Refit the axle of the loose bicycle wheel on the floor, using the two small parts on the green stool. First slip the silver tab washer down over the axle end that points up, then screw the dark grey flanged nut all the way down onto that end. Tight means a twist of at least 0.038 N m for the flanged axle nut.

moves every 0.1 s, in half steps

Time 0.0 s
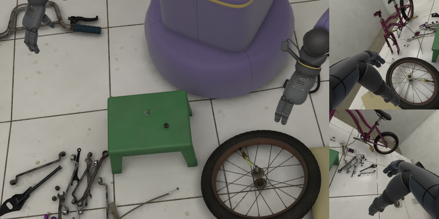C560 R379806497501600500452501412083t517489604i526592607m507592607e413750587 L559804425500600499547501588083t517511604i526408607m507408607e618733497

R500498500 L500498502
R500504502 L500504502
R502522502e496516498 L502520502e494522502
R502538502e492532497 L502536502e490538501
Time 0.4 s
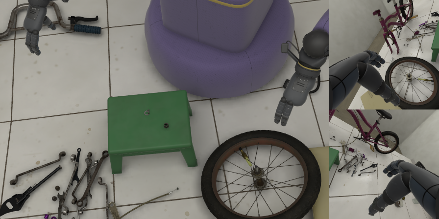C560 R379810498501600501452501412083t517489604i526592607m507592607e413751587 L559808426500600500547500588083t517511604i526408607m507408607e617735498

R500546502502500498500e492538497 L500544500502500500500e490544501
R500540502500500500500e492536497 L500540500500500500500e490542501
R500530500e492534501 L500530500e494536503
R500514498e492524501 L500516500e496526504
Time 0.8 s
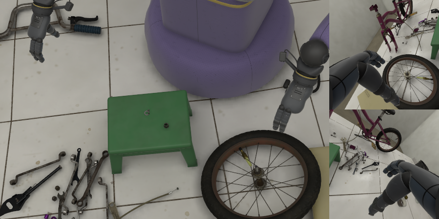C560 R379819497501600501452502412083t517489604i526592607m507592607e411759587 L559817426500600500547500588083t517511604i526408607m507408607e615743499

R500498498 L498500500
L500496500498500500500
R500498502498500500500
L500500502
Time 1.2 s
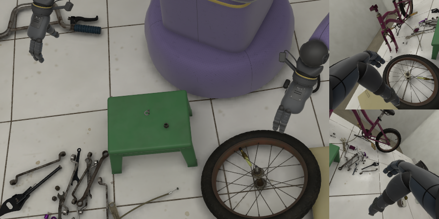C560 R379818497501600500452501412083t517489604i526592607m507592607e411760588 L559817425500600499547501588083t517511604i526408607m507408607e615745499

L500498502
L492500505500504500500t500489501i500512500m500512500
L475506510500510500500
L452512518500516500500t500487501i500511500m500511500
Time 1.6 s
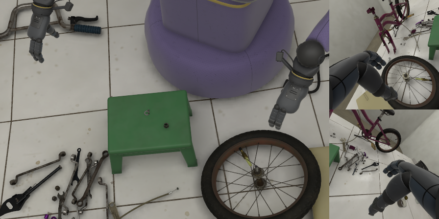C560 R379818497501600500452501412083t517489604i526592607m507592607e411760588 L555818427500600499552501586067t517501606i526418607m507418607e614746499

L430520526500524502500t500488500i500511500m500511500
L413524531500530502500t500488500i500512500m500512500
L405526534502532500500t500488500i500512500m500512500
L399528538502534500500t500499500i500501500m500501500
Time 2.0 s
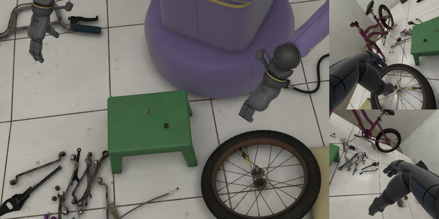C560 R379818497501600500452501412083t517489604i526592607m507592607e411760588 L537823433500600499567501574042t517489606i526431607m507431607e608753494

L399528538500536500500t500491499i500506499m500503499
L399528538500536500500t500498500i500505500m500505500
L401528536500536500500t500497500i500505500m500505500
L399528538500534502500t500494499i500505499
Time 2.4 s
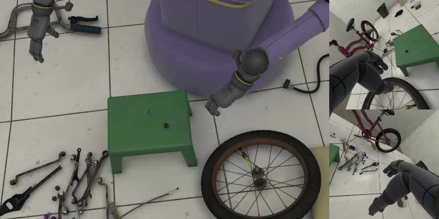C560 R379818497501600500452501412083t517489604i526592607m507592607e411760588 L512831442500600499587500549033t517484606i526436607m507436607e597762487

L399528538502534502500t501479495i500513496m500507498
L399528536502536500500t500496499i500504499m500503499
L399528536500536500500t500506501i500498501m500498501
L399528536500534500500
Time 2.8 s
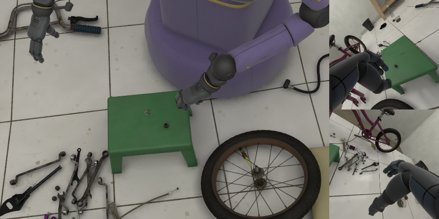C560 R379818497501600500452501412083t517489604i526592607m507592607e411760588 L489838450500600500597500524024t517479605i526439606m507439606e581769479

L399528536500534502500
L403532536502532502500
L407542534502528500500
L417552529500522500500
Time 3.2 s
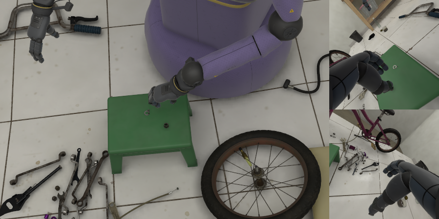C560 R378818497501600500452501412083t517489604i526592607m507592607e411760588 L467847458500600500600500501030t517483605i526437607m507437607e560773472

L434562525500512500500
L455558516500504500500
L473544510
L488526505
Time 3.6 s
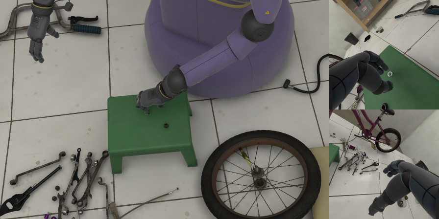C560 R378818497501600500452501412083t517489604i526592607m507592607e411760588 L458858461500600500600500497030t517483605i526437607m507437607e541772471

L496508504
hold
hold
hold
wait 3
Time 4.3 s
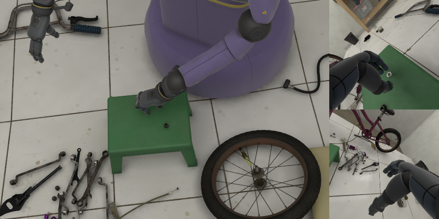C560 R378818497501600500452501412083t517489604i526592607m507592607e411760588 L457859461500600500600500497030t517483605i526437607m507437607e539772472

L504494502
hold
hold
L500496500
hold
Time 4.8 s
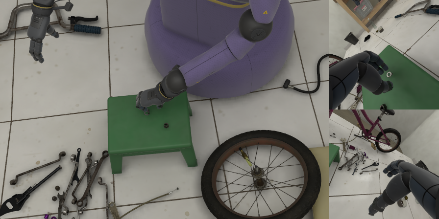C560 R378818497501600500452501412083t517489604i526592607m507592607e411760588 L457859461500600500600500497030t517483605i526437607m507437607e539772472

L498496500
L490498499500496500500
L484498499500492500500
L482496499500492502500
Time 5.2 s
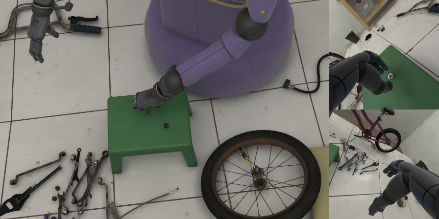C560 R378818497501600500452501412083t517489604i526592607m507592607e411760588 L455859461500600500600500501030t517483605i526437607m507437607e537771472

L488496499500494502500
L494496500500496500500
hold
hold
hold
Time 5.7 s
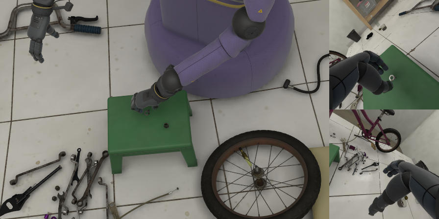C560 R378818497501600500452501412083t517489604i526592607m507592607e411760588 L453859461500600500600500503030t517483605i526437607m507437607e535771473

L500500502500488498500
L498502502500476498500e488500521
L496504504500472498500
L496504502500470496500e482500527
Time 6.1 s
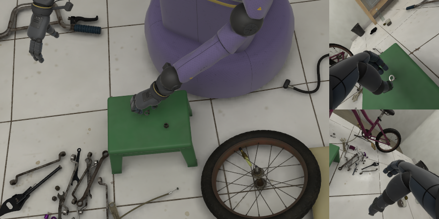C560 R378818497501600500452501412083t517489604i526592607m507592607e411760588 L453860461501600501598499518030t517483605i526437607m507437607e533771478

L496506504500470496500
L496506502500470496500e476498524
L496504504500472496500
L496504502500478498500e475492510
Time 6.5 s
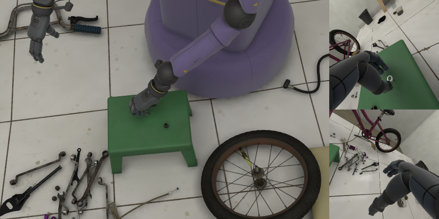C560 R378818497501600500452501412083t517489604i526592607m507592607e411760588 L452862461504600502593496537030t517483605i526437607m507437607e529771484

L500506502500486498500
L500506498498492500500
L500504502500496500500e487494493
Le491496487
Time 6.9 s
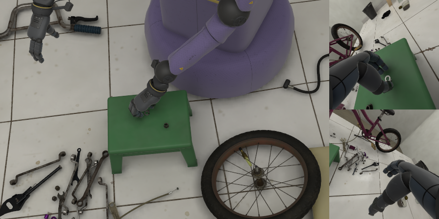C560 R378818497501600500452501412083t517489604i526592607m507592607e411760588 L451864461504600503589495546030t517483605i526437607m507437607e525770484

L502500498
L502502500
L502502500e491496489
L500500500e493496487
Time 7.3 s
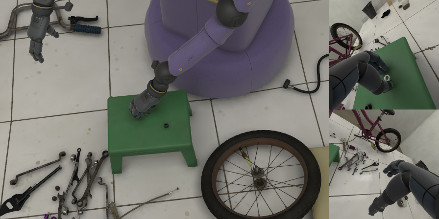C560 R378818497501600500452501412083t517489604i526592607m507592607e411760588 L451865461504600503589495546030t517483605i526437607m507437607e524769482

L502500500e491496491
L502496500e496498498
hold
hold
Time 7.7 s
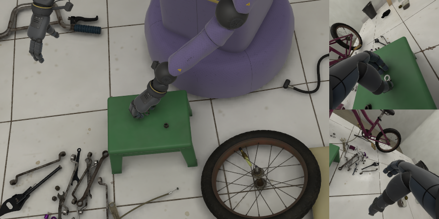C560 R378818497501600500452501412083t517489604i526592607m507592607e411760588 L451865461504600503588495546030t517483605i526437607m507437607e524769482

hold
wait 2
L513496507
L523496512e538514501
L529496514e543514495
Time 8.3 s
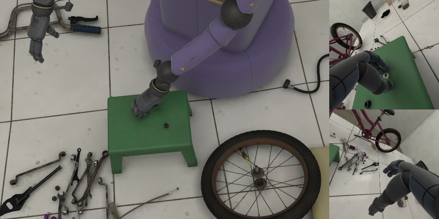C560 R378818497501600500452501412083t517489604i526592607m507592607e411760588 L454865462505600503589495546030t517483605i526437607m507437607e529771482

L529496514e539510493
L527496514e535508493
L527496516e533508493
L527498516e532506499
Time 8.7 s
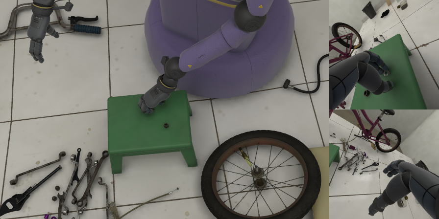C560 R378818497501600500452501412083t517489604i526592607m507592607e411760588 L460865466504600503588495546030t517483605i526437607m507437607e538773481

L525496512e526504502
L515496507e514502503
Le502500500
L500498500
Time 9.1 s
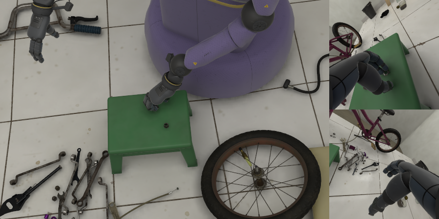C560 R378818497501600500452501412083t517489604i526592607m507592607e411760588 L463865467504600503588495546030t517483605i526437607m507437607e542774482

hold
hold
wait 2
L500500498
hold
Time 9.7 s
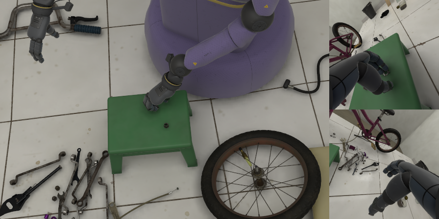C560 R378818497501600500452501412083t517489604i526592607m507592607e411760588 L463865467504600503588495546030t517483605i526437607m507437607e542774482

hold
Lm500499500
hold
L500498500i500499500
L498496498
L496488498
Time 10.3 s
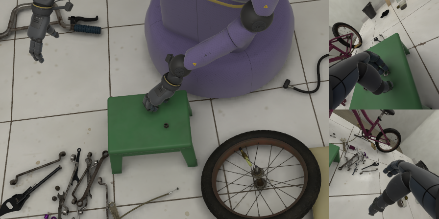C560 R378818497501600500452501412083t517489604i526592607m507592607e411760588 L463865467504600503588495546030t517483605i526437607m507437607e541774481

L494476500
L496476500
L500486500
hold
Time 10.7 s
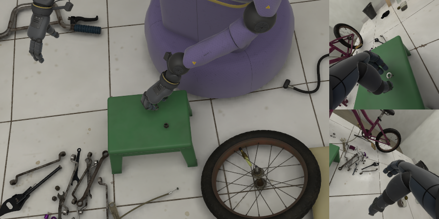C560 R378818497501600500452501412083t517489604i526592607m507592607e411760588 L462861466504600503588495546030t517483605i526437607m507437607e543774481

hold
hold
L498492498500506502500
L498486498500514502500
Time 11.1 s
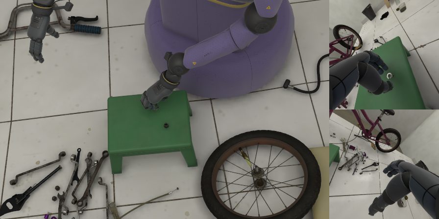C560 R378818497501600500452501412083t517489604i526592607m507592607e411760588 L461860466504600503590495543030t517483605i526437607m507437607e544774480

L500488496500528502500
L502494496500538504500
L501496492500544504500
L501496492500548504500
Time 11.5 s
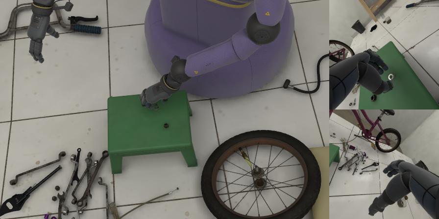C560 R378818497501600500452501412083t517489604i526592607m507592607e411760588 L461859466503600501598497519030t517483605i526437607m507437607e544772469

L501496492500546506500
L500496494500540504500
L500496494500530502500
L502496496500518502500
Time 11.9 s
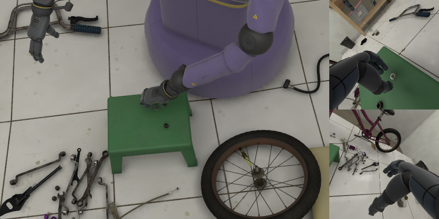C560 R378818497501600500452501412083t517489604i526592607m507592607e411760588 L461860464500600500599500488030t517483605i526437607m507437607e537764455

L504496498500508502500
L502496502
hold
hold
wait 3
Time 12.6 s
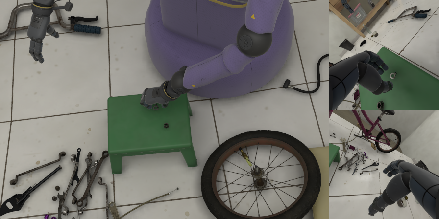C560 R378818497501600500452501412083t517489604i526592607m507592607e411760588 L462860464499600500599500485030t517483605i526437607m507437607e536763453

L502494504
hold
hold
hold
L500498504500498500500
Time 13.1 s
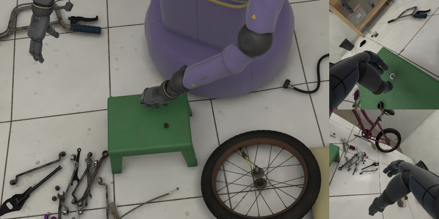C560 R378818497501600500452501412083t517489604i526592607m507592607e411760588 L462859464499600500599500485030t517483605i526437607m507437607e537763453

L498502506500490500500
L497504508500484500500
L499506508500482500500
L498504506500480500500
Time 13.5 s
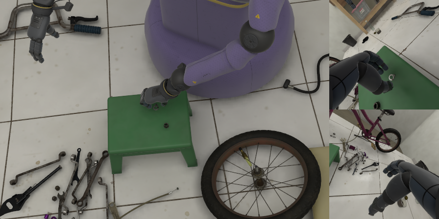C560 R378818497501600500452501412083t517489604i526592607m507592607e411760588 L461861465500600500600500495030t517483605i526437607m507437607e539767460

L498504506500482500500
L496506506500482500500
L496506506500484500500
L500506506498488500500
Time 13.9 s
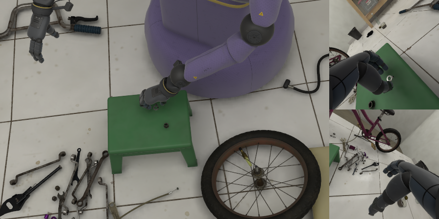C560 R378818497501600500452501412083t517489604i526592607m507592607e411760588 L460863466500600500600500509030t517483605i526437607m507437607e540771468

L500508504498492500500
L500508502500496500500
L500504500
hold
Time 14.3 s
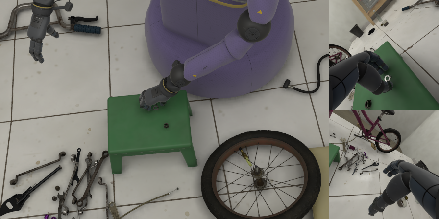C560 R378818497501600500452501412083t517489604i526592607m507592607e411760588 L459865466500600500599500513030t517483605i526437607m507437607e538771471

L502500500
L502502502
hold
L500500502
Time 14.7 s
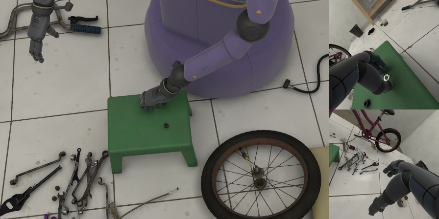C560 R378818497501600500452501412083t517489604i526592607m507592607e411760588 L460865466500600500599500513030t517483605i526437607m507437607e537771471

L500502500
L502496500
hold
hold
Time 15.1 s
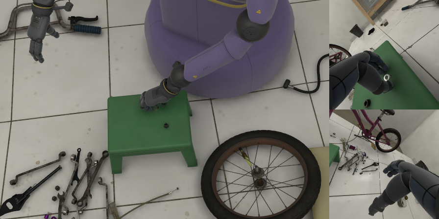C560 R378818497501600500452501412083t517489604i526592607m507592607e411760588 L460866466500600500599500513030t517483605i526437606m507437606e537771471

hold
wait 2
L496496498
L494494496
L496496496
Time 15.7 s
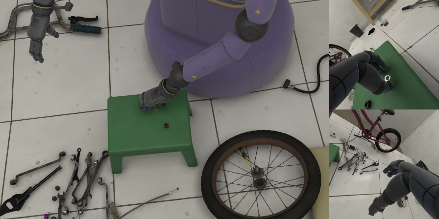C560 R378818497501600500452501412083t517489604i526592607m507592607e411760588 L459865466500600500599500513030t517483605i526437607m507437607e537771471

hold
L502498500
L502498502
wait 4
L502498500
Lm500501500
hold
hold
Lt500495500i500505500m500505500
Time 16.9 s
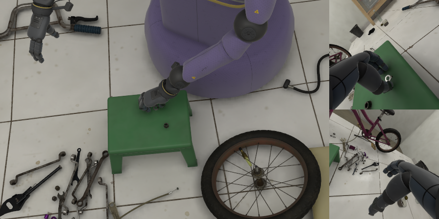C560 R378818497501600500452501412083t517489604i526592607m507592607e411760588 L459866466500600500599500513030t517483605i526437606m507437606e536771471

hold
L502498500i500505500m500505500
Lt500496500i500505500m500505500
Li500505500m500505500
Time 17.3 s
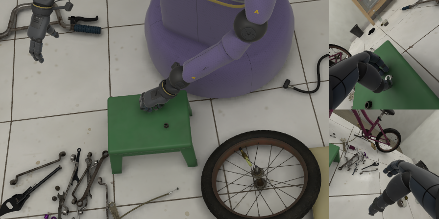C560 R378818497501600500452501412083t517489604i526592607m507592607e411760588 L459866465500600500599500513019t517478605i526443606m507443606e536771471

Lt500497500i500505500m500505500
Lt500497500i500505500m500505500
Lt500496500i500505500m500505500
Lt500496500i500505500m500505500
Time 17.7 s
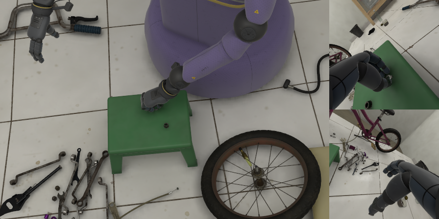C560 R378818497501600500452501412083t517489604i526592607m507592607e411760588 L459866465500600500599500513011t517475605i526448606m507448606e536771471

Lt500496500i500505500m500505500
Lt500496500i500505500m500505500
Lt500495500i500504500m500504500
Lt500495500
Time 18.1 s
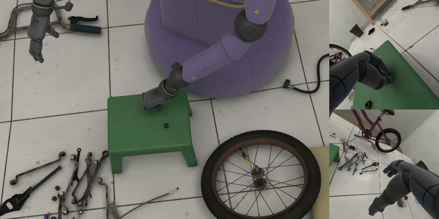C560 R378818497501600500452501412083t517489604i526592607m507592607e411760588 L459866465500600500599500513000t517470606i526455606m507455606e536771471

Lt500499500i500501500m500501500
Lt500496498i500503498m500501499
Lt500492497i500505497m500503498
Lt501490496i500506496
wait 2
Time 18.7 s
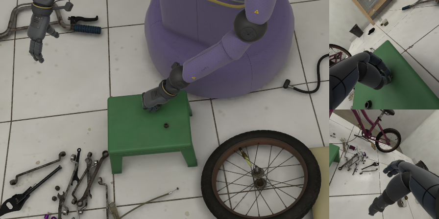C560 R378818497501600500452501412083t517489604i526592607m507592607e411760588 L459866465500600500599500513000t517470605i526455606m507455606e536771471

Li500507497
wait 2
L502478500t501485495i500509495m500505498
L508458497t501484495i500510495m500506498
L530450482498500498500t501489496i500507496m500504498
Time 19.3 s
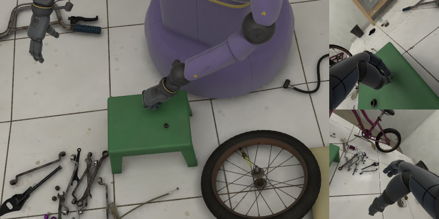C560 R378818497501600500452501412083t517489604i526592607m507592607e411760588 L460860464500600500599500513000t517470606i526455606m507455606e541771469

L557454465496498496500t501489496
L581472448497498494500t501488496i500508496
L593490441497500492500t501486495i500509496m500505498
L595498438495500492500t501488496i500508496m500504498
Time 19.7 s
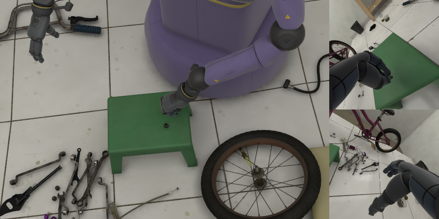C560 R378818497501600500452501412083t517489604i526592607m507592607e411760588 L476856454505600497599495514000t517470605i526455606m507455606e559769461

L595500438495500492500
L598502436497500492500
L598502436497498492500
L597500438495498492500
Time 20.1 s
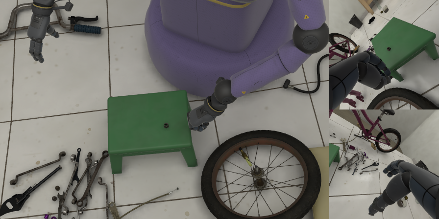C560 R379818497501600500452501412083t517489604i526592607m507592607e411760588 L500857438513599493598488515000t517470606i526455606m507455606e572762453

L597500438495500492500e541462463
L598500436495500492500e533460461
L597500438495498492500
L597500438495498490500
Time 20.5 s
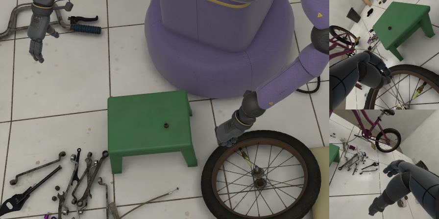C560 R379818497501600500452501412083t517489604i526592607m507592607e411760588 L522857424519598489597483516000t517470606i526455606m507455606e581754446

L593506439495500492500
L578526452497500494500
L561544465498500496500
L538546477498500498500
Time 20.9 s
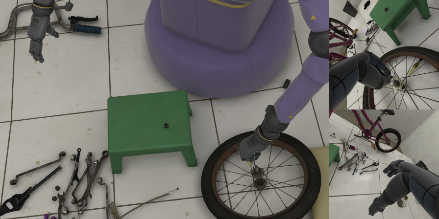C560 R379818497501600500452501412083t517489604i526592607m507592607e411760588 L538865414523596487596479516000t517470606i526455606m507455606e578750440

L519536486
L506520497
hold
hold
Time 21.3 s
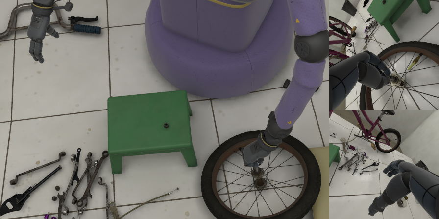C560 R379818497501600500452501412083t517489604i526592607m507592607e411760588 L540869412524596487596478516000t517470606i526455606m507455606e570753439

hold
hold
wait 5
L494502502494502505500
L492508501489502509500
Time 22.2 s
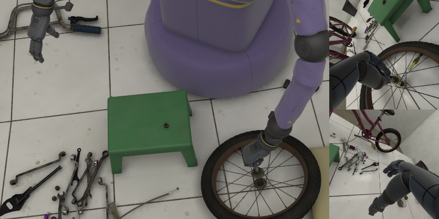C560 R379818497501600500452501412083t517489604i526592607m507592607e411760588 L539870413522596485597480516000t517470606i526455606m507455606e570754441

L496512502489502507500
L498512500492502505500
hold
hold
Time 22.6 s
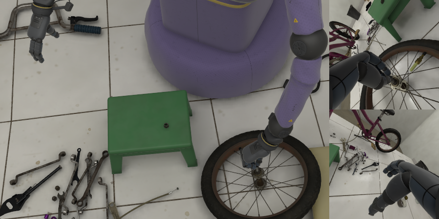C560 R379818497501600500452501412083t517489604i526592607m507592607e411760588 L538873412518596480598485516000t517470606i526455606m507455606e569758445

hold
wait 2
L500496500
hold
L498498500
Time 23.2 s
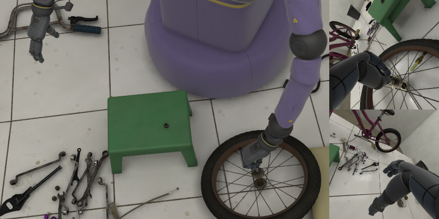C560 R379818497501600500452501412083t517489604i526592607m507592607e411760588 L538873412518596480598485516000t517470606i526455606m507455606e568758445

hold
hold
L502496500
hold
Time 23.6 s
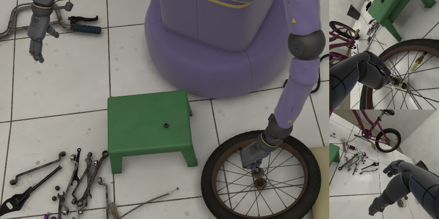C560 R379818497501600500452501412083t517489604i526592607m507592607e411760588 L538873412518596480598485516000t517470606i526455606m507455606e567758445

L500496502
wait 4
L502498504
hold
L500498502
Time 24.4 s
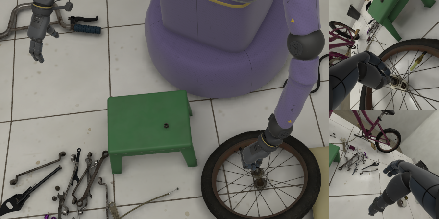C560 R379818497501600500452501412083t517489604i526592607m507592607e411760588 L538873412518596480598485516000t517470606i526455606m507455606e567759445

hold
hold
hold
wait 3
L500498502
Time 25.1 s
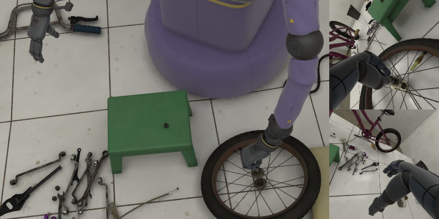C560 R379818497501600500452501412083t517489604i526592607m507592607e411760588 L538874412518596480598485516000t517470606i526455606m507455606e566759446

hold
L500498502
hold
hold
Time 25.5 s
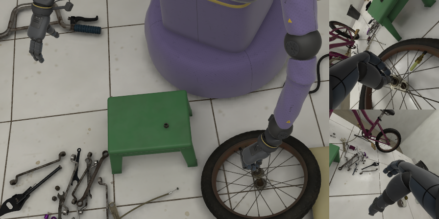C560 R379818497501600500452501412083t517489604i526592607m507592607e411760588 L538874412518596480598485516000t517470606i526455606m507455606e565759446

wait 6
Lt501489497i500506497m500503499
Lt500495498i500500498m500498499
Lt500503500i500492500m500492500
Lt500507500i500489500m500489500
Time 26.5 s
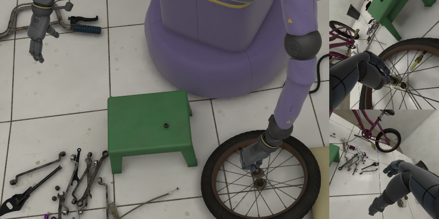C560 R379818497501600500452501412083t517489604i526592607m507592607e411760588 L538874412518596480598485516004t517470605i526450606m507450606e565759446

Lt500508501m500490501
Lm500495500
Lt500502500
hold
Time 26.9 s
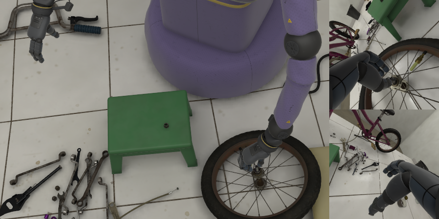C560 R379818497501600500452501412083t517489604i526592607m507592607e411760588 L538874412518596480598485516017t517476606i526443606m507443606e565760446

hold
hold
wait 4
L499480508t500506500i500494500m500494500
L495464512500498500500
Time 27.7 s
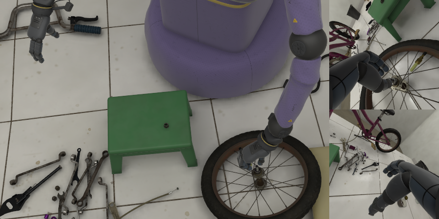C560 R379818497501600500452501412083t517489604i526592607m507592607e411760588 L538872412518596480598485516023t517479606i526440606m507440606e568758445

L489456513
L483456517502498502500
L483456517502496502500
L479458516500494502500
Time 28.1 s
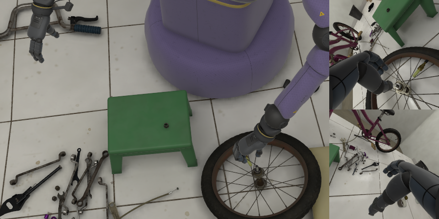C560 R379818497501600500452501412083t517489604i526592607m507592607e411760588 L535864415518597481597486518029t517482606i526437606m507437606e583755449

L462462523502488504500e529514542
L443466531503480508500e511522543
L429474538503474510500e493534556
L418484543503466510500e472550574
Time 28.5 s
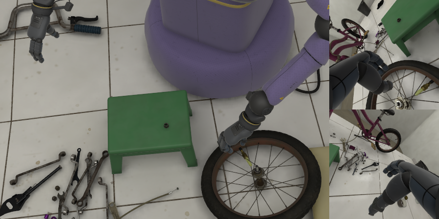C560 R379818497501600500452501412083t517489604i526592607m507592607e411760588 L524857422515598485594490531029t517482606i526437606m507437606e587760460

L408492547505460512500
L406496548505460512500
L404496550505460512500
L406494550505460512500
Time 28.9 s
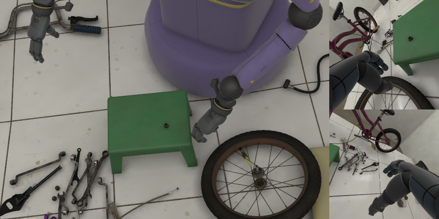C560 R379818497501600500452501412083t517489604i526592607m507592607e411760588 L503856432509599494581496559029t517482606i526437606m507437606e574772480

L406496550505462512500e409526579
L406498548503464510500e402516568
L410502549503468508500e401506556
L416508545503478506500e418498525
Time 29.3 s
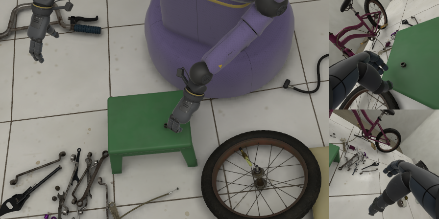C560 R378818497501600500452501412083t517489604i526592607m507592607e411760588 L480856444501600500560499580029t517482606i526437606m507437606e553776496

L431512536502490504500e440496495
L452512524e461498483
L473508516e477498484
L489502507e489498489
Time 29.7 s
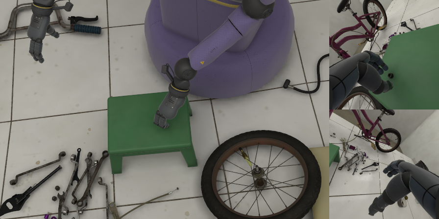C560 R378818497501600500452501412083t517489604i526592607m507592607e411760588 L470859449500600500558500582029t517482606i526437606m507437606e543775494

Le497498494
hold
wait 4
L502498498
hold
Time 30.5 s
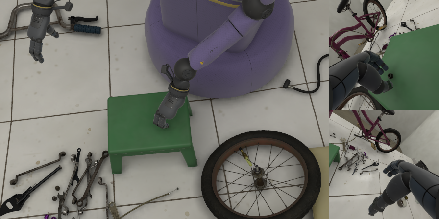C560 R378818497501600500452501412083t517489604i526592607m507592607e411760588 L470859449500600500558500582029t517482606i526437606m507437606e543775494

L500498498
hold
hold
L497508494e488498481
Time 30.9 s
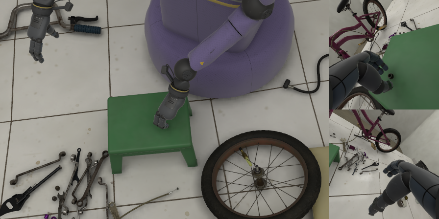C560 R378818497501600500452501412083t517489604i526592607m507592607e411760588 L470859449500600500558500582029t517482606i526437606m507437606e543775493

L491518487e477496464
L493524487e475494462
L498524494500498500500e477494468
L500512498
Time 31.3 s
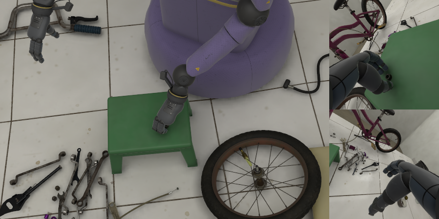C560 R378818497501600500452501412083t517489604i526592607m507592607e411760588 L469865447500600500557500582029t517482606i526437606m507437606e539774486

hold
hold
L502498500
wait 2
L500496500
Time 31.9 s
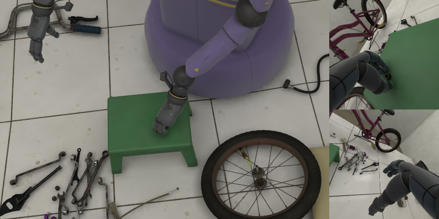C560 R378818497501600500452501412083t517489604i526592607m507592607e411760588 L469865446500600500557500582029t517482606i526437606m507437606e538774486

hold
L500496500
hold
L500496500
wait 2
L500496504
L500498506e499498494
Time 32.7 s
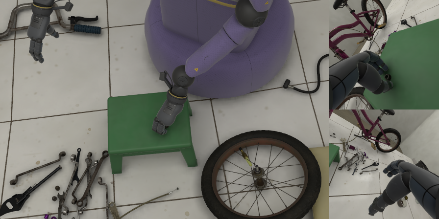C560 R378818497501600500452501412083t517489604i526592607m507592607e411760588 L468865446500600500557500582029t517482606i526437606m507437606e538774486

Le499498488
hold
L500498500
hold
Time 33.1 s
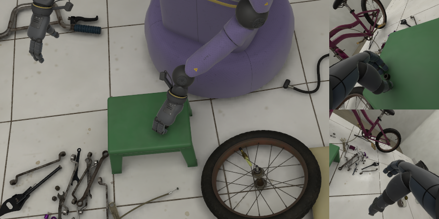C560 R378818497501600500452501412083t517489604i526592607m507592607e411760588 L468865447500600500557500582029t517482606i526437606m507437606e538774485

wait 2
Lt500494500i500504500m500504500
hold
Li500504500m500504500
Lt500496500i500504500m500504500
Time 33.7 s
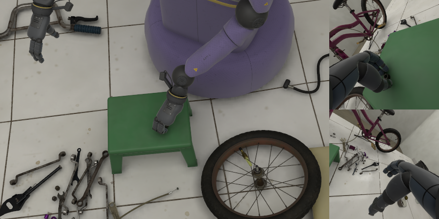C560 R378818497501600500452501412083t517489604i526592607m507592607e411760588 L468865447500600500557500582021t517478606i526441606m507441606e538774485

Lt500496500i500504500m500504500
Lt500496500i500504500m500504500
Lt500496500i500504500m500504500
Lt500496500i500504500m500504500
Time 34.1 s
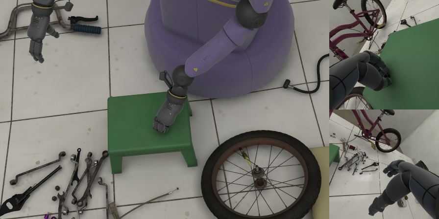C560 R378818497501600500452501412083t517489604i526592607m507592607e411760588 L468865447500600500557500582011t517473606i526446606m507446606e538774485

Lt500495500i500504500m500504500
Lt500500499i500504500m500499500
Lt500501499i500505500
hold
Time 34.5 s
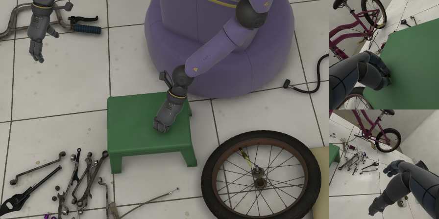C560 R378818497501600500452501412083t517489604i526592607m507592607e411760588 L468865447500600500557500582010t517473606i526448607m507448607e538774485

hold
Li500505500
hold
Lt500497499i500502499m500501499
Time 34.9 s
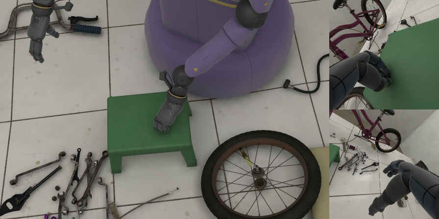C560 R378818497501600500452501412083t517489604i526592607m507592607e411760588 L468865447500600500557500582010t517474605i526449607m507449607e538774485

Lt500492498i500505498m500502499
Lt501489497i500507497m500504499
hold
Li500507497m500503499
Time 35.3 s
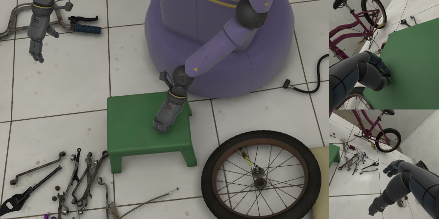C560 R378818497501600500452501412083t517489604i526592607m507592607e411760588 L468865447500600500557500582006t517471605i526450606m507450606e538774485

Lt500495499i500504498m500502499
hold
hold
L502476498t500493498e521502492
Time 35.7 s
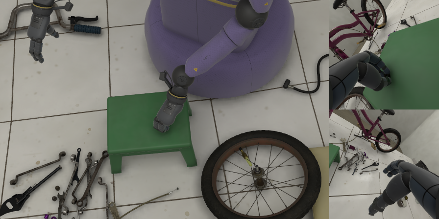C560 R378818497501600500452501412083t517489604i526592607m507592607e411760588 L468865447500600500557500582006t517472605i526450606m507450606e538774485

L506458497498498500500e543506490
L533454489496490500500e558508499
L560456477494480500500e567506510
L583472465490474497500e563502513
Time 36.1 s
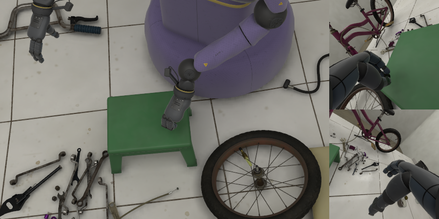C560 R378818497501600500452501412083t517489604i526592607m507592607e411760588 L477855443501600496548503588006t517472605i526450606m507450606e551775485

L596494456488468497500t501492498i500506498e551500514
L602504454488466497500t501491497m500503499e543500514
L604504454488466497500t500494499i500505499m500502500e539498511
L602502454488466497500i500505498e534496507
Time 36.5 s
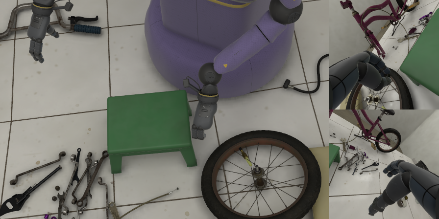C560 R378818497501600500452501412083t517489604i526592607m507592607e411760588 L500857432505599489524510597006t517472605i526450606m507450606e562775488

L602502454488464495500e528496502
L602502454488464495500
L602504454486466495500
L600508454488466497500
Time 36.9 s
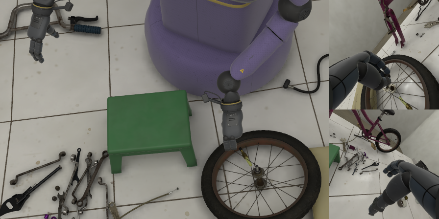C560 R379818497501600500452501412083t517489604i526592607m507592607e411760588 L523858422512598482498518598006t517472606i526451606m507451606e568774489

L598516456488468497500
L580536460490476497500
L555556468494484498500
L530552478t501493498
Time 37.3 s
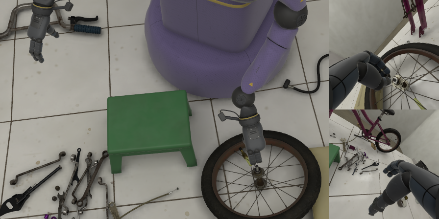C560 R379818497501600500452501412083t517489604i526592607m507592607e411760588 L538868413517596479483524596006t517472606i526451606m507451606e564774483

L513536489500498500500t501492497i500506497m500502499
L504518496t501493498i500505498
hold
hold
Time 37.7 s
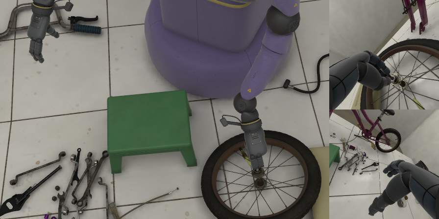C560 R379818497501600500452501412083t517489604i526592607m507592607e411760588 L539872413516596479483524596005t517472605i526451606m507451606e559774478

hold
hold
L502498500
L502500496498500500500
L500500494
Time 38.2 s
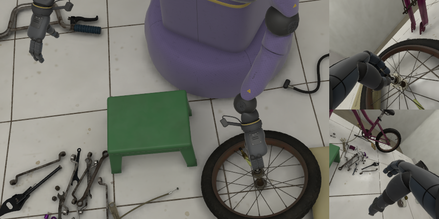C560 R379818497501600500452501412083t517489604i526592607m507592607e411760588 L539872412517596478483525595005t517472605i526451606m507451606e558774477

L500502496
hold
L502500500
hold
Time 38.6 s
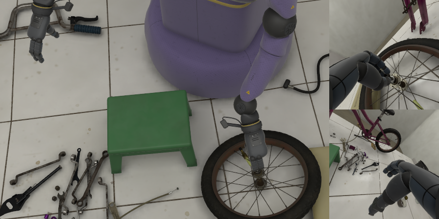C560 R379818497501600500452501412083t517489604i526592607m507592607e411760588 L539873412517596478483525595005t517472605i526451606m507451606e556774476

L502498500
L502496500
hold
hold
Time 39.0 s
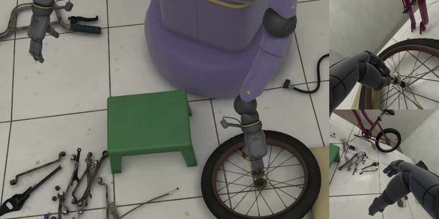C560 R379818497501600500452501412083t517489604i526592607m507592607e411760588 L539873411517596478483525595005t517472605i526451606m507451606e556774476

hold
hold
hold
hold
L500496502
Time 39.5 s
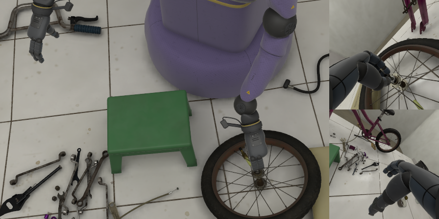C560 R379818497501600500452501412083t517489604i526592607m507592607e411760588 L540873411517596478483525595005t517472605i526451606m507451606e556774476

hold
L500496500
Lm500501500
L498496500
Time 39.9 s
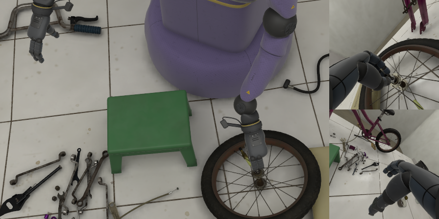C560 R379818497501600500452501412083t517489604i526592607m507592607e411760588 L539873411517596478483525595005t517472605i526451606m507451606e556774476

L498498500500504500500
L500498500502512498500
L502498502502516496500
L502498502502518496500
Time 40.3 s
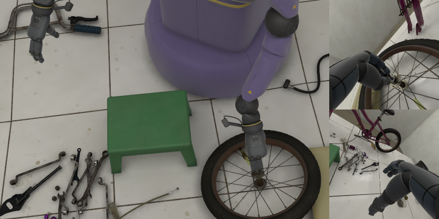C560 R379818497501600500452501412083t517489604i526592607m507592607e411760588 L539873411517596478488524596005t517471605i526450606m507450606e558774476

L500498500504518496500
L502500500504518496500t500492497i500506497
L502500502504518496500t500493498
L500496500500496502500t500492498
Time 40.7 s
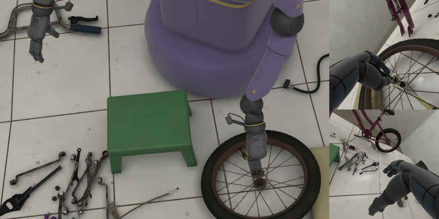C560 R379818497501600500452501412083t517489604i526592607m507592607e411760588 L539873411517596478503522598005t517471605i526451606m507451606e561773476

Li500507497
Lt500491497m500502499
hold
hold
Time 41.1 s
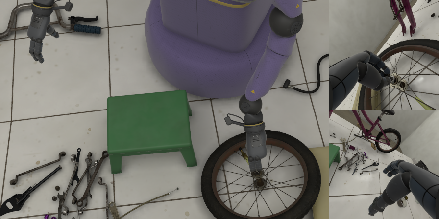C560 R379818497501600500452501412083t517489604i526592607m507592607e411760588 L539873411516596478499522598005t517471605i526451606m507451606e560774476

hold
Lt501493498i500506498m500501500
L500494502
hold
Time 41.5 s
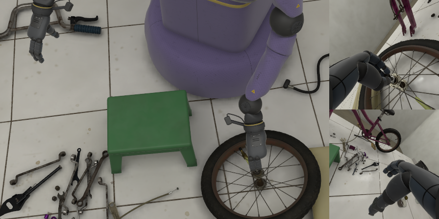C560 R379818497501600500452501412083t517489604i526592607m507592607e411760588 L539873411516596478499522598005t517471605i526451606m507451606e561774476

hold
L500494500
hold
hold
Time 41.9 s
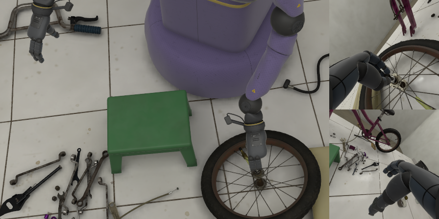C560 R379818497501600500452501412083t517489604i526592607m507592607e411760588 L539872412516596478499522598005t517471605i526451607m507451607e561774477

hold
hold
hold
hold
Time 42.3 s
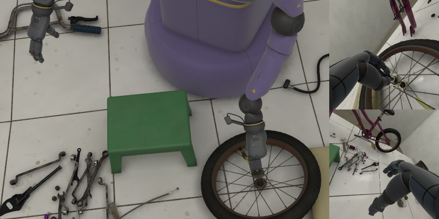C560 R379818497501600500452501412083t517489604i526592607m507592607e411760588 L539872412516596478499522598005t517471605i526451607m507451607e561774477

hold
hold
hold
hold
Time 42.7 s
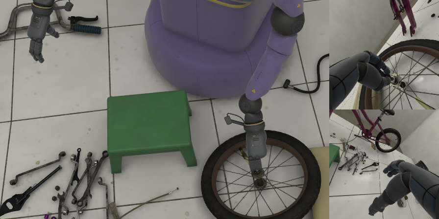C560 R379818497501600500452501412083t517489604i526592607m507592607e411760588 L539872412516596478499522598005t517471605i526451607m507451607e561774477

hold
hold
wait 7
L500498500500500498500
hold
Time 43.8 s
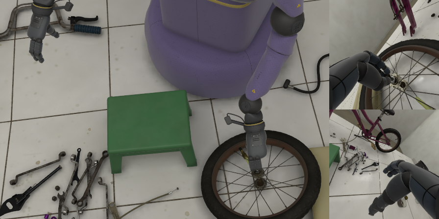C560 R379818497501600500452501412083t517489604i526592607m507592607e411760588 L539873411517596479499522598005t517471605i526451607m507451607e561774476

L500498500500500498500
hold
L500498500
hold
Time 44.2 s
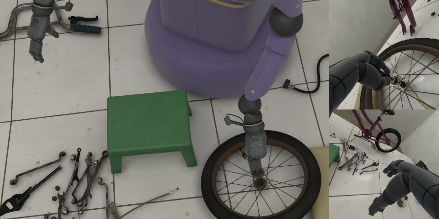C560 R379818497501600500452501412083t517489604i526592607m507592607e411760588 L539873411518596479499522598005t517471605i526451607m507451607e560774476

hold
Li500507496
hold
hold
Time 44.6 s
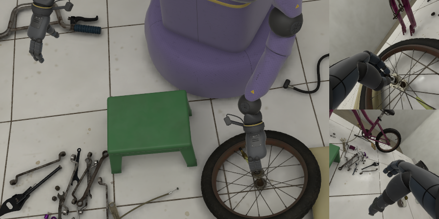C560 R379818497501600500452501412083t517489604i526592607m507592607e411760588 L539873411518596479499522598005t517471605i526451606m507451606e560774476

hold
hold
L500498500
hold
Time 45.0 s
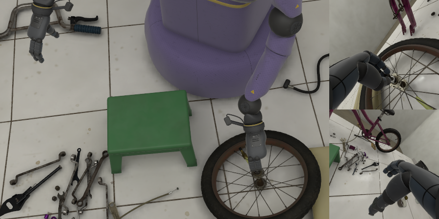C560 R379818497501600500452501412083t517489604i526592607m507592607e411760588 L539873411518596479499522598005t517472605i526451606m507451606e560774476

L500498500
hold
hold
L502500500500502498500
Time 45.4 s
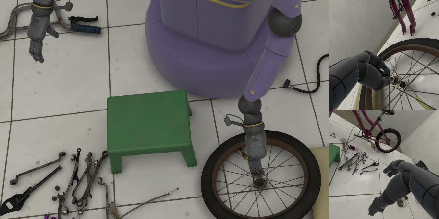C560 R379818497501600500452501412083t517489604i526592607m507592607e411760588 L539873411518596479499522598005t517472605i526451606m507451606e560774476

L502500500500506498500
L500496502500500500500t501491498i500507497
L502496502m500501500
hold
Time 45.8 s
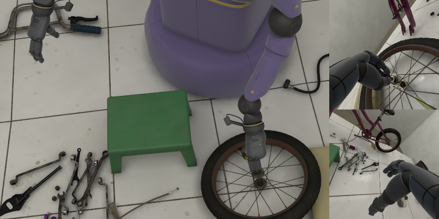C560 R379818497501600500452501412083t517489604i526592607m507592607e411760588 L539873411518596479500522598005t517472605i526451606m507451606e560774476

hold
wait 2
L500496500500502500500t501490497i500509496m500502500
hold
Lt501492498i500507497m500501500
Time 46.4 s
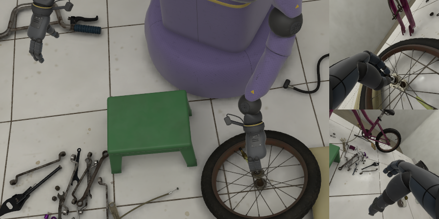C560 R379818497501600500452501412083t517489604i526592607m507592607e411760588 L539873411518596478501522598005t517472606i526451606m507451606e560774476

L500498500500502500500t500493498
L502498498500504500500
L502498498502504498500
L502498500502504498500t501491497i500507496
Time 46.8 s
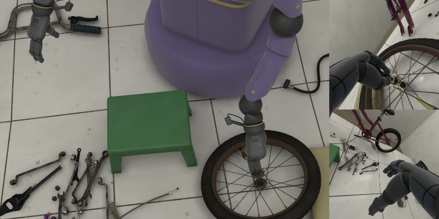C560 R379818497501600500452501412083t517489604i526592607m507592607e411760588 L539873411518596479503521598005t517472606i526451606m507451606e560774475

L502496500500500500500t501489497i500508496
hold
hold
hold
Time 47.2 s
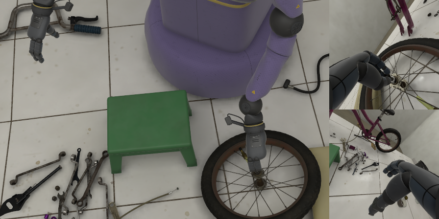C560 R379818497501600500452501412083t517489604i526592607m507592607e411760588 L539873411518596479503521598005t517472606i526451606m507451606e561774476

hold
hold
Lt500493498i500506497
L500496500500502500500m500500501
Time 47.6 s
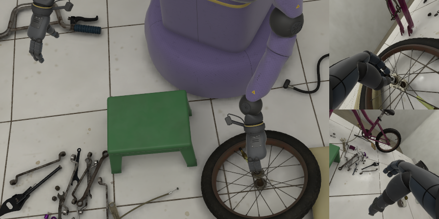C560 R379818497501600500452501412083t517489604i526592607m507592607e411760588 L539873411518596479503521598005t517472606i526451606m507451606e561774476

L500496500500504500500
L500498502500506498500
L502498502502508498500
L500498500502508498500
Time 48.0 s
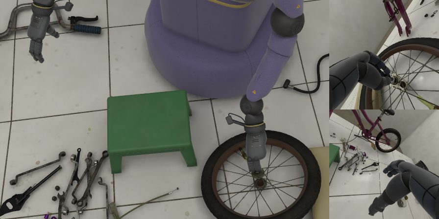C560 R379818497501600500452501412083t517489604i526592607m507592607e411760588 L539873411519596479507521598005t517472606i526451607m507451607e562773475

L500498500502508498500
L500498500502508498500
L502500500500508500500
L502500500500510498500
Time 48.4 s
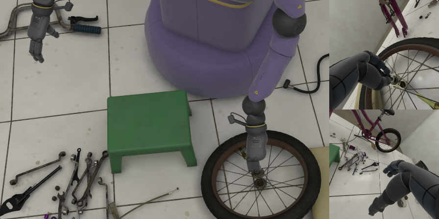C560 R379818497501600500452501412083t517489604i526592607m507592607e411760588 L539874411519596479513519597005t517472606i526451607m507451607e562773475

L502500498502510498500
L500502498502508498500
L502502498502508498500
L502502500502508500500
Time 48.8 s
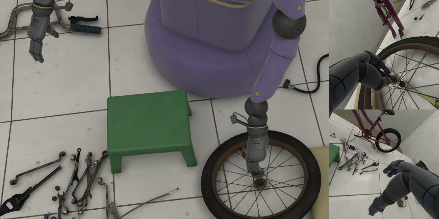C560 R379818497501600500452501412083t517489604i526592607m507592607e411760588 L539875411519596479520518596005t517472606i526451607m507451607e562773473

L502502500500506500500
L502502500500504498500
L500500498500504498500
L500498498500504500500
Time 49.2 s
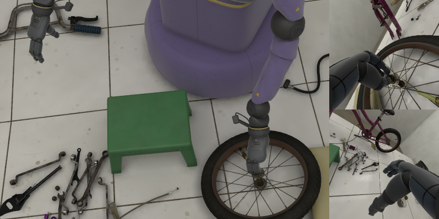C560 R379818497501600500452501412083t517489604i526592607m507592607e411760588 L540876411519596479525517595005t517472606i526451606m507451607e561773472

hold
hold
hold
L503496510
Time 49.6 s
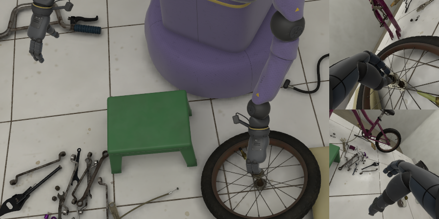C560 R379818497501600500452501412083t517489604i526592607m507592607e411760588 L539876410518596478526517595005t517472606i526451607m507451607e561772471

L505496518
L502498522
L496498524t502491497i500509495m500501499
L494498526m500503499
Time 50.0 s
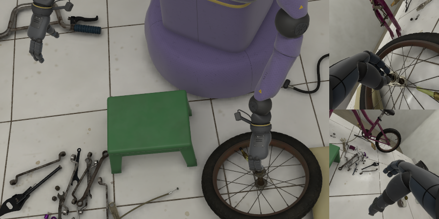C560 R379818497501600500452501412083t517489604i526592607m507592607e411760588 L541876413519596477526517595005t517469605i526448607m507448607e564773474

L494500528i500513494
Lt501496499i500514493
hold
hold
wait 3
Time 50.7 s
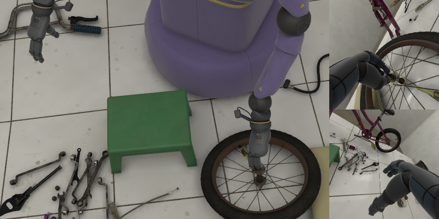C560 R378818497501600500452501412083t517489604i526592607m507592607e411760588 L541876415519596478526517595004t517468605i526448607m507448607e565773476

L495504508
hold
L500496500500500500500
hold
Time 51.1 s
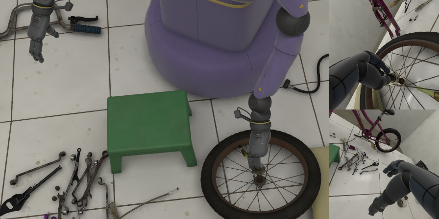C560 R378818497501600500452501412083t517489604i526592607m507592607e411760588 L541876415519596477526517595004t517469605i526449607m507449607e565773475

Lt500494498m500505498
hold
hold
hold
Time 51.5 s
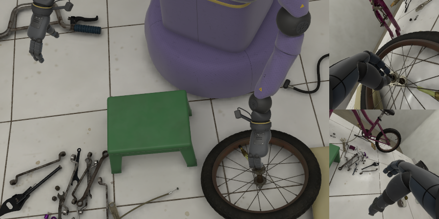C560 R379818497501600500452501412083t517489604i526592607m507592607e411760588 L542876415519596477526517595005t517470605i526450607m507450607e565773476

L500498504502516496500
L500498504505534492500
L501498506505552486500
L501498506505566482500m500503499
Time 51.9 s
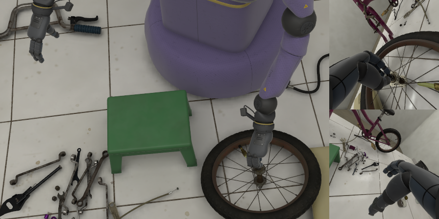C560 R379818497501600500452501412083t517489604i526592607m507592607e411760588 L542876415519595475548513587004t517470605i526450606m507450607e570772474

L500498506507572483500
L500498504509570483500
L502498504507566483500
L502498504505556484500
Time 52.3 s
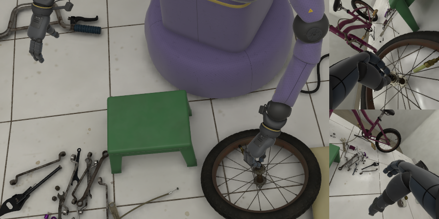C560 R379818497501600500452501412083t517489604i526592607m507592607e411760588 L542876415518594470586500550005t517471605i526451606m507450606e575767464

L502496502505540488500
hold
L500498502500504498500
hold
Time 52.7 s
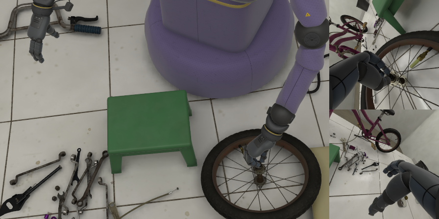C560 R379818497501600500452501412083t517489604i526592607m507592607e411760588 L542876416517593469594494534005t517471605i526451606m507451606e574765458

hold
L500496502505500508500t501495499i500506497m500501500
L502496500511502517500t500499500i500501500m500501500
L500496500509502513500t500502500i500498500m500498500
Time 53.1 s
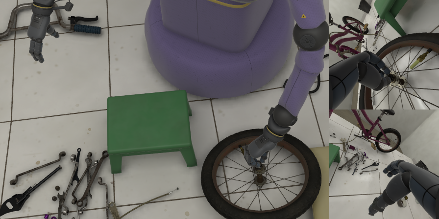C560 R379818497501600500452501412083t517489604i526592607m507592607e411760588 L542876416514595471594496533005t517471605i526450606m507450606e572764455

L498494502503498506500t500504500i500496500m500496500
L498496502500486504500t500508500i500490500m500490500
L498496502498470506500t500508500i500490499m500490499
L498496502497456508500t500504500i500494499
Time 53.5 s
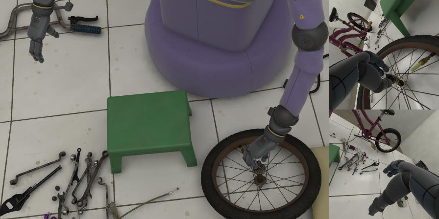C560 R379818497501600500452501412083t517489604i526592607m507592607e411760588 L542876416511596475590501543021t517478605i526441607m507441607e573765457

L500496500497448510500i500499500m500499500e507514535
L498496500497442512500
L498496498497428514500
L500498498499416516500
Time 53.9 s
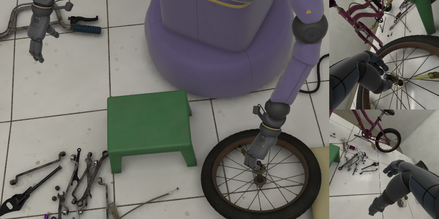C560 R379818497501600500452501412083t517489604i526592607m507592607e411760588 L541876415513597479561509579024t517479605i526440606m507440606e573768466

L500498498501408518500
L500498498500402522500
L502498498498398526500
L502498496496402526500
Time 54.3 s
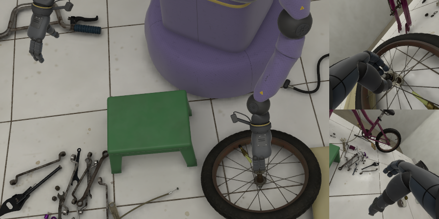C560 R379818497501600500452501412083t517489604i526592607m507592607e411760588 L542876415507599488489513599024t517479605i526440606m507440606e564773473

L500496496494418522500
L500496498493440515500
L502496500495466508500
hold
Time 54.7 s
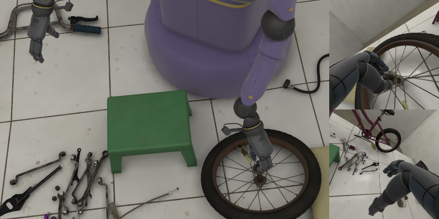C560 R379818497501600500452501412083t517489604i526592607m507592607e411760588 L542877414500599487444511582024t517479605i526440606m507440606e554773473

hold
hold
L502496502t500495500i500505500m500505500
L504496504
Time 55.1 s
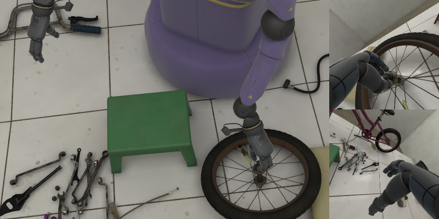C560 R379818497501600500452501412083t517489604i526592607m507592607e411760588 L542876415501599487444511582019t517477605i526443607m507443607e554773473

L503498506i500505500m500505500
Lt500497500i500505500m500505500
Lt500497500i500501500m500505500
L500496502500504500500t500497500i500499500m500505500
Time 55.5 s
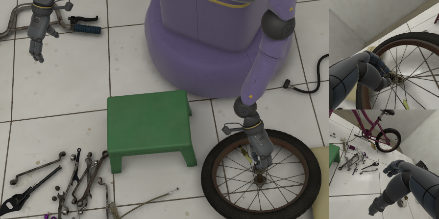C560 R379818497501600500452501412083t517489604i526592607m507592607e411760588 L542877415501599486444512582012t517474605i526446607m507446607e555773473

L500498502502518496500t500497501m500506500
L498498502505538490500t500496500
L498498504507560485500t500499500i500502499m500502499
L500498504508578479500t500497498i500505498m500503498e551492490
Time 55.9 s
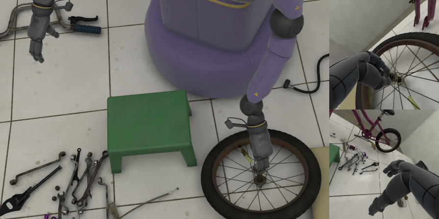C560 R379818497501600500452501412083t517489604i526592607m507592607e411760588 L542877415506599489478512597009t517471606i526446607m507446607e561773474

L500498506510592477500t501493497i500507497m500505498
L500498504512600475500t501495499i500506498m500504499
L500498504512604473500
L500498506512600475500t500496499i500506498
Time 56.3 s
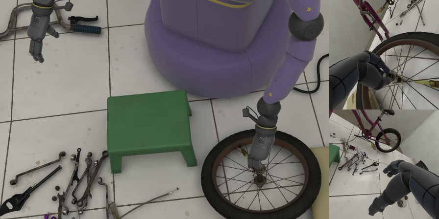C560 R379818497501600500452501412083t517489604i526592607m507592607e411760588 L542876415518597487552502586007t517470605i526447607m507447607e572770469

L502500506510574481500t500493498i500507498m500504499
L502500506507550489500i500508497m500505498
L502498506507540491500t501492498i500508497
L502500506505536490500
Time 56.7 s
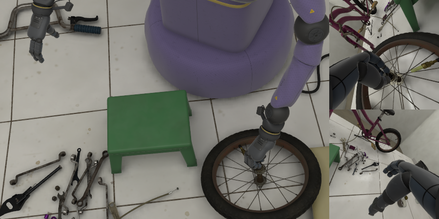C560 R379818497501600500452501412083t517489604i526592607m507592607e411760588 L542876415522596482581492559005t517469605i526448606m507448606e575767463

L500500506505536490500i500508497
L502500506507542489500t501492497e485508511
L502500506507550487500
L501500508507556485500
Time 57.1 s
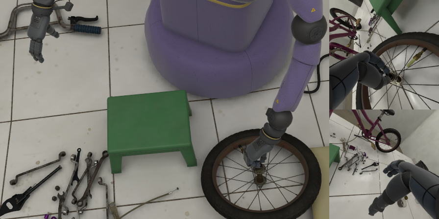C560 R379818497501600500452501412083t517489604i526592607m507592607e411760588 L542876415525594477594482528005t517469605i526449606m507449606e573768464

L500500506507558485500
L499500508507554487500
L499500508507546489500
L499500508505526492500
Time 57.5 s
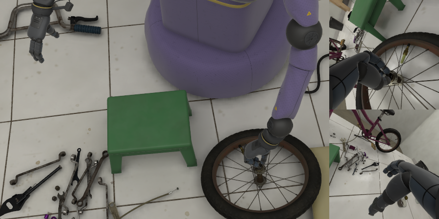C560 R379818497501600500452501412083t517489604i526592607m507592607e411760588 L542877415524593471596472491005t516470605i526450606m507450606e569767459

hold
hold
L500498506t501493498i500503499m500501500
L500496504t500498500i500501500
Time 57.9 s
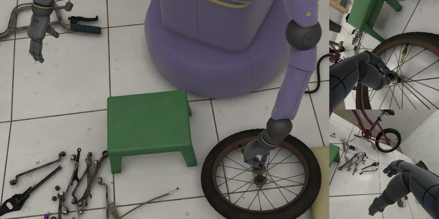C560 R379818497501600500452501412083t517489604i526592607m507592607e411760588 L542877415524593471595472490005t516471605i526450606m507450606e569767459

Lt500502500i500498500m500498500
L500498504502496500500t500504500i500496500m500496500
L500498502500482504500t500506500i500493500m500493500
L502496500497464510500t501507500i500493501m500491501
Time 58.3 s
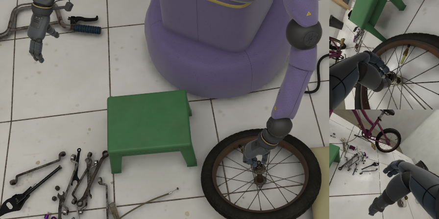C560 R379818497501600500452501412083t517489604i526592607m507592607e411760588 L542877416525593473596473495013t516475606i526446606m507446606e569767459

L502496500493442515500i500495501m500492501
L502496498493430517500t501503500i500497500m500495500
L500494500493440515500i500499500m500499500
L498494500493458511500
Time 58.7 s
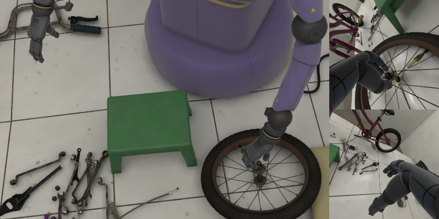C560 R379818497501600500452501412083t517489604i526592607m507592607e411760588 L543877416524595480591485539024t517480606i526440606m507440606e574768464

L498496500495466510500e503496492
L498496500497466508500
L502494498495466508500
L502496502495462510500
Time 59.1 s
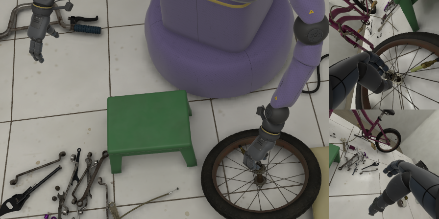C560 R379818497501600500452501412083t517489604i526592607m507592607e411760588 L542877416522596483578493562024t517480606i526440606m507440606e575767463

L500496502493436517500
L498498502490412523500e475518534
L500498500490400525500
L500496500488398527500
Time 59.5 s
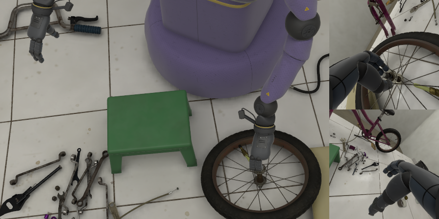C560 R379818497501600500452501412083t517489604i526592607m507592607e411760588 L542877415512599490519508598024t517480606i526440606m507440606e570771470

L500496502488396527500
L502496498488400525500
L502496498490420519500
L500496500495442514500
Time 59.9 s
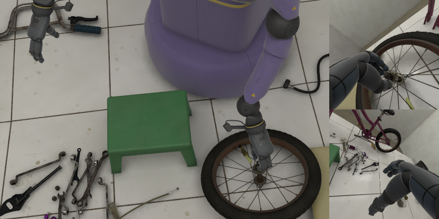C560 R379818497501600500452501412083t517489604i526592607m507592607e411760588 L542877415502599487451512586024t517480606i526440606m507440606e558773474

L500496500497470508500
hold
hold
Lt500498500i500501500m500501500
Lt500494500i500505500m500505500
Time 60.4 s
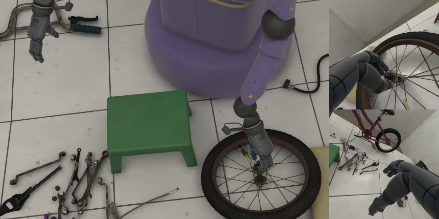C560 R379818497501600500452501412083t517489604i526592607m507592607e411760588 L542877415501599487444511582023t517479606i526441606m507441606e555773473

L500496498500500502500
Li500505500m500505500
Lt500496500i500505500m500505500
Lt500496500i500505500m500505500
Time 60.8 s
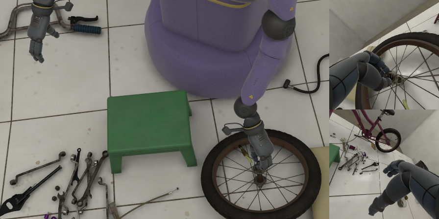C560 R379818497501600500452501412083t517489604i526592607m507592607e411760588 L542877415500599487444511582011t517474606i526447607m507447607e555773473

L500498500500504498500t499500500i500499500m500505500
L500498502500518494500t500497499i500502499m500501499
L500498504503538490500t501493498i500504498m500501499
L500498504507560485500t501489496i500506497m500503498
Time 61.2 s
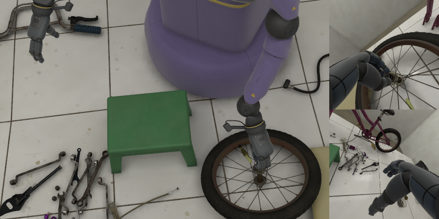C560 R379818497501600500452501412083t517489604i526592607m507592607e411760588 L542877415503599487457513590010t517473606i526448606m507448606e557773474

L500498504510578481500t501491497
L500498502510592477500i500507498m500504499e556486481
L500496502510602475500
L500496502510604475500
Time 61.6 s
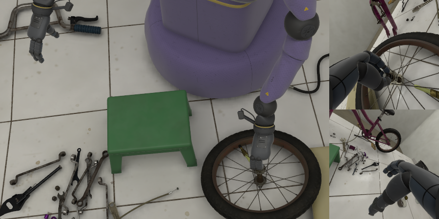C560 R379818497501600500452501412083t517489604i526592607m507592607e411760588 L542877415513598488526508596008t517471605i526448606m507448606e570771470

L502498504510596475500
L502498504510576479500
L502498502507554485500e502486470
L502496502505546488500e496488470
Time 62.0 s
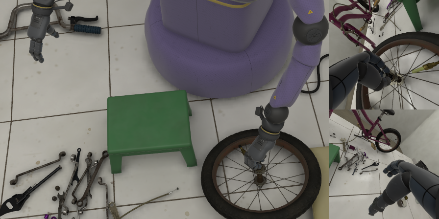C560 R379818497501600500452501412083t517489604i526592607m507592607e411760588 L542877415522596482579494561008t517471605i526448607m507448607e574767463

L502496502505544488500e493486465
L502498502505538488500
L502498500505534490500
L502496500505534492500
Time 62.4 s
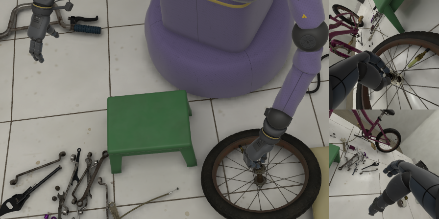C560 R379818497501600500452501412083t517489604i526592607m507592607e411760588 L542877415524595478593485534008t517471605i526448607m507448607e572764455

L502496500505534490500
L502496500505532490500
L502496498505532492500
L502496500502526494500
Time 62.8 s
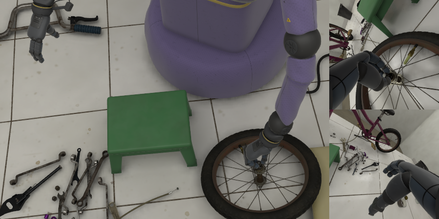C560 R379818497501600500452501412083t517489604i526592607m507592607e411760588 L542877415524594475597478509008t517471605i526448606m507448606e566760448

L500496500502518494500
L498498504502514496500
L498496500502514496500e465496487
L498494498500514496500
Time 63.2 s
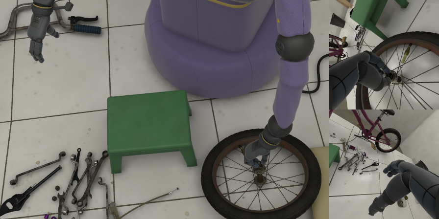C560 R379818497501600500452501412083t517489604i526592607m507592607e411760588 L542877416524593473596474496008t517472605i526449606m507449606e560759445

L498492500500514496500e477494490
L498492502500510498500
hold
hold
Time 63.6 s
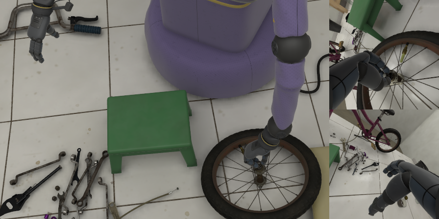C560 R379818497501600500452501412083t517489604i526592607m507592607e411760588 L543877416524593471595472489008t517471605i526448607m507448607e558758443

hold
L498496502t500495499i500505498m500503499
L500496504t500498500i500501500m500501500
Lt500501500i500499500m500499500
L500496502502496502500t500503500i500497500m500497500
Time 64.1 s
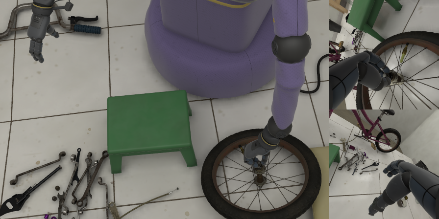C560 R379818497501600500452501412083t517489604i526592607m507592607e411760588 L543877416524593471595472489010t517472605i526447607m507447607e558759444

L500496502500482506500t500506500i500494500m500494500
L498498502497464510500t500506500i500493499m500493499e531506511
L498496502495450514500i500493499m500493499
L498494500495442518500i500497500
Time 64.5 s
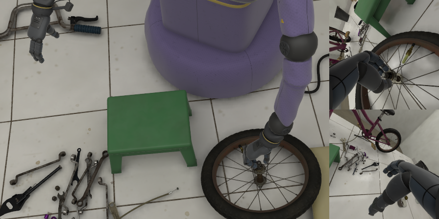C560 R379818497501600500452501412083t517489604i526592607m507592607e411760588 L543877416525594476597478513023t517478605i526439606m507439606e564759445

L498494500495440518500t500501500i500500501m500499500
L498496502493440517500i500502500m500502500
L498494500493436517500i500502500m500502500
L498494500492430519500
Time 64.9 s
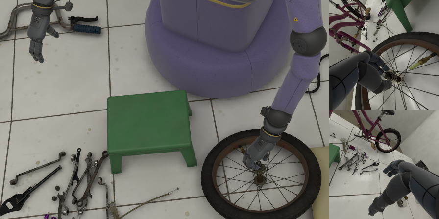C560 R379818497501600500452501412083t517489604i526592607m507592607e411760588 L543877416522596482585490551024t517479605i526439606m507439606e570762451

L498496500490416523500
L498498500488404525500
L500498500488398525500
L502496498490396527500
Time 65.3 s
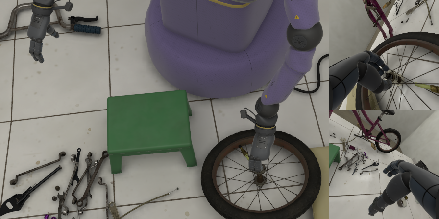C560 R379818497501600500452501412083t517489604i526592607m507592607e411760588 L542877415513598489525508597023t517479605i526440606m507440606e568767459

L500496498490396529500
L502498500490404525500
L502498500490422519500
L502496500493448513500
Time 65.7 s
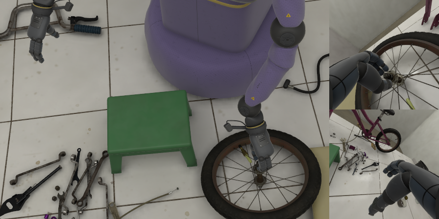C560 R379818497501600500452501412083t517489604i526592607m507592607e411760588 L542877415502599487453512588023t517479605i526440606m507440606e558771465

L500494500498476506500
hold
hold
hold
hold
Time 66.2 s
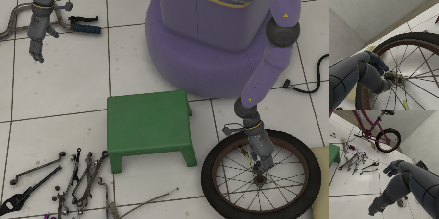C560 R379818497501600500452501412083t517489604i526592607m507592607e411760588 L542877415500599487444511582023t517479605i526440606m507440606e557771465

hold
Le489502509
hold
L500498504e493506515
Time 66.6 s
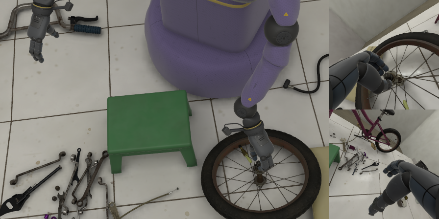C560 R379818497501600500452501412083t517489604i526592607m507592607e411760588 L542877415500599487444511582023t517479605i526440606m507440606e556771466

Le495506516
hold
Le491504513
hold
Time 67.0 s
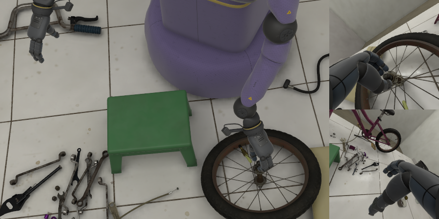C560 R379818497501600500452501412083t517489604i526592607m507592607e411760588 L542877415500599487444511582023t517479605i526440606m507440606e555772470

Le491504513
L500496500
Le489502513
hold
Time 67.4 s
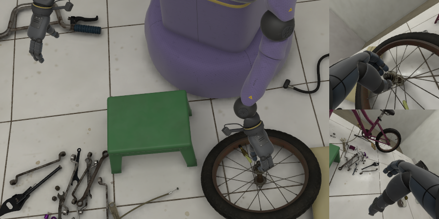C560 R379818497501600500452501412083t517489604i526592607m507592607e411760588 L542877415501599487444511582023t517479605i526440606m507440606e554773472

L500498504t500497500i500504500m500504500e487502509
L500496502e490500505
L500498506502500500500t500497500i500504500m500504500e492500501
Lt500497500i500504500m500504500
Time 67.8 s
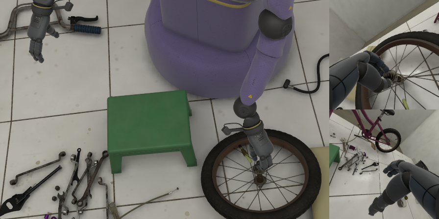C560 R378818497501600500452501412083t517489604i526592607m507592607e411760588 L542877415501599487444511582016t517476605i526444606m507444606e553774474

Li500499500m500504500
Lt500497500i500499500m500505500
L500496502500506498500t500497500m500499500
L500496502502522494500t500497500m500499500
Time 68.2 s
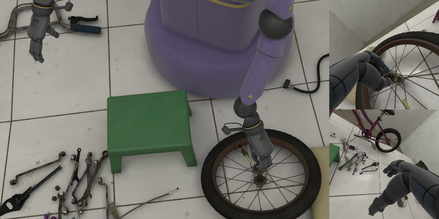C560 R379818497501600500452501412083t517489604i526592607m507592607e411760588 L542877415501599488447511584013t517473605i526444607m507444607e553774474

L498498502505542490500t500501500i500501500m500501500
L498498502507564485500t500498499i500505499m500503499
L500496502508582481500t500495499i500507498m500504499
L500498504510594477500t501494499m500504499
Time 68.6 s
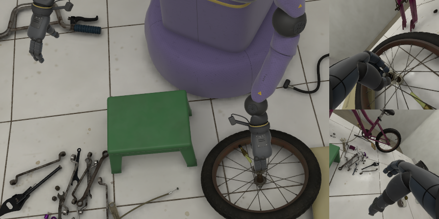C560 R379818497501600500452501412083t517489604i526592607m507592607e411760588 L542877415509599490499510599010t517471605i526445606m507445606e562773475

L500498504512602475500t501494498i500506498
L500498504512604475500i500506498m500503499
L500498504510602475500t500495498
L500498504512598475500i500507498m500504499
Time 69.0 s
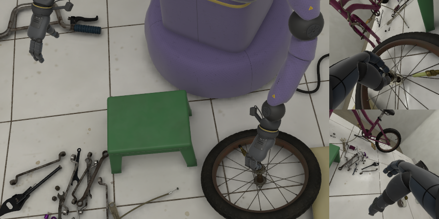C560 R379818497501600500452501412083t517489604i526592607m507592607e411760588 L542877415520597486564498577008t517470604i526446606m507446606e572770469

L500498504512598475500t500494499
L500498504512598477500
L498498506512592477500t500493498
L498498506510574481500t500492497
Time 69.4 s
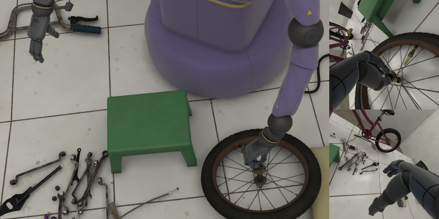C560 R379818497501600500452501412083t517489604i526592607m507592607e411760588 L542877415525593474597476507008t517471605i526448606m507448606e570767461

L498498504507552487500i500506498
L498498504504526494500
hold
hold
Lm500501500
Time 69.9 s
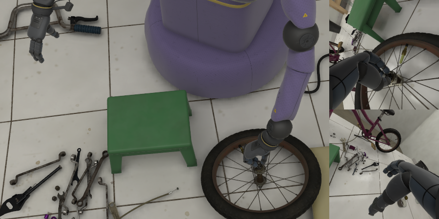C560 R379818497501600500452501412083t517489604i526592607m507592607e411760588 L542877415524593472595472489008t517471605i526448606m507448606e567766457

Lt500496499i500502499
L500498504t500501500i500499500m500499500
L500498504500494500500t500503500i500497500m500497500
L500496502498480504500t500504500i500495500m500495500
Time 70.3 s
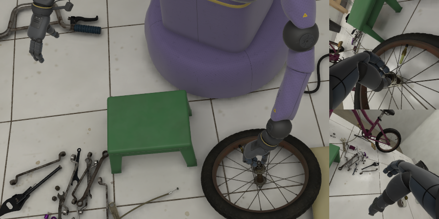C560 R379818497501600500452501412083t517489604i526592607m507592607e411760588 L542877416525593473596472491013t517474605i526446606m507446606e567766458

L502496500495462510500t500505500i500495500m500494500
L502494498495442516500t500505500i500496500m500494500e517510532
L500494498492426519500
L500496498490414521500m500498500
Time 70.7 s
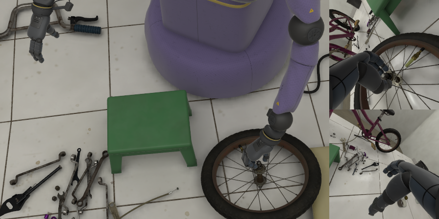C560 R379818497501600500452501412083t517489604i526592607m507592607e411760588 L543877416524595481591485538023t517479605i526440606m507440606e571768464

L500496500488406523500i500500501m500500501e510506523
L498494500488402525500
L500494500490402525500
L498496502490400525500
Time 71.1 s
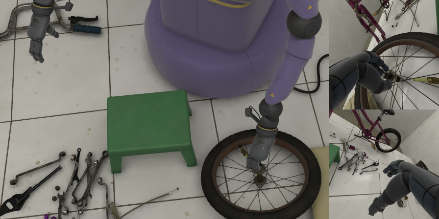C560 R379818497501600500452501412083t517489604i526592607m507592607e411760588 L542877416517598488550502587023t517479605i526440607m507440607e571770471

L500498500488400525500
L500498500488398525500
L500496500488402523500
L500496498490418519500
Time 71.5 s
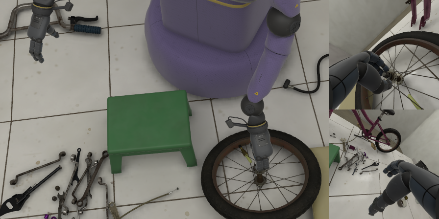C560 R379818497501600500452501412083t517489604i526592607m507592607e411760588 L542877415504599489466512593023t517479605i526440607m507440607e559774476

L500496498493440515500
L500494500497468508500
hold
L500496500
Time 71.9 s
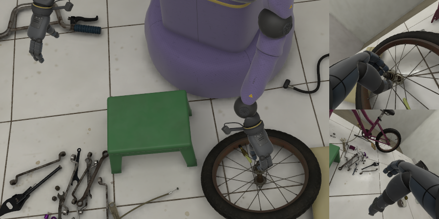C560 R379818497501600500452501412083t517489604i526592607m507592607e411760588 L542877415501599488447511584023t517479605i526440607m507440607e553774475

hold
hold
L500496498498500500500t500496501i500506500m500506500
L502496498
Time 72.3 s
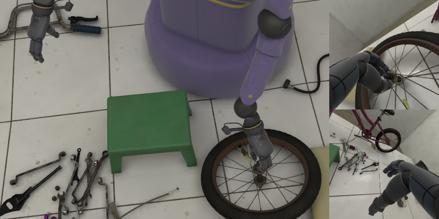C560 R379818497501600500452501412083t517489604i526592607m507592607e411760588 L542877415501599487447512584019t517478606i526443607m507443607e553774475

Lt500496500i500506499m500506499
Lt500495500m500506500
Lt500495500i500501500m500501500
L500498502500504500500t500495500
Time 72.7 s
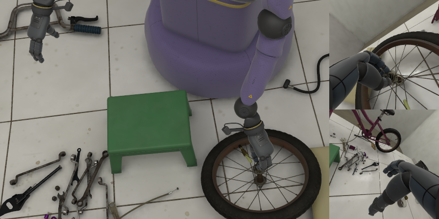C560 R379818497501600500452501412083t517489604i526592607m507592607e411760588 L542877415502599487447512584011t517473606i526446607m507446607e553774474

L500498502502518496500t500495500
L500496502503536492500t500498499i500504499m500503499
L500496502505556486500t500495498i500507497m500505498
L500498502508574481500t501491497i500509497m500506498
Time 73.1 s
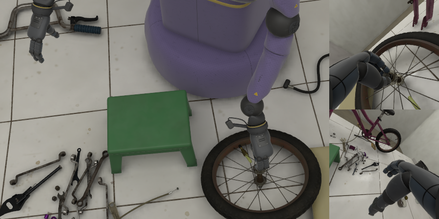C560 R379818497501600500452501412083t517489604i526592607m507592607e411760588 L542877415506599489479512597008t517471606i526447607m507447607e558774476

L500498502510586477500e553490484
L500498504510594475500
L500498504512596477500
L500498502512592477500
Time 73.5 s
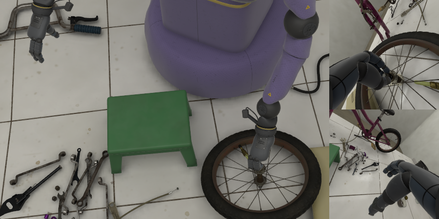C560 R379818497501600500452501412083t517489604i526592607m507592607e411760588 L542877415517598487550503587007t517471606i526448606m507448606e570771472

L502498502507568483500
L502498502505544488500
L502498502505534490500
L500498502505534492500
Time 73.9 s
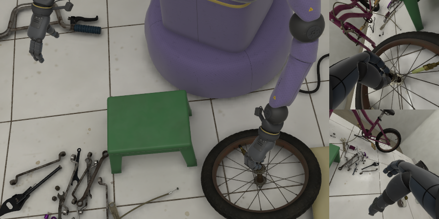C560 R379818497501600500452501412083t517489604i526592607m507592607e411760588 L542877415522596483575495566007t517471606i526448606m507448606e572769467

L500498502505532492500e490504505
L500498504507544489500e483506507
L500498504507568483500
L500498504508574481500
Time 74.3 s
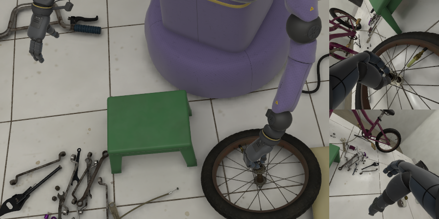C560 R379818497501600500452501412083t517489604i526592607m507592607e411760588 L542877415524595478593484533007t517471606i526449606m507449606e570769466

L498498502507562483500t501490497i500507498m500504499
L498498502507544489500
hold
L500498502500504498500
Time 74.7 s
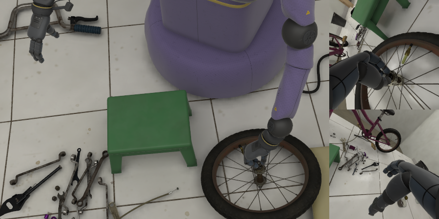C560 R379818497501600500452501412083t517489604i526592607m507592607e411760588 L542877415524593473597475499006t517471606i526450606m507450606e567768461

hold
L500496502500498500500
hold
L500498502
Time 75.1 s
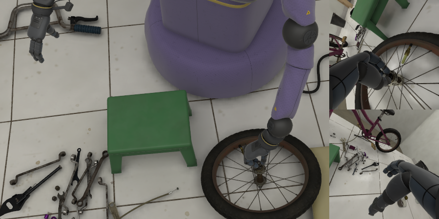C560 R379818497501600500452501412083t517489604i526592607m507592607e411760588 L542877415524593473597474499006t517471606i526450606m507450606e567768461

hold
hold
L500496502500500500500
hold
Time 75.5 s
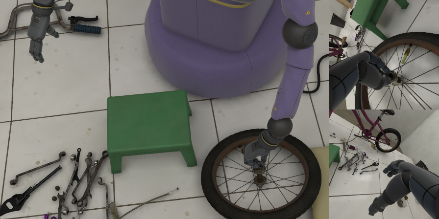C560 R379818497501600500452501412083t517489604i526592607m507592607e411760588 L542877415524593473597474498006t517471606i526450606m507450606e567768461

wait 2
Lt501490497i500505498m500502499
L500498502500496500500t500495498i500501499m500499500
Lt500503499i500494500m500493500
L500498502500496500500t500508500i500491500m500491500
Lt500508500i500492500m500492500
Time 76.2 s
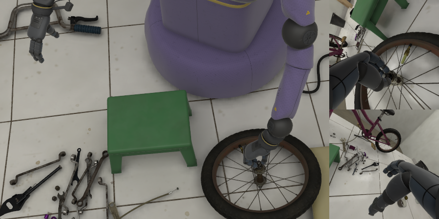C560 R379818497501600500452501412083t517489604i526592607m507592607e411760588 L542878415525593474597474499015t517474605i526444606m507444606e567768461

Lm500494500
L498494500t500502500i500499500m500498500
hold
Lm500501500
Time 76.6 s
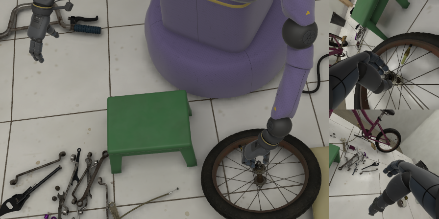C560 R379818497501600500452501412083t517489604i526592607m507592607e411760588 L542878415525593474597474499024t517480605i526440606m507440606e567768461

hold
L500496500498494502500
L500496500498480506500
L500494500497464510500
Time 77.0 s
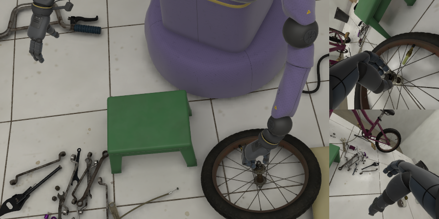C560 R379818497501600500452501412083t517489604i526592607m507592607e411760588 L542877415525594475597477510024t517480606i526440606m507440606e567768462

L502494500495446514500
L504496502493438515500
L502496502493448513500
L500496500495462510500
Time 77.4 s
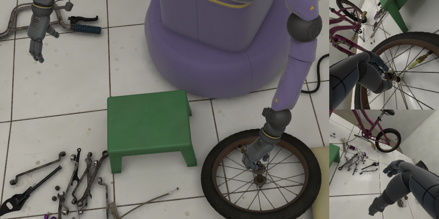C560 R379818497501600500452501412083t517489604i526592607m507592607e411760588 L543877415523595481587488549024t517480606i526440606m507440606e571770468

L500496500495470508500
L498496502495470508500e504498498
L500494500497470508500e507494491
L504494498495460510500e500500500
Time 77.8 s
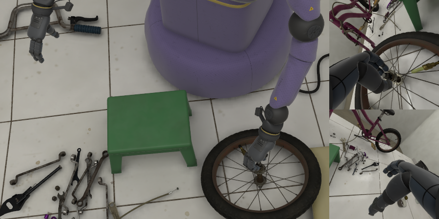C560 R379818497501600500452501412083t517489604i526592607m507592607e411760588 L543877415521596485573495568024t517480606i526440606m507440606e572769468

L502496500493436517500
L498498502490416523500
L498496502490406525500
L500496502490404525500
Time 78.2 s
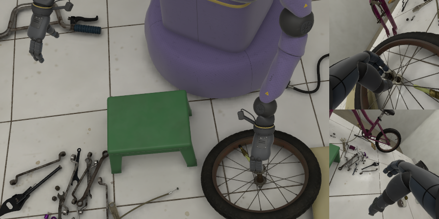C560 R379818497501600500452501412083t517489604i526592607m507592607e411760588 L542877415511599489516509598024t517480606i526440606m507440606e567772474

L502496500490404523500
L500498500490412521500
L500496500493430517500
L500496500495452512500
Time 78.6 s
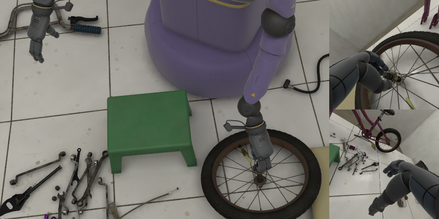C560 R379818497501600500452501412083t517489604i526592607m507592607e411760588 L542877415502599488456512589024t517480606i526440606m507440606e555774476

L500496500498476506500
hold
hold
Lt500497500i500503500m500503500
Lt500495500i500504500m500504500
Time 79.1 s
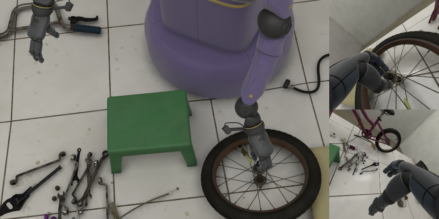C560 R379818497501600500452501412083t517489604i526592607m507592607e411760588 L542877415502599488450512586021t517478606i526442606m507442606e553774475

Li500504500m500504500
Lt500496500i500504500m500504500
Lt500496500i500504500m500504500
L500496500498504500500t500496500i500499500m500505500
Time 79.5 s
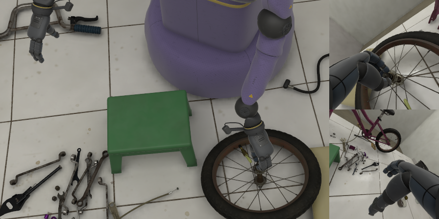C560 R379818497501600500452501412083t517489604i526592607m507592607e411760588 L542877414502599487450512586012t517473606i526446607m507446607e553774475

L500496502500518496500t500496500m500499500
L500496502505534490500t500500499i500501500m500501500
L500496502507556487500t500497499i500504499m500503499
L500496502507574483500t500494498i500508498m500505499
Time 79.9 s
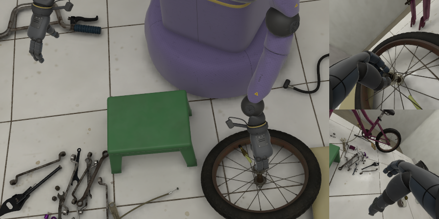C560 R379818497501600500452501412083t517489604i526592607m507592607e411760588 L542877415507599489482512598010t517472605i526446607m507446607e558774476

L502496502508586479500t500493498
L500496500510592475500i500506498
L500498500510594475500i500504498m500502499e543484463
L500498500510592477500t501495499
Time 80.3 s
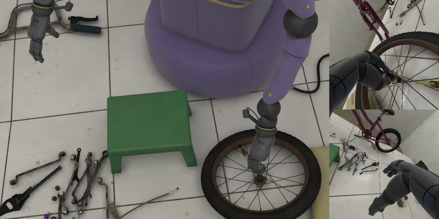C560 R379818497501600500452501412083t517489604i526592607m507592607e411760588 L542877415517598487544504590008t517471605i526448606m507448606e569771472

L502496500510588477500
L502496500510584479500t501494498e504488470
L500496500510586479500m500501500e488494477
L500496500510586477500
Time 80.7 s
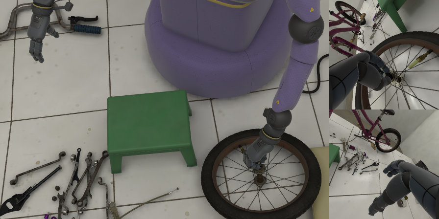C560 R379818497501600500452501412083t517489604i526592607m507592607e411760588 L542877415524595478592485535008t517471605i526448606m507448606e572769466

L498496500510574481500t500493498i500505499m500502500
L498496500507556485500t500492498i500505498
L498496500503530492500m500502499
L500496500500510498500
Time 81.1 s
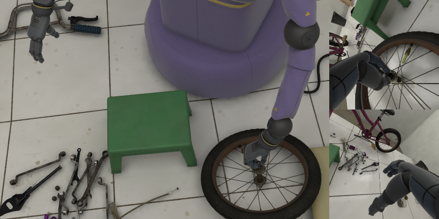C560 R379818497501600500452501412083t517489604i526592607m507592607e411760588 L542877414525593473597474500007t517471605i526448606m507448606e568767460

hold
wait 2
L500496502t500496499i500503499m500501500
L500498504t500499500i500501500m500501500
Lt500502500i500498500m500498500
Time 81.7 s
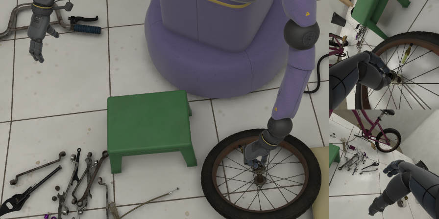C560 R379818497501600500452501412083t517489604i526592607m507592607e411760588 L542877415525593473597474500008t517471605i526448606m507448606e568767460

L500498502500498500500t500503500i500496500m500496500
L500496502500484504500t500506500i500493500m500493500
L500496502497468508500t500507500i500493501m500493501
L502496500493448513500t500505500i500496501m500496501
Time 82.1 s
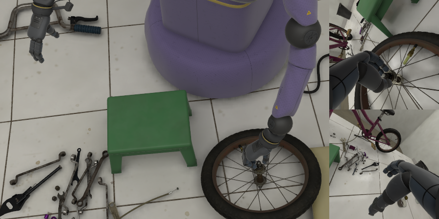C560 R379818497501600500452501412083t517489604i526592607m507592607e411760588 L542878415525594476597477512020t517477606i526441606m507441606e569768461

L502494500493432517500
L502494502492420521500
L500496500490412523500
L500496502488410523500e487516539
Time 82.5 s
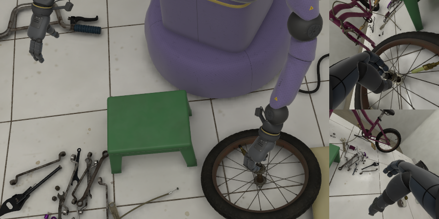C560 R379818497501600500452501412083t517489604i526592607m507592607e411760588 L542877415521596484575494566024t517479605i526440607m507440607e572770469

L500496502488408523500
L500494500490406525500
L500496502490406525500
L500496500488406525500
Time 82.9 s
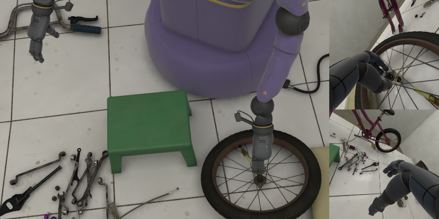C560 R379818497501600500452501412083t517489604i526592607m507592607e411760588 L542877415510599489503510599024t517479605i526440607m507440607e565773476

L498496500490408523500
L500496500492422519500
L500496500493444513500
L500496500495470508500
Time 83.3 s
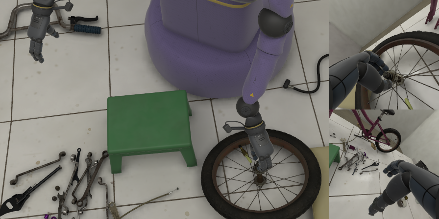C560 R379818497501600500452501412083t517489604i526592607m507592607e411760588 L542877415502599487451512587024t517479605i526440607m507440607e553774476

hold
hold
hold
Lt500495500i500506500m500506500
L500496498
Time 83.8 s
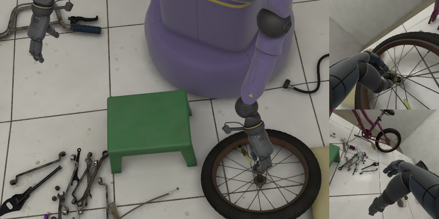C560 R379818497501600500452501412083t517489604i526592607m507592607e411760588 L542877415502599487450512586022t517479606i526441607m507441607e552774476

Lt500495500i500506500m500506500
Lt500496500i500506500m500506500
Lt500496500i500506500m500501500
L500496502500502500500t500496500i500500499
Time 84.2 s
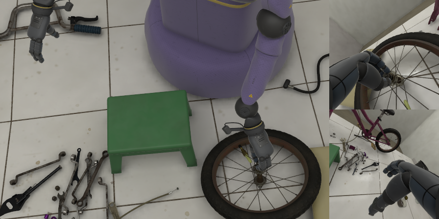C560 R379818497501600500452501412083t517489604i526592607m507592607e411760588 L542877414502599487450512586010t517473606i526447607m507447607e552774475

L500496504502516496500t500499500i500503499m500502499
L500498502503534490500t501495498i500506497m500504498
L500498502505556484500t501492497i500509497m500506498
L500496502508574481500e554496498
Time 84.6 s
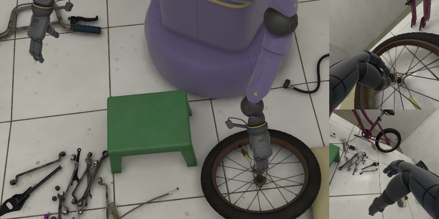C560 R379818497501600500452501412083t517489604i526592607m507592607e411760588 L542877414507599488482513597007t517472605i526449606m507449606e557774477

L502496504510586479500
L500498502510592477500t500492497
L500498502510594475500
L500496502512594475500
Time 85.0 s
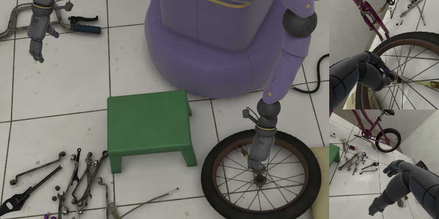C560 R379818497501600500452501412083t517489604i526592607m507592607e411760588 L542877415517598487543505590006t517472605i526450606m507450606e569772473

L502496500512590477500
L500496500510588477500e498492472
L500498500510588477500
L500498500510586477500
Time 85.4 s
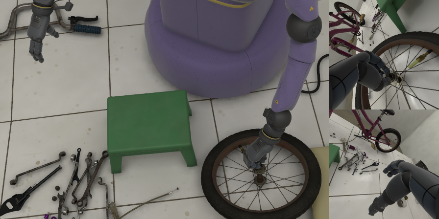C560 R379818497501600500452501412083t517489604i526592607m507592607e411760588 L542877415524595478593484533006t517472605i526450606m507450606e571769467

L500496500508572481500
L500496500505554484500
L500496498503530492500
hold
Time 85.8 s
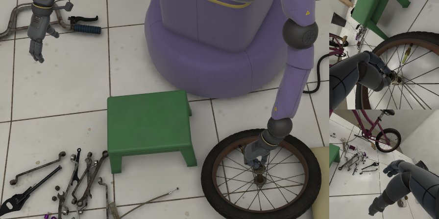C560 R379818497501600500452501412083t517489604i526592607m507592607e411760588 L542877414524593473597475499006t517472605i526451606m507451606e567768461

hold
hold
L500496502t500492498
Lt500498499i500499499m500497500
L500498502t500505501i500492501m500492501
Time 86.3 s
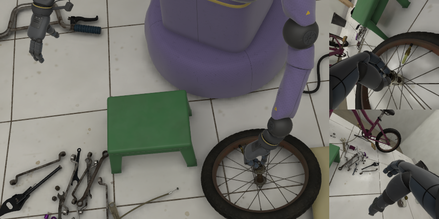C560 R379818497501600500452501412083t517489604i526592607m507592607e411760588 L542877415524593473597475499007t517472605i526450606m507450606e567768461

L500498502500496500500t500507501i500490501m500490501
L498496502498484504500t500508501i500491501m500491501
L500494500497468508500t500504500i500496500m500496500
L502494500495450514500
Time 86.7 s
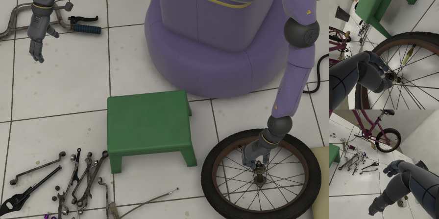C560 R379818497501600500452501412083t517489604i526592607m507592607e411760588 L542877415525593474597476508023t517479606i526440607m507440607e569768462

L502496500493436517500
L502496502493434517500
L500496500493436517500e509504517
L498496500491434517500e503502508
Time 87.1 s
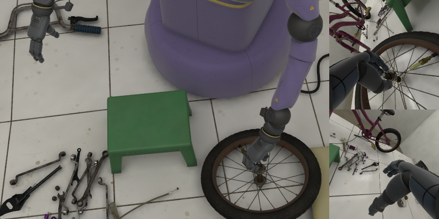C560 R379818497501600500452501412083t517489604i526592607m507592607e411760588 L543877415523596482585490552024t517479605i526440606m507440606e572770468

L498496500490424519500
L502494500490416523500
L500496502490410525500
L500496500490408523500
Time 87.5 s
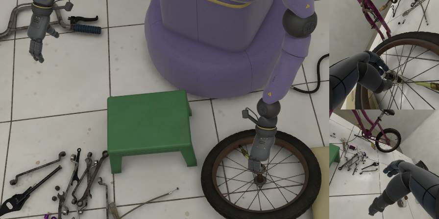C560 R379818497501600500452501412083t517489604i526592607m507592607e411760588 L542877415514598488531507595024t517479605i526440606m507440606e568772474

L500496500490408523500
L502498502490414523500
L500496500492430519500
L500496500495452514500
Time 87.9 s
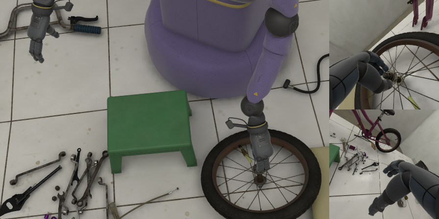C560 R379818497501600500452501412083t517489604i526592607m507592607e411760588 L542877415504599488467513593024t517479605i526440606m507440606e557774476

L500496500498476506500
hold
hold
Lt500498500i500502500m500502500
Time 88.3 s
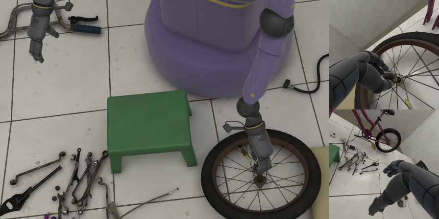C560 R379818497501600500452501412083t517489604i526592607m507592607e411760588 L542877414502599487456512589024t517479605i526440606m507440606e554774476

L500498500t500495500i500505500m500505500
hold
Lt500496500i500505500m500505500
Lt500496500i500505500m500505500
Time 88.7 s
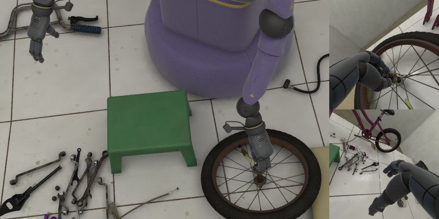C560 R379818497501600500452501412083t517489604i526592607m507592607e411760588 L542877414503599487457513589013t517474605i526445607m507445607e554774475

L500496502502502500500i500505500m500501500
L500496502502516496500t500496500i500500499m500499500
L500496502503532490500t499500500i500502500m500501500
L500498502505552486500t500497499i500505498m500503499
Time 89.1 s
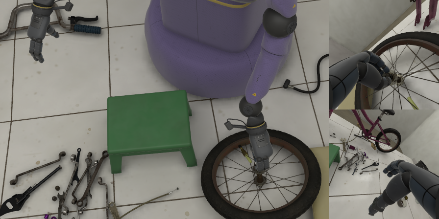C560 R379818497501600500452501412083t517489604i526592607m507592607e411760588 L542877414506599489473513596011t517472606i526446607m507446607e556774476

L500496502507570483500t500494497i500508497m500505498
L500496504510582479500t501493497
L500498502510588477500t501492498
L498498502510590479500i500506498e541484463
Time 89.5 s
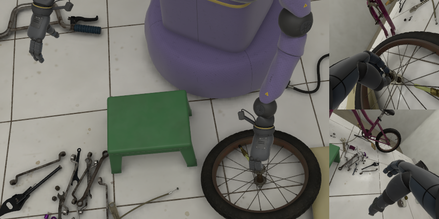C560 R379818497501600500452501412083t517489604i526592607m507592607e411760588 L542877415516598488537505593007t517471605i526448606m507448606e567773474

L500496502510590479500
L502496502510588477500
L500496502510586477500i500506498m500503499e498490472
L500496500512584477500e482494476
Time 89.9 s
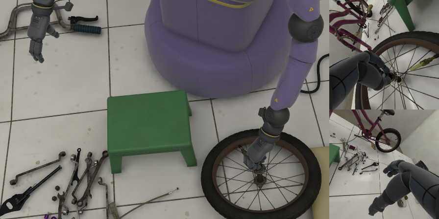C560 R378818497501600500452501412083t517489604i526592607m507592607e411760588 L542877415523595481587488549007t517471605i526449606m507449606e572769467

L498496500510582479500
L498498502507568483500
L498496502507550489500t500491497
L498496502505526492500
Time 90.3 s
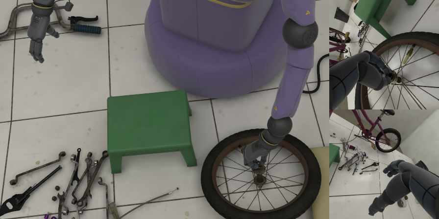C560 R379818497501600500452501412083t517489604i526592607m507592607e411760588 L542877414525594475597476506006t517471605i526449606m507449606e567768461

L500496502500508498500
L500496502
hold
hold
Lt500494498i500504499m500502500
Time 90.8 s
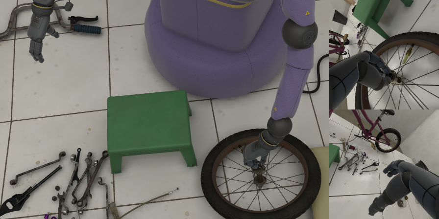C560 R379818497501600500452501412083t517489604i526592607m507592607e411760588 L542877414525593474597475503006t517471605i526449606m507449606e567768461

Lt500498500i500501500m500501500
Lt500501500i500499500m500499500
Lt500503500i500497500m500497500
Lt500504500i500494500m500494500
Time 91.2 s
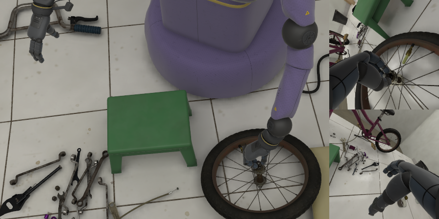C560 R379818497501600500452501412083t517489604i526592607m507592607e411760588 L542877414525593474597475503011t517474606i526447606m507447606e567768461

Lt500507499i500492500m500492500
Lt500505500
hold
Li500499501m500499501
hold
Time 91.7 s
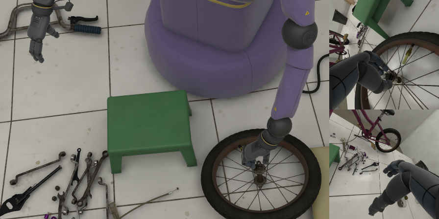C560 R379818497501600500452501412083t517489604i526592607m507592607e411760588 L542877415525593474597475503024t517480605i526440606m507440606e567768461

L500496502500498500500
L502496502500484504500
L502496502497468508500
L502494500493452511500
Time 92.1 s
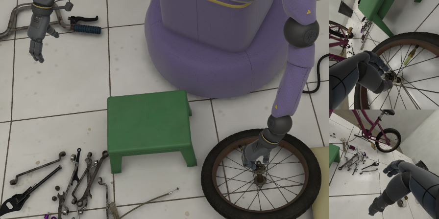C560 R379818497501600500452501412083t517489604i526592607m507592607e411760588 L542878415525594477596478515024t517480606i526440607m507440607e568768462

L502494498493436517500
L502496500492426519500e514506523
L500496500490420521500e509504515
L500496500488416521500
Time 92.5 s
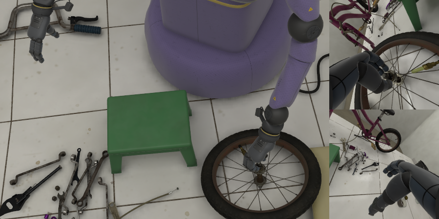C560 R379818497501600500452501412083t517489604i526592607m507592607e411760588 L542877414521597485571496570024t517480606i526440607m507440607e572769467

L500496502490412523500
L500496502490412523500
L502496500490410523500
L502496502490408523500
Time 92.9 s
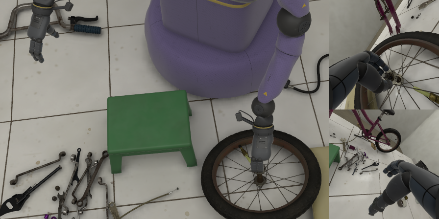C560 R379818497501600500452501412083t517489604i526592607m507592607e411760588 L542877415511599490509509599024t517480606i526440607m507440607e565773475

L500496500490412521500
L500496498490426519500
L500496500493444513500
L500496500497468508500
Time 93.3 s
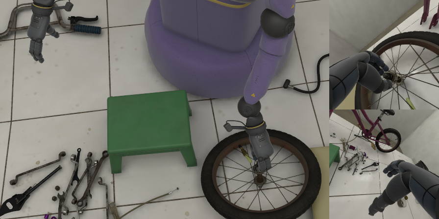C560 R379818497501600500452501412083t517489604i526592607m507592607e411760588 L542877415504599488460512591024t517480606i526440607m507440607e555774476

hold
L502496500
hold
Lt500495500i500505500m500505500
Li500506500m500506500
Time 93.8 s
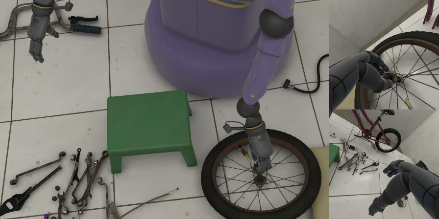C560 R379818497501600500452501412083t517489604i526592607m507592607e411760588 L542877414503599488456512589019t517477606i526443607m507443607e554774475

Lt500495500i500506500m500506500
Lt500496500i500506500m500506500
Lt500496500i500501500m500501500
L500496502t500496500
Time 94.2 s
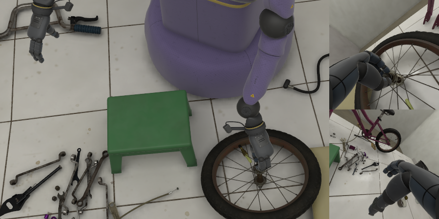C560 R379818497501600500452501412083t517489604i526592607m507592607e411760588 L542877414503599488456512589011t517473606i526446607m507446607e554774475

L500496502500502500500t499500500i500503499m500502499
L500496502502514496500t500497499i500507498m500505499
L500496502503530492500t500493498i500509497m500506498
L500498504505550488500t501491497i500508497m500505498
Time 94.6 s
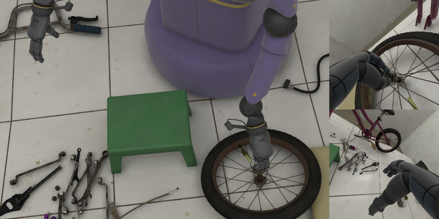C560 R379818497501600500452501412083t517489604i526592607m507592607e411760588 L542877414505599489472512595008t517472605i526449607m507449607e556774476

L498498504507568485500t501491497e545494492
L500498504510580481500t501491497i500507497m500504498
L502498502510586477500m500504499
L500498502510588477500
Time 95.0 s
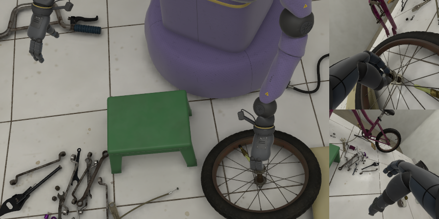C560 R379818497501600500452501412083t517489604i526592607m507592607e411760588 L542877415514598489526507596006t517471605i526450606m507450606e567772474

L498498502510588479500
L500498502510578481500
L502496502507566483500
L500496502507562485500e493500491
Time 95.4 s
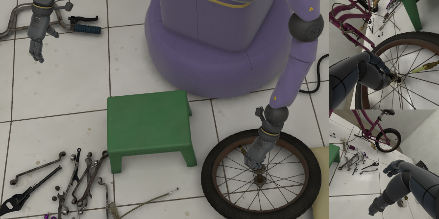C560 R379818497501600500452501412083t517489604i526592607m507592607e411760588 L542877415522596484576494564006t517471605i526450606m507450606e572769467

L498498502509570483500
L498498502510576481500
L498498502507566483500
L498496502505546488500
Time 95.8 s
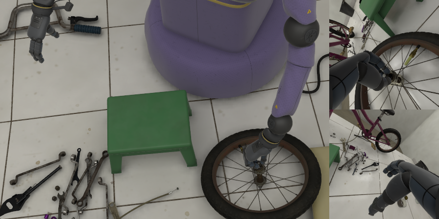C560 R379818497501600500452501412083t517489604i526592607m507592607e411760588 L542877414525594476597478513006t517472605i526451606m507451606e568768463

L500496502502524494500
hold
hold
Lt500493498i500503499m500501500
L500496502t500498500i500501500
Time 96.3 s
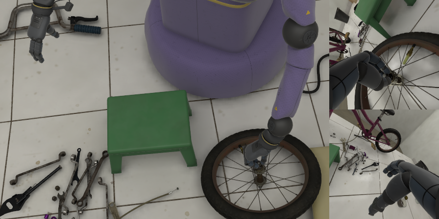C560 R379818497501600500452501412083t517489604i526592607m507592607e411760588 L542877414524594475597476506006t517472605i526451606m507451606e567768461

Lt500501500i500499500m500499500
L500498502500498500500t500503500i500496500m500496500
L502496502498486504500t500505500i500493500m500493500
L502496502497470508500t500507499i500490500m500490500
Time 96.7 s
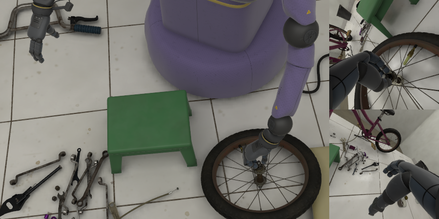C560 R379818497501600500452501412083t517489604i526592607m507592607e411760588 L542878415524594476597478514016t517477606i526445606m507445606e568768462

L502496500495450512500t500505499i500493500
L500494500493438515500t500502500i500497500
L502494500493442515500m500499501
L500496498493450513500
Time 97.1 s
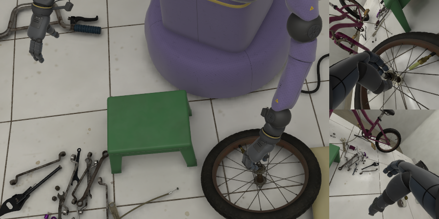C560 R379818497501600500452501412083t517489604i526592607m507592607e411760588 L542877415522596482584490553025t517480605i526440606m507440606e571769467

L500496500495454512500e502502504
L502496502495448514500
L502494498493432517500e493508517
L498496504490418521500
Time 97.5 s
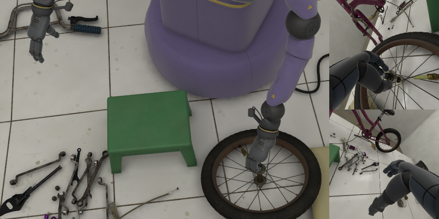C560 R379818497501600500452501412083t517489604i526592607m507592607e411760588 L542877415517598488551502586024t517480606i526440606m507440606e571771471

L500496500490414521500
L500498502490412521500
L500496500490410523500
L500496502490416521500
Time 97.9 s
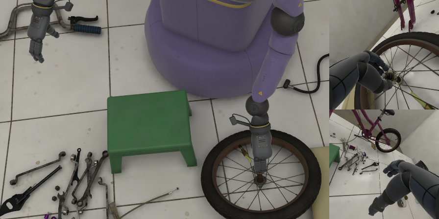C560 R379818497501600500452501412083t517489604i526592607m507592607e411760588 L542877415506599489484511598024t517480606i526440606m507440606e561774477

L502496500493432515500
L500496500495454512500
L500496500498480506500
hold
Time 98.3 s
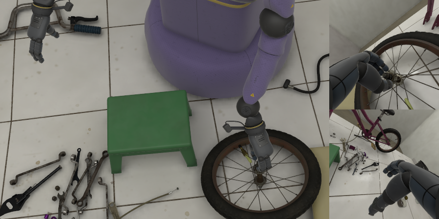C560 R379818497501600500452501412083t517489604i526592607m507592607e411760588 L542877415502599488456512589024t517480606i526440606m507440606e554774476

L502496500500500500500
hold
Lt500495500i500505500m500505500
hold
Lt500495500i500505500m500505500
L500496500t500496500i500505500m500505500
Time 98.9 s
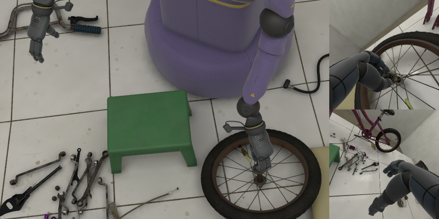C560 R379818497501600500452501412083t517489604i526592607m507592607e411760588 L542877415502599488456512589015t517475606i526445606m507445606e554774476

Lt500496500i500505500m500505500
L500496500498500500500t500496500i500500499m500500499
L500498502500506498500t500498500i500499500m500499500
L500498502502520494500t500497499i500503499m500502499
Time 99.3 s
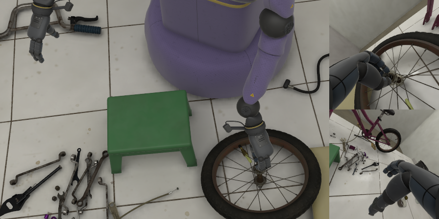C560 R379818497501600500452501412083t517489604i526592607m507592607e411760588 L542877414503599488458513590010t517472606i526446606m507446606e554774476

L500496502503538490500t500495498i500507498m500505499
L500496502505558486500t500492497i500509497m500506498
L500496502507574483500i500507498m500504499
L500496502510582479500t501492497
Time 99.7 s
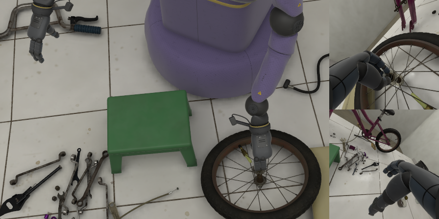C560 R379818497501600500452501412083t517489604i526592607m507592607e411760588 L542877415509599488499512599006t517471605i526449606m507449606e562774476

L500496500510586477500
L500496500510588477500e537484461
L502498500508582479500t500492498
L500496500507564483500
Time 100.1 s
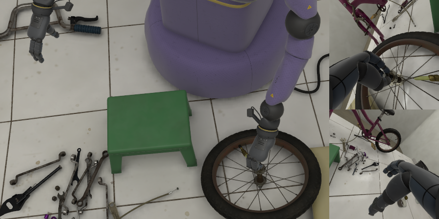C560 R379818497501600500452501412083t517489604i526592607m507592607e411760588 L542877415519597485562500579006t517471605i526449606m507449606e571770470

L500496500507550487500e501496484
L500496500505546488500e490504501
L500496500505554486500
L500496500508570481500
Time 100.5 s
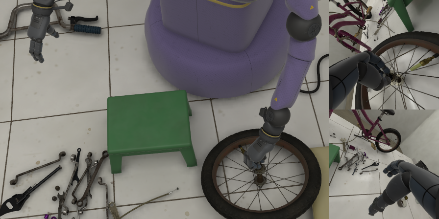C560 R379818497501600500452501412083t517489604i526592607m507592607e411760588 L542877415523595481587489548006t517471605i526450606m507450606e571770468

L498498500508570481500
L498498500505556484500
L498496500505536490500
L500496500502514496500
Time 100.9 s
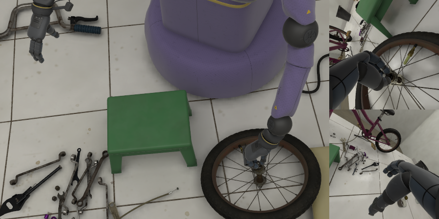C560 R379818497501600500452501412083t517489604i526592607m507592607e411760588 L542877414525594475597477509006t517471605i526450606m507450606e567768462

hold
hold
hold
L500496502t500496499i500502499m500501500
Lt500501500i500499500m500499500
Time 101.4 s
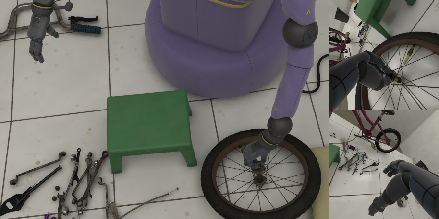C560 R379818497501600500452501412083t517489604i526592607m507592607e411760588 L542877414525594474597476506006t517471605i526450606m507450606e567768462

Lt500502500i500498500m500498500
L498496502500498500500t500504500i500495500m500495500
L498496502498486504500t500507500i500492500m500492500
L500496502495470510500t500507500i500492500m500492500
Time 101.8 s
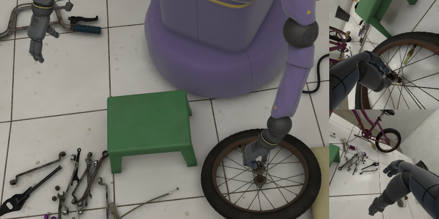C560 R379818497501600500452501412083t517489604i526592607m507592607e411760588 L542877414525594475597477511016t517476605i526444606m507444606e568768462

L502496502495452514500t500504500i500496500m500496500
L502496500495440516500t500501500
L502496500493444513500
L502496502495452512500
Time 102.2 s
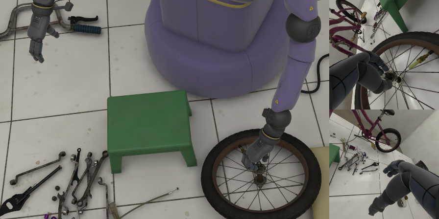C560 R379818497501600500452501412083t517489604i526592607m507592607e411760588 L542877415523595481587489549024t517480605i526440606m507440606e570770468

L500496500495458512500
L500496500495458512500e499504510
L500494500493442515500e497504512
L502494500490424519500
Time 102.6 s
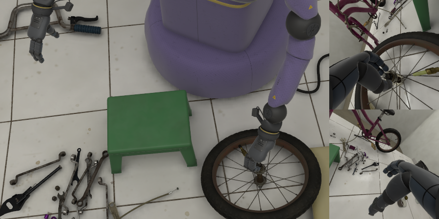C560 R379818497501600500452501412083t517489604i526592607m507592607e411760588 L542877414519597486563499578024t517480605i526440606m507440606e571771471

L500496502490414523500
L500498502490412523500
L500498502490412523500
L500496502492412523500
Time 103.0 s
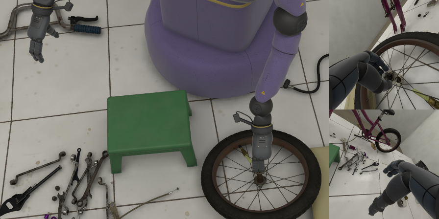C560 R379818497501600500452501412083t517489604i526592607m507592607e411760588 L542877415509599489499511599024t517480605i526440606m507440606e562774477

L500496500492426519500
L500496498493446513500
L500496500497470508500
L500496500500490502500
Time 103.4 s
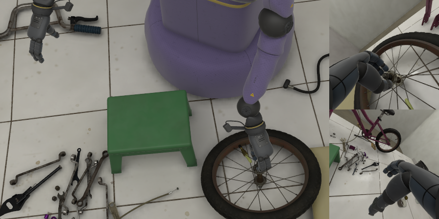C560 R379818497501600500452501412083t517489604i526592607m507592607e411760588 L542877414502599487457512589024t517480605i526440606m507440606e553774476

hold
L500496500
Lt500495500i500504500m500504500
hold
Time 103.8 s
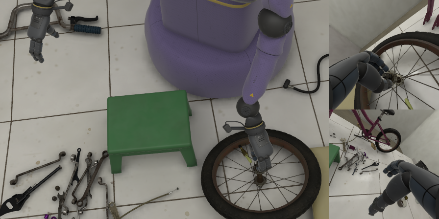C560 R379818497501600500452501412083t517489604i526592607m507592607e411760588 L542877414503599487456512589022t517479605i526441606m507441606e553774476

L502496502t500495500i500504500m500504500
Lt500496500i500504500m500504500
Lt500496500i500504500m500504500
Lt500496500i500504500m500504500
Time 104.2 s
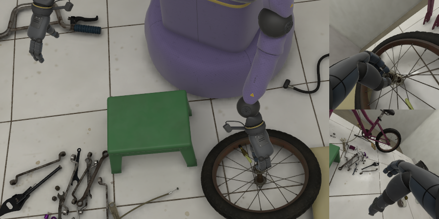C560 R379818497501600500452501412083t517489604i526592607m507592607e411760588 L542877415503599487456513589010t517472606i526446606m507446606e553774476

L500498502502502500500t500496500i500499500m500499500
L500498502502514496500t500499500i500501500m500500499
L500498502503530492500t500496498i500504498m500502499
L500496502505548486500t501493498i500507498m500504499
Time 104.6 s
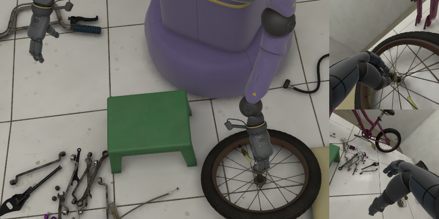C560 R379818497501600500452501412083t517489604i526592607m507592607e411760588 L542877415505599489472512595009t517471605i526446606m507446606e555774477

L500496502507564483500t501492497i500507498m500504499
L500496500510578481500
L500496500510586479500t500492498i500506498m500503499
L502496500510588479500
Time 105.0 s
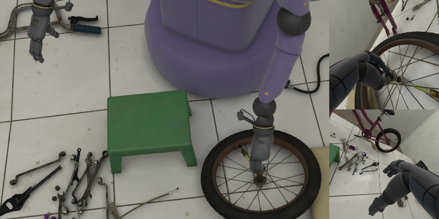C560 R379818497501600500452501412083t517489604i526592607m507592607e411760588 L542877415515598489533506594006t517470605i526448606m507448606e565773476

L502496500510586479500e535484461
L500496500510584479500i500506498m500503499
L500496500510584479500
L500496500510582479500
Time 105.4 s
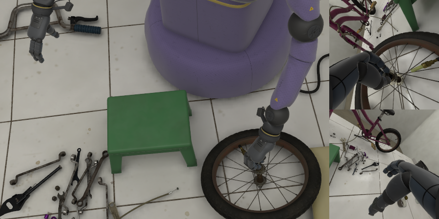C560 R379818497501600500452501412083t517489604i526592607m507592607e411760588 L542877415523596482584490554006t517470605i526448606m507448606e572769467

L500498500510580479500
L498498500507568483500
L498496500505550488500t501491497
L498496500503526492500
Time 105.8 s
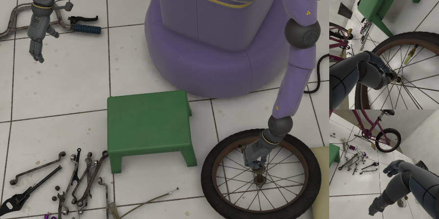C560 R379818497501600500452501412083t517489604i526592607m507592607e411760588 L542877414525594476597478513006t517470606i526449606m507449606e568767461

hold
L500496502500500500500
hold
hold
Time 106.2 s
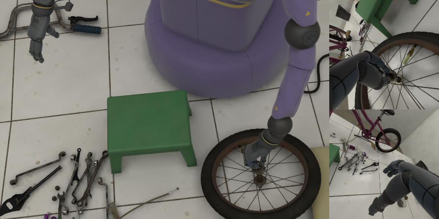C560 R379818497501600500452501412083t517489604i526592607m507592607e411760588 L542877414525594475597477509006t517470605i526449606m507449606e568767460

Lt500493498i500504499m500502500
Lt500497499i500502500m500501500
L500496504t500501500i500499500m500499500
L500496504500498500500t500503500i500497500m500497500
L500496502498482504500t500504500i500495500m500495500
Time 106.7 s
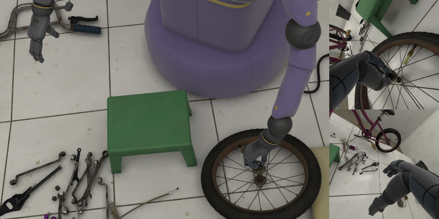C560 R379818497501600500452501412083t517489604i526592607m507592607e411760588 L542877415525594476597477512011t517473606i526447606m507447606e569767460

L500496500495464510500t500508500i500492500m500492500
L502496500493444515500i500495500
L502496502492426519500t500504500m500497500
L502496500490414521500e506508527
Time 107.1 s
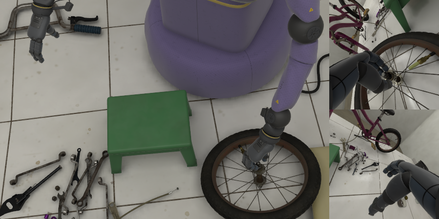C560 R379818497501600500452501412083t517489604i526592607m507592607e411760588 L542878415523596483582490557024t517480606i526440606m507440606e571769466

L502496500490408523500
L500496502488404525500
L502496502488398525500e463518535
L500496500488396527500
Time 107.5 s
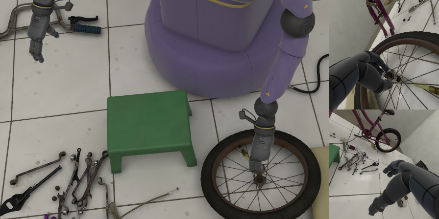C560 R379818497501600500452501412083t517489604i526592607m507592607e411760588 L542878415514598489530506595024t517480606i526440606m507440606e568772473

L500496498488396527500
L500496500490410523500
L500496500493432517500
L502496500495460508500
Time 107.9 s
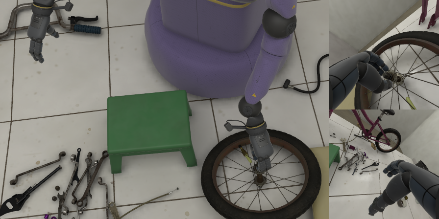C560 R379818497501600500452501412083t517489604i526592607m507592607e411760588 L542877415503599488459512590024t517480606i526440606m507440606e556774475

L500496500498486502500
hold
hold
Lt500493500i500504500m500504500
hold
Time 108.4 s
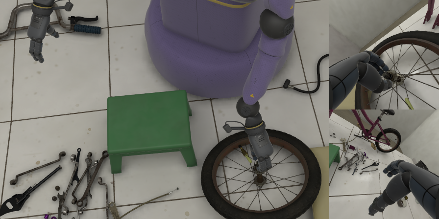C560 R379818497501600500452501412083t517489604i526592607m507592607e411760588 L542878415503599488456512589021t517478606i526441606m507441606e554774475

L500496500498500500500i500504501m500504501
Lt500495500i500504501m500504501
Lt500496500i500505500m500505500
L502496500500504498500t500495500i500501500m500501500
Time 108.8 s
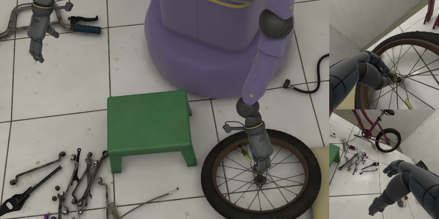C560 R379818497501600500452501412083t517489604i526592607m507592607e411760588 L542877414503599487456513589010t517472606i526446607m507446607e554774474

L502496502502518494500t500497499i500503499m500502499
L500496502505534492500t501493498i500505498m500503499
L500496502505552486500t501490496i500508497m500504498
L500498502507568483500i500507497
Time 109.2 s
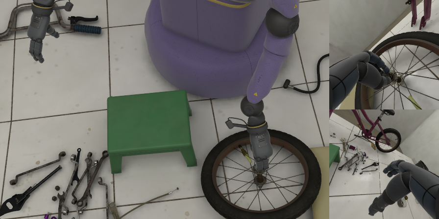C560 R379818497501600500452501412083t517489604i526592607m507592607e411760588 L542877415507599488480513597007t517470606i526447607m507447607e559774476

L500498500510582479500t500490497i500507498m500504499
L500496500510588477500i500507498
L502496500510590477500
L502496500512588477500
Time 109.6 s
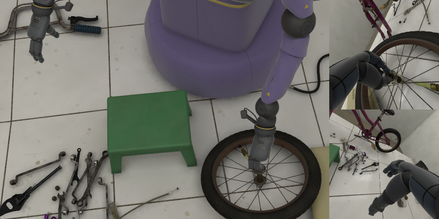C560 R379818497501600500452501412083t517489604i526592607m507592607e411760588 L542877415516598487537506593006t517470606i526448606m507448606e569771472

L500496500512586477500
L500496500510586477500
L500496500510586477500e486494475
L500498500510582479500
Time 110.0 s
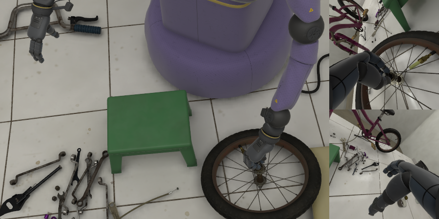C560 R379818497501600500452501412083t517489604i526592607m507592607e411760588 L542877415525595479590485541006t517470606i526449606m507449606e571769465

L498498500509566483500
L496496500507550487500
L498496502503526492500
L500496502500508498500
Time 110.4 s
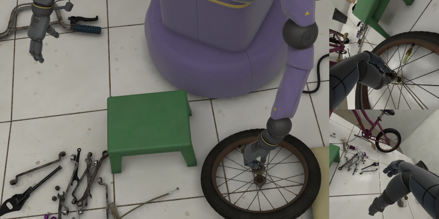C560 R379818497501600500452501412083t517489604i526592607m507592607e411760588 L542877414526593474597475504006t518470606i526449606m507449606e567767460

hold
hold
hold
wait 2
L500498504
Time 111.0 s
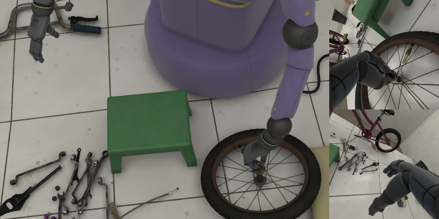C560 R379818497501600500452501412083t517489604i526592607m507592607e411760588 L542877414525593474597475503006t518470606i526449606m507449606e567767460

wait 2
Lt499492497i500504498m500501499
Lt500497499i500501500m500501500
L498498504t500501500i500499500m500499500
Lt500503500i500497500m500497500
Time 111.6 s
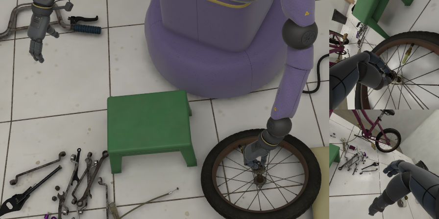C560 R379818497501600500452501412083t517489604i526592607m507592607e411760588 L542878414525593474597474503008t517472606i526448606m507448606e567768460

Lt500504500i500494500m500494500
Lt500508499i500492500m500491500
Lt500506499i500495500
Lm500497500
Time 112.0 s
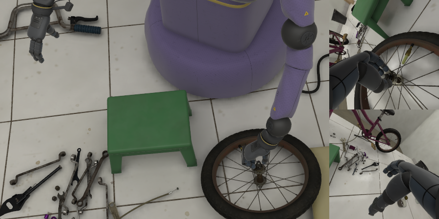C560 R379818497501600500452501412083t517489604i526592607m507592607e411760588 L542878415525593474597474503023t517479605i526440606m507440606e566768460

Lt500501500
hold
L500494502500496500500
L502494500498482504500t500499500
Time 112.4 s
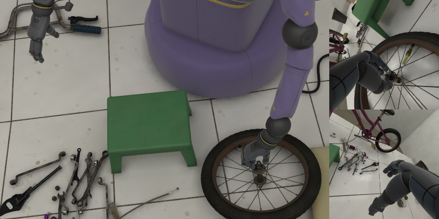C560 R379818497501600500452501412083t517489604i526592607m507592607e411760588 L542878415526593474597474504025t517480605i526440606m507440606e567768460

L504496500495464510500
L504496502493444515500
L502494502490426519500
L504494500490412523500e514506525
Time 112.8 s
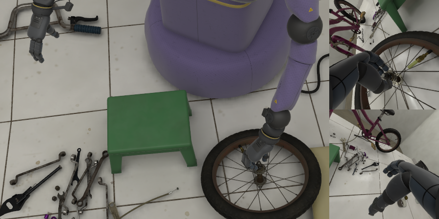C560 R379818497501600500452501412083t517489604i526592607m507592607e411760588 L542878415524595482585489551024t517479605i526440606m507440606e571769466

L502496500488406525500e500510528
L500496502488402525500
L500496502488398527500
L500496500488396527500
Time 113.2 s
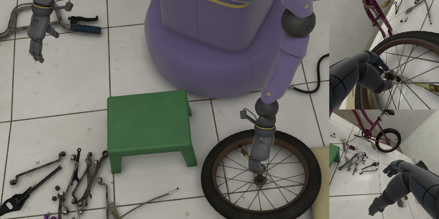C560 R379818497501600500452501412083t517489604i526592607m507592607e411760588 L542878415514598489525507597024t517479605i526440606m507440606e568772473

L500496500486396527500
L500496500488414521500
L500496500493436515500
L500496500495464510500
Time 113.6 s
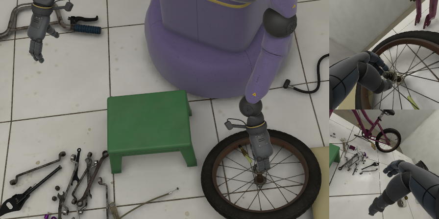C560 R379818497501600500452501412083t517489604i526592607m507592607e411760588 L542878415505599488465513593024t517479605i526440606m507440606e556774476

L500496500498488504500
hold
hold
L500496500t500496500i500504500m500504500
L500496498500502502500
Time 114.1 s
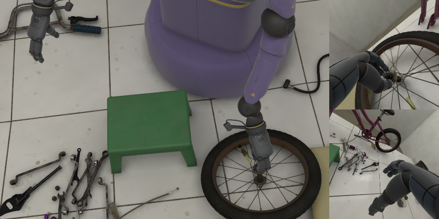C560 R379818497501600500452501412083t517489604i526592607m507592607e411760588 L542878415504599488463513592022t517479605i526441606m507441606e555774476

Li500504500m500504500
Lt499497500i500504500m500504500
Lt499497500i500504500m500504500
Lt500497500i500504500m500504500
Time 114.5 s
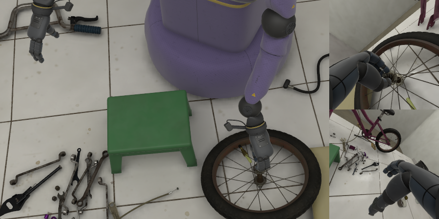C560 R379818497501600500452501412083t517489604i526592607m507592607e411760588 L542877414503599488463513592013t517474605i526446606m507446606e555774475

Lt500497500i500505500m500499500
Lt500499500i500499500
Lt500497499i500503499m500501499
Lt501492498i500507498m500504499
Lt501489496i500509496m500505498
L500496502500506500500t501490497i500508497
L500498502500512498500t500492498m500504499
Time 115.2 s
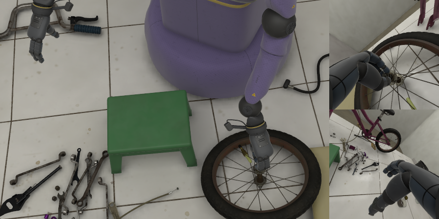C560 R378818497501600500452501412083t517489604i526592607m507592607e411760588 L542877414503599488464513592007t517471605i526448606m507448606e556774476

L502498500502522494500t499494498i500506498m500503499
L500496500503530492500t499493498
L502496500503534490500t499491497i500507497m500503499
L500496500505536490500t499492497i500506498
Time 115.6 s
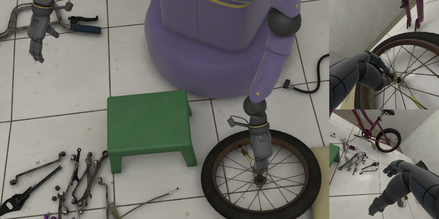C560 R379818497501600500452501412083t517489604i526592607m507592607e411760588 L542877414507599488486513598008t518472605i526449606m507449606e560774476

L500496500505536490500t499492498
L500498500503534492500t499491497
L500496500500498500500t499490497i500506498
hold
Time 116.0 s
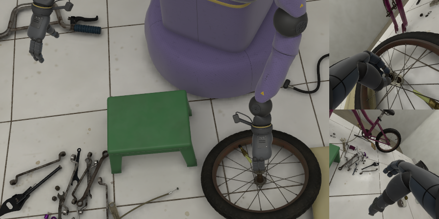C560 R379818497501600500452501412083t517489604i526592607m507592607e411760588 L542877414510599488502511599007t517472605i526449606m507449606e563773476

hold
hold
hold
L500498500500504500500
L500498500500508498500
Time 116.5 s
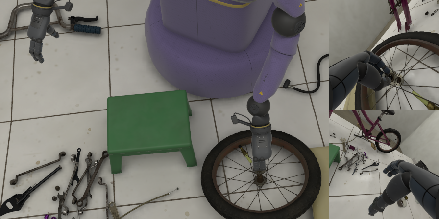C560 R379818497501600500452501412083t517489604i526592607m507592607e411760588 L542877414510599489500512599007t516472605i526449606m507449606e562773476

L502496502500508498500t501489497i500507498
L500496502502508498500
L500498500m500503499
hold
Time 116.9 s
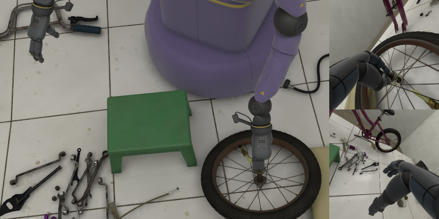C560 R379818497501600500452501412083t517489604i526592607m507592607e411760588 L542877415511599489506511599006t517471605i526450606m507450606e563773476

hold
L500498500500506500500
L500498500500514498500
L502498500502522494500
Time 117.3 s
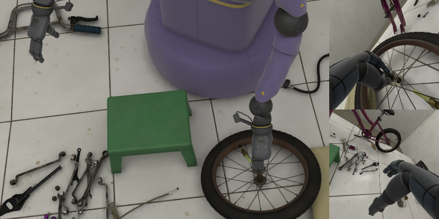C560 R379818497501600500452501412083t517489604i526592607m507592607e411760588 L542877414511599488511511599006t517471605i526450606m507450606e564773475

L502498500505530492500
L502498500505534490500
L500498500503536490500
L502498500503536490500t500489496i500507497m500503499
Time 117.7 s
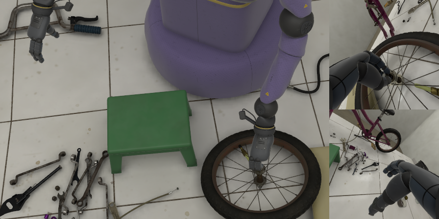C560 R379818497501600500452501412083t517489604i526592607m507592607e411760588 L542877414515598487535507593004t518471605i526451605m507451605e567772474

L500496500500500500500
hold
hold
hold
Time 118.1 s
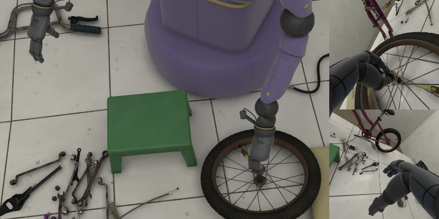C560 R379818497501600500452501412083t517489604i526592607m507592607e411760588 L542877414515598487535507593004t518471605i526451606m507451606e567772474

hold
hold
L500498500500504500500
L500498500500508498500
L502496500502508498500
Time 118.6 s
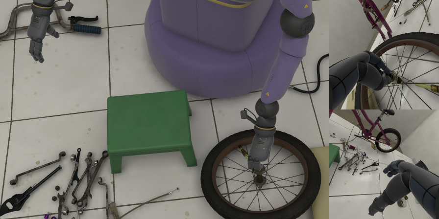C560 R379818497501600500452501412083t517489604i526592607m507592607e411760588 L542877414515598486539507592004t518471605i526451606m507451606e567772473

L502496502502508498500
Lt499491497i500505498m500502499
Lt499493498i500504499m500502500
Lt499492497i500505498
L500498500t499490497i500506497m500503499
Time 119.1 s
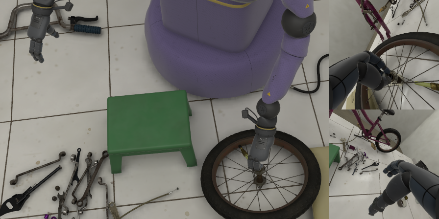C560 R379818497501600500452501412083t517489604i526592607m507592607e411760588 L542877414516598487541506591004t518471605i526451606m507451606e568772473

Lt500489497i500507497
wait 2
Lt499494498i500502499m500499500
Lt499502499i500495500m500494500
Lt498508500i500490501m500490501
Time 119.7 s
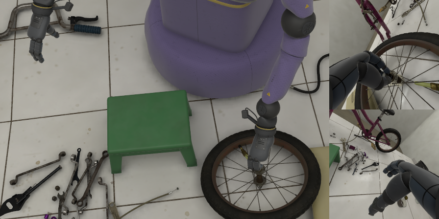C560 R379818497501600500452501412083t517489604i526592607m507592607e411760588 L542877414516598487541506591005t518471605i526450605m507450605e568772473

Lt498509500i500490501m500490501
Lt499507501i500491501m500491501
Li500497500m500497500
hold
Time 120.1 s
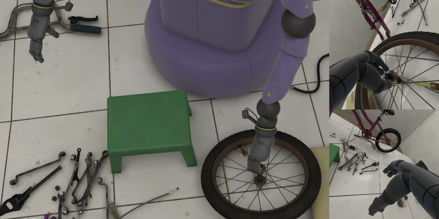C560 R379818497501600500452501412083t517489604i526592607m507592607e411760588 L542877414516598487541506591025t517480606i526439606m507439606e568772473

Li500501500m500501500
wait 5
L502490504492504503500t500497500i500502500m500501500
L503484506485508507500t501493499i500504499m500502500
L503484506483510507500t500497500i500502500m500501500
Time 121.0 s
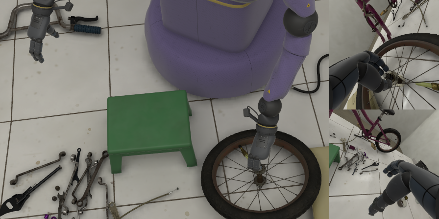C560 R379818497501600500452501412083t517489604i526592607m507592607e411760588 L542877415514597482543510590022t517478606i526441607m507441607e570772474

L501484506485508507500t500494499i500505499m500502500
L502490504492504505500t500501500i500501500m500501500
Lt500502500
hold
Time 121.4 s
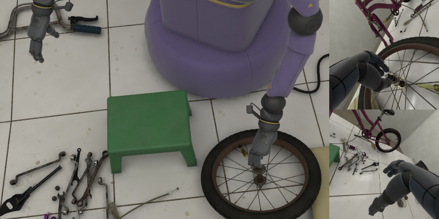C560 R379818497501600500452501412083t517489604i526592607m507592607e411760588 L542875416508596474546520586016t517475605i526443606m507443606e573771474

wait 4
L500496500
hold
L502496500
hold
hold
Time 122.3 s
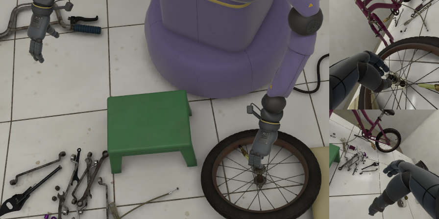C560 R379818497501600500452501412083t517489604i526592607m507592607e411760588 L542874415509596474546519586018t517477605i526443606m507443606e573771474

L498496502t500496500i500504500m500504500
hold
Lt500496500i500505500m500505500
Lt500496500i500505500m500505500
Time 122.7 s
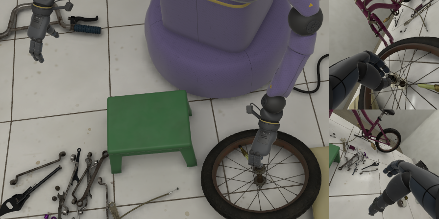C560 R379818497501600500452501412083t517489604i526592607m507592607e411760588 L542874415509596474546519586011t517473605i526447606m507447606e573771474

Lt500496500i500505500m500505500
Lt500496500i500505500m500505500
Lt500496500i500505500m500505500
Lt500496500i500501500m500504500
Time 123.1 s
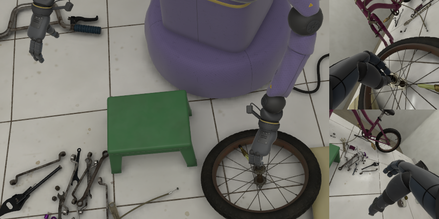C560 R379818497501600500452501412083t517489604i526592607m507592607e411760588 L542874415508596474546519586000t517469606i526453607m507453607e573771474

Lt500498499i500501499m500500499
Lt500494498i500503498m500501499
Lt501493497i500504498m500502499
Lt500495499i500503499m500501500
Lt500495499i500503499m500501500
hold
Li500503499m500501500
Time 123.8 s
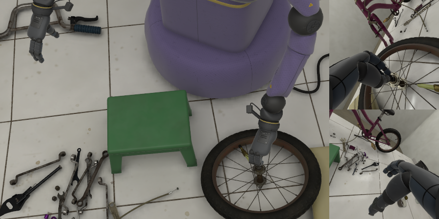C560 R379818497501600500452501412083t517489604i526592607m507592607e411760588 L542874415508596474546519586000t517466605i526455606m507455606e573771474

hold
L500500500i500503499m500501500
Lt500495499
L500500500
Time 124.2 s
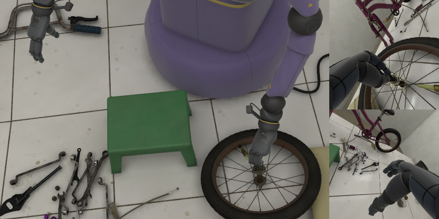C560 R379818497501600500452501412083t517489604i526592607m507592607e411760588 L542874415508596474546520586000t517466605i526456606m507456606e573771474

L502500500
hold
hold
L502500500498496500500
L502502500498490502500
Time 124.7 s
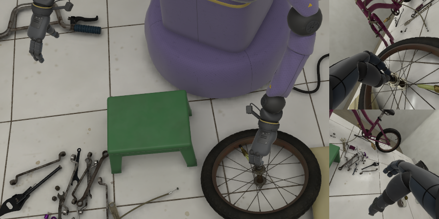C560 R379818497501600500452501412083t517489604i526592607m507592607e411760588 L542874415509596473545520587000t517465605i526456606m507456606e572771474

L502502502498484504500
L500502502500478506500
L500502504500478506500
L502502502498478506500
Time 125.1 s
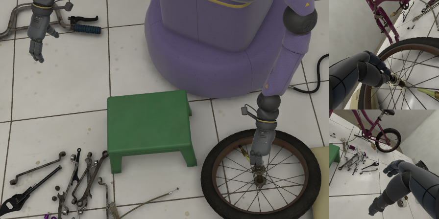C560 R379818497501600500452501412083t517489604i526592607m507592607e411760588 L542874415509596473532523592000t516465605i526456606m507456606e569772476

L502502502498482504500
L502500502500486504500
L502502504500492502500
L502502502500496500500
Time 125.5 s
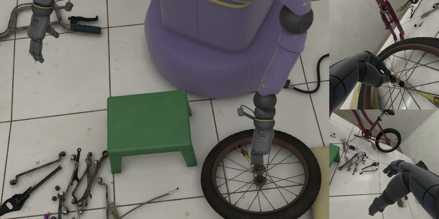C560 R379818497501600500452501412083t517489604i526592607m507592607e411760588 L542875415509596473521525595000t516465605i526457605m507457605e567773477

hold
hold
hold
L500500500500494502500
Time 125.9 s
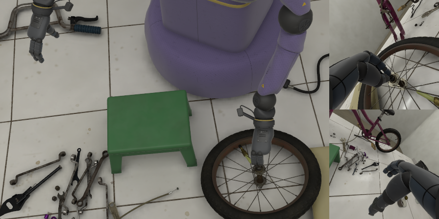C560 R379818497501600500452501412083t517489604i526592607m507592607e411760588 L542875415509596473521525595000t516465605i526457605m507457605e567773477

L500500500500488504500
L500502500498486504500
L502502502498484504500t501495498i500503499m500501500
L500500502500484504500t501495498i500503499
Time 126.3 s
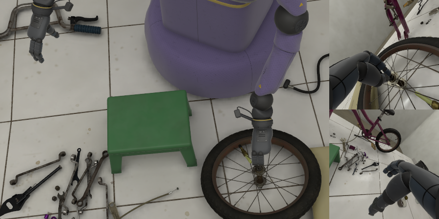C560 R378818497501600500452501412083t517489604i526592607m507592607e411760588 L542875415509596473512526596000t516464605i526458605m507458605e564774478

L500498500498486502500t501495498i500503499m500501500
L500496502498492502500t501494498i500504499
L500496502t501493497i500504498m500501500
Lt501492496i500505497m500502499
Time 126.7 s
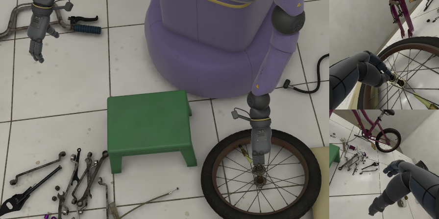C560 R379818497501600500452501412083t517489604i526592607m507592607e411760588 L542875416509596473503527596000t517463605i526458605m507458605e562774478

Lt501490496i500506497
Lt501489496i500507497m500503499
Li500507497
Lt502488495i500508496
L502498502t502486494m500503498
L502498504t501492497i500505497m500501499
L500498506
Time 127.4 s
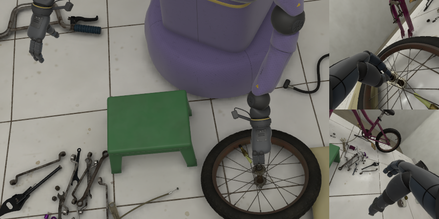C560 R379818497501600500452501412083t517489604i526592607m507592607e411760588 L542875416509596473503527596000t517463604i526459605m507459605e562774478

L499496508i500505498
L499494508t501490496i500506497m500502499
L501492506t501492497i500505498
L500490506t501489496i500507497
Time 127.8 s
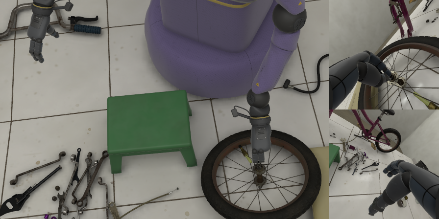C560 R379818497501600500452501412083t517489604i526592607m507592607e411760588 L542875417509596473504527596000t517463605i526458605m507458605e564774480

L500486506t502487495i500508496m500504499
Lt502485494i500510495m500504498
L500494502t502483492i500511493m500505497
Lt503481490i500513492m500506496
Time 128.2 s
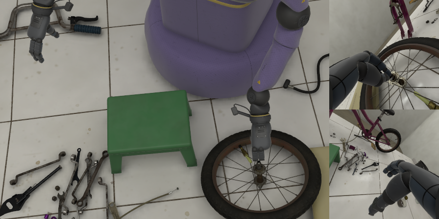C560 R379818497501600500452501412083t517489604i526592607m507592607e411760588 L542873418509596473503527596000t517462604i526458606m507458606e566774482

L500496502t502482491i500512493m500505497
Lt501490496i500506497m500502499
Lt500498499i500501500m500499501
Lt500502500i500498501m500497501
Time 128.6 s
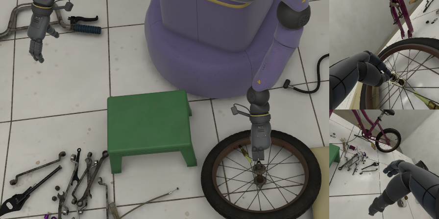C560 R379818497501600500452501412083t517489604i526592607m507592607e411760588 L542873418509596473503527596000t517463604i526458606m507458606e566774482

L500494498502506498500t500505500i500495501m500494501
L500490496502512498500t500511500i500488501m500488501
L504492494500516496500t500515501i500485501m500486501
L504494494502518496500m500489500
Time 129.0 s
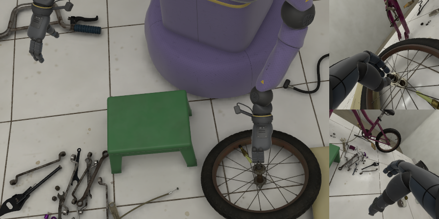C560 R379818497501600500452501412083t517489604i526592607m507592607e411760588 L542872417509596473511526596010t517472605i526447607m507447607e569773482

L503494492502518496500
L505494492502518494500t500502500
L503494492502520494500
L505496492502518496500
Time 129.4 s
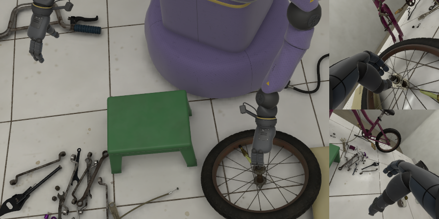C560 R379818497501600500452501412083t517489604i526592607m507592607e411760588 L543872415509596474528523593022t517478605i526441607m507441607e573772480

L503502492
L502508494t500499500i500501499m500501499
L500510496
L502508498
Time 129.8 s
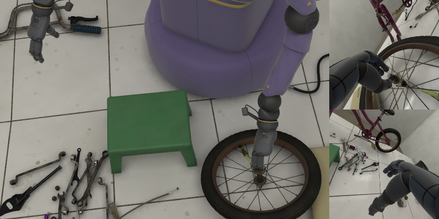C560 R379818497501600500452501412083t517489604i526592607m507592607e411760588 L543874414509596474530523593020t517478605i526442606m507442606e571772477

hold
L500500502500502500500
L500498500
hold
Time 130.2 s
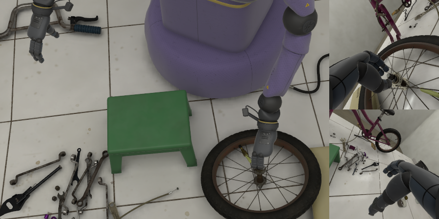C560 R379818497501600500452501412083t517489604i526592607m507592607e411760588 L543875414509596474531523592020t517478605i526442606m507442606e570772475

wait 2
Lt500496500i500504500m500504500
L498498502
Li500504500m500504500
Lt500497500i500504500m500504500
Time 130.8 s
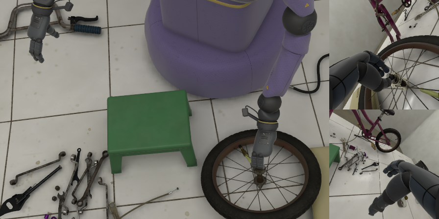C560 R379818497501600500452501412083t517489604i526592607m507592607e411760588 L543875414509596474531522592013t517474605i526445606m507445606e569772475

Lt500497500i500504500m500504500
Lt500497500i500504500m500504500
Lt500497500i500504500m500504500
Lt500496500i500504500m500504500
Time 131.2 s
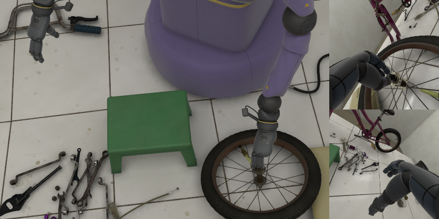C560 R379818497501600500452501412083t517489604i526592607m507592607e411760588 L543875414509596474531523592005t517471605i526450606m507450606e569772475

Lt500501500i500499500m500504500
Lm500505500
Lt501492498i500505498m500502499
Lt502483494i500510495m500505497
Lt503477491i500514493m500507497
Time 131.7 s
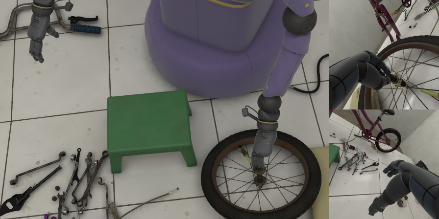C560 R379818497501600500452501412083t517489604i526592607m507592607e411760588 L543875414509596474531522592001t516469605i526453606m507453606e569772475

Lt503479492i500513493m500507497
Lt504477489i500516491m500508496
L502496500498496502500t506473486i500519489m500510495
L502496500498492502500t506472485i500519488
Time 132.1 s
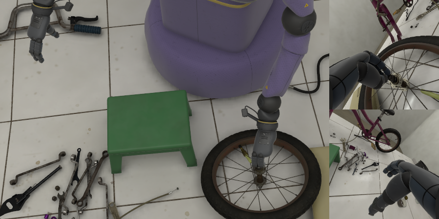C560 R379818497501600500452501412083t517489604i526592607m507592607e411760588 L543874413509596473529524593000t515460602i526455605m507455605e569772475

L502498504500488504500i500519488m500510495
L499502508500484506500t504481490i500518489
L499502508500478506500
L499502508500476506500
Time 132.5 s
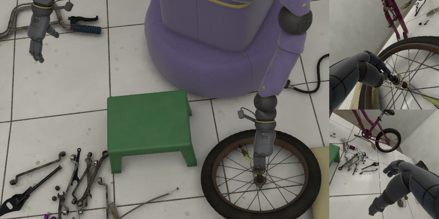C560 R379818497501600500452501412083t517489604i526592607m507592607e411760588 L543874414508596473514526596000t516458601i526455605m507455605e567773476

L499502508500476506500t504481489m500510495
L499502508500478506500i500519488
L499502508500482506500
L499502510500486504500
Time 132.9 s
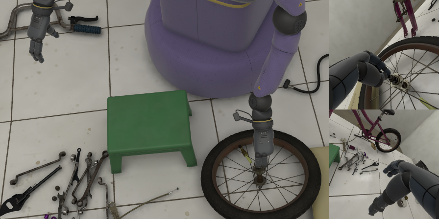C560 R379818497501600500452501412083t517489604i526592607m507592607e411760588 L543874414508596473499527596000t516457601i526455605m507455605e563774477

hold
hold
hold
L500500506
L500498506
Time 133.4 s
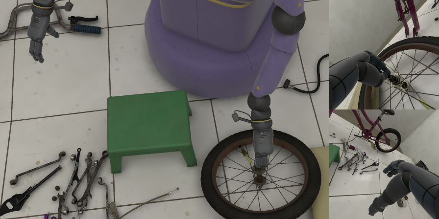C560 R379818497501600500452501412083t517489604i526592607m507592607e411760588 L543874414509596473497527596000t516457601i526455605m507455605e562774478

L500496506
L500492504
L500488506i500519489
L500488506t503485492i500515491m500508496
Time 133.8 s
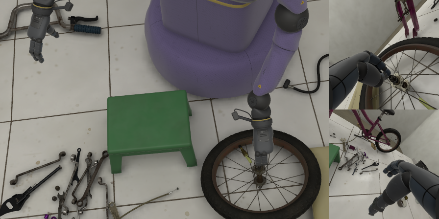C560 R379818497501600500452501412083t517489604i526592607m507592607e411760588 L543873415509596474497527596000t517458602i526456605m507456605e565774480

L500490504t503486493i500514492m500507497
Lt503484492i500515491m500508496
Lt503483491i500516491
Lt504482490i500517490m500509496
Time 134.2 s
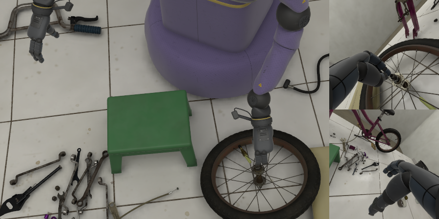C560 R379818497501600500452501412083t517489604i526592607m507592607e411760588 L543872415509596473497527596000t517458602i526456605m507456605e566774481

Lt504481489i500517489
Lt504480489i500518489m500509495
Lt503484492i500515491m500508496
Lt503491495i500510494m500504498
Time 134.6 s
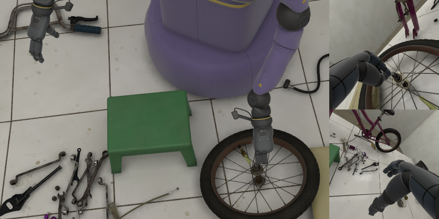C560 R379818497501600500452501412083t517489604i526592607m507592607e411760588 L543872415509596473497527596000t517459603i526457606m507457606e566774481

Lt502498499i500505498m500502500
Lt502505501i500501500m500499501
Lt502505501i500500501m500499501
Li500500499
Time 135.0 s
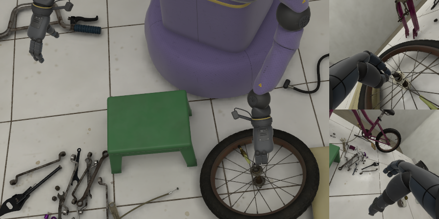C560 R379818497501600500452501412083t517489604i526592607m507592607e411760588 L543872415509596473497527596000t517463603i526455607m507455607e566774481

Li500500499m500499500
L498494500500504498500t501504501i500498500m500497500
L496492502502508496500t501510501i500491501m500491501
L494494501502512496500t501515502i500486501m500486501
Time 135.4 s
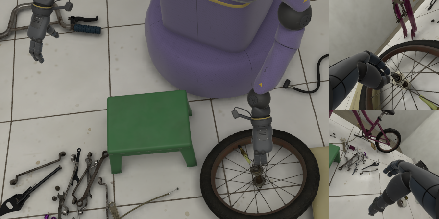C560 R379818497501600500452501412083t517489604i526592607m507592607e411760588 L543872415509596474501526597004t518470604i526450607m507450607e567774481

L492496499502514494500i500488500m500488500
L492496497505516492500t500507500
L492496497505516492500t499503500m500498499
L492498499505516492500
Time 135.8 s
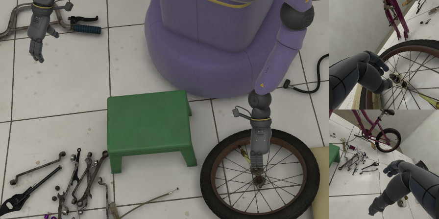C560 R379818497501600500452501412083t517489604i526592607m507592607e411760588 L541872415512596476514523596023t518479605i526440607m507440607e568773481

L490498497504518494500
L492498497504518494500t499499501i500501500
L492496499505516492500
L492496499505516492500
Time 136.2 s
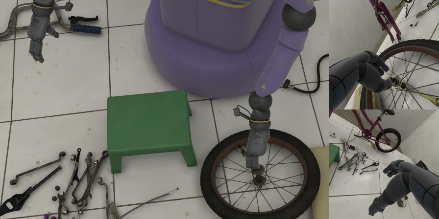C560 R379818497501600500452501412083t517489604i526592607m507592607e411760588 L539872414514596477528518594022t517479606i526441607m507441607e569773480

L494498500502516494500
L492498499502516494500
L492498499505516492500
hold
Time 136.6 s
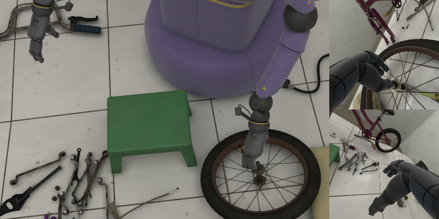C560 R379818497501600500452501412083t517489604i526592607m507592607e411760588 L537872414517596478540514591022t517478606i526441607m507441607e570773478

L498496500500504498500
L500496500500502500500
L500498500
hold
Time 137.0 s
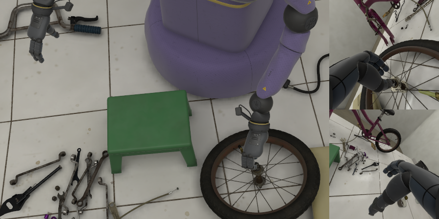C560 R379818497501600500452501412083t517489604i526592607m507592607e411760588 L537872414517596478541514590022t517478606i526441607m507441607e570772478

hold
hold
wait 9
L504502500498500502500t500499500i500502500m500502500
L508508501
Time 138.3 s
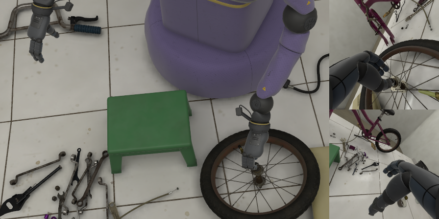C560 R379818497501600500452501412083t517489604i526592607m507592607e411760588 L538873414516596477541515590021t517478606i526442607m507442607e570773477

L506512500
L504512498500500502500
hold
L502498500
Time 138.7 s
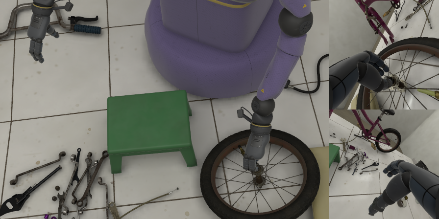C560 R379818497501600500452501412083t517489604i526592607m507592607e411760588 L538875413515596477541515590019t517477606i526443607m507443607e567773475

hold
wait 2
L500496502t500494500i500506500m500506500
L500496504
Lt500494500i500506500m500506500
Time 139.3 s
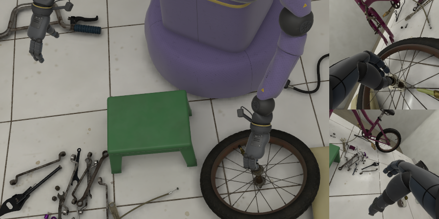C560 R379818497501600500452501412083t517489604i526592607m507592607e411760588 L538875414515596477541515590009t517473606i526448607m507448607e567773475

Lt500494500i500506500m500506500
Lt500494500i500506500m500506500
Lt500497500i500506500m500504500
Lt500493498i500503498m500502499
Lt501484494i500508495m500504497
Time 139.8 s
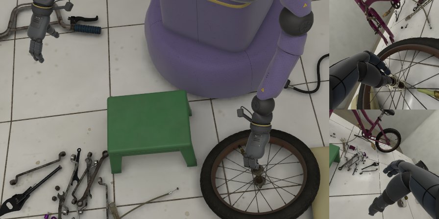C560 R379818497501600500452501412083t517489604i526592607m507592607e411760588 L538875414515596477541515590003t517471607i526452608m507452608e567773475

Lt502477490i500513492m500507496
Lt502477490i500514492m500508496
Li500515492m500509496
Lt499479490
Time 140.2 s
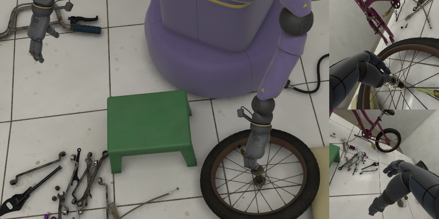C560 R379818497501600500452501412083t517489604i526592607m507592607e411760588 L538875414515596477541515590000t520466605i526452606m507452606e567773475

Lt499480491
Lt498480491
hold
L500496502500494502500
L500496502498488504500
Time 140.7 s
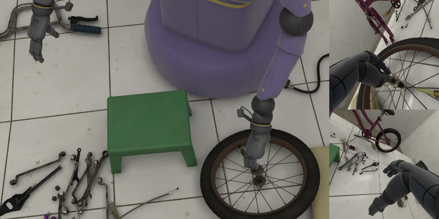C560 R379818497501600500452501412083t517489604i526592607m507592607e411760588 L539875414515596477539515591000t520466605i526453606m507452606e567773475

L498496502498484504500
L498498502498484504500
L500498502498484504500
L500496502498486504500
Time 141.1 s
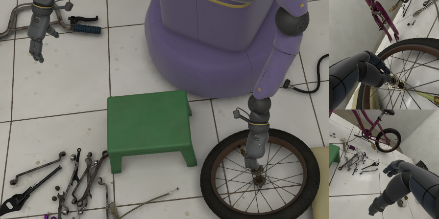C560 R379818497501600500452501412083t517489604i526592607m507592607e411760588 L538875414515596477530518594000t520466605i526453606m507453606e564773476

hold
hold
Lt497480491
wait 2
Lt498490496i500508496m500504498
Lt501500500i500501500m500501500
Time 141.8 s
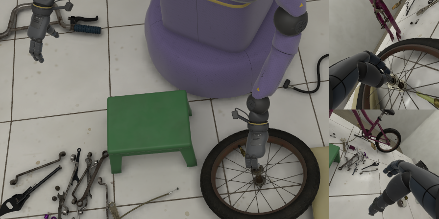C560 R379818497501600500452501412083t517489604i526592607m507592607e411760588 L538875414515596477525519595000t520466605i526452606m507452606e564773477

Lt500502500i500498500m500498500
Lt500504500i500496500m500496500
L500498502t499510500i500490500m500490500
Lt498513500i500489500m500487499
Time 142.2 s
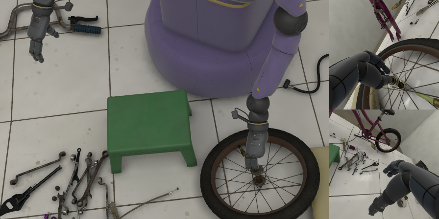C560 R379818497501600500452501412083t517489604i526592607m507592607e411760588 L538875414515596477525519595009t520471606i526447607m507447607e563774477

Lt497510500m500488499
Lt498505500m500495500
Lm500499500
Lm500501500
Lt499500500
hold
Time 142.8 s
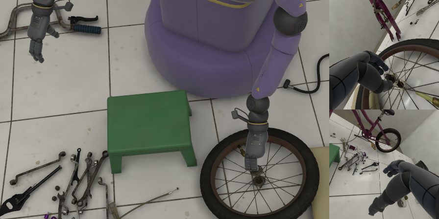C560 R379818497501600500452501412083t517489604i526592607m507592607e411760588 L538875414515596477525519595027t517481606i526439607m507439607e563774477

hold
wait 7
L496478506t500507500i500493500m500493500
L491458509
L491440515t500505500i500495500m500495500
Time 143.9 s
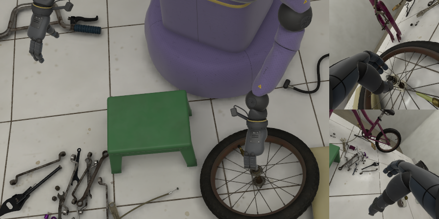C560 R379818497501600500452501412083t517489604i526592607m507592607e411760588 L537871415515596477525519595036t517485606i526434607m507434607e568774481

L490430519
L492424523
L493416532
L497420536
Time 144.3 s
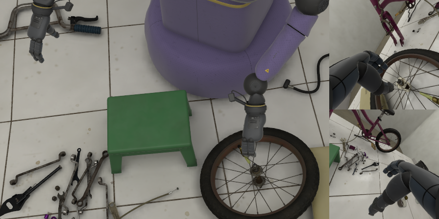C560 R379818497501600500452501412083t517489604i526592607m507592607e411760588 L536855421515596477524519595039t517487606i526432607m507432607e582770493

L500440528
L501462516
L499482508
hold
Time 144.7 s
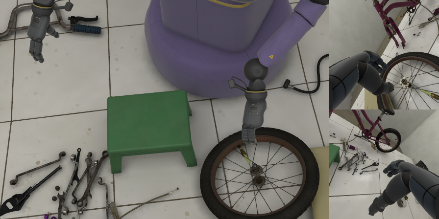C560 R379818497501600500452501412083t517489604i526592607m507592607e411760588 L536846425515596477524519595039t517487606i526432607m507432607e587768497

hold
hold
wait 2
L500500500e501500490
hold
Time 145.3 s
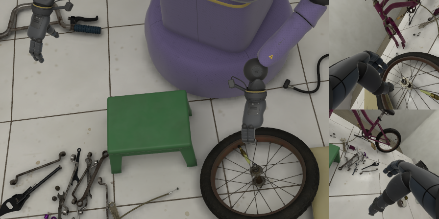C560 R379818497501600500452501412083t517489604i526592607m507592607e411760588 L536846425515596477524519595039t517487606i526432607m507432607e588768496

hold
hold
hold
hold
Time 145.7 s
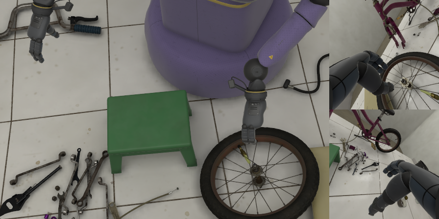C560 R379818497501600500452501412083t517489604i526592607m507592607e411760588 L536846425515596477524519595039t517487606i526432607m507432607e588768496

hold
hold
hold
hold
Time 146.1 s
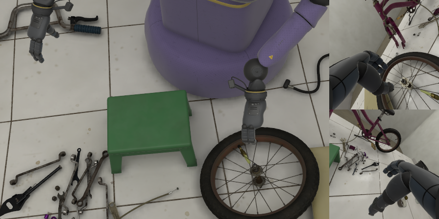C560 R379818497501600500452501412083t517489604i526592607m507592607e411760588 L536846425515596477524519595039t517487606i526432607m507432607e588768496

done
